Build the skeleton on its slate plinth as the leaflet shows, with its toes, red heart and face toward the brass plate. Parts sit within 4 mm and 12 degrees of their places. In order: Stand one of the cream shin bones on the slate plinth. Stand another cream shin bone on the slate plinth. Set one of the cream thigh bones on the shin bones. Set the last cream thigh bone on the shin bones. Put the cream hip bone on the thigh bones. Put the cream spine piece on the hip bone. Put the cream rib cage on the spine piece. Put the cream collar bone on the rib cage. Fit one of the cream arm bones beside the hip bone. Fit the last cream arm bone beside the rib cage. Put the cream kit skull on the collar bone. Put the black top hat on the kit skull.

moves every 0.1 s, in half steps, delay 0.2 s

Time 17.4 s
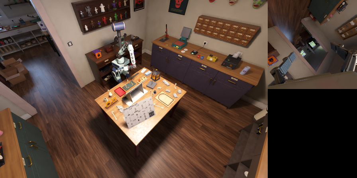C548 R431771594402520495496458409138e478700661

hold
R502502496502500496500
R506504492503502488500
R507506483502504479500
R503510477503504473500
R496514474504506471500
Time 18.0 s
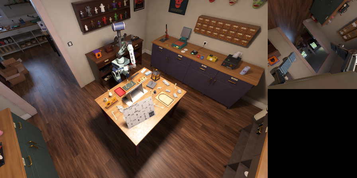C548 R432772593404528497492460409138e476699661

R490516474502506470492
R484518471500506470500
R480520472499506467483
R475522472498508469500
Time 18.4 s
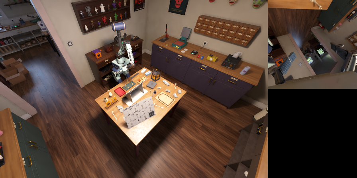C548 R430775587413548502479465409133e470697658

R472522473498508469489
R472520473496506468500
R470520474494506467487
R470520474494508469500
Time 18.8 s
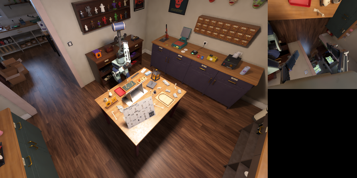C548 R424780581427568506465471411111e462695655

R469518476492508468488
R471516477490508467500
R467514480490508467487
R469514480490508467500
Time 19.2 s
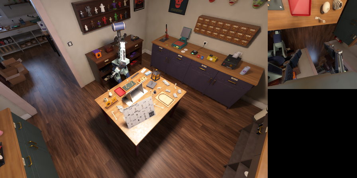C548 R417784576446584506453476415094e453693653

R469512480489510469487
R468510482487510468500
R467510481487510468487
R466510483487512470500
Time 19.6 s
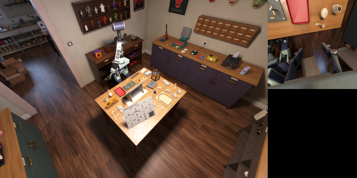C548 R411787572467595502442482421075e443692652

R466510483484514471487
R466508483483516473500
R464508482483518473487
R463510480482518475500
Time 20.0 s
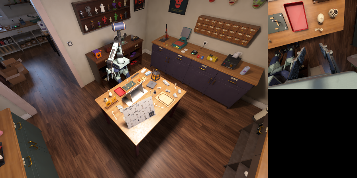C548 R403789568488599494431487429056e434691652

R465512481481518474492
R467514480480518476500
R466518479479520478500
R467524475478520480500
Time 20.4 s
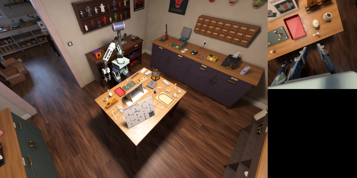C548 R395792563506598480420493441043e426692652

R467526475478520480500
R470530474476520481500
R471536472475520483500
R475536476478518484500
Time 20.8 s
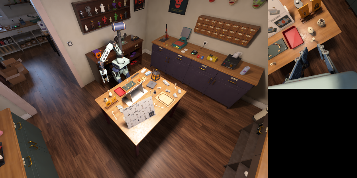C548 R389797558516591462411497455043e417694651

R482530481483514488500
R491520490490510493500
R497508497
hold
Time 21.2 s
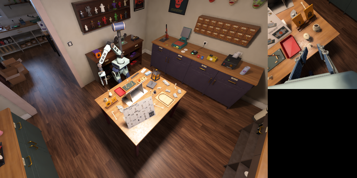C548 R385804553519584449406501465043e410696650

hold
R503500499
R514498497500498500500
R525498498
R526506496500498500500
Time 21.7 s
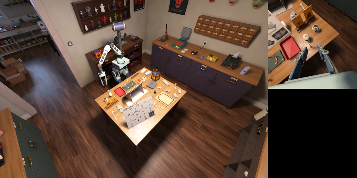C548 R385804553519584449406500465043e411696650

R520512493500498500500
R511512494500498500500
hold
hold
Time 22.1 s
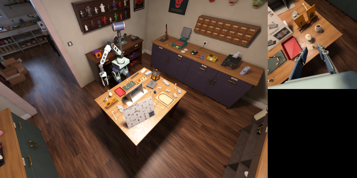C548 R390806552520584449407500464043e412696649

hold
R503518497500502500500
R508538492500504500500
R511554489500506500500
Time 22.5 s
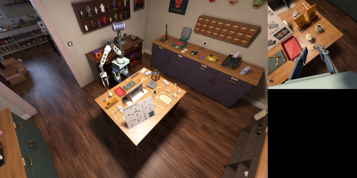C548 R390807552520584449407500464043e411697649

R511558489500508500500
R511556489500508500500
R512552488500506500500
R507542488500504500500
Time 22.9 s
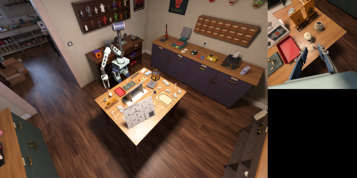C548 R393819549518584448405501469043e409701644

R506532487
R503526488
R505526489
R503514493
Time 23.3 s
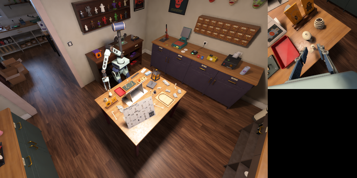C548 R394828546517584448404501470043e407706639

R501504498
hold
hold
hold
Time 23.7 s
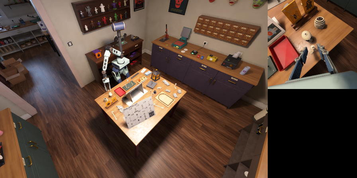C548 R395829545517584448404501471043e406707638

R500500500500502500460
R500500500500502500460
R500500500500500500460
hold
hold
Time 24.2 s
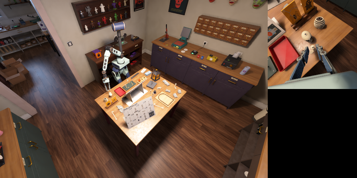C548 R395829545516584448404501471018e406707638

hold
R499488502
R501468503
R508446508498498499500
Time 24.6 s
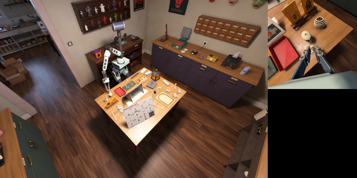C548 R394828545516584448404501471017e406707639

R518430519
R534426528498496499500
R553428529494496498500
R566436533493496497500
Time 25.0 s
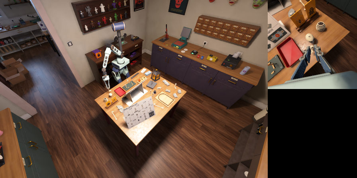C548 R398814549517583447405500470017e412698647

R571440537493494497500
R576444537493494497500
R575448532494492498500
R567454527496492498500
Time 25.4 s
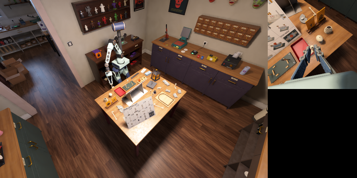C548 R414800557520579442406500467017e419688661

R550464519497494497500
R530478511499496497500
R512492503
hold
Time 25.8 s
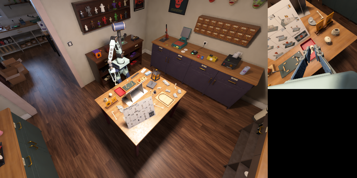C548 R425792561524577441407500463017e424684669

hold
R500500500
hold
B500501500
B500503500
B499505500
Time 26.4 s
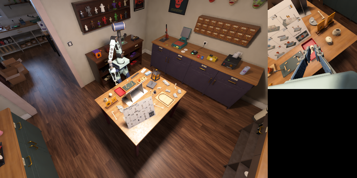C548 R425792561524577442407500462017e425684669

B499508499
B499510499
B499512499
B498514499
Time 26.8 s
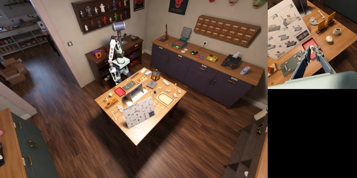C548 R426792564524577441407500462017e426684672

B498516498
B498518498
B498519499
B498522499
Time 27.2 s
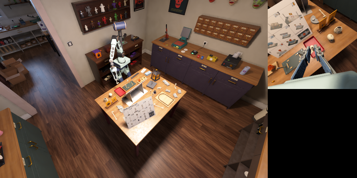C548 R429792569524577441407500463017e430684678

B498523498
B497525497
B497527498
B497529498
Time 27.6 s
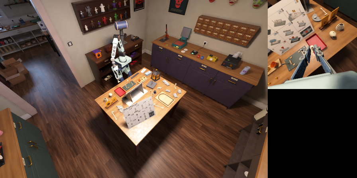C548 R434792577523577441407500463017e435684686

B497530497
B496531497
B496532497
B496534497
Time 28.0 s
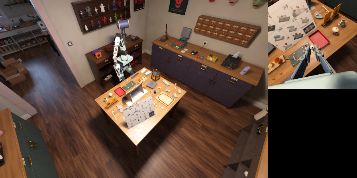C548 R441792588523577441407500464017e443684697

B497535497
B496536497
B496537497
B496538497
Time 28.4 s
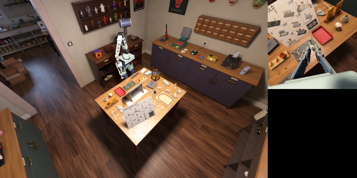C548 R448792600522577441406500465017e451684710

B496538497
B496539497
B496539497
B496540497
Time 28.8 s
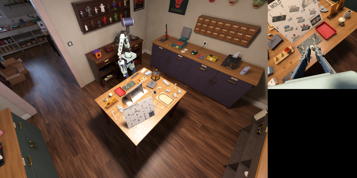C548 R457792616522577441406500466017e461684724

B495540497
B495540496
B496540496
B496540497
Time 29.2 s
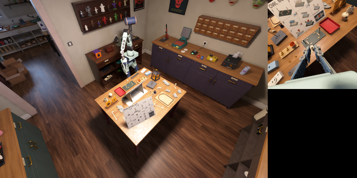C548 R466792630521577440406500467017e471684738

B496539497
B496540497
B496539497
B496538497
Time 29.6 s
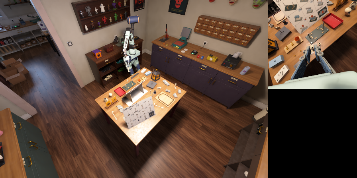C548 R474792643521577440405500468017e481684752

B496538496
B496537496
B496535497
B496534498
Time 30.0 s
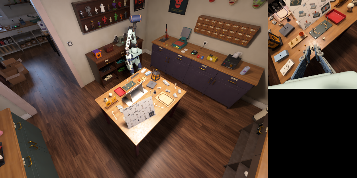C548 R483792657520577440405500469017e491684766

B496533498
B497532497
B497531497
B497530497
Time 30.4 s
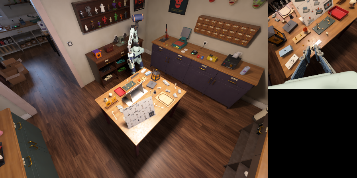C548 R492792670519577440405500470017e500684778

B497528498
B497526498
B497524498
B497523498
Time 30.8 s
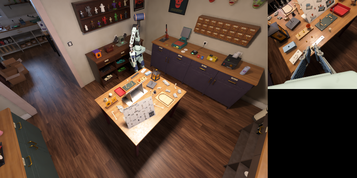C548 R498792679519577440405500470017e507684787

B498521498
B498519498
B498517499
B498515499
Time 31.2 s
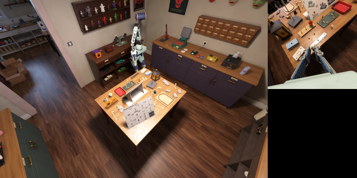C548 R503792687519577439404500471017e513684795

B499513499
B499511499
B499508499
B499506499
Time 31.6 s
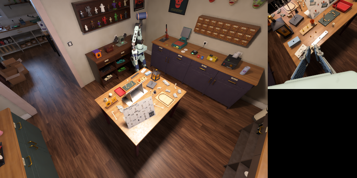C548 R507792692518577439404500471017e516684799

B499505500
hold
B503503500
B512507500
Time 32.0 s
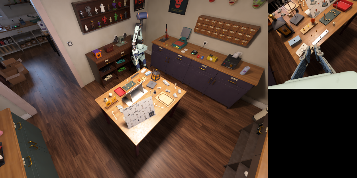C548 R508792694518577439404500471017e518684801

B523514500
B534521500
B542526500
B547530500
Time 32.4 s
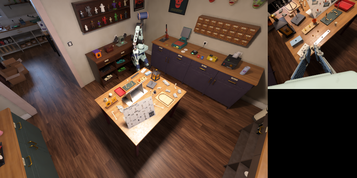C548 R516792692519577439404501471017e528684799

B551533500
B552533500
B550532500
B546529500
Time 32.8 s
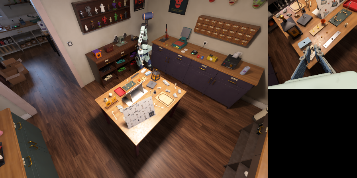C548 R541792686518577439404500471017e553684793

B539525500
B530519500
B519512500
B508505500
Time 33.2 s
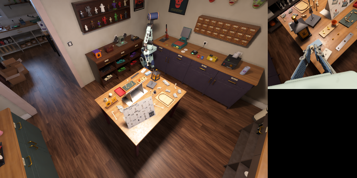C548 R565793681518578440404500471017e574684788

B504501496
B509501489
B519503481
B529505474
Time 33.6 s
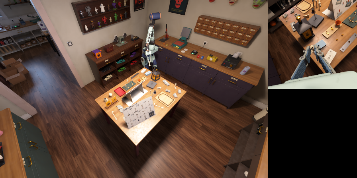C548 R566792680518577439404500472017e577684787

B536506466
B543506458
B549507453
B555508448
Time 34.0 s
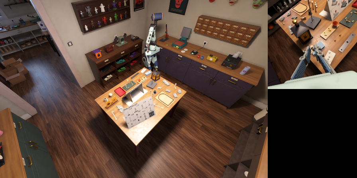C548 R564792674512577438402500481017e585684778

B560508442
B563508439
B566508436
B569509433
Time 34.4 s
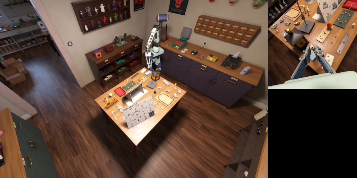C548 R560792663502577437400500497017e598684762

B569509434
B569508434
B567508436
B566508436
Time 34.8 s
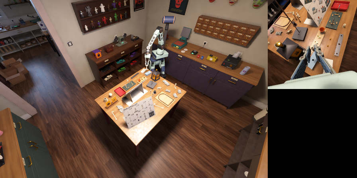C548 R551792651489577438401500517017e609684740

B561508440
B557507444
B552507450
B546507456
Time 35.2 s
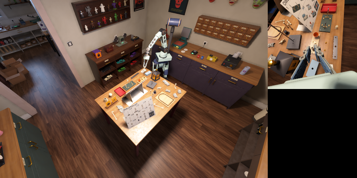C548 R541792642478578441407500536017e615684719

B539506462
B532505468
B524504477
B516503485
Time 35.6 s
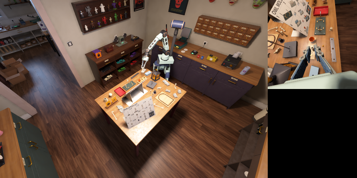C548 R534792636470577444412500547017e616684704

B507501493
hold
hold
hold
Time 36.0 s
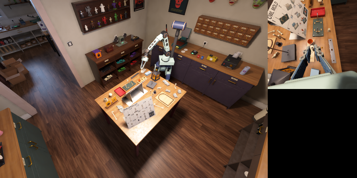C548 R531793635468578446414500551017e616684701

hold
hold
R510500481500504500500
R523502459502510499500
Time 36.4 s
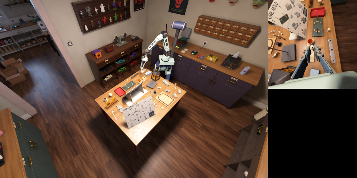C548 R531792635468577445414500551017e616684701

R543508441503512498500
R558510433505512497500
R570514437505512497500
R580516443505510497500
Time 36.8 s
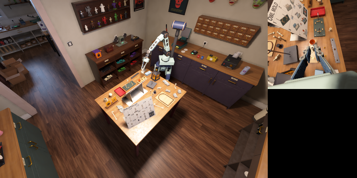C548 R538794626465579449418500557017e620683697

R583518451502508496500
R583518455502508496500
R584518457502506496500e543500471
R587518455504506495500e542502469
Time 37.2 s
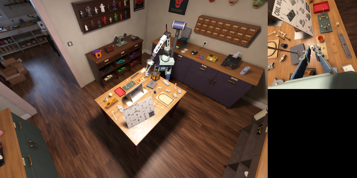C548 R557798613463581455422500563017e629683690

R580526455504508495500e544508457
R575534450504510495500e552516441
R560548448502516496500
R541558451501522497500
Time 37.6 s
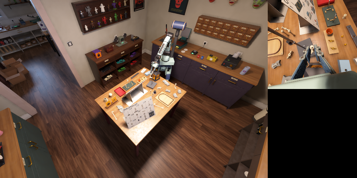C548 R572803604464584459426500567017e639684680

R521552463500520500500
R508538477498516501500
R503520489
R501506497500502500500
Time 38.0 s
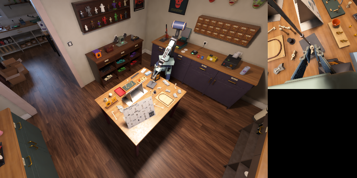C548 R579814595459585466436500577017e650693663

R500500500
hold
hold
R494508490500502500500
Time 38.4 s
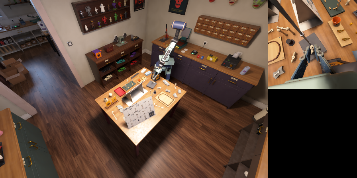C548 R580816594458585467438500579017e650693662

R489514481500504500500
R491516484
R498514492500502500500
R499512498
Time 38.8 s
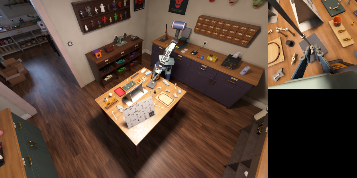C548 R578818591458585468440500580017e650696658

R500510500
R500506500
hold
hold
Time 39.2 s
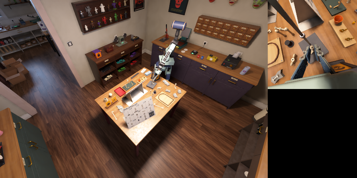C548 R578820591457585468440500580017e650697657

R500506500
R500512500500500500511
R500510500
hold
hold
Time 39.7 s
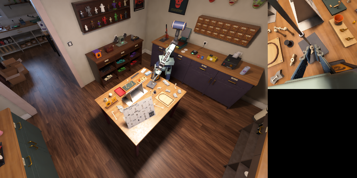C548 R578822591457585468440500580021e649698656

R503496501
R510482506
R517466513
R521460516
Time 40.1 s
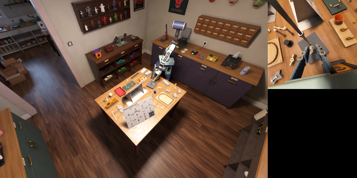C548 R579820592458585468440500580028e650697657

R520464514
R511480507
hold
hold
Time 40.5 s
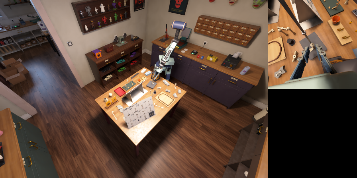C548 R583813594458585468440500580028e655693664

hold
R500498500
R507490501500496500500
R518476499500488500500
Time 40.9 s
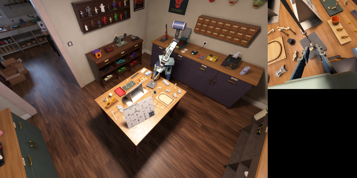C548 R583813594457585468440500580028e655693663

R530464499502478499500
R542460497503470498500
R550462495503466498500
R553468493502464499500
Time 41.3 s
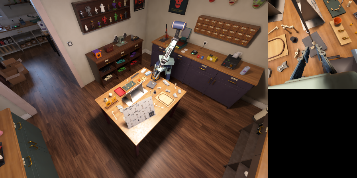C548 R587807594462585464431500572028e652688673

R552476491502464496503
R554484490502464496500
R555488487503464498500
R558492488503464498500
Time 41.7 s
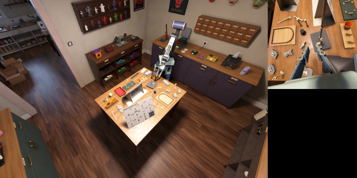C548 R599801592474586457414500551031e646683683

R558492488501464497500
R556494489501464497500
R556496489502462499504
R556498489502462499500
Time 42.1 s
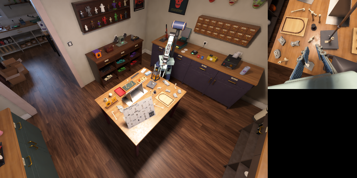C548 R613799590489587452403500522031e642682687

R559500490503464498505
R557500491503464498500
R554500490503464501500
R553498488503464501500
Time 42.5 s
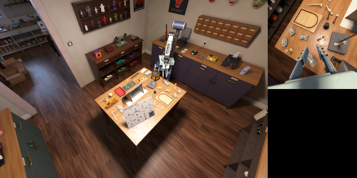C548 R625799587502588453400500495036e640682687

R554498490502464499503
R551500489502464499500
R549500489502464499500
R549500489502464499500
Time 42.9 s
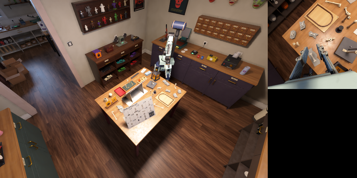C548 R635798585513589456404500471039e639683684

R549500489500464500503
R548504487500464500500
R548508487500464500500
R548512487501464502500
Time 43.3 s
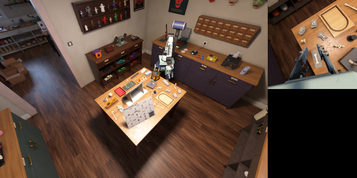C548 R646798583524589462416500446042e637685679

R549516489501464502500
R549520489500464500500
R541522491499470498500
R530520492500476500500
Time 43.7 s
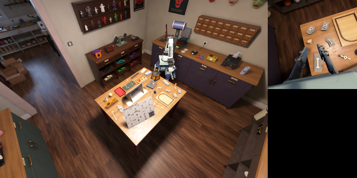C548 R657801580532590471434500425042e635689671

R519514496500486500500
hold
hold
R500500500500500500500
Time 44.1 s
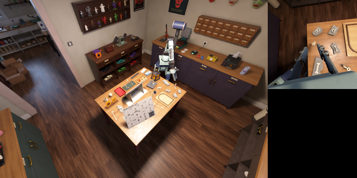C548 R662805578537590476446500416042e635691667

hold
hold
hold
R501518497500496500500e502508487
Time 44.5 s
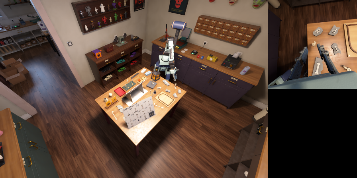C548 R662805578537590476446500416042e635691666

R502538495500494500500e498516471
R502552492500492500500e489524465
R502558492500492500500e485528460
R505558493500492500500e487530461
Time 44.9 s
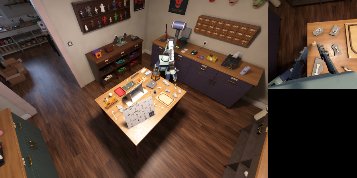C548 R663810578537590478449500414042e634694661

R508550493499494498500e490528466
R508542493499496498500
R507532496
R509528495
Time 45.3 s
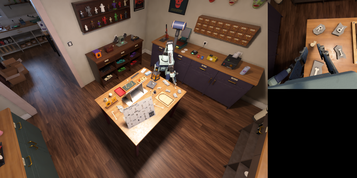C548 R664822576540590480453501412042e631701654

R509524495
R506516499
hold
hold
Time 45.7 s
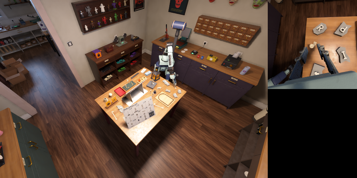C548 R666828575540590480454501411042e631704650

hold
hold
R500500500500500500460
R500500500500500500460
R500500500500500500460
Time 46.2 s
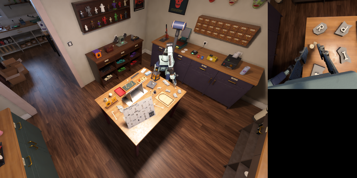C548 R666828575540589480454500411042e631704651

R500500500500500500466
hold
hold
R499486498
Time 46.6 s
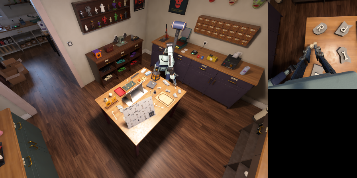C548 R666828575540589480454500411017e631704651

R496464498
R481444490501504502500
R458436478501508502500
R435440466
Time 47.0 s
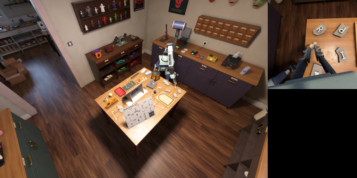C548 R663819573538590479452500412017e632700654

R417450462500500500500
R407462461500494500500
R402470461499488498500
R398480461499486498500
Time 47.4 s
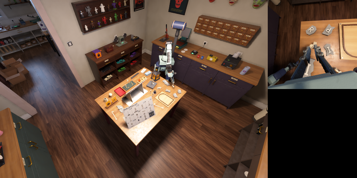C548 R647810566538590479452500412017e627701655

R398490461500484500500
R399500460498484501500
R398508461498486501500
R396512467500488500500
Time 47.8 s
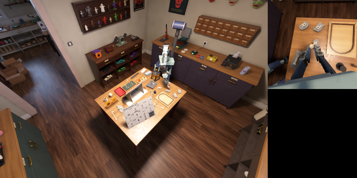C548 R624807558541590484463500407017e616711648

R392512471498488501500
R393506482498490501500
R395494497499494503500
R397480512499496503500
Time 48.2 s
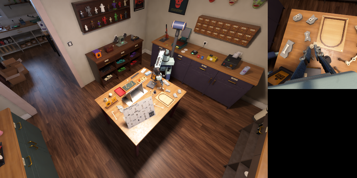C548 R600809553542590488471501404017e605729640

R401466528
R409462542500498500500
R413460554500496500500
R426474560500492500500
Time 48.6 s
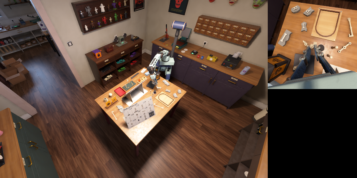C548 R578802559541590488473500404017e596739641

R441494563500486500500
R460524564502480499500
R480554562502474499500
R495566551501472497500
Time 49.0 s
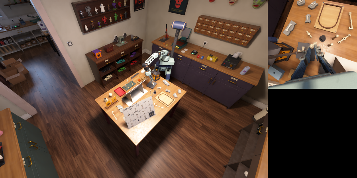C548 R565803574543590494486500401017e589738647

R505558534499478498500
R506540519500486500500
hold
R500502500
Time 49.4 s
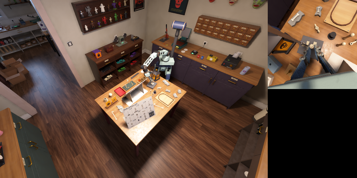C548 R566813581545589500500500400017e587737649

hold
hold
hold
R498510501
R498520501503500501500
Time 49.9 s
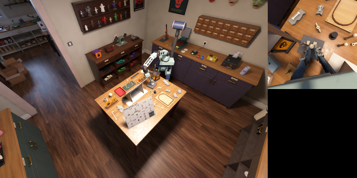C548 R565814580545590500500500400017e587737649

R498520501
R500514500
R500510500
R500510500
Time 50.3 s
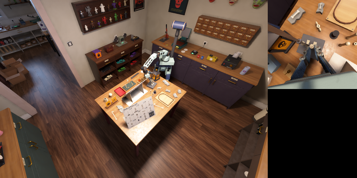C548 R565817581544590501500501400017e587739648

hold
hold
R500504500
R500496500
R500484500
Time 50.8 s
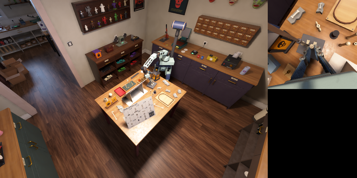C548 R565817581545590501500501400016e587739648

R500476500
R502484499
hold
R500500500
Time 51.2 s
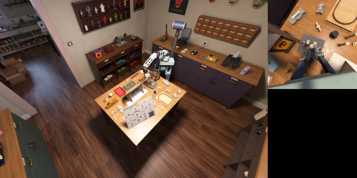C548 R565814581544590501500501400017e587737649

hold
hold
hold
R501510502e506498494
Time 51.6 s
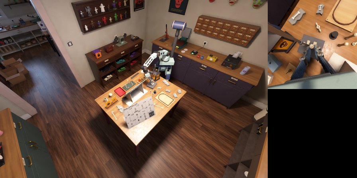C548 R565814581544590501500501400017e587738649

R501518502
R502518499
R500514500
R500510500
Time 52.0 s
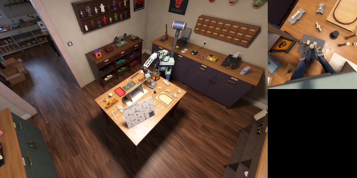C548 R565817581544590501500501400017e588738648

R500508500
R499508498
hold
hold
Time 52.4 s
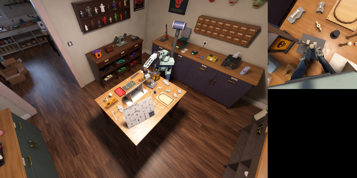C548 R565819581544590501500501400017e588739648

R500506500
R500510500500502500511
R500508500
R500504500500500500500
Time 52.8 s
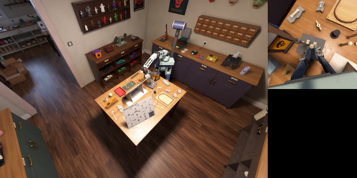C548 R566820581544590501499501400018e588739648

hold
R500496500
R496478500
R491460500
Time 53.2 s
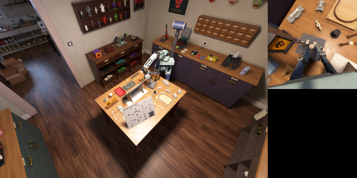C548 R566820581544590501499501400028e588739648

R491454500
R493460499
R496474500
R498492501
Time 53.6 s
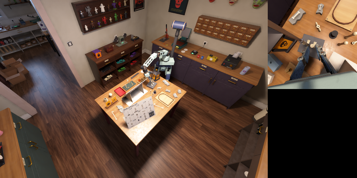C548 R564811581544590501499501400028e588738648

hold
hold
hold
R491484500501508502500
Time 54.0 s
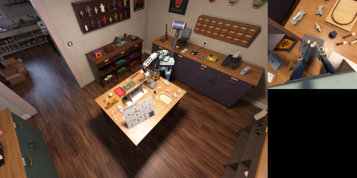C548 R563810581544590501499501400028e588738648

R480466502499518503500
R474448503499528503500
R471440502499534503500
R474436494500536504500
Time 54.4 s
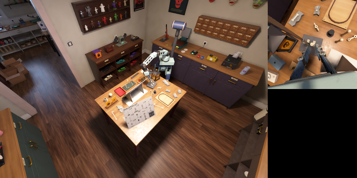C548 R560803581543590495487501401028e587733651

R479438491501536502500
R485440486500536500500
R489440481500536500500
R498444476500536500500
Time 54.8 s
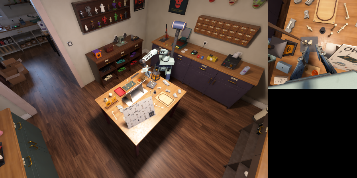C548 R555790580538591484460501408028e588726655

R502448471500536500503
R508454470499536498500
R509458467497536499500
R514466467496536498500
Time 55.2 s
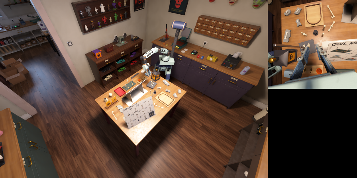C548 R555778574533591474436501423031e591721656

R515472469496536498503
R514478472496536498500
R515482473496536498500
R517488477496536500500
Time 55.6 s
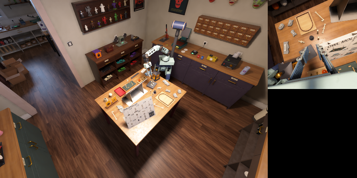C548 R558772567526590464418501443034e597713658

R517492477496536500500
R519496478497536499500
R519502478497536499503
R522506478496536500500
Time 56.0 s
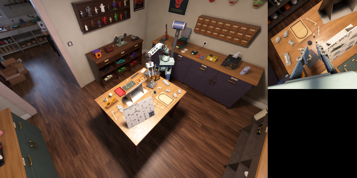C548 R562770562515589456405500468034e606705661

R525508479497536499504
R528512480500536500500
R531516478501536502500
R531518478501536502500
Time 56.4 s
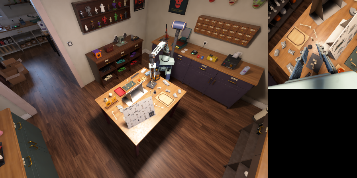C548 R568772557503588452400501495038e615700662

R529522479503536501500
R526530481503536501500
R521534481503536501503
R516538484502538499500
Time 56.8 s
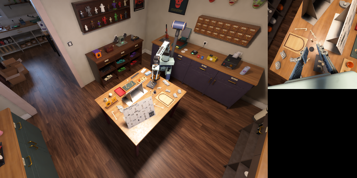C548 R574777552490588454402500522038e625699658

R510540485502536499500
R504544486502536499500
R499546487501536502500
R494552490501538502500
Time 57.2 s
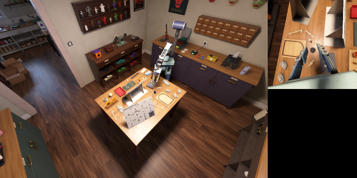C548 R576786549478589460412500548041e632703651

R489554493500538500500
R484554493500536500500
R482554496500534500500
R485546497500528500500
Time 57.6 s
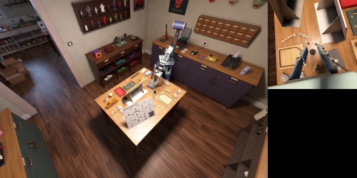C548 R574798547468589469429499571041e638711642

R487532498498520501500
R493514499
hold
hold
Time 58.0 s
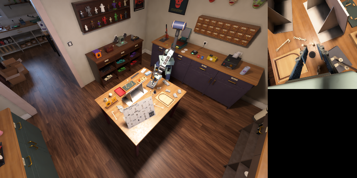C548 R571805546463589474441500581041e639717637

R500500500
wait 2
R496520498
R494540494
R491554492
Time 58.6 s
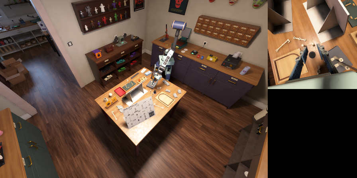C548 R571806546463589473441500581041e639718637

R491558492
R491558492500502500500
R491550492
R492542493500500500500
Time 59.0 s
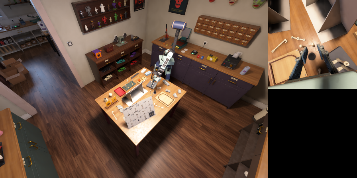C548 R569818545463589474441500581041e637725632

R490534494
R491528492
R492524493
R496514498
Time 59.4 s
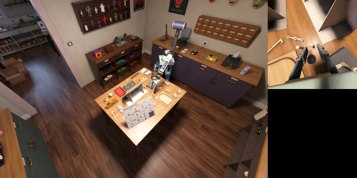C548 R567827543463589474442499581041e635731630

hold
hold
hold
hold
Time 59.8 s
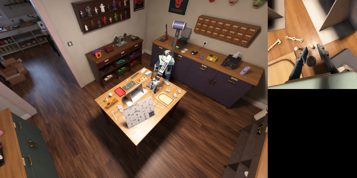C548 R566829542463589474442499581041e634732629

R500500500500500500460
hold
hold
hold
hold
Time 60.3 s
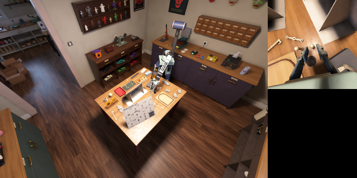C548 R566829542463589474442500581024e634732629

hold
R500488500
R500464500
R509438504500502500500
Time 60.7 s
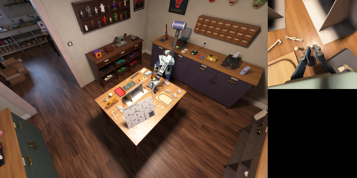C548 R566828542463589474442500581017e634732629

R522420511499504503500
R534412515499506503500e546452525
R546408516498506504500
R553408516498506505500
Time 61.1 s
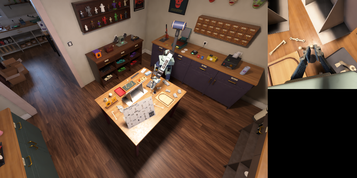C548 R571812544462589474443500582017e640722634

R559410515498506505500
R563416515498506505500
R565416514498508508500
R567416513496508509500
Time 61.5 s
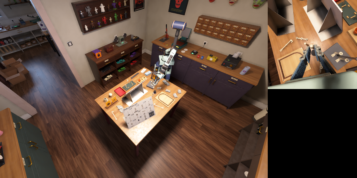C548 R581795547458587473446500584017e652711642

R567414513496508509500
R564418512498508508500
R563418510498508508500
R566416511498508508500
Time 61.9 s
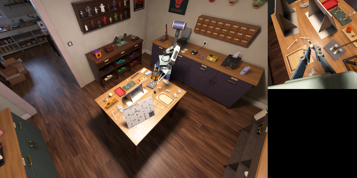C548 R596776550451583473451499587017e664705650

R569414512497506506500
R558426509497504506500
R543444508498504505500
R525468504
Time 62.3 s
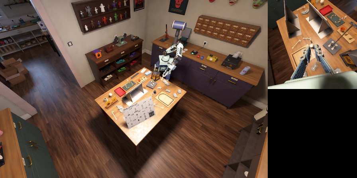C548 R610758552445579473455499589017e671702657

R510488501
hold
R499502498
hold
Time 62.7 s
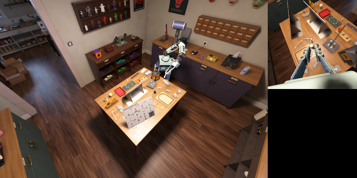C548 R615752553443578474457499590017e672702657

B500501498
B501504492
B504508482
B507513472
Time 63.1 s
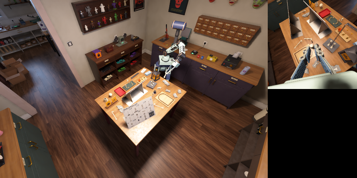C548 R614752553443578474457499590017e672702657

B509517463
B510521454
B512524447
B515528440
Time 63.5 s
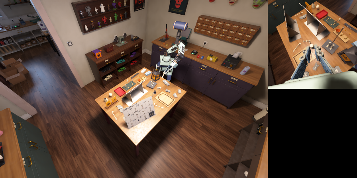C548 R605752553441578480466499594017e672702650

B516530435
B517532429
B519534424
B520535422
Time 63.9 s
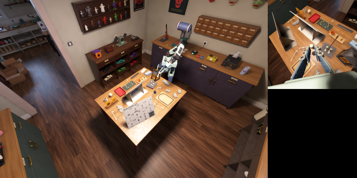C548 R584752557438578493487499599017e670702638

B520536421
B520536420
R500500500499500502500 B520536420
B519534423
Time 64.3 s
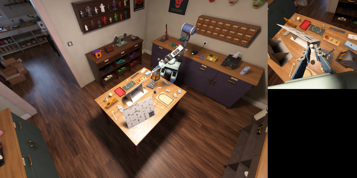C548 R564752565438578506508499600017e665702624

B518533425
R499498502 B517532428
B516530434
B515527441
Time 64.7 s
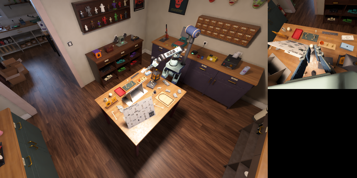C548 R543752580441578522534499594017e657702613

B512524448
B510521454
B508516464
B507512473
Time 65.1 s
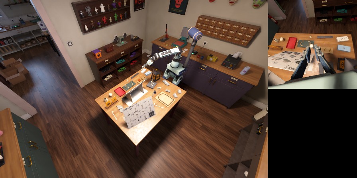C548 R533752591445578530547499588017e650702606

B504508482
B502504491
hold
hold
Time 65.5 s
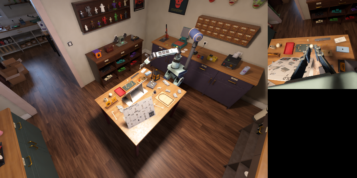C548 R528752597448578534554499584017e647702604

R512512489500508500500
R529524475498516498500
R546540462498522496500
R558550456496526494500
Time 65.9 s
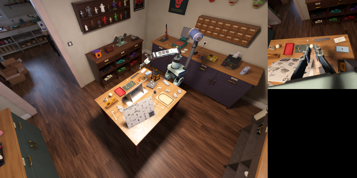C548 R530754596449578536557499582017e648703601

R564558455494526492500
R564560455492526492500
R562562457492526492500
R562562457492528492500
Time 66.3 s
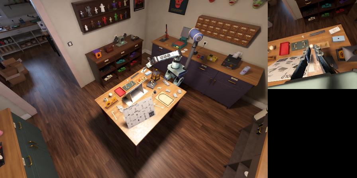C548 R542765587460582542571499570017e650709594

R566560459490528492500
R568560465490528494500
R565562479490528494500
R558564490492526494500
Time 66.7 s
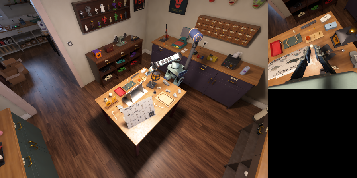C548 R557778577473586544584499554017e652713589

R540554504494522496500
R524540507496514498500
R512522506498508500500
hold
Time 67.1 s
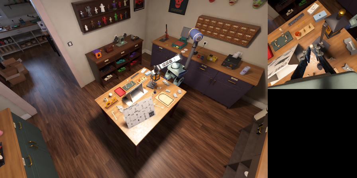C548 R567791576484589543593499538017e655715587

R500500500
hold
hold
hold
R508512504
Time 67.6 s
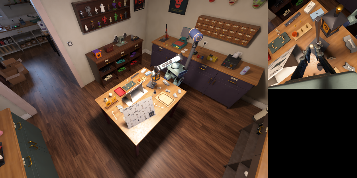C548 R568792576485589543593499536017e655715587

R516524509498498502500
R514524507
R508514502
R502514500
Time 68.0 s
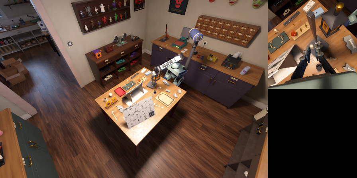C548 R571796577483589542593500537017e658714587

R500512500
R500506500
R500506500
hold
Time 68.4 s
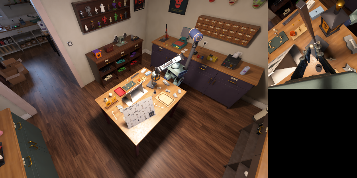C548 R571798578483589542593500537017e658714587

hold
R500506500500508500500
R498506500500516498500
R496506498500522498500
R496504500500526498500
R496504500500526500500
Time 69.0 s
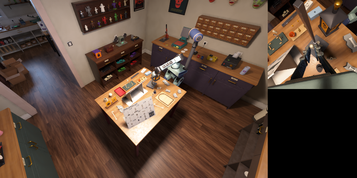C548 R571798577487589544596500529017e655717585

R496506500500524500500
R498506500500522500500
R498506500498518500500
R498506500
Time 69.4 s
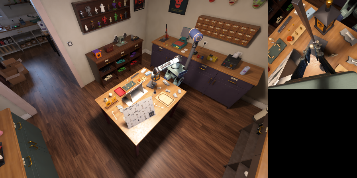C548 R570798577496588546600500509017e650721584

hold
hold
R498506500500508498500
R498506500500516500500
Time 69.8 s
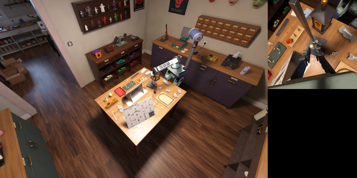C548 R570798577497589546600500505017e649722584

R496506500500522500500
R496506500498526500500
R496506502498528498500
R496506502498526500500
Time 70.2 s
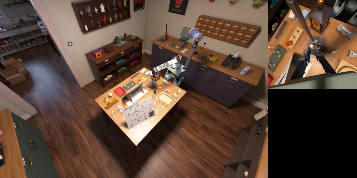C548 R569798577503589546600500493017e644725584

R496506500500520500500
R498506500500516500500
hold
R498506502498504500500
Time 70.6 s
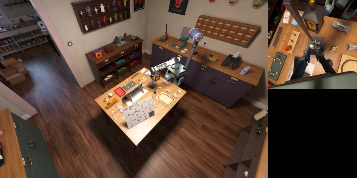C548 R568798577511589545597500476017e639728585

hold
hold
R500506498
hold
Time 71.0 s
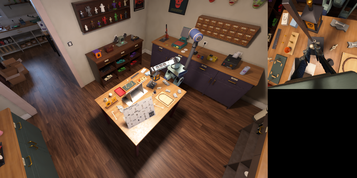C548 R568798578512589544596500473017e638728585

hold
R498506500500508500500
R498506502500516500500
R496506502498522500500
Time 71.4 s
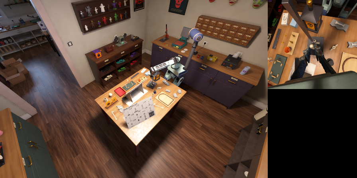C548 R568798577513589544596501471017e637729585

R496506502498524500500
R496506502500526500500
R496504502500526500500
R496504502498522500500
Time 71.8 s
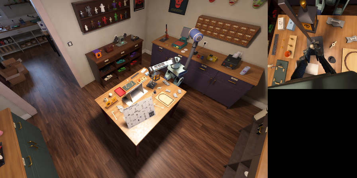C548 R568798578520589542589501454017e632732587

R496504502498516500500
R498504500500510500500
Re502508496
R500504500
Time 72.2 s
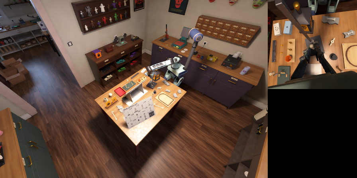C548 R567798578526589538583500444017e628734589

hold
hold
R500508500
R500510500
hold
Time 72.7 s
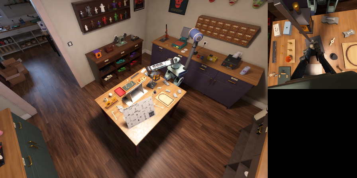C548 R567798578526589538582501443017e629734588

hold
R498508500500508500500
R498506500500516500500
R498504502498520500500
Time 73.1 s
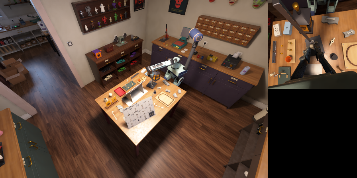C548 R567798578527588538580501440017e628735588

R496504502498524500500
R496504502500526500500
R496504502500526498500
R498502502498522500500
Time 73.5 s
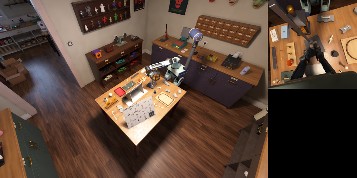C548 R566798578533589533568501427017e624736591

R500500504500516500500
R500498502500510500500
hold
hold
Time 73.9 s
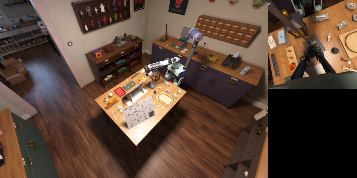C548 R566798579537589529561501420017e622736593

hold
R500504500
R500506500
R500506500
hold
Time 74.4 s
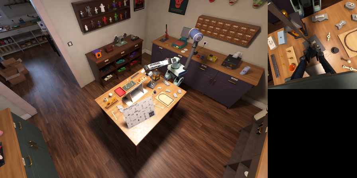C548 R566798579537589528560501420017e622737593

hold
hold
R500502500500498500500
R500504500500496500500
R502506498500496500500
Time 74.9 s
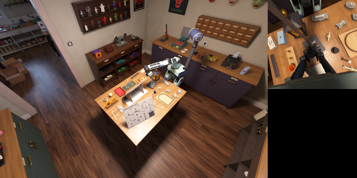C548 R566799579537589529561500421017e622737592

R502504498500496500511
R500502498
hold
hold
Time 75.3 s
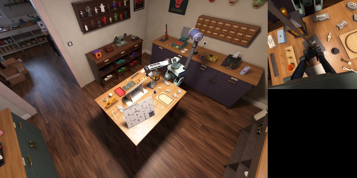C548 R566800578536589530563500422026e622737592

R500496500
R496478498
R494462496
R494464496e483492521
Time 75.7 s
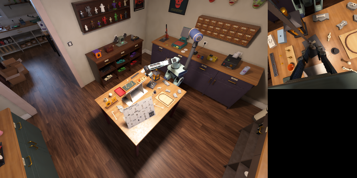C548 R566798578536589530563501422028e622737593

R496474496e477486531
R496478498e468480541
R496478498e477484535
R498486498e489492518
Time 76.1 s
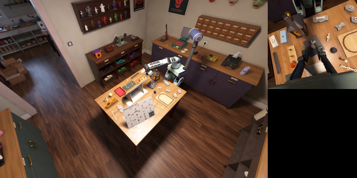C548 R565791577536589530563501422029e617734599

hold
hold
R500500500
hold
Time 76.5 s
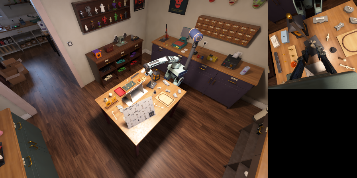C548 R565789577535589530563501422028e615733601

hold
R500496496500490502500
R500492490500480502500e502498500
R501488484500472500500e502502500
R499486486498466500500e510496490
R501486482498462502500e521490485
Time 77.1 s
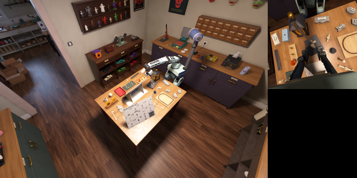C548 R565788576532589533570501429029e615733601

R503488482498462502500
R503490482498462500500
R503492482498462500500
R503494482498462502500
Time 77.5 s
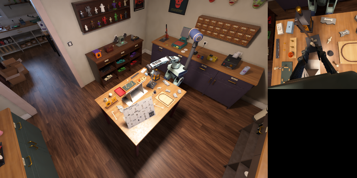C548 R565785571520590539589500455028e620731598

R505496482498462502500
R505498482500462500500
R505500482500462500500
R505502482498462500500
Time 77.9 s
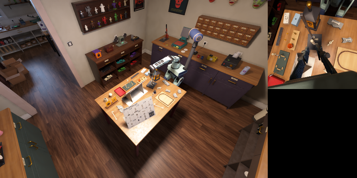C548 R566784568509590542598500479029e627725595

R507504482498462500500
R505506482500462500500
R505508480500462500503
R507508480500462500500
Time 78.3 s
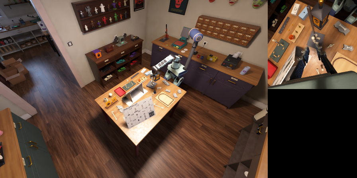C548 R567785564497591542600500508029e634719595

R507508482500462500500
R507510482500462500500
R507510480500464502500
R505508480500462502500
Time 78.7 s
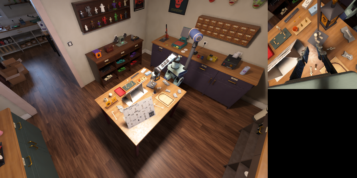C548 R568787560485590540593500536031e640714595

R505508480500462500503
R505510482500462500500
R505510482500462500500
R505508480500462502500
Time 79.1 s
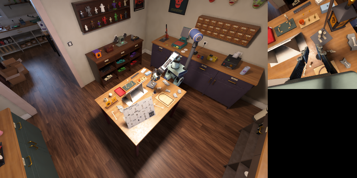C548 R569789556474590534579500561035e645709597

R507510480502462502500
R507512480502462502500
R505512482500462500500
R505514484500462500500
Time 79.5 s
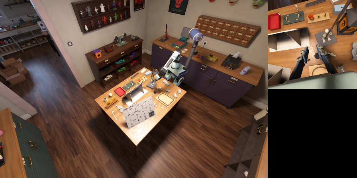C548 R570792551464590526558500582034e648705600

R507516482500462502503
R509516482500464502500
R507516482500462502504
R505516484500462502500
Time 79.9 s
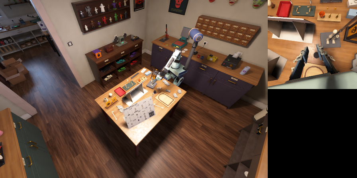C548 R572796547457589513528500596038e651701603

R507518484500464502500
R509518484500462502500
R509520484500462500500
R505520484500462500500
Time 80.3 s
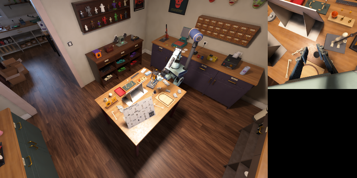C548 R573799544453588502503500600039e651698607

R505520484500462500500
R507522484500464500500
R507522484500462500500
R505522486500462498500
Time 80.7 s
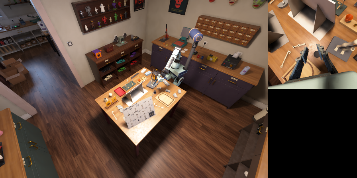C548 R574804540454588489474499597039e649697610

R505520486500462498500
R505522486500462498500
R505522486500462498500
R505522486500464498500
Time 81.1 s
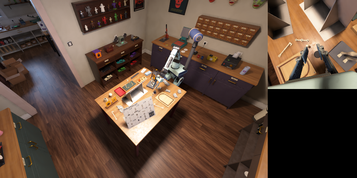C548 R576808537460589477447499585039e643697614

R503520486500464498500
R502516488500470498500
R502514494500480498500
R502506496498490500500
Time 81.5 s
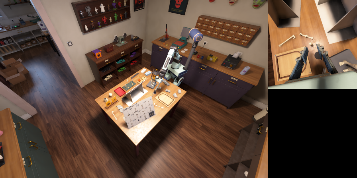C548 R576813534469589467426499568039e634700618

hold
hold
hold
R498520496
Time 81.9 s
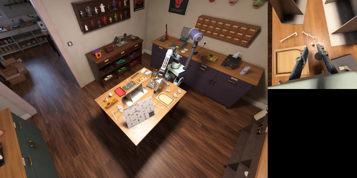C548 R577814533471589465422500563039e633700619

R496540492
R492554490
R490556490
R492554490
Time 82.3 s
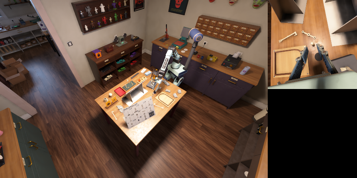C548 R576820532471589465422500563039e630704615

R492552490
R492542490
R494534490
R494528492
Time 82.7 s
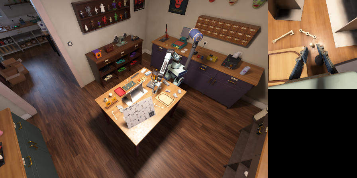C548 R574831529472589465422500563039e627711609

R494524492500498500500
R496514496
R498504500500500500500
hold
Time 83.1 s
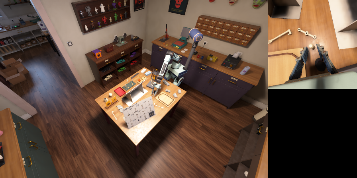C548 R573837527472589465422500562039e625714606

hold
hold
R500500500500500500461
hold
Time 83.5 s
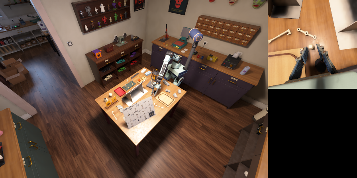C548 R573837527472589465422500562038e626714606

hold
hold
hold
hold
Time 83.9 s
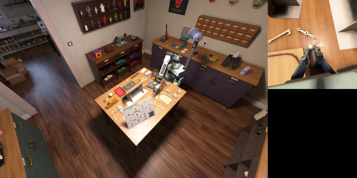C548 R573837527472589465422500562011e626714606

R500488500
R502466502
R503446512500504500500
R505432530500508502500
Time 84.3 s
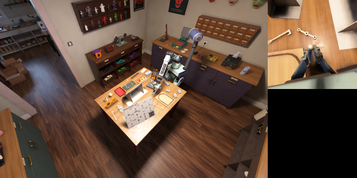C548 R573834527472589464422500562011e626712608

R508428548498512502500
R515436567500516500500
R521448581502520498500
R526458589504522496500
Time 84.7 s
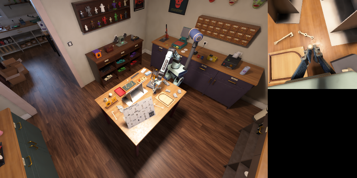C548 R575820538468588466427500569011e635700616

R528462591504524496500e550452548
R528460587502526498500e556456548
R530454585502524498500
R533452581502522498500
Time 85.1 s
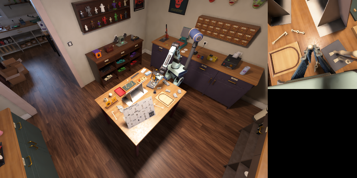C548 R581810557463589473441500581011e647689626

R526456585502520500500
R514464587502518500500
R494478584502516500500
R471492577500514500500
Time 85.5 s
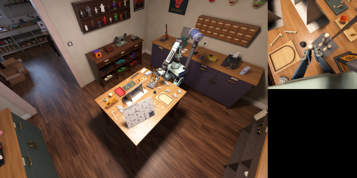C548 R587801576460589479453499588011e661682639

R457504560500510500500
R456508542
R469508523502502500500
hold
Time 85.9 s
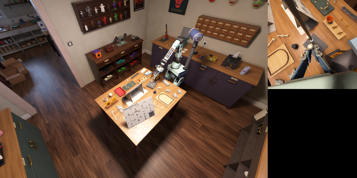C548 R580801589459589482460500591011e661681643

R498500500
hold
hold
hold
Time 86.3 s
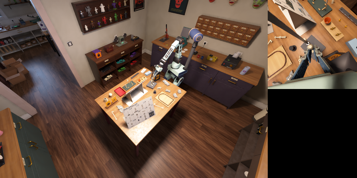C548 R578801590458589483460499592011e660682642

R498512500
R498524500
R498526500
R500518502
R502512502
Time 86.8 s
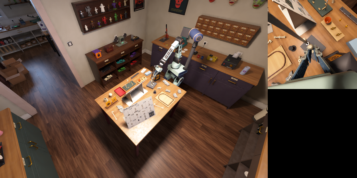C548 R577805590458589483460499592011e657682640

R502510500
hold
R500506500
hold
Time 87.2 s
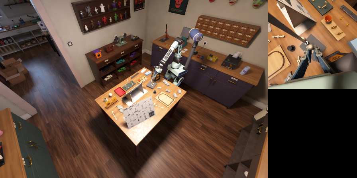C548 R578807590458589483460499592011e657683640

hold
R500506502500492498500
R498506502500484498500
R498506502500478500500
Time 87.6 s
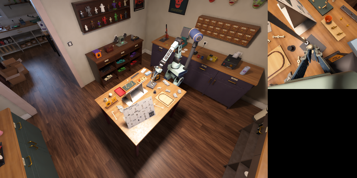C548 R578807590458589482458499591011e656683640

R498502500500476500500
R500498502500474500500
R498498502500474500500
R498500502498478500500
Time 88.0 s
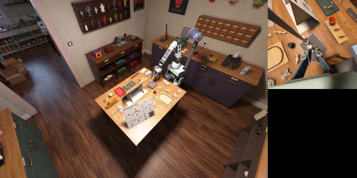C548 R577808590462589476445499583011e653683645

R498500500498484500500
R500500500500490500500
R500500500
hold
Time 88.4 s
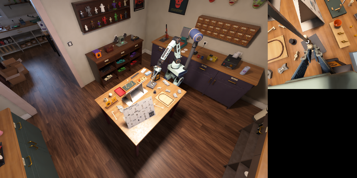C548 R577807591466589470433500574011e650683650

hold
R500502500500504500500
R500504500500506500500
R500506498500506500500
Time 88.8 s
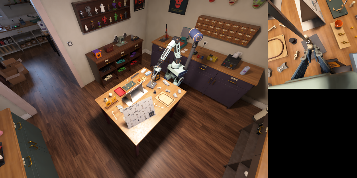C548 R577807591466589470433499574011e650683649

R500506500500506500500
R500506500500506500500
R502506500500506500511
hold
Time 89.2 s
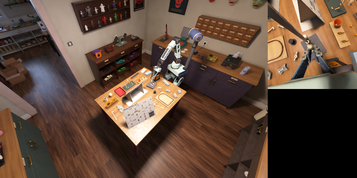C548 R577809590465589471436500577011e650684647

hold
hold
R500496500
R508480506
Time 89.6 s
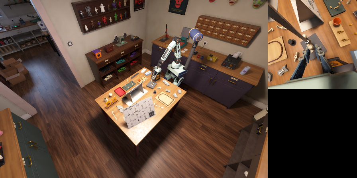C548 R577809591464589472438500578022e650684647

R515464513
R517458515
R516462511
R508478506
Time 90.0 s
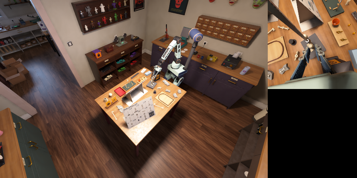C548 R579804592464589472438499578022e658681649

R502494502
hold
hold
hold
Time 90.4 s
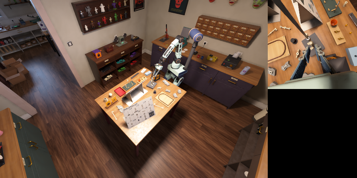C548 R581800594464589472438499578022e661681650

R510498498502508500500
R520498495502518498500
R533504481502526498500
R539514470502530498509
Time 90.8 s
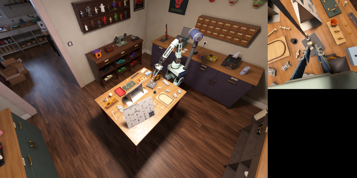C548 R582800593464590475441499581022e663680649

R546528446500526500500
R549538428500520500517
R555540420498518502500
R559538420498518504507
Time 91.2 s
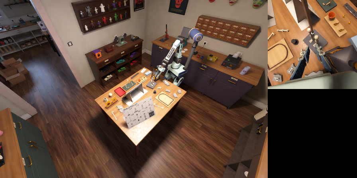C548 R593805582459590484459498591039e661681642

R559540432498524504500
R554544444498532502500
R543544468498528502500
R531538487498520502500
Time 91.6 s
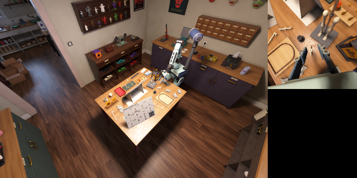C548 R603813568455589489473498596046e658686627

R514522499498510502500
hold
hold
hold
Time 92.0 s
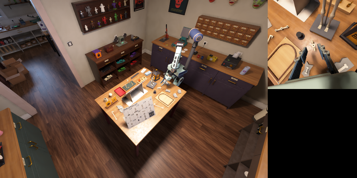C548 R609819565452588494486499599046e657689620

R498518500
R496538500500498500500
R492554500500496500500
R492558500498494498500
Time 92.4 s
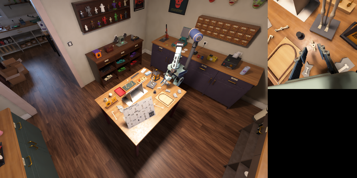C548 R608822565452588494486499599046e656690617

R492556502
R492552502500496500500
R490540498
R488532498500498500500
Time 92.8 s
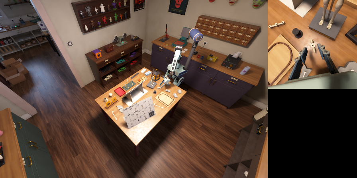C548 R606834565453588492482500598046e653696608

R488528499
R490524500
R496514498
hold
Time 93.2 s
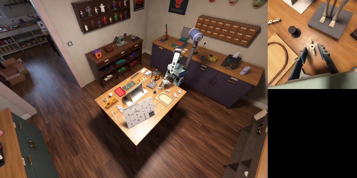C548 R604842565454588491481500598046e650701603

hold
hold
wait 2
R500500500500500500460
R500500500500500500460
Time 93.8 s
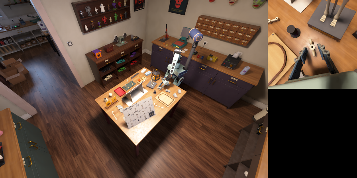C548 R604843564453588491481500598046e650701603

R500500500500500500460
R500500500500500500465
hold
hold
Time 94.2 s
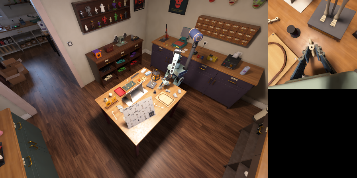C548 R604843564453588491481500598023e650701603

R498496500
R498476500
R498452500500498500500
R492428500500492500500
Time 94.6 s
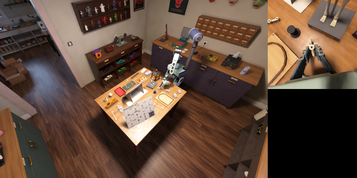C548 R603841564453588491481500598023e651700605

R484412497500488500500
R476402495500484500500
R472398493500482500500
R468400495500484500500
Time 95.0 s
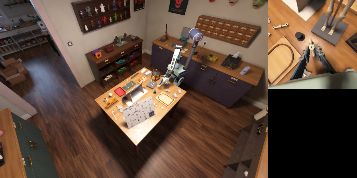C548 R600822564454588487473500596023e654690620

R466398495502482500500
R464400493502480500500
R462402490500480500500
R460402490500476500500
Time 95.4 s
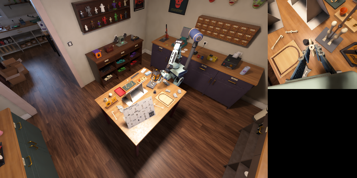C548 R593800563456588482460499592023e658684635

R460402492500474500500
R464402496500470500500
R468400503502468500500
R471398513502468500500
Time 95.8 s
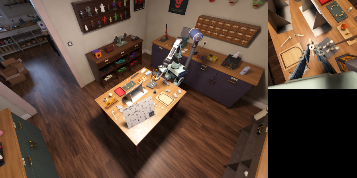C548 R585778562461588474443499582023e661681643

R475402525500470500500
R474412543500472500500
R473422561500476500500
R475434575500480500500
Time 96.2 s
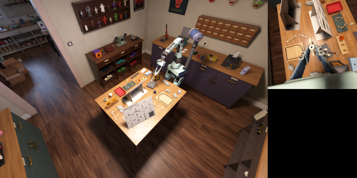C548 R580757567468589467426499568023e666680648

R477448581500482500500
R479464569500488500500
R484482549500492500500
R491492526
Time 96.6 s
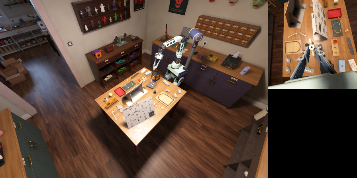C548 R575745584473589462418500557023e671679651

hold
hold
hold
hold
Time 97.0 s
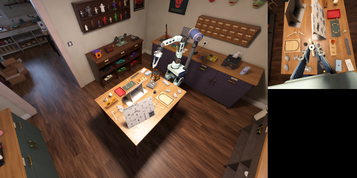C548 R574744587474589462417500556023e671679652

R500516502
R500534502
R500540502
R502538502
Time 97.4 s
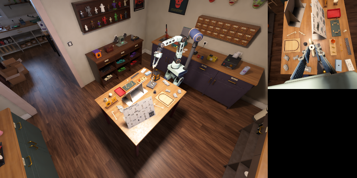C548 R574748587474589462417500556023e671679652

R502530502
R500520500
R500514500
R500512500
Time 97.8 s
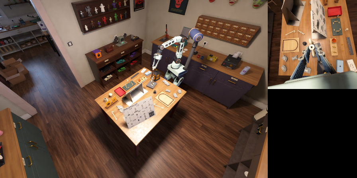C548 R574754587474589462417500556023e670679652

R498510498
hold
R498500498500498500500
hold
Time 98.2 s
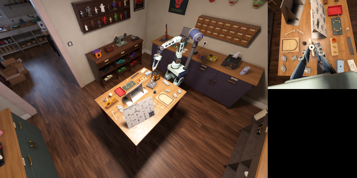C548 R574756587474589462417500556023e670679652

hold
R500524500
R500548500
R498566498
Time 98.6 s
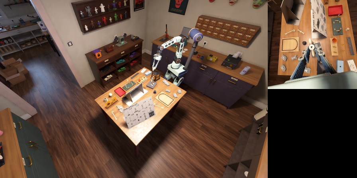C548 R574758587474589462417500555023e669679652

R500572500
R500578500
R500578500
R500576500
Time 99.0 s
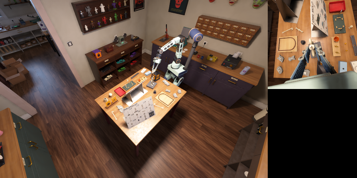C548 R574773587474589461416500555023e665680651

R500572500
R500558500
R500540500
R500526500
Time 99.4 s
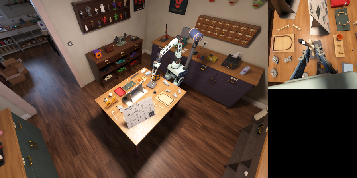C548 R574790587474588461416500555023e658681650

R500520500
R500510500
hold
hold
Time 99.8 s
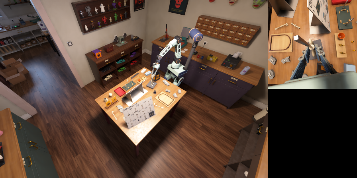C548 R574793587474588461416500555023e656682650

R500502500500500498516
hold
hold
hold
R502494504
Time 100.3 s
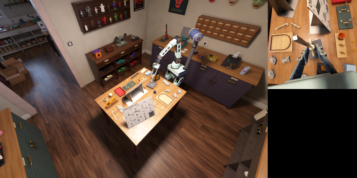C548 R574793587475589461416501555039e655682650

R506482508
R509468514
R511458518
R511460518
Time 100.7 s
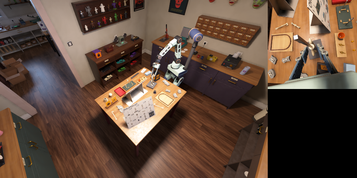C548 R575790588475589461416501555039e659681650

R509470514
R506482508
R502492502
R500498500
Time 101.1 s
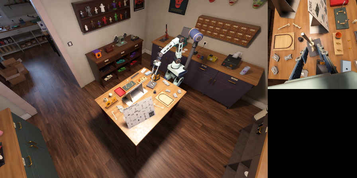C548 R577782592475589461416500555039e666680652

hold
hold
R499488520500504500500
R492478542500506502500
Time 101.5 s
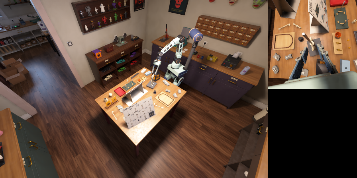C548 R577782592475589461416500555039e666680652

R470482557498510502500
R442496558496512502500
R416514549496514502500
R404528538498514504500
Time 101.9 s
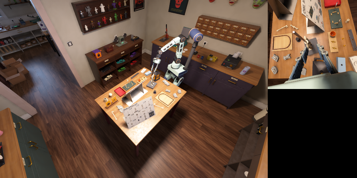C548 R568779604471588462421500561039e666680653

R399536530498516504500
R399540520498516504500e414526508
R399542516498516504500
R397542512496516506500
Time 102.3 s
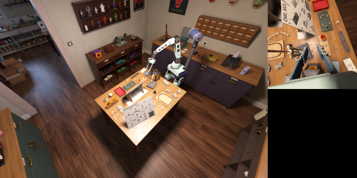C548 R549786610466587463428501569039e648684654

R398542508496516508500
R398542504496516508503
R398540502496518508500
R394540502496520510500
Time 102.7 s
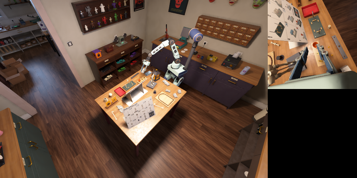C548 R527795612459584465436501577039e630693654

R396536504496520510500
R396532508496520510500
R396536510496520510500
R398544510496518510500
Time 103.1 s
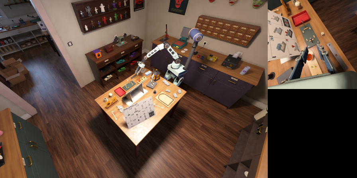C548 R504804614450581469448500585042e614705651

R406554508496518508500
R412560506498518508500
R432554501500514506500
R456540500500510504500
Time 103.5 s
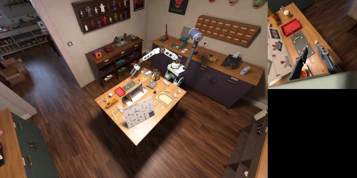C548 R483815617443578474460501591042e601723646

R478518499
hold
hold
hold
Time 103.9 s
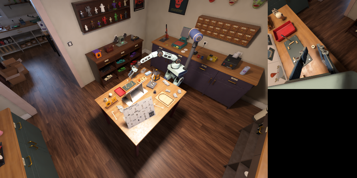C548 R477821617441577477464500593042e597730644

R492522498500496500500
R484548495500492500500
R480566495500488500500
R478566493498486502500
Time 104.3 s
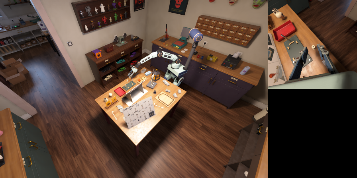C548 R475826616441577475461500592042e595735645

R480558495498490502500
R480546493
R482534491500498502500
R484528491
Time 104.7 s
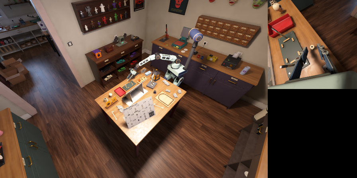C548 R471838615443577471455501589042e590749648

R490516496
R496506498
hold
hold
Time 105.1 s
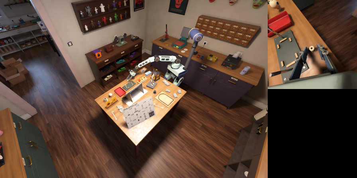C548 R468842614443576470454500589042e589756647

R500500500500500500460
R500500500500500500460
R500500500500500500460
R500500500500500500466
hold
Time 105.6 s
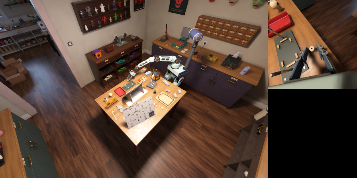C548 R468842614443576470454500589028e589756647

hold
R500496500
R500476500
R502454496
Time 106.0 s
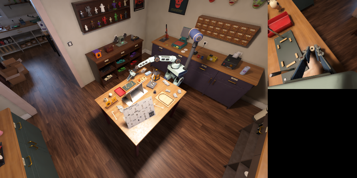C548 R468842614443576470454500589019e589756647

R505432480
R509424464
R520418451
R530420447502502498500
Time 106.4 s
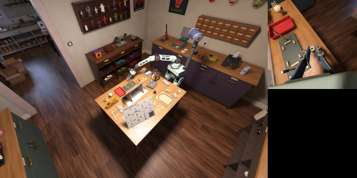C548 R469831611442576470454500589019e591746644

R540422444
R550426444
R558434444
R564438445500502498500
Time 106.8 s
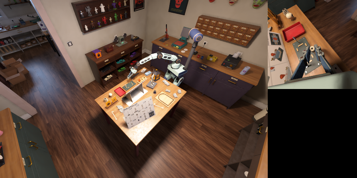C548 R478812598442577471455500589019e599729636

R568444445
R572448447502502496500
R574450447502504496500
R574448443500504498500
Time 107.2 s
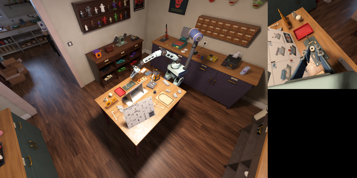C548 R491800587442577472456500590019e611714629

R574448443500506498500
R570448447502508498500e572462453
R568446445502508500500e574468455
R568442445500506500500e572472463
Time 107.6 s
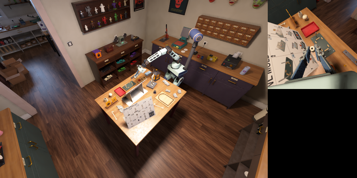C548 R507789575442578474460500591019e627703620

R568442447500506500500e567476473
R568442449e563476483
R570444447
R574446445
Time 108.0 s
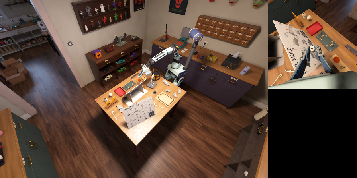C548 R522776563441577477464500593019e642697614

R574452445
R576456443
R579460441
R579464439500498500500
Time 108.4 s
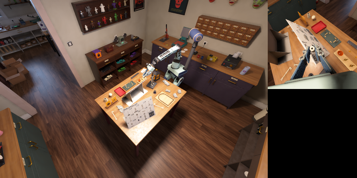C548 R538765551441577478464500593019e654693613

R577472437
R577476435
R579478433
R579482433
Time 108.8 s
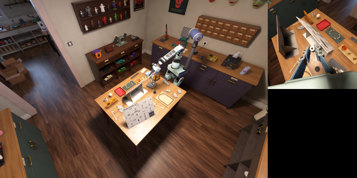C548 R556758538441577477464500593019e664692611

R577486431500502502500
R573492435
R560494446
R542496464
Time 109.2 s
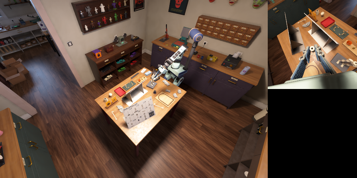C548 R573754523440577478465499593019e671694605

R519498483
R506500494
hold
hold
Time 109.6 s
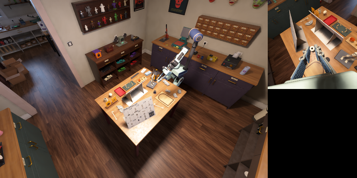C548 R580753516440577478465499594019e673696603

hold
B500499500
B500497500
B500494500
B500492501
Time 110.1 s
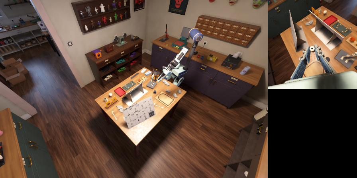C548 R580753517440577478465499594019e673696604

B500491501
B499489501
B499487501
B500486502
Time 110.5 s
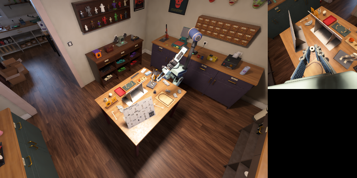C548 R578753520440577478464499593019e671696607

B500484502
B499483502
B499481502
B499479503
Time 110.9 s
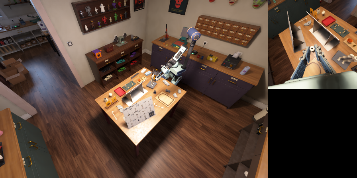C548 R576753526440577478464499593019e668696613

B499477503
B499476503
B499475503
B499473503
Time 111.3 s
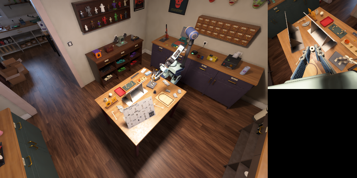C548 R573753534440577477463499593019e664696622

B499472503
B499470503
B499469503
B499468504
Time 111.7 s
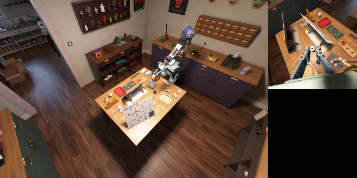C548 R568753543440577476462499593019e659696633

B499466504
B499466504
B499466504
B499464504
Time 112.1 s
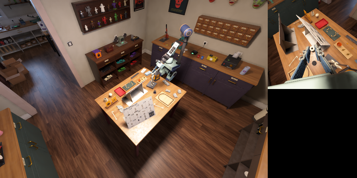C548 R563753555441577476461499592019e652696645

B499463504
B499462504
B499462504
B499461505
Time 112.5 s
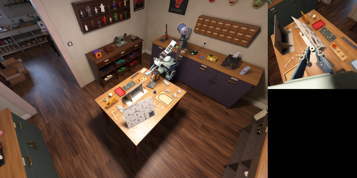C548 R557753568441577475460499592019e645696659

B498461505
B498460505
B499459504
B499459504
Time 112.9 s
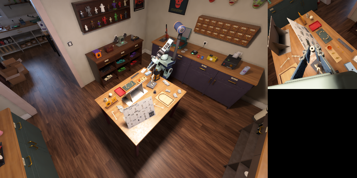C548 R550753581441577474459499591019e637696674

B499460505
B498460505
B498460505
B499459505
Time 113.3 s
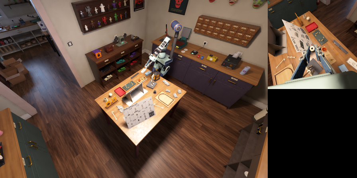C548 R543753595442577473457499590019e629696689

B499459505
B499459504
B499461504
B499461504
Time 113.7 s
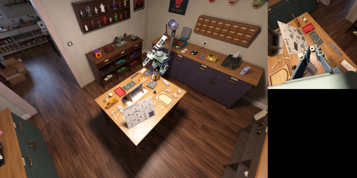C548 R535753609442577473456499590019e620696704

B498462505
B498461505
B499463504
B499463504
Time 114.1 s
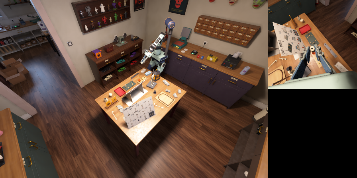C548 R528753622443577472455499589019e612696718

B499464504
B499464504
B499466504
B499467504
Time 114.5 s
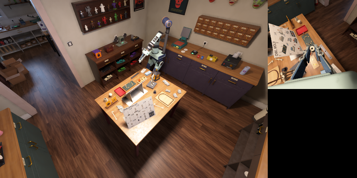C548 R521753634443577471454499589019e603696732

B499468504
B499469503
B499470503
B499472503
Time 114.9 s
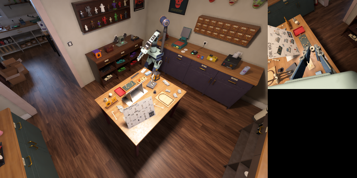C548 R515753645443577470453499588019e596696743

B499473504
B499474503
B499475503
B499477502
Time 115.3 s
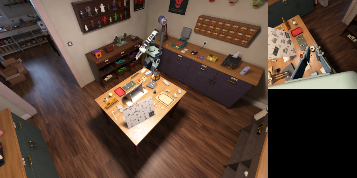C548 R510753654444577470452499588019e590696753

B499479502
B499481502
B499482503
B500483502
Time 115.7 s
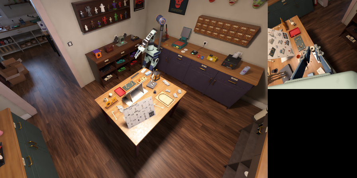C548 R505753661444577469451499587019e585696761

B500486502
B500487501
B499489501
B499491501
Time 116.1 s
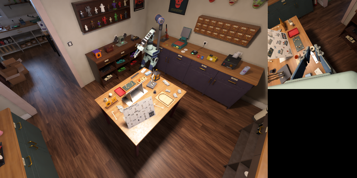C548 R502753666444577469451499587019e581696766

B500493501
B500494501
B500496501
hold
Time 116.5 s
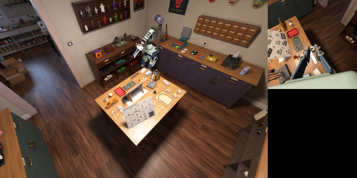C548 R501753669444577469450499587019e579696769

B502498500
B510492500
B520484500
B530477500
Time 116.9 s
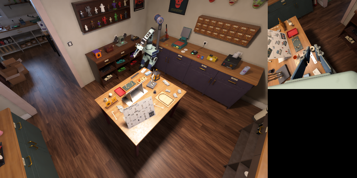C548 R500753669444577469450499587019e577696769

B536472500
B541469500
B541469500
B539471500
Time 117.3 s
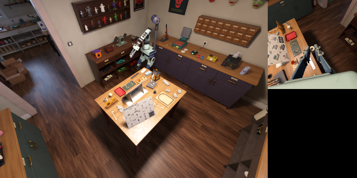C548 R480753669444577469450499587019e558696769

B534474500
B526480500
B517487500
B507495501
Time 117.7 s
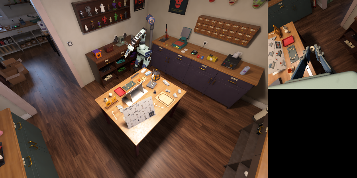C548 R460753668444577469450499587019e539696769

B504499503
B509499507
B519497512
B527496517
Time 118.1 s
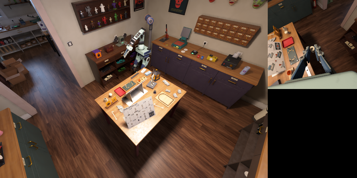C548 R459753667444577468449499586019e536696768

B534495522
B541494527
B548493531
B553493535
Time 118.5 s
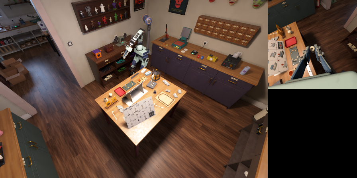C548 R457753654446577465444499583019e527696760

B557492537
B561492540
B565492543
B568492545
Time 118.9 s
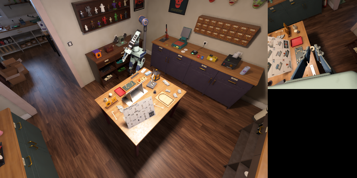C548 R456753629452577458434499575019e513696746

B569492545
B570491546
B569491546
B568492545
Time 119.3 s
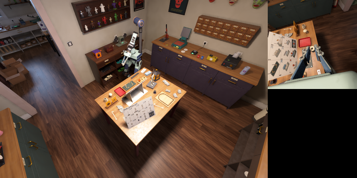C548 R457753606457577452425499566019e499696726

B566492543
B565492543
B562492541
B556493537
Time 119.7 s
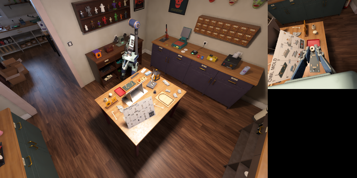C548 R463753581464577447417499555019e488696705

B550493533
B546494530
B539494525
B532495521
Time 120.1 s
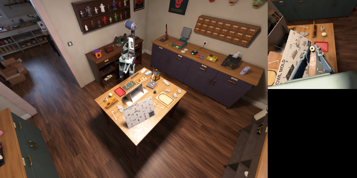C548 R469753562470577444411499546019e481696688

B525496517
B517498512
B509499506
B504499504
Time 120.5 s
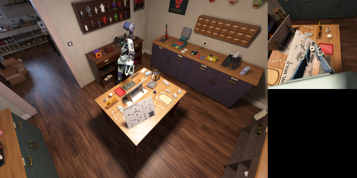C548 R473753552473577442409499542019e479696680

B505497512
B511495525
B518492539
B524490551
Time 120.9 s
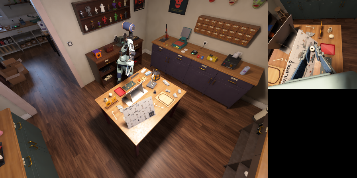C548 R479753552475577441407499538019e478696679

B528489561
B530488567
B533487573
B533487572
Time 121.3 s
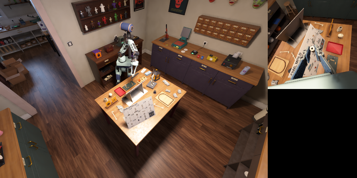C548 R502753550486577438402499521019e479696675

B532488570
B530489567
B526490560
B523491551
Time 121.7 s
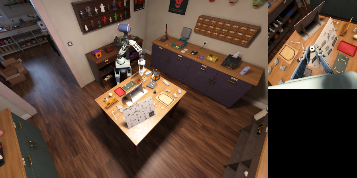C548 R530753553499577436400499500019e481696670

B518492539
B511495526
B505498512
hold
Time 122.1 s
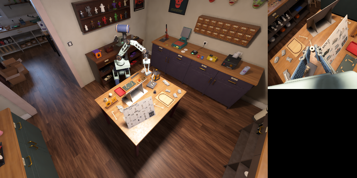C548 R546753557507577436401499487019e483696668

hold
hold
hold
hold
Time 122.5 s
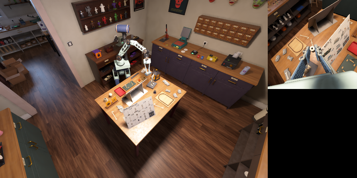C548 R546753558508577436401499487019e483696668

R514494518500504500500
R528488540500510500500
R546486559500512500500
R558488571500514500500
R559486576500516502500
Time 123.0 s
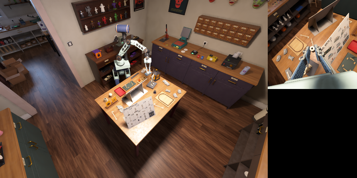C548 R550751564505577436400499491019e486697671

R558486581500516502500
R555486575500514500500
R551490568500512500500
R543500547500510500500
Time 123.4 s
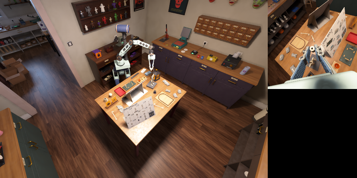C548 R563748580497577436400499503019e495704676

R533508526498506500500
R516508507
R504502501
hold
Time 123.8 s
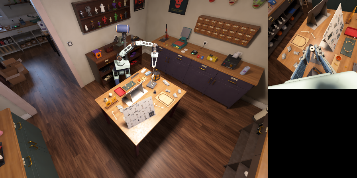C548 R572748589493576436400499509019e501710676

R500500500
hold
hold
hold
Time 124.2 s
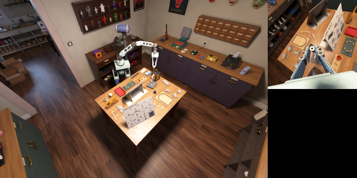C548 R572748589493576436400499509019e501710676

R502498510502500500500
R503498518504500499500
R503498516504500499500
hold
hold
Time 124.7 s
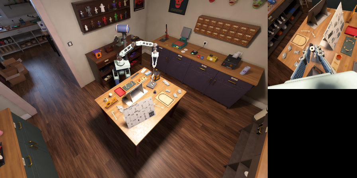C548 R572748591494577437400499509019e501710677

hold
hold
R500498502500500502500
R499494504
R501496504502500500500
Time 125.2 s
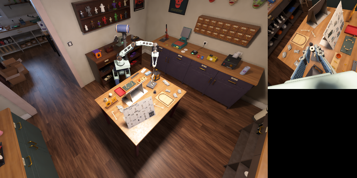C548 R572748592494578437400499509019e501710676

hold
R500500500
hold
hold
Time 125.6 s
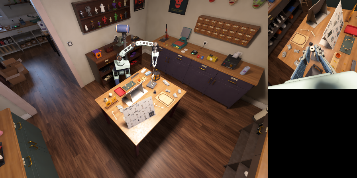C548 R572747592494578438400499509019e501710676

R498504490
R498510480
R498512476
R497510482
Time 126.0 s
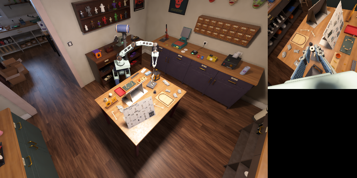C548 R572748590493578438400499509019e501711675

R498506490
hold
hold
hold
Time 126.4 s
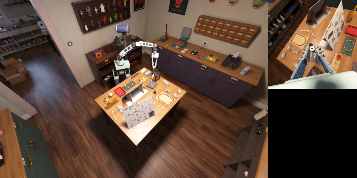C548 R572750588494578438400499509019e501711674

hold
R500510500502498500500
R500520500
R500520500
R500512502
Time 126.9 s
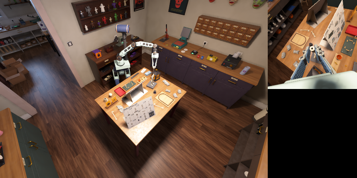C548 R572752588494579439400499508019e501710674

R500510502
R500510500
R500512500
hold
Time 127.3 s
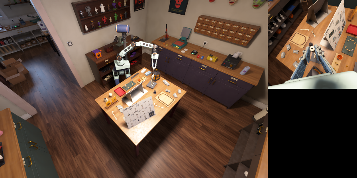C548 R572753588495578438400499508019e501710675

hold
R500502500
R500494500
R500482500
R500472500502500500500
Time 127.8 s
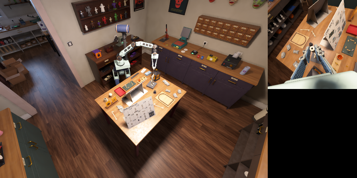C548 R572753588494579439400499508019e501710675

R500480500
hold
hold
hold
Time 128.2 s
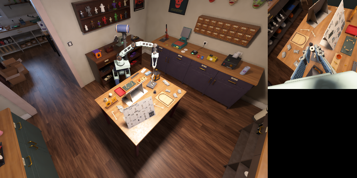C548 R572749588494579440400499508019e501711673

hold
R500512498
R499524496
R500522498
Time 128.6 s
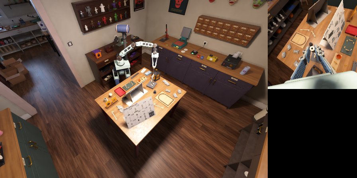C548 R572750588494579439400499508019e501711673

R498514500
R500510500
R500512500
hold
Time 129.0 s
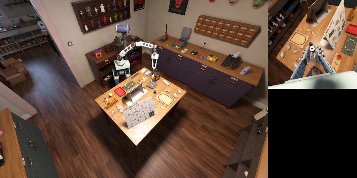C548 R572753587495579439400499508019e501710674

hold
R500504500
R500498500
R500500498
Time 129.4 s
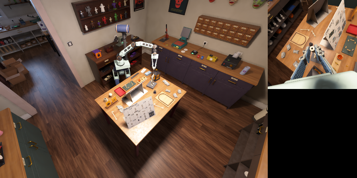C548 R572753588495579439400499508019e501710675

R499502496
R499508496
R500510498
hold
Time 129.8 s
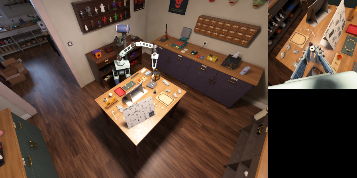C548 R572754587494579439400499508019e501710674

R500502500
hold
hold
R500524500
R500550500
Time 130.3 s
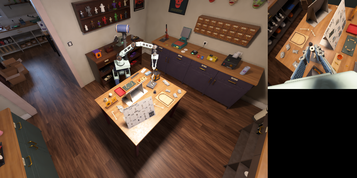C548 R572755587494579439400499508019e501710674

R500568498
R500584498502500500500
R500584498
R500578498e513514514
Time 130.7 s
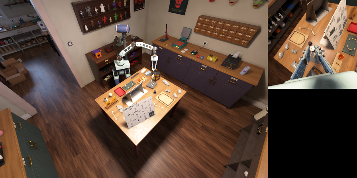C548 R572766587494579439400499508019e502711677

R500564498
R500546498
R500530498
R500522498
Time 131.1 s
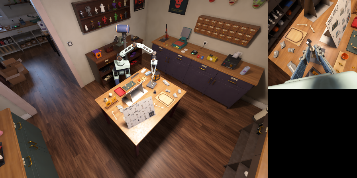C548 R572782587494579439400499508019e504714679

R500512498
hold
hold
R500502498500500500516
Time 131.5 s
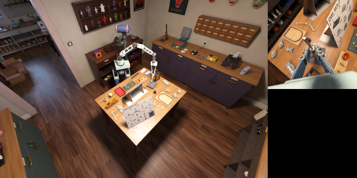C548 R572785587495579439400499508019e505714679

hold
hold
hold
hold
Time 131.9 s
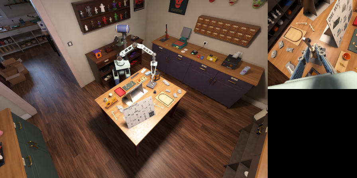C548 R572785587495579439400499508035e505714679

hold
R501490508
R502474520
R501462528
R500462531
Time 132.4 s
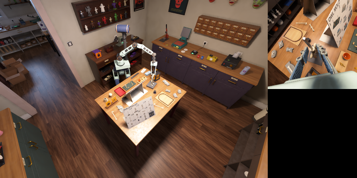C548 R572784588495579439400499508035e504713680

R502472522
hold
hold
hold
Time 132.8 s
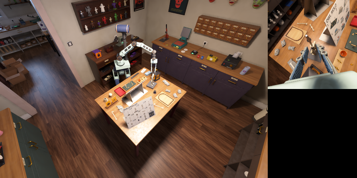C548 R572776594495579439400499508035e502711682

hold
R500478512502502500500
R500452524
R495424529502502500500
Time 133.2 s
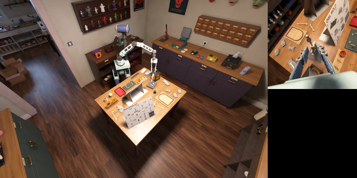C548 R572776594494580440400499508035e502711682

R487408527504504499500
R471412509504506499500
R459424487504506501500
R444442462504506501500
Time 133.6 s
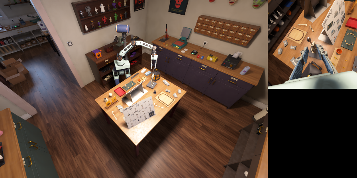C548 R569757599494581442401500511035e497705683

R434458443504506499505
R428474432502504500500
R427486424502504502507
R429496424
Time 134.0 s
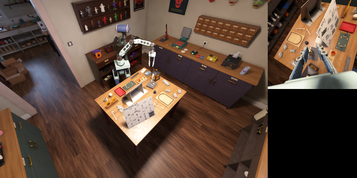C548 R557747590492582444401500514040e490699678

R428502422500502500503
R425504425
R425506425502500500504e477488476
R425510427
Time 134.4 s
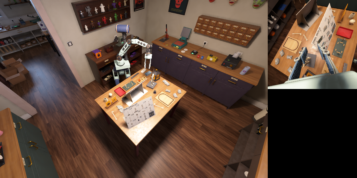C548 R541747574490583445401499516047e484695671

R424510429502498500503
R420510432502496500500
R418512434502496500503
R416514434500496500500
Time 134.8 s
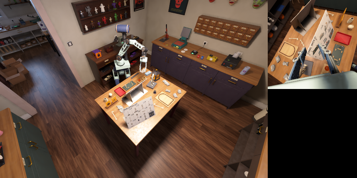C548 R524749558491584447401499515055e478693665

R417514438500494500503
R414516443502494500500
R410516444502494500504
R407520448502494500500
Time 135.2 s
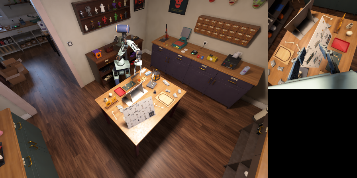C548 R506752544494585447401499511061e471691659

R408522452502492500503
R406526457502492500500
R407528460502494500503
R404530465504496499500e474504470
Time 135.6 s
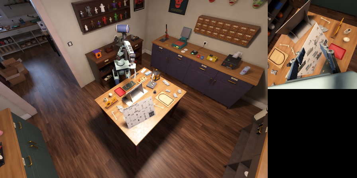C548 R486757533497586449400499505068e464690652

R402532467504496499503
R405536471502496500500
R404540475504498501503
R407542479504498501500
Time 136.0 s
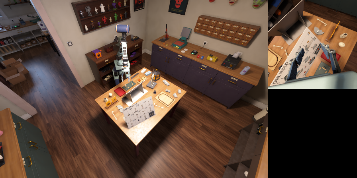C548 R465764526499587451400500501074e457691646

R405546481504498499504
R405548483504500499500
R406548485504502499504
R408552487
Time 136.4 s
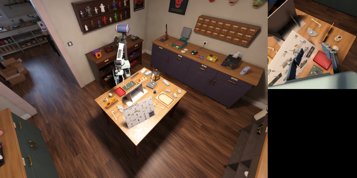C548 R444773521500589454400500500081e450694638

R410552488502500502503
R410556488504502501500
R414558486
R414562486502502500500e470532457
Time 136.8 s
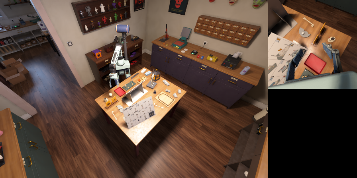C548 R424785519500590457400500500088e442698630

R416562485502502500500e467536455
R419568483502502502500
R423570480500504502500
R428574477
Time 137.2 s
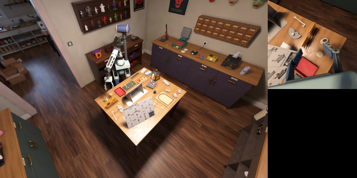C548 R406798515500591459400501502088e434706620

R438572473
R455562476
R474544480
R488520490496500501500
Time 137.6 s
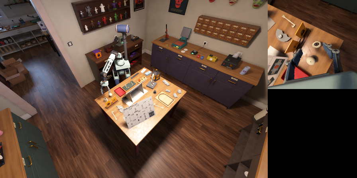C548 R390816510499592460400500503088e425717611

R497506496
hold
hold
hold
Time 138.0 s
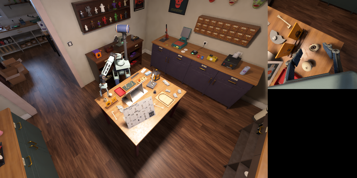C548 R389819508499591458400500503088e424719610

hold
R498524500
R498552498500498500500
R498570498502496500500
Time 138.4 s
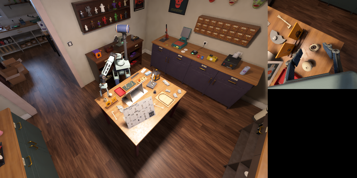C548 R389822508499591458400500503088e423720609

R498570498500496498500
R497562496
R499550492500498500500
R500540490
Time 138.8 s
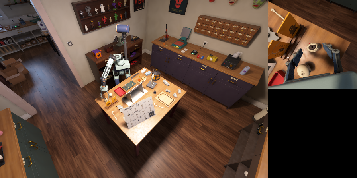C548 R388836507501591458400501501088e420727606

R500534490
R500518492
hold
R500498500
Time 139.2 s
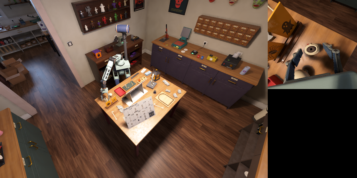C548 R388842506501591459400501500088e419733603

hold
R500500500
hold
R500500500500500500460
R500500500500500500460
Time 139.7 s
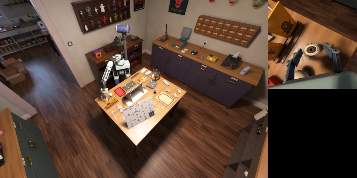C548 R388842505501591459400501500088e418733603

R500500500500500500460
R500500500500500500460
R500500500500500500460
R500500500500500500490
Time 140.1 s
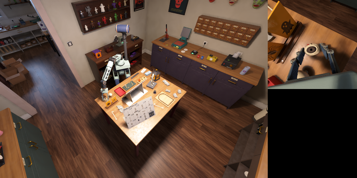C548 R388842505501591459400501500063e418733603

R500496500500500500490
R502476500500500500490
R506452499498498500500
R518434497498494500500
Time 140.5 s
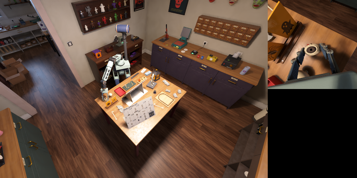C548 R388840505501591458400501500063e419732604

R532424496500492500500
R552422505500490500500
R568426518500486500500e538444531
R577436530500486500500
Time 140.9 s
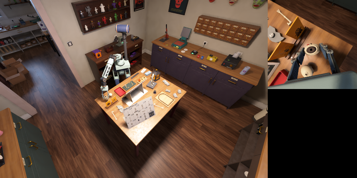C548 R395824505503590457400501494063e423722608

R582442536502486500500
R583448541502486500500
R584452545502486500500
R586456547502486500500
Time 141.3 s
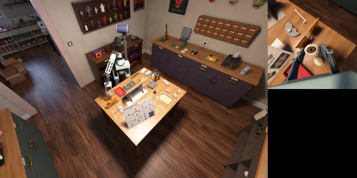C548 R413811513507590458401500484063e431709617

R586458547504486499500
R586460549504486499500
R588460549502488500500
R588462549502488500500
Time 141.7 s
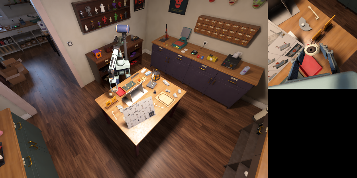C548 R432802523511591460404500474063e438699628

R586464547502486500500
R586462547502486500500
R586462547502488500500
R588460547500486500500
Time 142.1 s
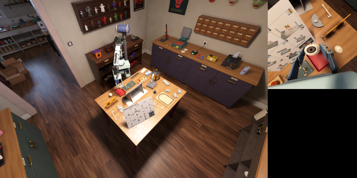C548 R451794534515591461407500464063e444692640

R590460544500486500500
R590460544502486500500
R589462542502486500500
R589460540500486498500
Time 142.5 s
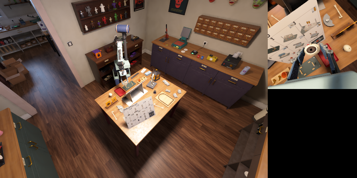C548 R470785544518591463411499455063e447687649

R589458542500486498500
R587458543500486500500
R587458541500486500500
R589456540500486500500
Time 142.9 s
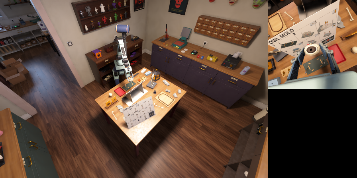C548 R492775554522591465417499445063e449685656

R589456542500488500500e518496519
R587456543502488500500e519498517
R587456543502486500500
R587458541500486498500
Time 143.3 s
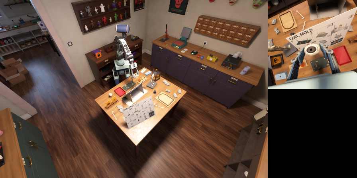C548 R511765563525591468422499437063e452684661

R589458540500486498500
R589458540500486500500
R589458540500486500500
R591460540500486500500
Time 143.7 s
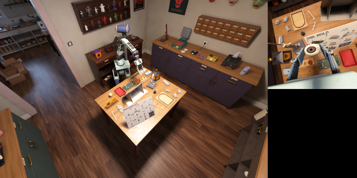C548 R528757571528591470428499430063e457685661

R591460540500486500500
R593466538502484498500
R592468536502484498500
R596474535500484498500
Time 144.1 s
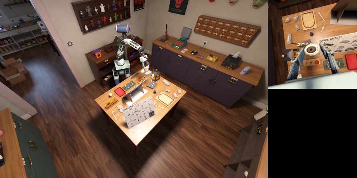C548 R548748579531592474436499423063e465689659

R593482531498484498500
R575490522500486498500
R553496512500490498500
R527500505
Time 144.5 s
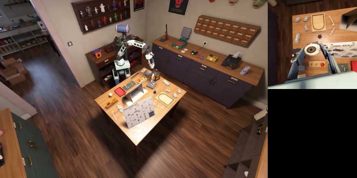C548 R568744585533592477445499416063e476696654

hold
hold
hold
R500500500
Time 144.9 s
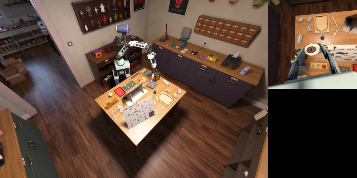C548 R571744586535591478447500415063e478697653

hold
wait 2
R500514500
R500528500500502500500
R500534500
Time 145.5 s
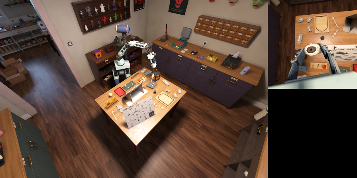C548 R571744586535591478447500415063e478697654

R500530500502502500500
R498522500
R498516500500502500500
R500510502
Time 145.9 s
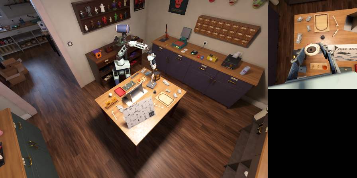C548 R571751586535591478446500416063e478697654

R500510502
hold
hold
hold
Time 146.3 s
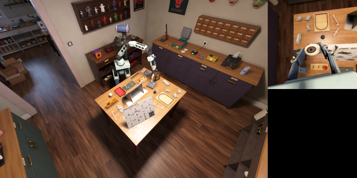C548 R571754586534591478445500416063e477696655

R500524500
R500552500
R500570500
R500572500
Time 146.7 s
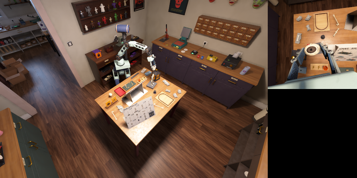C548 R571760586534591478445500416063e477696655

R500562500
R500546500
R500530500e507502505
R498522500e507502505
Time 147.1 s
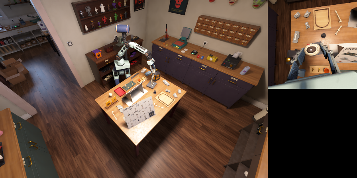C548 R572772586535591478446500416063e478697654

R500510502
hold
hold
R500500500500500500517
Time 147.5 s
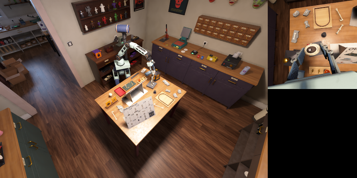C548 R571776586535591478446500416063e479697655

hold
hold
hold
R498498500
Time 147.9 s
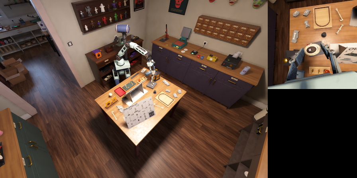C548 R572776586535591478446500416080e479697655

R494486503
R489472508
R484458511
R482452512
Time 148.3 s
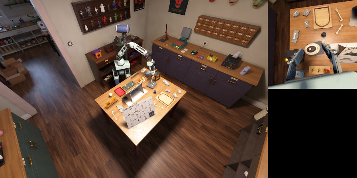C548 R570773587535591478446500416080e477696656

R483458509
R489470506
R494486503
R498494500
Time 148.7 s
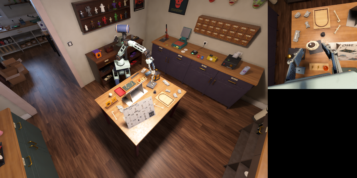C548 R567764589535591478446500416080e473693658

hold
hold
hold
R486488501500500498500
R469476500499498496508
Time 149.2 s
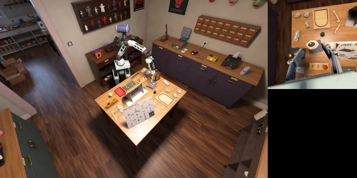C548 R566763589535591478446500416080e473693658

R449478489497496493500
R436492475494494491529
R428512465492494487500
R425528459489496486536
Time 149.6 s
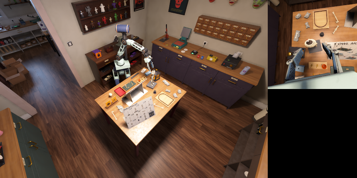C548 R559760588539589477447500415090e463687661

R424540465491498485500
R424548476491500485517
R429554493492500489500
R434554506494500491500
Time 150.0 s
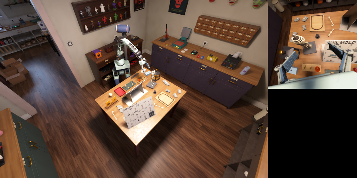C548 R540768580550581471450500413136e451683664

R449544512497500494500
R465530511497500496500
R485514507
R494504501
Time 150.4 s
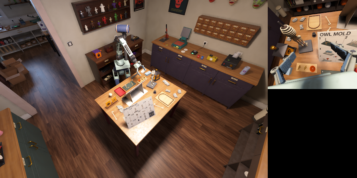C548 R530777582555578468450500413137e445682666

hold
hold
hold
B498501497
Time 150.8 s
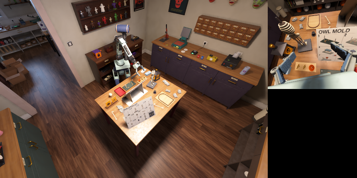C548 R529778582555577468450500413137e445681666

B495502493
R500500502 B491503489
B487504484
B484506479
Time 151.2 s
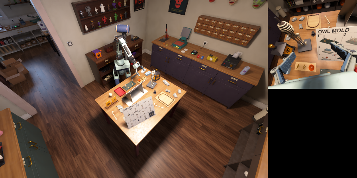C548 R527778582554577468449500414137e445681668

B481507474
B478508470
B474510466
B471511462
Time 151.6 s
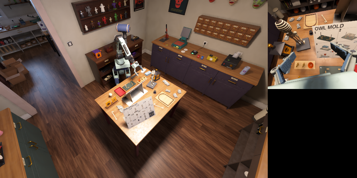C548 R520778584552577464443500418137e444681676

B468512457
B465514453
B462515449
B460516446
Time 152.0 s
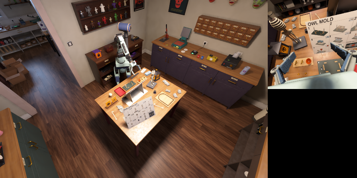C548 R508778588547577458434500425137e443681689

B457517442
B454519438
B451520435
B449521432
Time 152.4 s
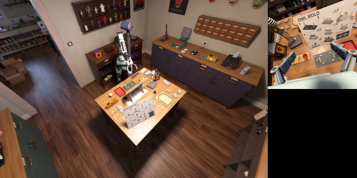C548 R491778596540577450422500438137e445681707

B448522429
B446523426
B445523425
B443524422
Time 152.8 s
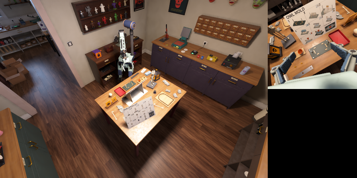C548 R474778610528577443410500455137e452681728

B441525420
B440525419
B439526417
B438527415
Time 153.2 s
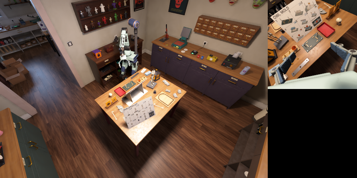C548 R457778629514577438402500478137e465681750

B437527415
B437527415
B436528413
B437527414
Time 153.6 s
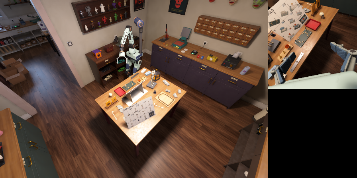C548 R445778654498577437400500504137e484682769

B436527413
B437527414
B438527416
B439527416
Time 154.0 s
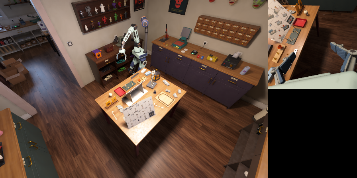C548 R440778682481577439405500530137e508681782

B439526416
B439526418
B440525420
B442525421
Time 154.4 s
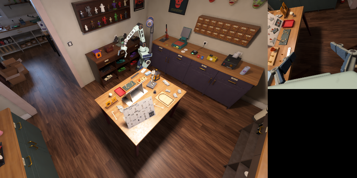C548 R442778708466577446415500553137e533681789

B445523425
B445523426
B447522429
B450521432
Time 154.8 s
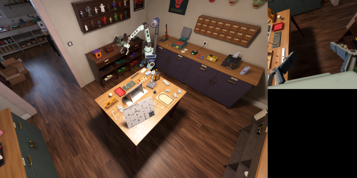C548 R450778732455577456430500572137e557682789

B452519435
B454518438
B457517442
B460516445
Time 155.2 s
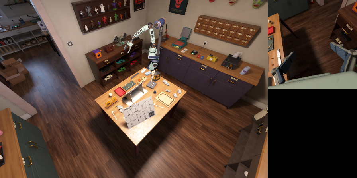C548 R462778750446577466446500584137e577681785

B463515450
B465514453
B467513457
B471511461
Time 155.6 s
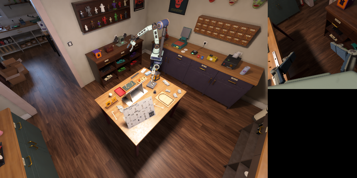C548 R473778763442577475461500592137e592681778

B474510465
B478508470
B481507475
B485505480
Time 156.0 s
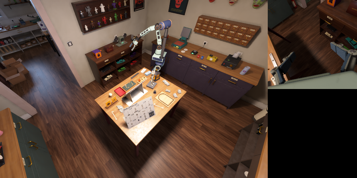C548 R482778771439577482472500596137e602681773

B488504484
B491503488
B495502493
B497501498
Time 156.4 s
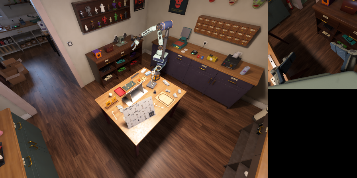C548 R488778775438577486478500597137e606681770

B494500499
B487501498
B479502496
B471504495
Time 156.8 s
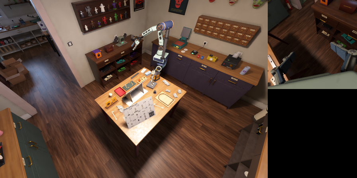C548 R489778775438577486478500598137e608682768

B462505494
B455505493
B450505492
B445506491
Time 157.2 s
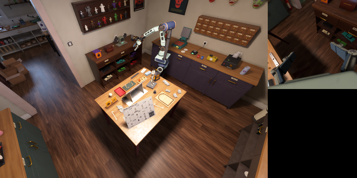C548 R503778767438577488480500598137e621682759

B440507490
B437508489
B434508489
B432508489
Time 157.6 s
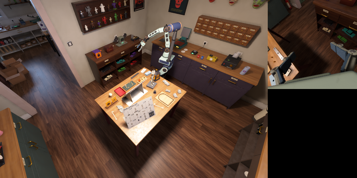C548 R521778756438577489483500598137e641681743

B431508489
B431508488
B432508488
B434508489
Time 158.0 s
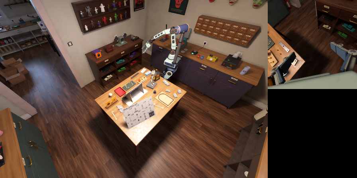C548 R544778741437577491486500599137e665681724

B437508490
B442507490
B446506491
B452506492
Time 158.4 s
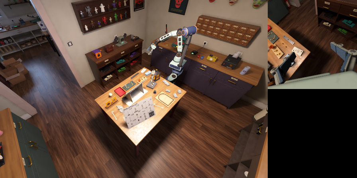C548 R566778727437577494489500599137e686681705

B458505493
B464504494
B472503495
B481502497
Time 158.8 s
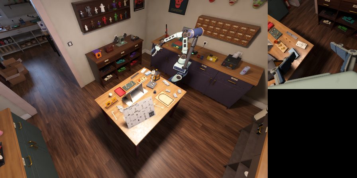C548 R582778715437577495492500600137e700681692

B489501498
hold
hold
hold
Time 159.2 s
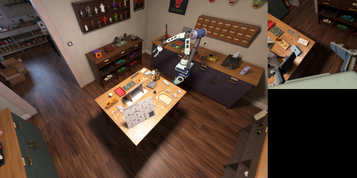C548 R587778711437577496493500600137e704681689

hold
hold
E503500
E517501
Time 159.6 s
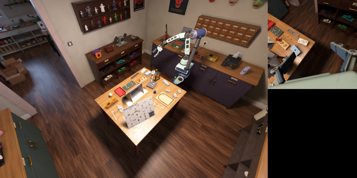C548 R587778712437577496493500600137e703681689

E541504
E571506
E600509
E626511
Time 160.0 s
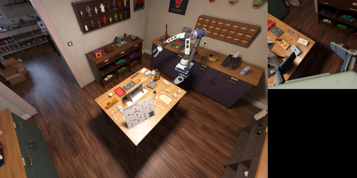C548 R587778712437577496493500600137e703681689

E645513
E659514
E664514
E660513
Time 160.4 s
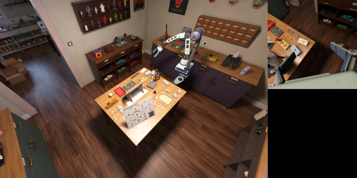C548 R587778712437577496493500600137e703681689

E649513
E631511
E607509
E577506
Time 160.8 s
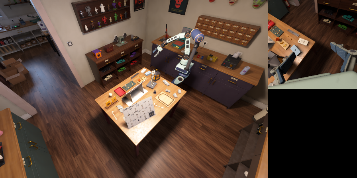C548 R587778712437577496493500600137e703681689

E545504
hold
hold
hold
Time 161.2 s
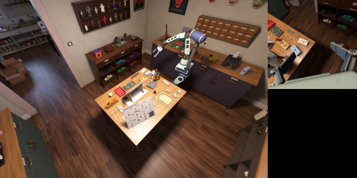C548 R587778712437577496493500600137e703681689

hold
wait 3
B497500499
B492501498
B485503496
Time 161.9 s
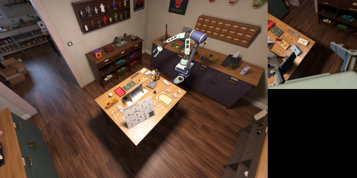C548 R587778712437577496493500600137e704681689

B478504495
B472504494
B466505492
B461506491
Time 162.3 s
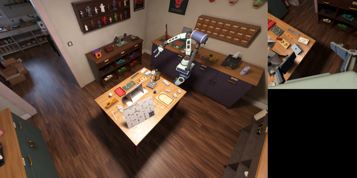C548 R592778708437577496494500600137e710682682

B455507489
B450508488
B446509487
B443509487
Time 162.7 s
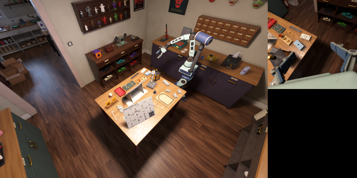C548 R606778698437577498497500600137e723682668

B440510486
B437510485
B433511484
B431511484
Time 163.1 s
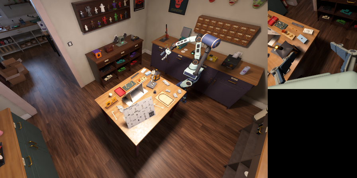C548 R624778684437577501501500600137e740681648

B430511484
B429512483
B428512482
B428512483
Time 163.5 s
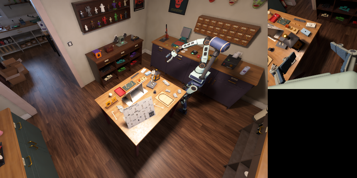C548 R644778665437577504506500600137e759681624

B429511484
B431511484
B433511484
B434511484
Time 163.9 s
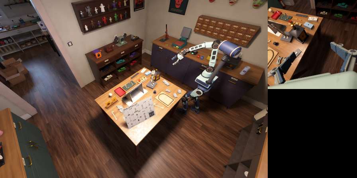C548 R665778645437577507511500599137e777681598

B437510485
B441510486
B446509487
B450508488
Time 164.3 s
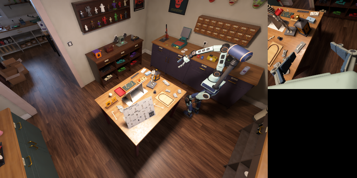C548 R684778625437577511516500599137e791681575

B455507490
B461506491
B467505492
B471504493
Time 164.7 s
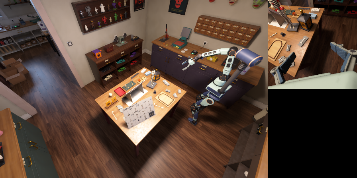C548 R694778612438577513519500598137e801681558

B477504494
B483503496
B490501498
hold
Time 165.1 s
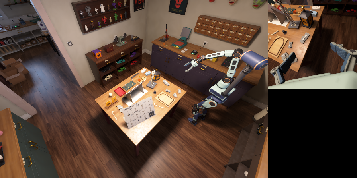C548 R701778604438577514521500598137e806681548

B500501500
B500503499
B499504499
B499505499
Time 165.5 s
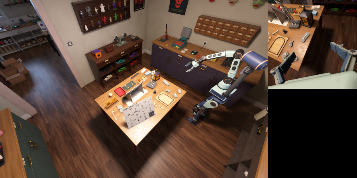C548 R701778603438577514522500598137e806681547

B499506499
B498508498
B498510498
B498511498
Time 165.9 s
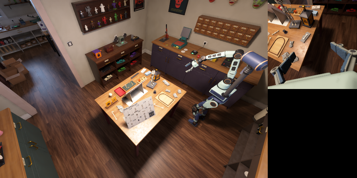C548 R700778602438577514522500598137e804681546

B498512498
B498514498
B498515497
B498516497
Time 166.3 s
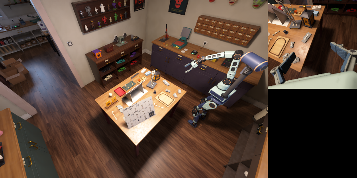C548 R696778598438577515523500597137e800681542

B497518497
B497519496
B497520496
B497522496
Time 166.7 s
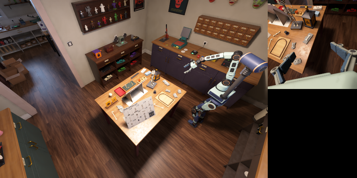C548 R692778595438577515523500597137e795681537

B496523496
B496525495
B496525495
B496526495
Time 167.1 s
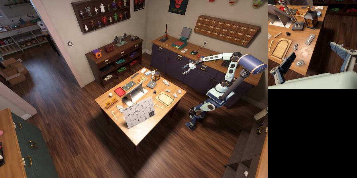C548 R684778589439577516525500597137e787681531

B496527495
B496529495
B496530494
B495531494
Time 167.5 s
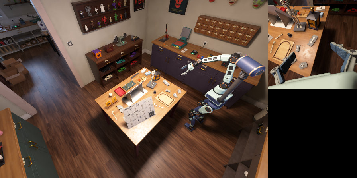C548 R678778584439577517526500596137e778681523

B495532494
B495533494
B495533494
B495535494
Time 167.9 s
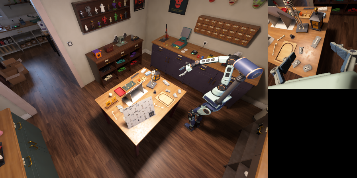C548 R668778578439577518528500596137e768681515

B495535493
B495536493
B494537493
B494537493
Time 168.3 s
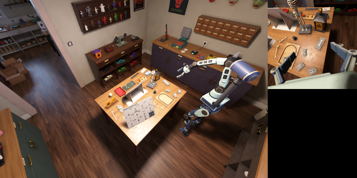C548 R658778571440577519530500595137e756681505

B494538493
B495539493
B495539493
B494539492
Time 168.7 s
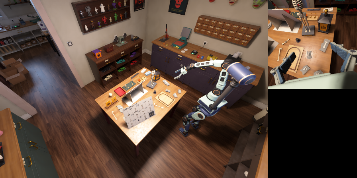C548 R646778563440577520532500595137e743681496

B494540492
B494540493
B494541493
B494541492
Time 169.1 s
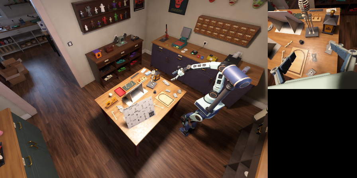C548 R634778556440577522534500594137e729681486

B494541492
B494541492
B494541492
B494541492
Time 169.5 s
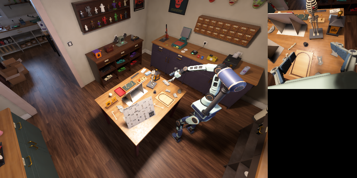C548 R621778548441577523536500593137e714681476

B494541492
B494541493
B494540493
B494540492
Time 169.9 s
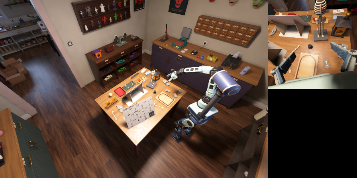C548 R608778541442577525539500592137e700681467

B494541492
B494541493
B494540493
B494539492
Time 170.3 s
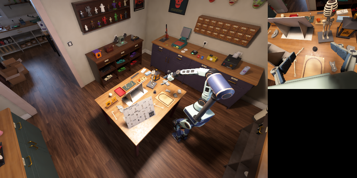C548 R593778533442577526541500591137e685681458

B494538492
B494538493
B494538493
B495537493
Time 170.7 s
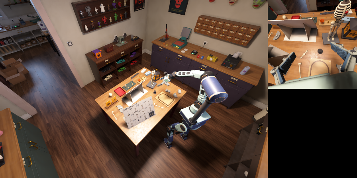C548 R582778528443577527543500590137e671681449

B495536493
B495536494
B494535494
B495534493
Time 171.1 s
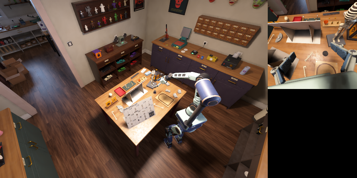C548 R570778522443577528545500589137e657681442

B495533493
B495532494
B495532495
B496531495
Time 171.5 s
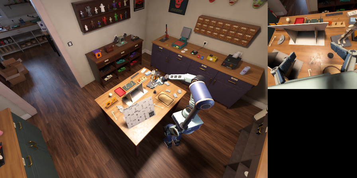C548 R559778517444577530547500589137e644681435

B496530494
B496528494
B496527495
B496526495
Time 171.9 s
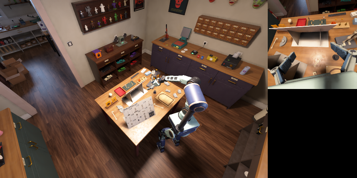C548 R549778513445577531548500588137e633681430

B496525495
B496524496
B496522496
B497521496
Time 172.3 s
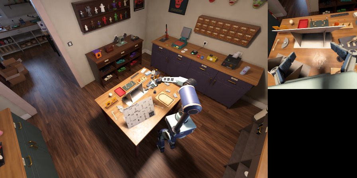C548 R540778509445577531549500587137e623681425

B497520496
B497519496
B497517497
B498516497
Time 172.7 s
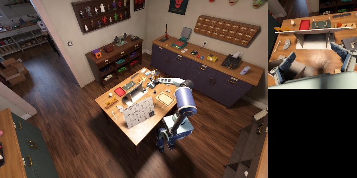C548 R533778506445577532550500586137e615681421

B498515497
B498513498
B498512498
B499510498
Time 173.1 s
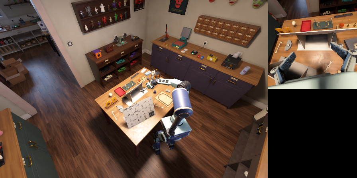C548 R528778504446577533551500586137e609681419

B499509498
B499507499
B499506499
B499505499
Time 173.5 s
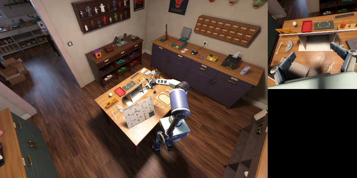C548 R524778503446577533552500586137e606681417

hold
B500501500
hold
hold
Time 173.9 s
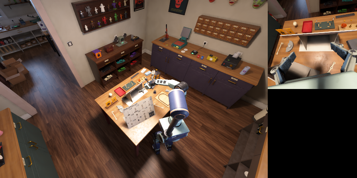C548 R523778502446577533552500586137e605681417

hold
R521512510500494500500
R542528522500488500500
R565542530500482500500
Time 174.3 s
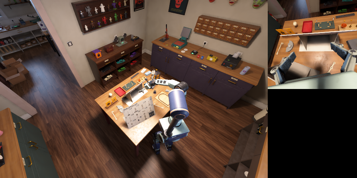C548 R524779503445577532550500587137e605682417

R579552529500474502500
R585556524501468506500
R580556518503466510500
R576564513503466510500
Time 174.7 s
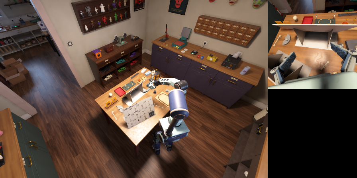C548 R540789509439576521533500594137e608684428

R573574509503466510500
R571578503503466508500
R570580497501468506500
R564584492501468506500
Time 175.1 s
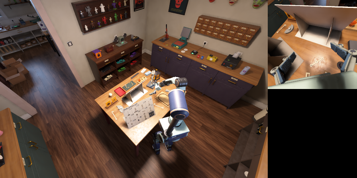C548 R557804511429570506508500600137e615693446

R551586491501470506500e524566580
R535574493498476504500
R520554496498484502500
R510528497500492502500
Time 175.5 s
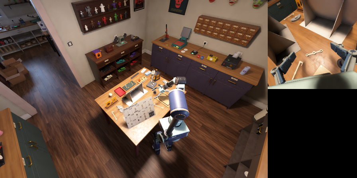C548 R568823509426566488484500599137e621706463

R502510498
hold
R500498500500500498500
hold
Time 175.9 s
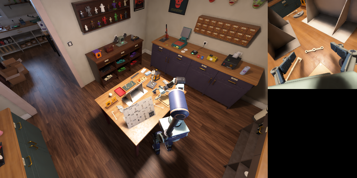C548 R569826509426566487482500598137e622709466

R500500500
R498504500
R490522499
R484544498
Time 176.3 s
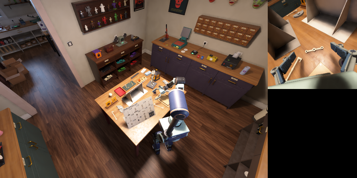C548 R569826509426566487482500598137e622709466

R478562496
R476564496
R476554496
R477542494
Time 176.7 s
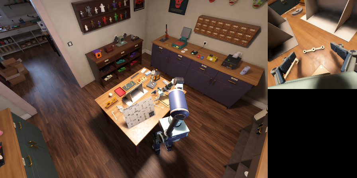C548 R565838509426566486482500598137e622717472

R478532496
R480526496
R488516497
hold
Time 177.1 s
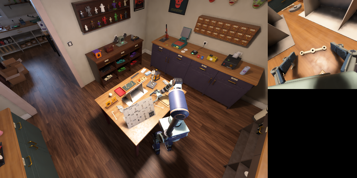C548 R559845508426566487482500598137e620723476

hold
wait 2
R500500502500502500460
R500500500500502500460
R500500500500500500460
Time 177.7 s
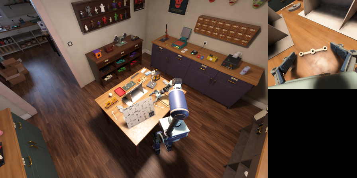C548 R559846508426566487483500598137e620723476

R500500500500500500460
R500500500500500500460
R500500500500500500490
R500488500500500500490e491490493
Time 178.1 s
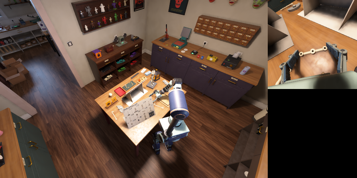C548 R559846508426566488483500599111e621723476

R502464502500500500490
R507438507500504500500
R514420521500510500500
R521412532500514502500
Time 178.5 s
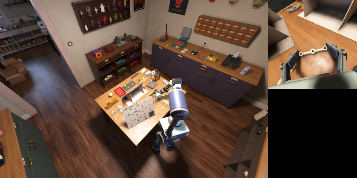C548 R559841508426566488484500599111e620717472

R526408540500518502500
R531408547500520500500
R531410553498522500500
R532416559498522498500
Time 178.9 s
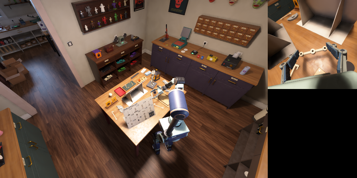C548 R565821515425566498496499600111e621705461

R532420565500522498500
R529424570502520500500e492482479
R529426576502520500500e493488489
R521428576500520500500
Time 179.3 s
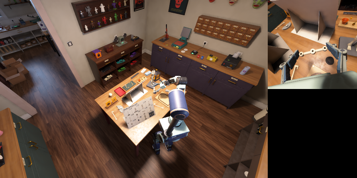C548 R572803528427568509513500599111e621699455

R520426580500520500500
R514426579500518502500
R509424575502518502500
R505420572502518502500
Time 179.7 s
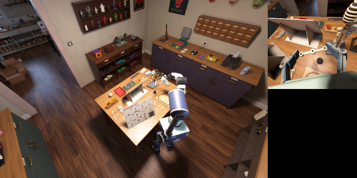C548 R577787545429568519527501596111e620699455

R500414568502518502500
R497414569502518502500
R491418569502518502500
R481428576502518502500
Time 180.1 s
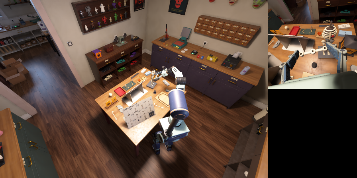C548 R578769561432568528539501592111e618700457

R472446581502518500500
R467468577502516500500
R472490561502512502500
R480502538502508502500
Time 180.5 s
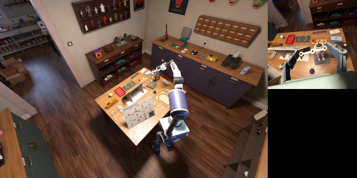C548 R574755578437568537551501586111e614709465

R492502517
hold
hold
hold
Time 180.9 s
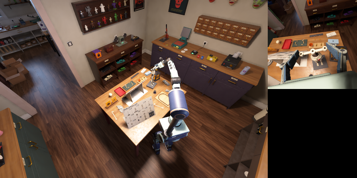C548 R570754585438567541555500583111e612712469

hold
R500510502
R503516506500502498500
R500518504
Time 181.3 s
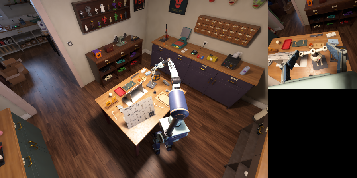C548 R570755585438567541555500584111e613713469

R500512500
R500508500500500498500
R500510502
hold
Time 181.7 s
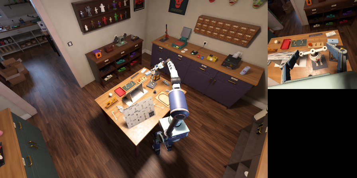C548 R571758585439568541556500583111e612713469

hold
hold
R500508500
R500516500
R500518500
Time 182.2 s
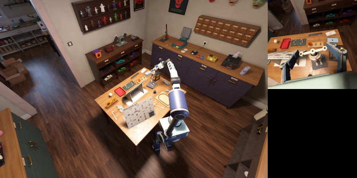C548 R571759585440568541556500583111e612713469

R500516502
R500516502
R500518502
R500512500
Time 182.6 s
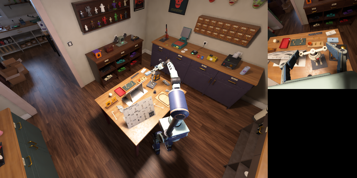C548 R571762585439568541556500583111e612713469

hold
hold
R498502502498500500518
hold
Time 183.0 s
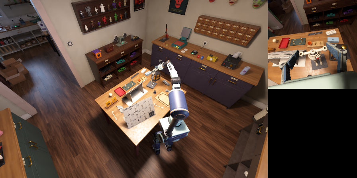C548 R571764585439568541556500583111e612713469

R500500500
hold
R502496498
R508490495
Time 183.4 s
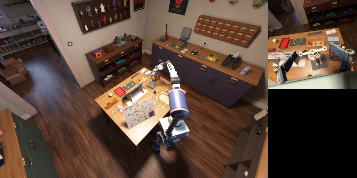C548 R571764585439569540556500583130e612713469

R517480488
R526470481
R530468481e504480482
R525472484
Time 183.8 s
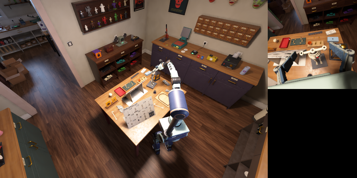C548 R573761583439568540556500583130e614710467

R517480488
R512490495
hold
hold
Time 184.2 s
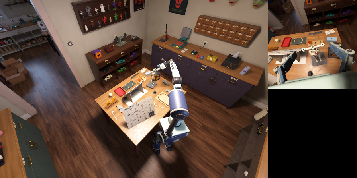C548 R578756580439568541556500583130e614708464

hold
R512504475497498494500
R523510448493498489500
R529518421490498483500
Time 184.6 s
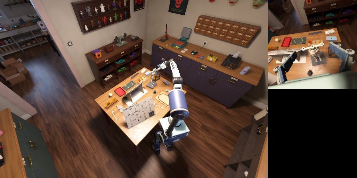C548 R579757578440570539555500583130e614706463

R527536407486496479489
R521550404484496475500
R515560404481496474475
R507564407481496472500
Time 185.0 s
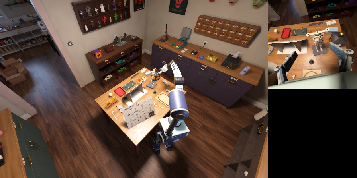C548 R585764559451581532554499584119e612695450

R506568411481496472475
R504570411481496470500
R506570411479494468473
R505568409479494466500
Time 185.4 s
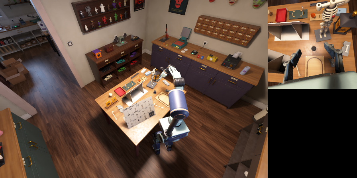C548 R586778539468593520551500586087e608690441

R505564409481494466474
R503560405481494468500
R501556401481494470474
R497554402483494469500
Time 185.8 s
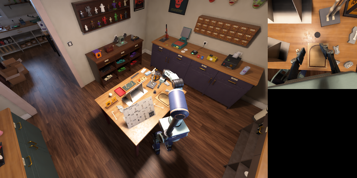C548 R587792519491599505547500588054e602688435

R497552402485494471484
R495554404485494473500e466500481
R497560404485496473500
R495566410488496475500
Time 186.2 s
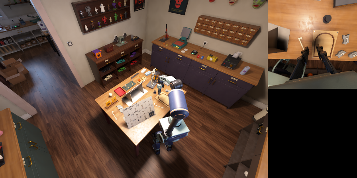C548 R587804498512599495543500590031e596687430

R498566418488496477500
R500556436490498481500
R500542458493498487500
R500522478
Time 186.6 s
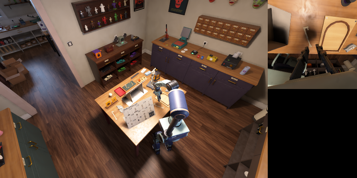C548 R586818481529595487541500591031e588690431

R499508492
hold
hold
hold
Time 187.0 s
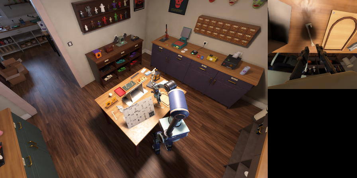C548 R586821478531594486540500591031e585691432

R502518498
R504540496500502500500
R506554495
R506558497
R508558495
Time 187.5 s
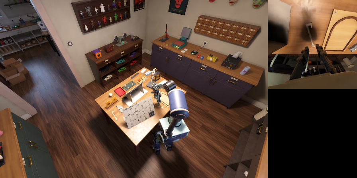C548 R586826477531594485541501591031e583694435

R505552493
R506542495
R508534495
R508530497
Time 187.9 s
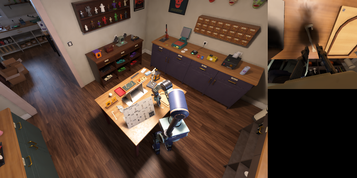C548 R588838476531594485541501591031e578699441

R506526497
R504516498
hold
hold
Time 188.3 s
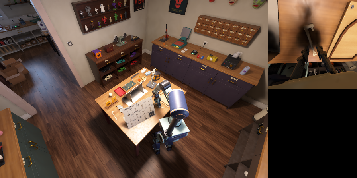C548 R589845475531594485541501591031e576702444

hold
R500502500
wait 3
R500502500500500500490
R500502500500500500490
R500502500500500500490
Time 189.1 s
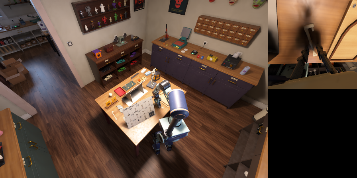C548 R589845475531594485541501591031e577702444

R500502500500500500479
hold
hold
hold
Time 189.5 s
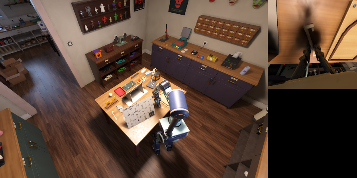C548 R589845475531594485541501591009e576702445

hold
R500486502
R500464502
R495442515503500506500
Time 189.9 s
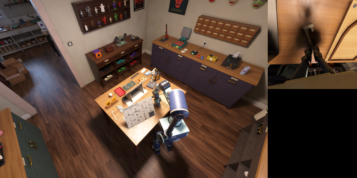C548 R589844475531594485541501591007e577702444

R489426533507502515500e551454461
R487422551510502525500e565454464
R488426565513502531500
R491434575515502533500
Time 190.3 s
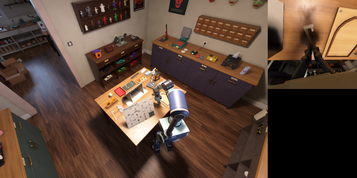C548 R587829482520597490542500591007e587692436

R493444577515502533500
R493450575517504535500
R491454575517504535500
R489456573517504535500
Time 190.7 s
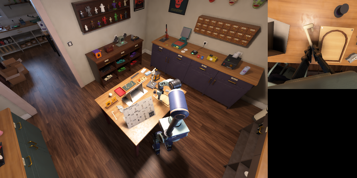C548 R586818496499600500543501590007e601687433

R487456574519502534500
R484456568519502534500
R480454568519504534500
R476456567517504535500
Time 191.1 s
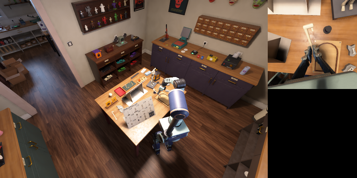C548 R583808512474596513545500589007e609687434

R474456567517504535500
R476454567519504534500
R478454568519504534500e522510522
R481454570519504532500
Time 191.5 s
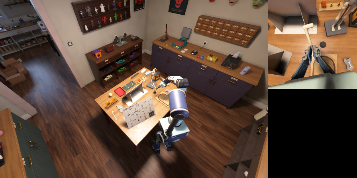C548 R578798527451583527548500588007e616688438

R483454574521504532500
R485454576521506534500
R484458580521506534500
R476462587521506532500
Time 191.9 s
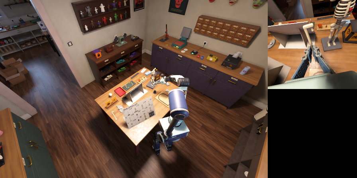C548 R574786545432561541551499586007e621692445

R467470592519506530500
R464480582517504527500
R466490562512502519500
R475496537507502511500
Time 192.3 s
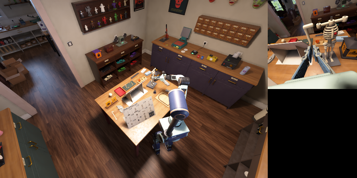C548 R568778564423539550554498584007e626701457

R485500513
hold
hold
hold
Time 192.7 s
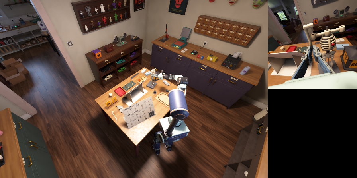C548 R565778569422533552555498584007e626705461

hold
hold
R500510498
R500518498
R500518500
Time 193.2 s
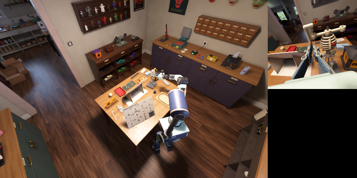C548 R565779569422534552555498584007e626705461

R500514500
R500512500
R500512500
hold
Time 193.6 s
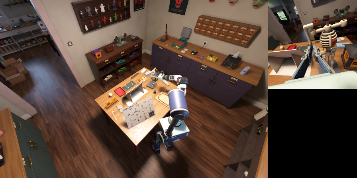C548 R565782569421533552555499584007e627706462

hold
hold
R500502500
R500504500500500500511
R500504500
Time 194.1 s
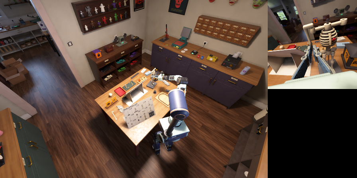C548 R565783569421533552555498584007e627707463

hold
hold
R504498498
R517492488
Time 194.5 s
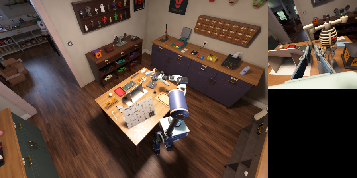C548 R565783569421533552555499584018e627707463

R532486477
R538484474
R534486477
R521494488
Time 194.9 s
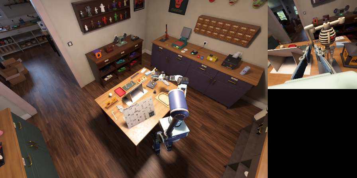C548 R570781564422533552555498583018e629704459

R506498495
R498500500
hold
hold
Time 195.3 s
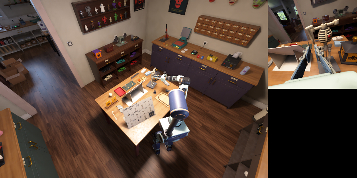C548 R573780563422533552555498583018e630702458

hold
R513504491495498492500
R526510481491494485504
R530518477486490479500
R528528481483490473509
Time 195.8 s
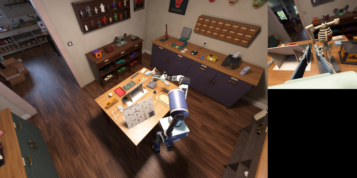C548 R576781561423540549553498585019e629701456

R525530486481490470500
R525526486481490468504
R525528488483490469500
R525532488485488471500
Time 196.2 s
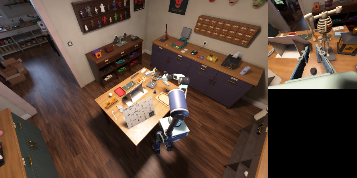C548 R581787557429559538547499588029e624700456

R521530490488490477500
R515522491492494483500
R508510495497498490500
hold
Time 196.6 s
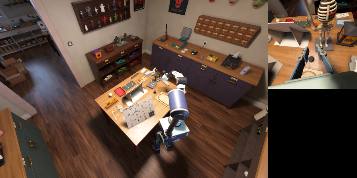C548 R586794554440576526540500592031e620702458

R500500500
hold
hold
B498500498
B495501493
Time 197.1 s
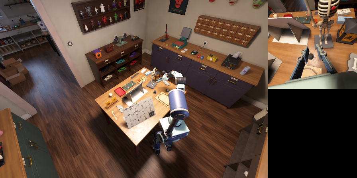C548 R587794554441577526540500592031e620702458

B491502488
B487503483
B483504478
B479505474
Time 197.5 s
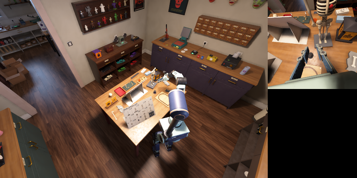C548 R591794552442577527542500591031e622702454

B475505469
B472506464
B469507460
B465508456
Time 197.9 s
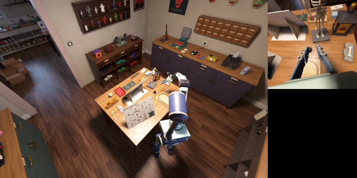C548 R605794544445577532550500587031e629702443

B462509451
B459510447
B456511444
B454512441
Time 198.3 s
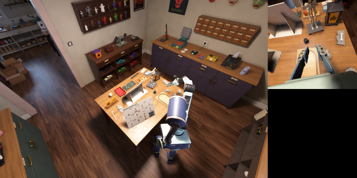C548 R627794528450577540562500579031e636702424

B451513437
B449514434
B447514431
B444515427
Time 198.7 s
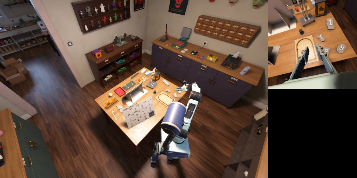C548 R652794503458577548575500566031e641702398

B443515426
B439516422
B438517421
B437518418
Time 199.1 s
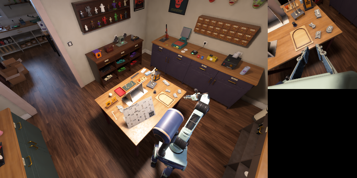C548 R675794467469577556588500548031e641702366

B437518417
B436518416
B436517417
B433518414
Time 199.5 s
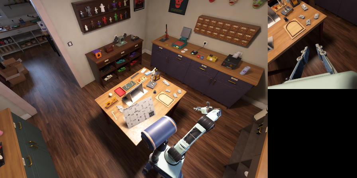C548 R690794421484577562597500524031e633702333

B434518414
B434519414
B434519415
B435518416
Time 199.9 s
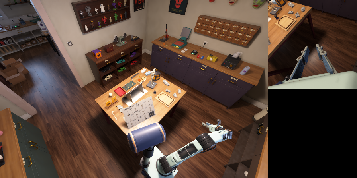C548 R694794371501577564600500498031e615702300

B435518416
B435518416
B437517418
B438517419
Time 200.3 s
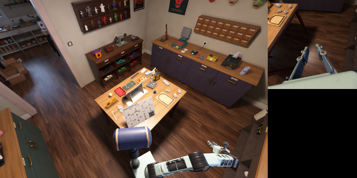C548 R684794323518577562596500473031e590702275

B439517420
B441516423
B442515425
B445515429
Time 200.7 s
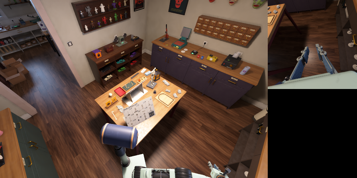C548 R664794281532577556587500450031e561702257

B446514431
B450513435
B451512437
B454512441
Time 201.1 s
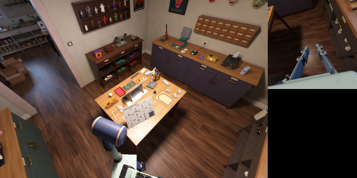C548 R638794249543577547574500432031e533702248

B457511445
B460510448
B463509452
B467508457
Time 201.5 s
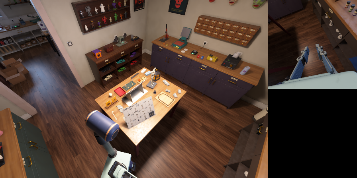C548 R609794225552577538559500419031e509702245

B470507461
B473506466
B477505470
B481504475
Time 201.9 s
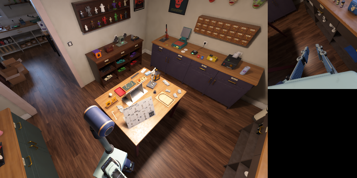C548 R591794214556577532550500413031e492702245

B484503480
B487502484
B492502489
B496501494
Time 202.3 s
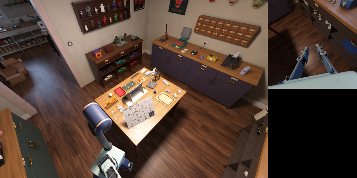C548 R579794208558577528543500410031e483702246

hold
hold
hold
B497500499
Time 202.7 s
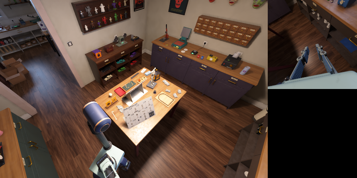C548 R576794207558577527542500409031e482702246

B493501498
B488501497
B483502496
B477502495
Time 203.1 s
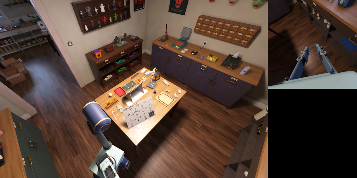C548 R574794208558577526541500409031e480702248

B472503494
B468504493
B464504492
B459504491
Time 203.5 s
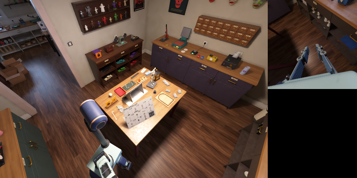C548 R564794211559577526540500408031e469702253

B455505490
B452505489
B448506488
B444506487
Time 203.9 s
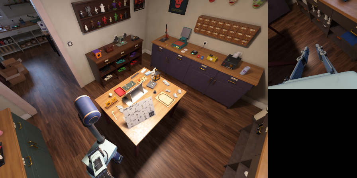C548 R543794219560577524537500407031e452702263

B441507487
B438507486
B435507485
B432507485
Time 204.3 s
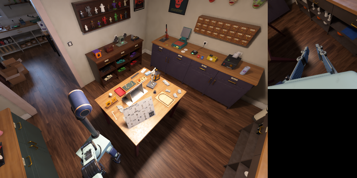C548 R522794227560577521534500406031e429702276

B431508485
B429508484
B428508483
B426508483
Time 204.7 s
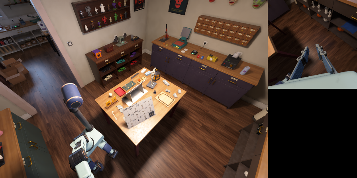C548 R494794240561577519529500404031e403702294

B427509484
B427509484
B426508483
B427508483
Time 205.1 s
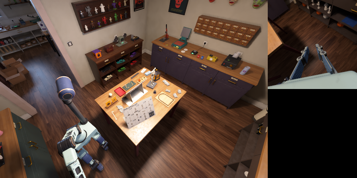C548 R464794255562577516524500403031e376702313

B428508484
B430508485
B432508485
B433508485
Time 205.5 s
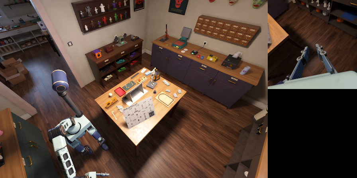C548 R435794271563577512519500402031e350702334

B435507485
B438507486
B441506487
B444506487
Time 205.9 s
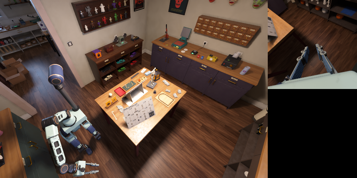C548 R407794289564577509514500401031e328702354

B448506488
B452505489
B456505490
B460504491
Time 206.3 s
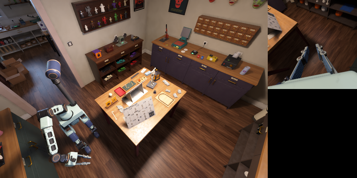C548 R389794302564577507511500401031e311702370

B464504492
B468503493
B473503494
B478502495
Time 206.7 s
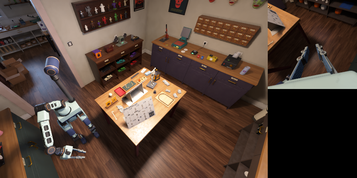C548 R375794312564577505508500400031e299702382

B483502496
B488501497
B493501499
B496501501
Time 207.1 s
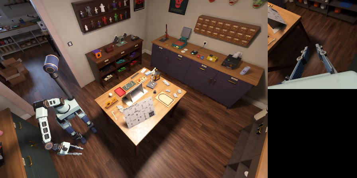C548 R368794318564577504507500400031e294702388

B490501507
B477503517
B463504526
B452506534
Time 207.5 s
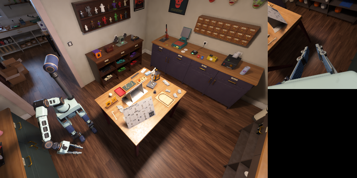C548 R368794322564577505508500400031e292702393

B444506539
B440507542
B440506542
B443506541
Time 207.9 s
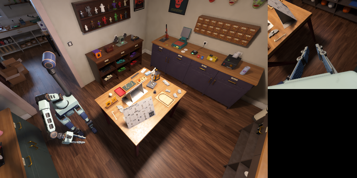C548 R367794352563577512519500402031e284702415

B449505536
B460505529
B471504521
B485502511
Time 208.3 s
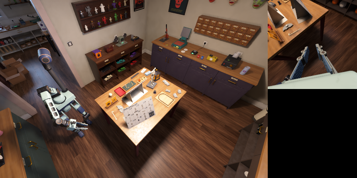C548 R363794386561577520531500405031e274701436

B497502506
B504505513
B507511527
B509516541
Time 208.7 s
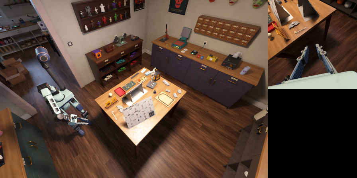C548 R363794392560577521534500406031e274701440

B511521553
B513525562
B514528568
B514530572
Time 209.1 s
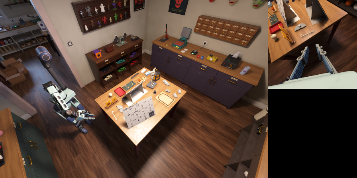C548 R383794416557577530546500411031e289702453

B514529572
B514528570
B513526565
B512523557
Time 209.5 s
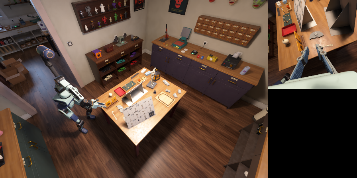C548 R407794460549577541564500424031e308702475

B510518546
B507512532
B504507519
hold
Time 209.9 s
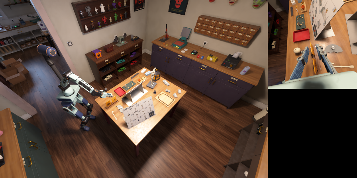C548 R418794494542577548576500435031e317702492

hold
hold
hold
hold
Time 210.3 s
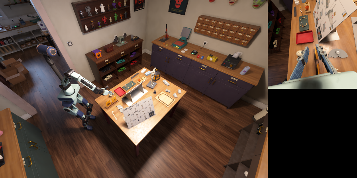C548 R419794498541577549577500436031e317701493

R500506489495492504500
R502510478490484508500
R502516467487478510500
R503520458483472511500
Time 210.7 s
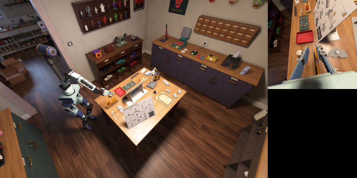C548 R419794497537579549580500440031e320704492

R501520452479470512500
R501520454477472511500
R499518453476474509500
R500518455476474509500
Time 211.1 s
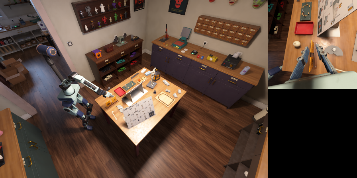C548 R419798487520588543590500457031e329714490

R500518455473474508500
R501518459471476509500
R501516463471478507500
R501516465470476505500
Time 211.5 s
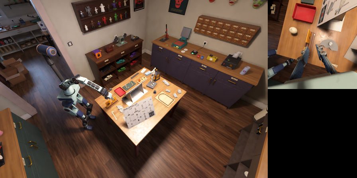C548 R419802477507596528597500476031e335722491

R501516470471476503500
R502516471470476501500
R502516473468478500500
R503516475470478499500
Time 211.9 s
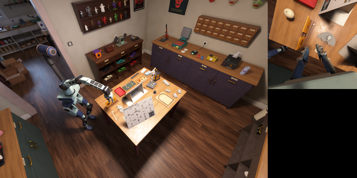C548 R419806470500600507600501493031e338725496

R503516475470476499500
R502516473471476496500
R504516473471476496500
R503516469472474494500
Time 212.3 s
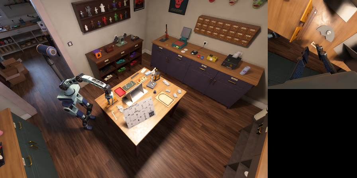C548 R420810464501599484599501511031e338722504

R504520466474474493500
R503520464474474493500e492486533
R506524466475472491500
R507526469474472489500
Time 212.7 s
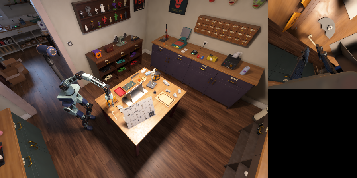C548 R421814457510593465595501530031e336719510

R507528469476472488500
R508528471478472487500
R506524478483478489500
R504518488488486492500
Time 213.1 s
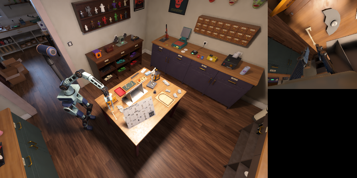C548 R422820450526584453587501550031e335717515

R502510493494492496500
hold
R499500498
hold
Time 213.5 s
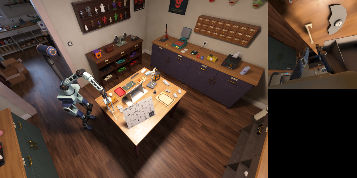C548 R423823447535579450581501558031e335718517

hold
hold
R502518495
R506538489
R509552486
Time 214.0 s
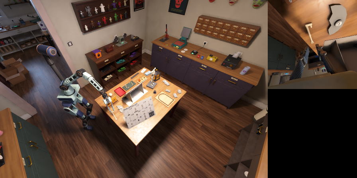C548 R423824447535579450581501558031e336719517

R511554485500502500500
R511554483
R511550485
R509540486
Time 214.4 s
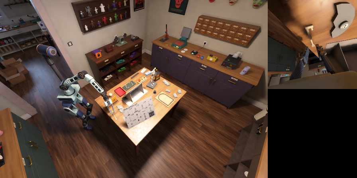C548 R425835444534580450582501557031e341728514

R508532486
R508526488
R508522488
R503514492
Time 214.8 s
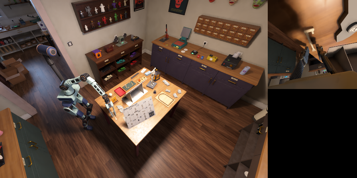C548 R427843441534580450582501557031e344735512

hold
hold
R500504500500500500469
hold
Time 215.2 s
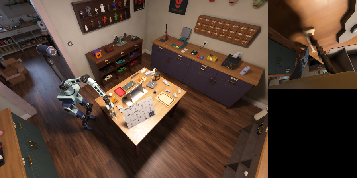C548 R428845440534579450582501557031e345736511

hold
hold
hold
hold
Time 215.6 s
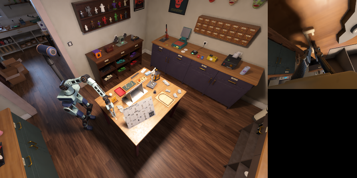C548 R428846440535579450582501557008e345736511

R500496500
R501476502
R501452508503504501500
R498434527506510504500e483460511
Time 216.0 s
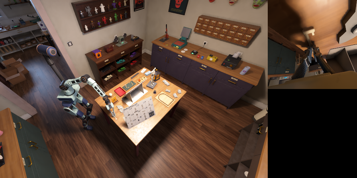C548 R428845440534579450582501557007e344735511

R495428547511518506500
R494424567514524509500
R492426578517526511500
R492432583519526510500
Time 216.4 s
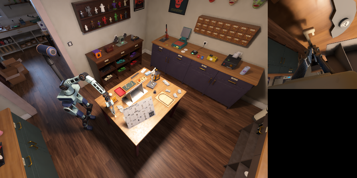C548 R427830447527583452587500549007e340726514

R491436587521526509500
R489440592523528508500
R487446593523528508500
R487450598524528508500
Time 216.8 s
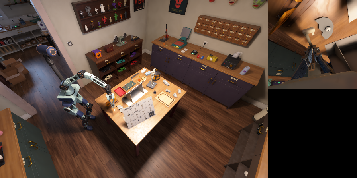C548 R425815465513591460595500531007e337721517

R487454598526528505500
R486458596527528504500
R485462594527528504500
R487468589527528502500e494494507
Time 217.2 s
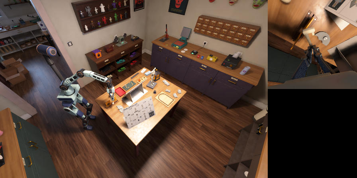C548 R422804486503597475599500511007e336719518

R489470586528528500500e490488508
R487472582527528498500
R488476578525528497500
R489480577525528497500
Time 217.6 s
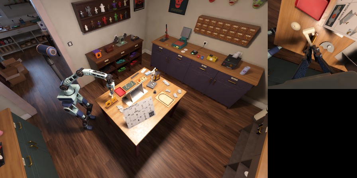C548 R419796507499600497599500487007e333715520

R489482577526526494500
R489482577525528492500
R488482578523528493500
R488484580522528491500
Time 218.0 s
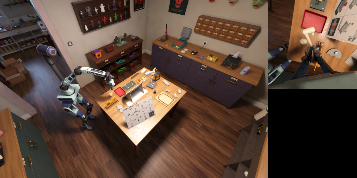C548 R417793522504599513595500469007e327708521

R489486582522528489500
R487486582521528488500
R487488582521528488500
R487488582518528486500e450468522
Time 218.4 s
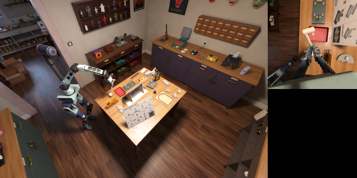C548 R415789540516595527586500450007e318700524

R487488582518528486500e449470522
R484488586518530485500
R485488581515530483500
R484486579515528483500
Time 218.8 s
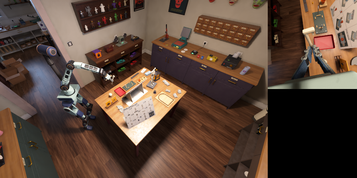C548 R412787559532588535573500432007e307693528

R483486573513526484500
R487490559510522487500
R491492542507516491500
R495496521504508494500
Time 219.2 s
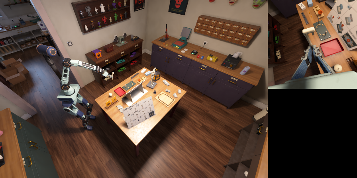C548 R408784577551578535556500417007e297689533

hold
hold
hold
hold
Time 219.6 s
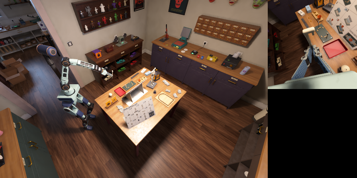C548 R408784580555576534553500415007e296688534

B500502497
B500507491
B500512485
B500517480
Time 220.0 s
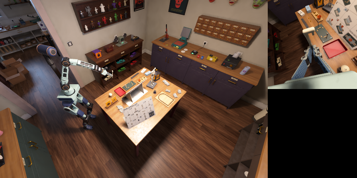C548 R409784579555576534552500415007e296688534

B501521475
B501525470
B501528466
B501532462
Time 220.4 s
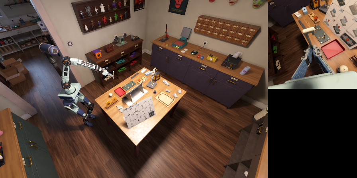C548 R414784576557576529546500411007e298688540

B501534459
B502536458
B502537456
B502537456
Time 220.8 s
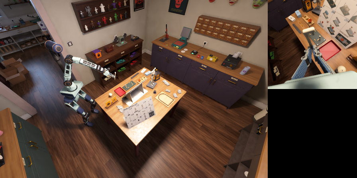C548 R422784570561576521533500406007e302688549

B502536456
B502535457
B501534459
B501532462
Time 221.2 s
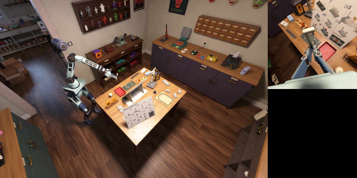C548 R429784564563577514522500402007e308688558

B501529465
B501525469
B501522474
B501517479
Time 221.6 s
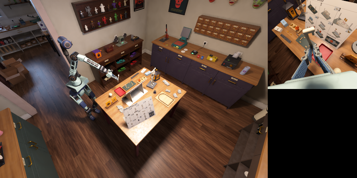C548 R434784558564577507511500401007e313688565

B500512485
B500508490
hold
B500501499
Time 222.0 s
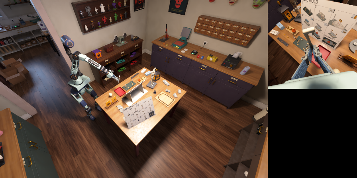C548 R437784555564577504506500400007e316688567

B500502499
B500505498
B500507498
B500509497
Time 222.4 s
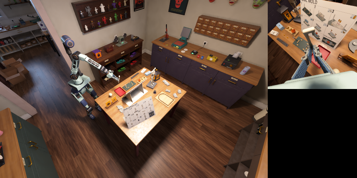C548 R437784555564576504505500400007e317688568

B501511496
B501513495
B501514494
B500516493
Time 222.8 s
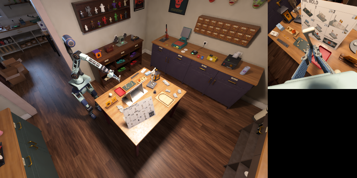C548 R440784557564577503504500400007e319688571

B500518493
B501520492
B501521491
B501523491
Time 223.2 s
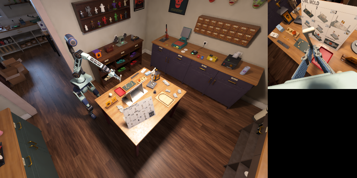C548 R443784560564576501502500400007e323688577

B501524491
B502526490
B502527489
B501528488
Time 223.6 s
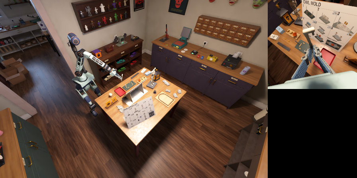C548 R449784563564576500499500400007e329688584

B501530487
B501532487
B502533487
B502534487
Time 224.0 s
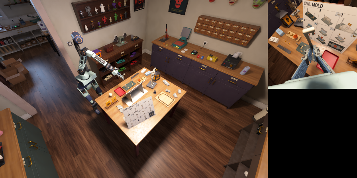C548 R455784568564576497495500400007e337688593

B502534486
B502535486
B502537485
B502537485
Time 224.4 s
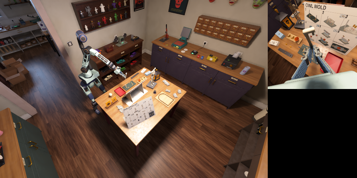C548 R464784573564576494491500400007e346688603

B502537485
B502538485
B502539485
B502540484
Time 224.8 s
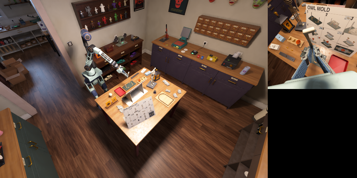C548 R472784577564576491487500401007e357688613

B502540484
B502541484
B502540484
B502540483
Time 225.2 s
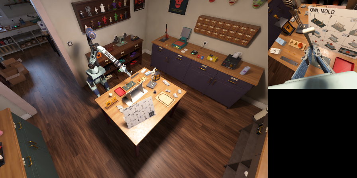C548 R482784582563577488482500402007e368688624

B502540483
B502541484
B502541484
B502540484
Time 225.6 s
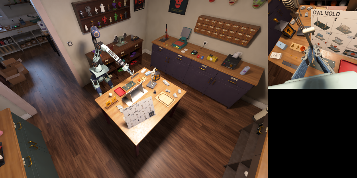C548 R493784587563577485476500403007e381688634

B502539484
B502538485
B502538485
B502538485
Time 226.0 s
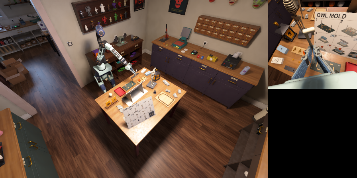C548 R502784590562577482472500404007e393688643

B502537485
B502535486
B502535486
B502535486
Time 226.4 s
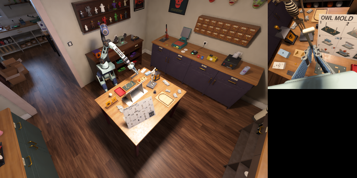C548 R512784593561577479468500405007e405688651

B501533486
B501531487
B501530488
B502530488
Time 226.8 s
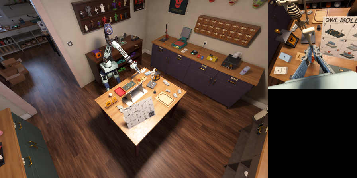C548 R520784596560577477464500407007e416688657

B502528489
B501526490
B501525490
B501524490
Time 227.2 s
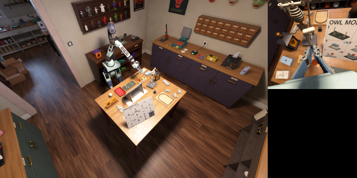C548 R528784597559577475461500408007e426688663

B501522491
B501520492
B501518493
B501516494
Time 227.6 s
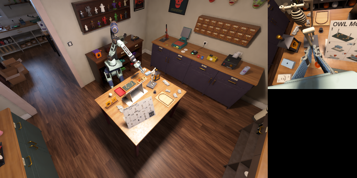C548 R534784598558577473458500409007e434688666

B500515494
B500513495
B500511495
B501509496
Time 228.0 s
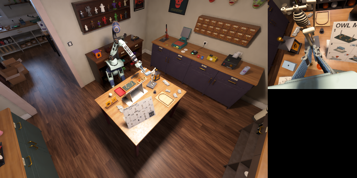C548 R538784599558577472457500410007e439688669

B501507497
B500505498
B500504499
hold
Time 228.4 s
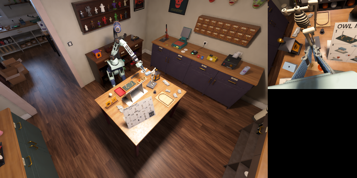C548 R540784599558577471456500410007e442688670

hold
hold
hold
hold
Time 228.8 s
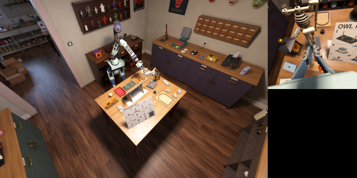C548 R540784599558577471456500410007e442688670

R523494506500502498500
R546486514499504496500
R569482525497508493500
R584478529496510487500
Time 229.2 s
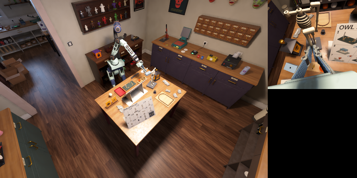C548 R545782601558576471454501411007e445689672

R596478530495510485500
R597484526495508485500
R587486514497506485500
R571486499497504483500
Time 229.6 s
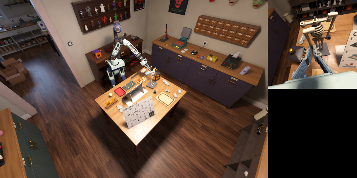C548 R565778607563569464448503414007e456694678

R552492483497504485500
R535498474498504489500
R518500481
R504500491498500498500
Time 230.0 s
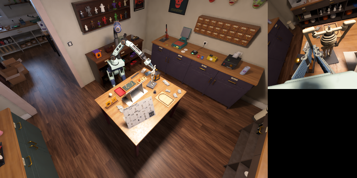C548 R578777603568562461445506416007e463700677

hold
hold
R500500500
hold
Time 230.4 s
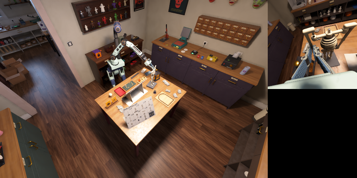C548 R578777603568562460446506416007e463700676

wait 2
R502508500
R502516502
R502518502
R502516500
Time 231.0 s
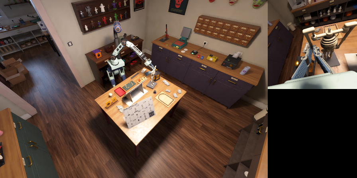C548 R578778603568562460446506416007e463700675

R500514500502500500500
R500514500
hold
hold
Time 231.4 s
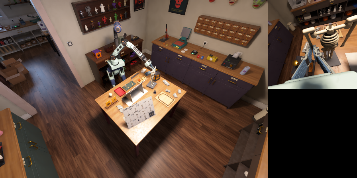C548 R578781603568562461446507416007e464701674

hold
hold
hold
R500502500498500502500
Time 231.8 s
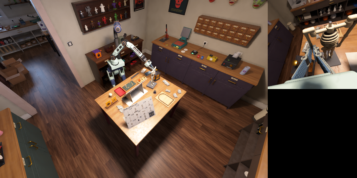C548 R578782603568562461446507416007e464701674

R498502500496500501500
R498504498495500503500
R498502498495500503500
R498504498495500503500
R498504498495500503511
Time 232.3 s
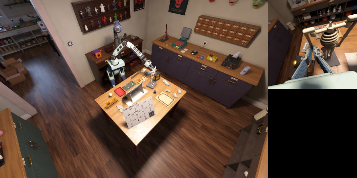C548 R578782603567562459446503416007e465702676

hold
hold
hold
R496498501
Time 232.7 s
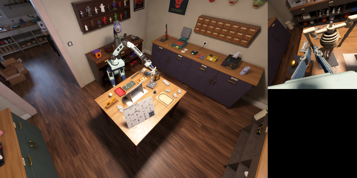C548 R578783603566562458446501416018e466702677

R484488509
R472474517
R468468519
R472474519
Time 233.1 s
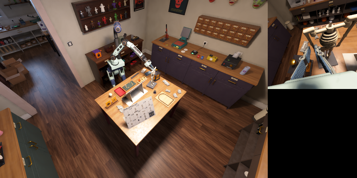C548 R576781604566562458446501416018e463699679

R484486509
R495496503
hold
hold
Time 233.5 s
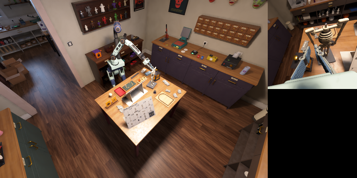C548 R571776607566562458446501416018e459696681

hold
R475498493500502502500
R446496486501502504500
R416494479503502505500
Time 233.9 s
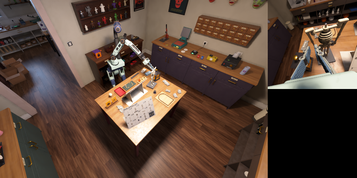C548 R570777607566562458446500416018e458695682

R400498470505502505500
R397502465505500507500
R395506463505500507503
R397512461505500507500
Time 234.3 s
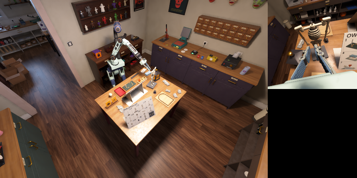C548 R552776602563565458444500417018e443688676

R400514459503500505508e441484475
R398516455503502505500e445488478
R400520456503502505506e447492476
R399524453503500505500
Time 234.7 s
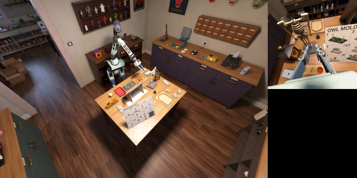C548 R529778594561568459444500417027e429684671

R401524454503500505506
R401524454
R403528454502500502506
R401530454501502504500
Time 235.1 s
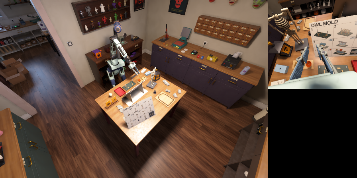C548 R508782584559571460444500417038e419683666

R402530456501502504506
R402530456502504502500
R403530454502504502506
R404530456502506502500
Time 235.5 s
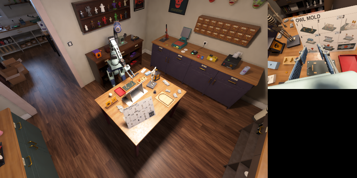C548 R486788574557572460443500418049e414684662

R400528456501508504507
R400526456501508504500e488508476
R402526458502510502507
R404524458502512502500
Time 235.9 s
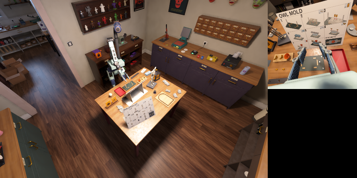C548 R462795563554573458439500421061e410685656

R400524457502514502507
R402524456502512502500
R400526456502512502503
R400526456500512502500
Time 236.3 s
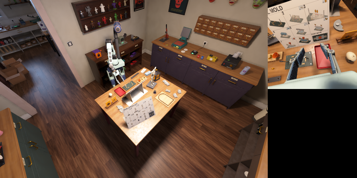C548 R443800555550574455433501426074e405688649

R404526456500510502500
R404530456502508502500
R404534456502506502500
R407536455
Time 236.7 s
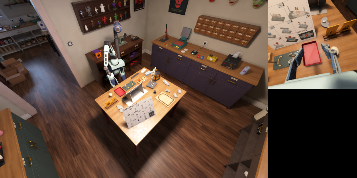C548 R422806546545575452427500431076e399694640

R412536458500502502500
R429530465
R450522475
R478512488
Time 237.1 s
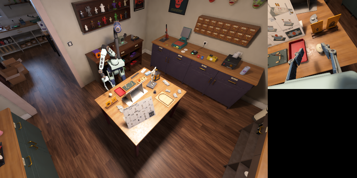C548 R401813536544576452426500433076e392702630

hold
hold
hold
R500500500
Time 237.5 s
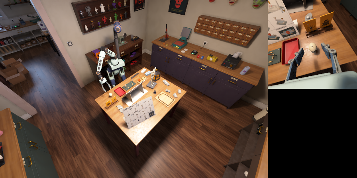C548 R397816534543576452426500433076e390704629

R503512496
R509534494
R516556489
R519568487e499540463
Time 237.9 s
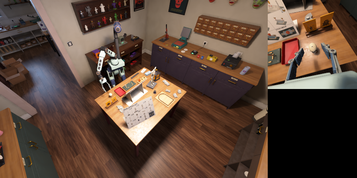C548 R397818533543576452426500433076e390706627

R517564487e498540465
R517552485500500500500
R513540486
R513532486
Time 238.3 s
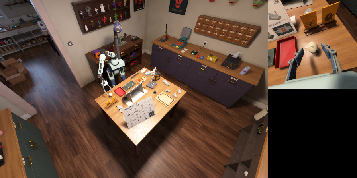C548 R401831530544576452426500433076e389714620

R510522490
R505510495
hold
hold
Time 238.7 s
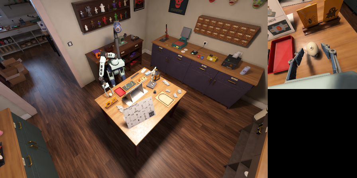C548 R404837528544576452426500433076e389718617

R500498500500500500460
R500500500500500500460
R500500500500500500460
R500500500500500500460
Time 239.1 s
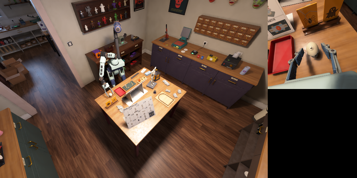C548 R404837528544576452426500433070e389718617

R500500500500500500460
R500500500500500500490
R500496500500500500490
R500478500500500500490
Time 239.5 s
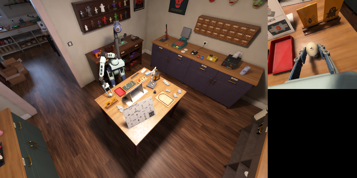C548 R404837528543576452426500433046e389718617

R504458501500502500500
R515440505500508500500
R528430511500514500500
R543424518500522500500
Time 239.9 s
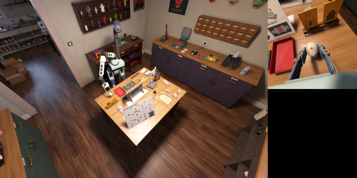C548 R404831528543576451425500434046e391712621

R551426523502528500500
R555424522502532500500
R552428517500530500500
R539442511500522500500
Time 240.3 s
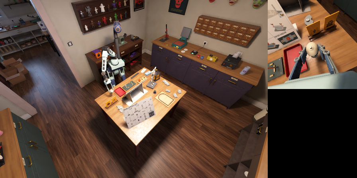C548 R414815532533576445414500449046e401698634

R525460507500512500500
R514480502
R504494499500502500500
hold
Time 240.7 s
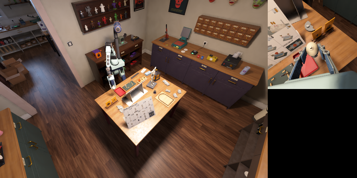C548 R422804534525576440408500462046e408692642

hold
hold
B500502494
B500506482
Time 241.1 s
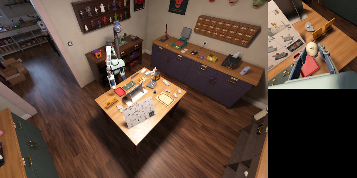C548 R422804534524577440407500463046e408692642

B499510469
B499514458
B499518447
B499520439
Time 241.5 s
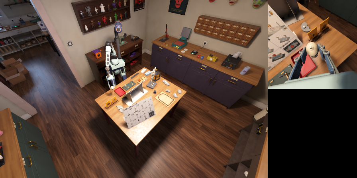C548 R411804535519577438404500470046e407692644

B499522432
B499524426
B499525424
B500525425
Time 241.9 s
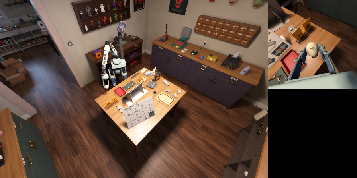C548 R387804542506577436400500490046e404692649

B500524428
R500500500 B499523431
B499521436
B499518444
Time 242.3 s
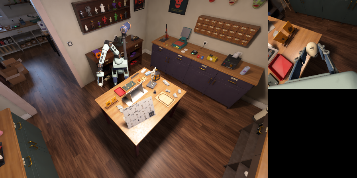C548 R363804554492577436401500513046e403692655

B499515455
B499511466
B500507478
B500503490
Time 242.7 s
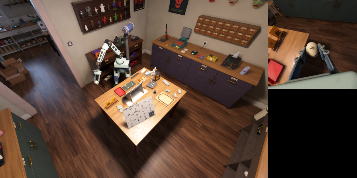C548 R348803565483576438404500527046e403692659

B497501497
B492502497
B486504493
B480506489
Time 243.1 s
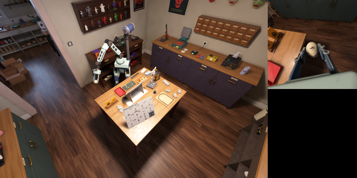C548 R346804569481577439404500529046e404692661

B473508485
B468509482
B463511480
B458513477
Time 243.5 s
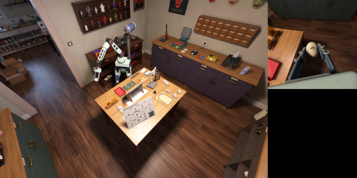C548 R346804582479577439406500533046e406692672

B454514475
B449515472
B445517470
B441518467
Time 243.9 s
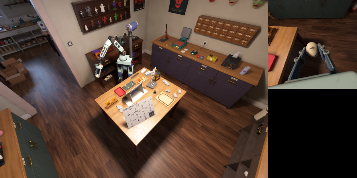C548 R345804608474577441408500540046e413692693

B438519466
B435520465
B434520464
B433521463
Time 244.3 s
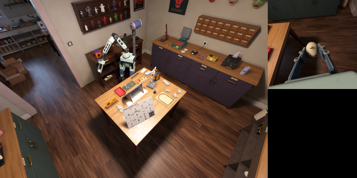C548 R348804643468577444413500549046e424692721

B431522462
B431521462
B430521462
B431521462
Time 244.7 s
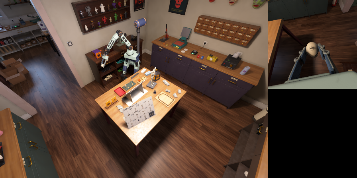C548 R356804681462577448419500559046e440692750

B432522463
B435521464
B437520465
B438519466
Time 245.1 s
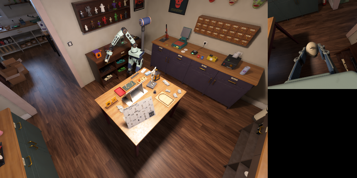C548 R368803718456576452426500568046e459692777

B442517468
B445516470
B450515473
B454514475
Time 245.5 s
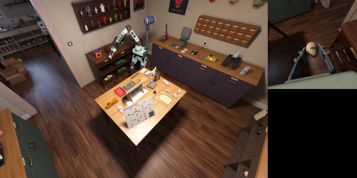C548 R381803749452576457433500575046e478692798

B459512477
B463511479
B469509483
B474508486
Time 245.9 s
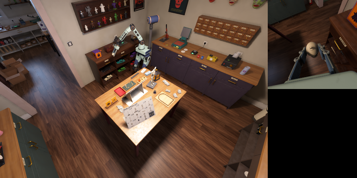C548 R394803772449576461440500580046e493692812

B480506489
B485504492
B492502496
hold
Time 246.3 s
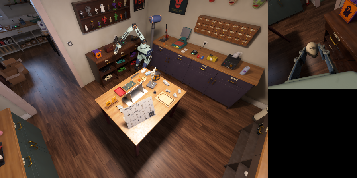C548 R399803780447576463442500581046e501692819

B500501500
B500503500
B500505500
B500507500
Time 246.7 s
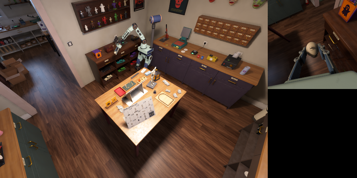C548 R400804781448577463442500581046e502692819

B500509500
B500510500
B500512500
B500514500
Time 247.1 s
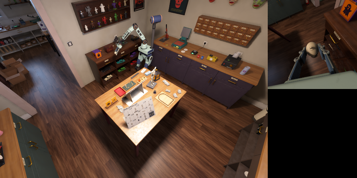C548 R402804778448577463442500581046e504692816

B501516500
B501517500
B501519501
B500521501
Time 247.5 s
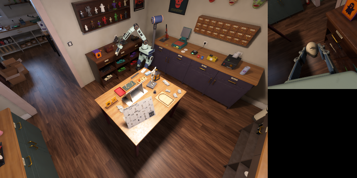C548 R407804773448577463442500581046e509692811

B501522500
B501523500
B501525500
B501527500
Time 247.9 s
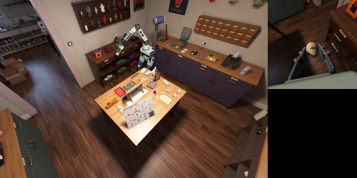C548 R413804766448577463442500581046e515692804

B501528500
B501529501
B501530501
B501532500
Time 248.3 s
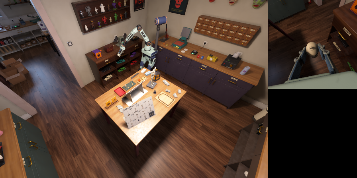C548 R422804756448577463442500581046e523692795

B501533500
B501534500
B501535501
B501536501
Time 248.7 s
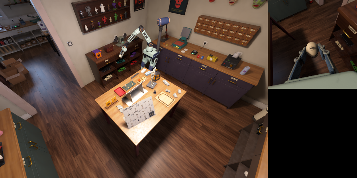C548 R433804744448577463442500581046e533692784

B501536500
B501537500
B501538500
B501538501
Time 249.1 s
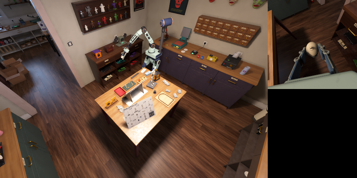C548 R442804734448577463442500581046e544692772

B501539501
B502540500
B502540500
B501540500
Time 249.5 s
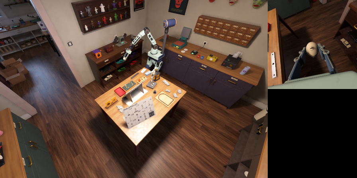C548 R454803721448577462442500581046e555692760

B501540501
B501541501
B501541500
B501541500
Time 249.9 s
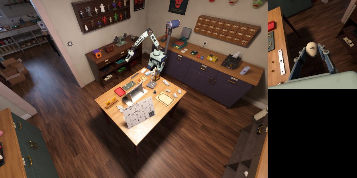C548 R466803707448577462441500581046e568692746

B502540500
B502540501
B501540501
B501540500
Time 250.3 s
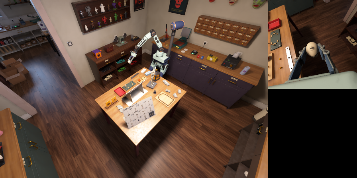C548 R478804694448577462441500581046e580692733

B501539500
B501538501
B501538501
B502538500
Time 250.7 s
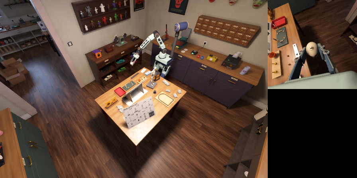C548 R490804681448577462441500581046e591692721

B502537500
B501536500
B501535500
B501534501
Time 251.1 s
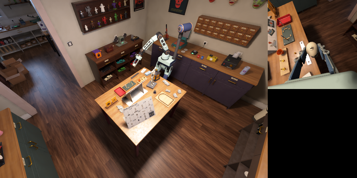C548 R502804668448577462441500581046e602692708

B501533501
B501531500
B501530500
B501529500
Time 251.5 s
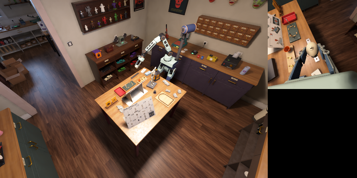C548 R511804658448577462441500581046e612692698

B501528500
B501527500
B500525501
B500523501
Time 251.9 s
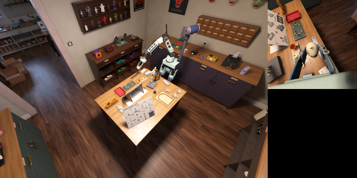C548 R519803649448577462441500581046e621692689

B501522500
B501520500
B501519500
B501517500
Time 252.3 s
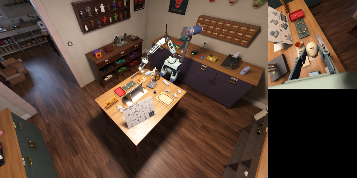C548 R527804641448577462441500581046e627692681

B500516500
B500514500
B500512500
B501510500
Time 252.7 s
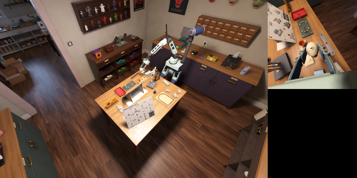C548 R531803637448577462441500581046e632692676

B501509500
B500507500
B500505501
hold
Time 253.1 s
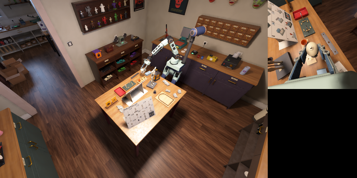C548 R534804633448577462441500581046e635692673

B500501500
hold
hold
hold
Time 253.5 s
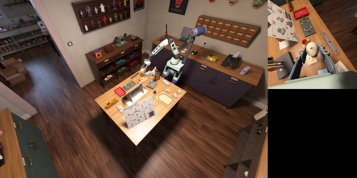C548 R534804633448577462441500581046e635692673

R502474496500502500500
R506446492500504500500
R512420488501508498500
R515406482501510498500
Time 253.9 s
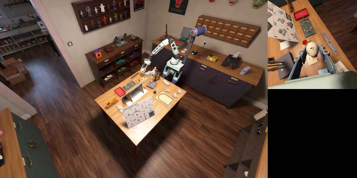C548 R535798632448577463442500581046e639690671

R515398481503512499500
R517396477503514499500
R521398472501518498500
R524402467501522498500
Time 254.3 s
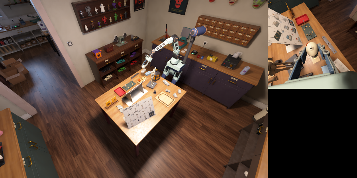C548 R539777629446578469449499586046e654685667

R528408462501526498500
R531414455500530500500
R537424449500534500500
R541436444501536503500
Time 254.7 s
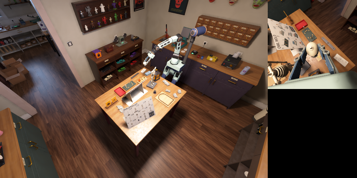C548 R545757621442579480467500594046e666683665

R542452442501538503500
R542466442501536503500
R542474442501536503500
R544482443499538502500
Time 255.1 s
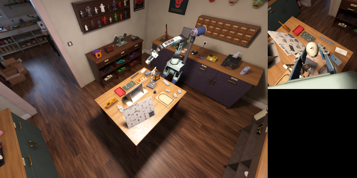C548 R553746609437578497494499600046e672684657

R544486446499538502500e521536420
R542488451501536503500
R544490452502536501500
R540492455502536501500
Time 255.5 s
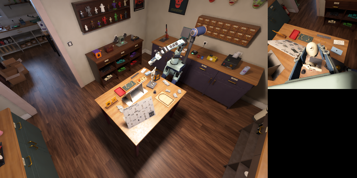C548 R563742598438577515523499597046e676692640

R535496457500536500500
R532502459500534500500
R520510472500528500500
R506514483499518497500
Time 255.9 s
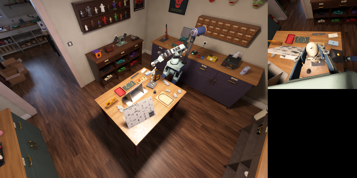C548 R571740588444576532548499588046e673703625

R499510493499510497500
hold
hold
hold
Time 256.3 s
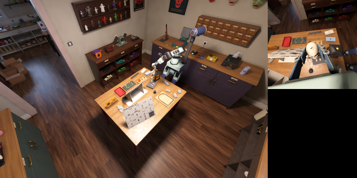C548 R571742586448577537556499583046e669708621

R500500500
hold
hold
R500516500
R502532501500502500500
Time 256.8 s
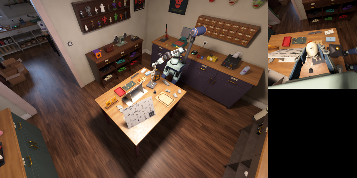C548 R572742586448577537556499583046e669708621

R503532499
R501522498498502499500
R500516500
R499512502
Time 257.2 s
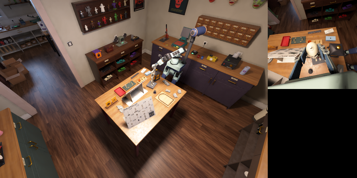C548 R572749586448577537557499582046e670709620

R500508500
R500502500
hold
hold
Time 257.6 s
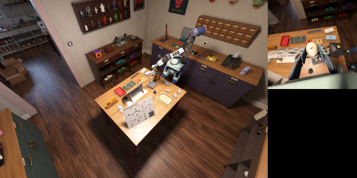C548 R572750586448577537557499582046e671709620

R500506500499500502500
R500514500499500502518
hold
hold
R500500500
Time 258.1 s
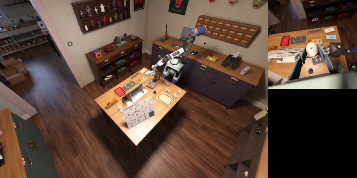C548 R572752586448577537557500582058e672708620

R503498499
R510488493
R517474488
R524466485
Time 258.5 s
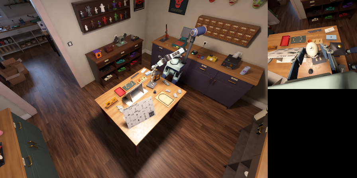C548 R572752586448577537557500582065e672708620

R526462481
R523466482
R517476488
R509488495
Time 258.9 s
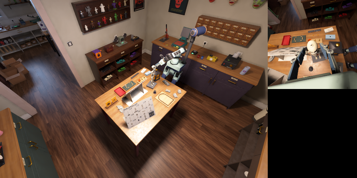C548 R578743582448577537557500582064e672709620

R503496499
hold
hold
hold
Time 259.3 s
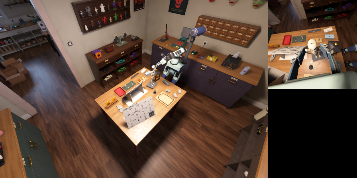C548 R579742581448577537557500582064e671709620

E493500
E473500
E444500
E412500
E383500
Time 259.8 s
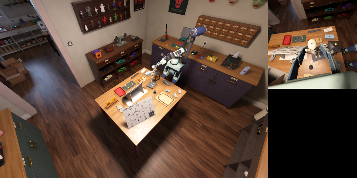C548 R579742581448577537557500582064e671709620

E362500
E349500
E348500
E356500
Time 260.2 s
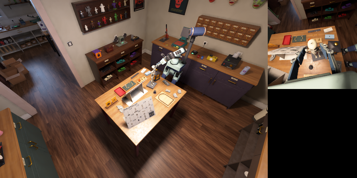C548 R579742581448577537557500582064e671709620

E375500
E403500
E437500
hold
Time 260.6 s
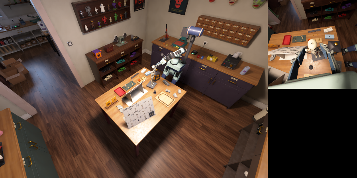C548 R579742581448577537557500582064e671709620

hold
hold
hold
hold
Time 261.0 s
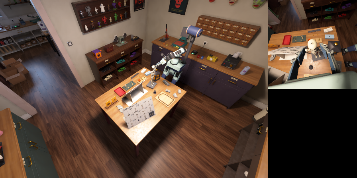C548 R579742581448577537557500582064e671709620

hold
R502500497
R518504483500494500500
R534514468500486500500
R540532458500480497500
R534556453500474497500
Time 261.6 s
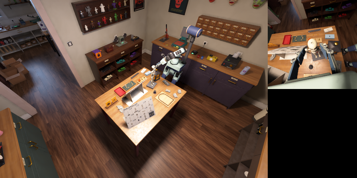C548 R583743577446577534553500585065e675708620

R516580457500468497500
R504592462498466496500e535494507
R497598465496466495497e524496505
R497600465498464493500
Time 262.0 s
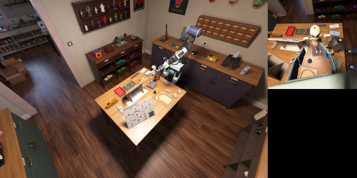C548 R587756569442578523536499593064e683707621

R504596465499464494500
R511596466499464494500
R518598466498464493500
R518598471498464493500
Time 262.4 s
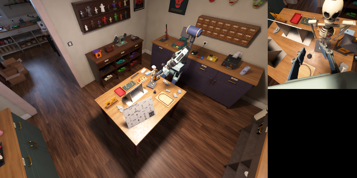C548 R587778561442581508510498599062e685707621

R516600472499464494500
R512602471500466497500
R504602472500470497500
R496594472500474497500
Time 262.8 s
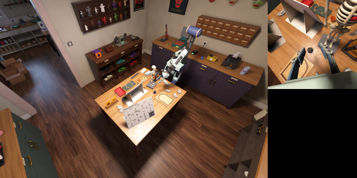C548 R591800554445583492483498599062e683708620

R493574477500480497500
R493552482500484497500
R495524491
hold
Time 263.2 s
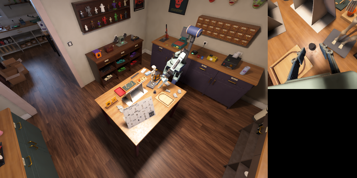C548 R591819549449584483466498594062e676714615

hold
hold
R500500500
hold
R500504500
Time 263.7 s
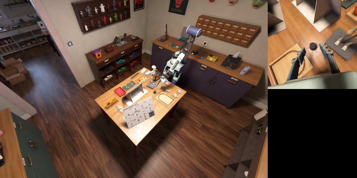C548 R590820548450584481464499593062e675714615

R494524498
R489548494
R485566491
R482570491
R483560492
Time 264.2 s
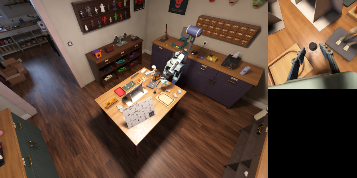C548 R589828547450584482464499593062e673720611

R485546493
R485538493
R485532493
R491518498
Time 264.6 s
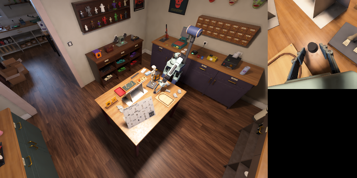C548 R584841545450584482464499593062e669728607

hold
hold
R500500500
hold
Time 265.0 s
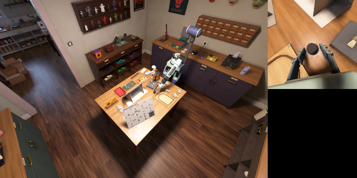C548 R583843545450584482464499593062e668730606

hold
R500500500500500500460
R500500500500500500460
R500500500500500500460
R500500500500500500460
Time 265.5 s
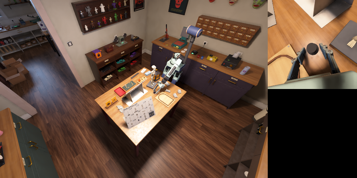C548 R583843545450584482464499593058e668730606

R500500500500500500460
hold
R500496500
R500476500
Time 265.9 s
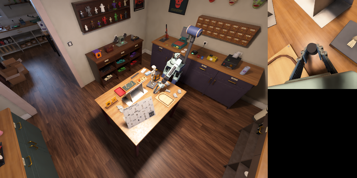C548 R583843545450584482464499593034e668730606

R500450500
R498426503
R494412508
R494400511
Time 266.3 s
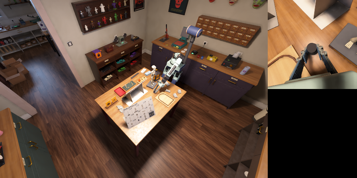C548 R583836545450584481464499593034e669724609

R495396514500500500500
R497394513
R497394513
R498394516
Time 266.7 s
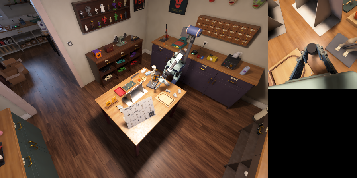C548 R582814547450584481464500593034e670711618

R499392517
R502392517
R504396518500500503500
R503396520
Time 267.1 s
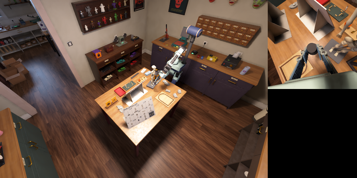C548 R582787551449584481464500593034e671701628

R504396521
R503394522
R503396522500502500500
R503396525
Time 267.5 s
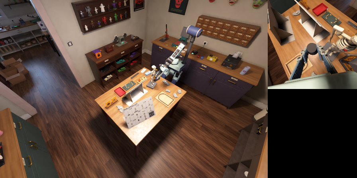C548 R583767556448583480464499593034e673693638

R501396528500502503500
R496398535
R493404542500502500500
R485418556502502497500
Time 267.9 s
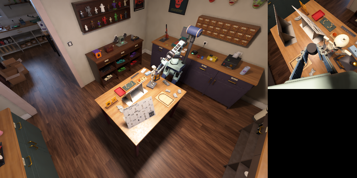C548 R583741563447583481465499594034e673689646

R476434567502502497500
R473460578502500497500
R475484579
R471502561
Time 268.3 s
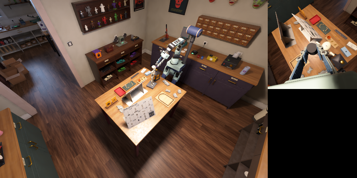C548 R580727575449584482466499594034e672685654

R470514540500504500500
R479514517
hold
hold
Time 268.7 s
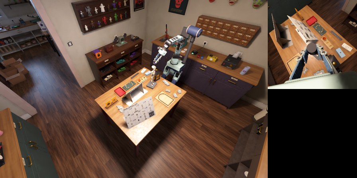C548 R574728587449584483467499594034e671684660

hold
hold
R500514500
R500526500501500498500
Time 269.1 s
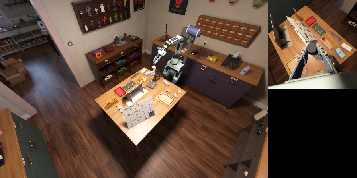C548 R574728587449584483467499594034e671684660

R498532499
R498532499502500497500
R500524500
R500514500
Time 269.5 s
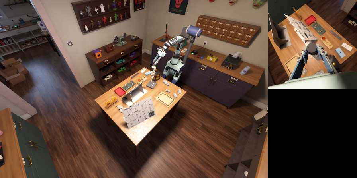C548 R573735587450585484467498594034e671684659

R502510501
R502510501
R500506500
hold
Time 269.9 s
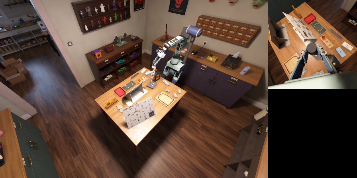C548 R573737587450585484467498594034e671684659

hold
R499506502500492500500
R499506502500484500500
R499506502501478498500
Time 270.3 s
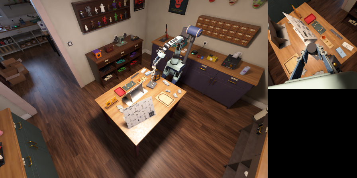C548 R573737587450585482464498593034e671683660

R499506502501476498500
R499502502500474500500
R499498504498474499500
R499498502498478499500
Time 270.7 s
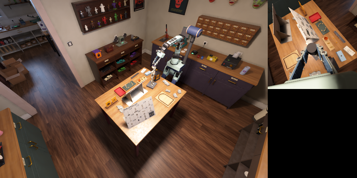C548 R573738587454585474448498586034e670682664

R498500499500484500500
R500500500
R500500500500498500500
R500500500
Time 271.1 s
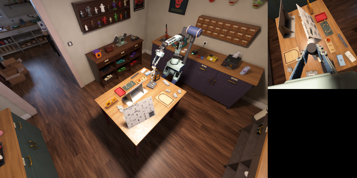C548 R573738587458585469438499579034e670682666

hold
hold
R500504500
R500510500500502500516
hold
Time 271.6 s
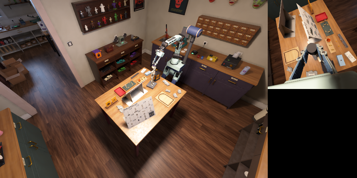C548 R573738587458585468438499579034e670682666

hold
R500500500
R502498501500500500509
R508484506
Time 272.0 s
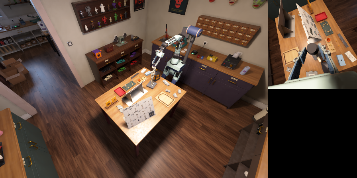C548 R573739587458585469439499579050e670682665

R516468512500500500514
R522454517
R525448520500500500517
R527448521
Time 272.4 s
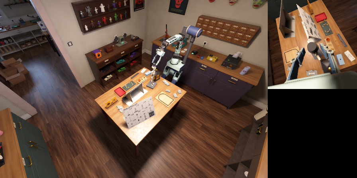C548 R576733590458585469439499579070e671681669

R527448521500500500518
R527446521
R524448518501500498513
R521456516
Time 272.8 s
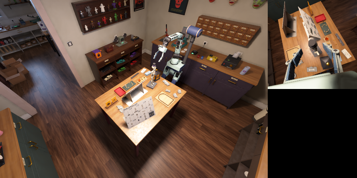C548 R582721594457585469439499579094e674680676

R516468512
R510482507
hold
hold
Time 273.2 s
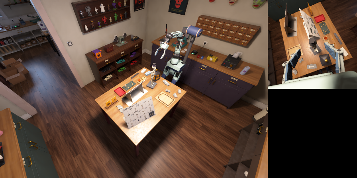C548 R586714597458585469439499579101e674680678

hold
R500500500
hold
hold
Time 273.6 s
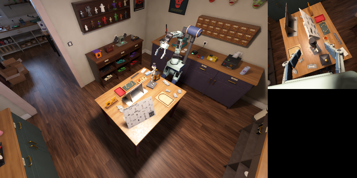C548 R586714597458585469439499579101e674680678

hold
hold
hold
hold
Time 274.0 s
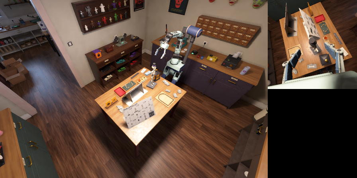C548 R586714597458585469439499579101e674680678

hold
hold
hold
hold
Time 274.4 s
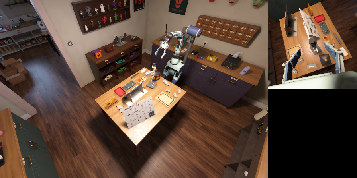C548 R586714597458585469439499579101e674680678

done
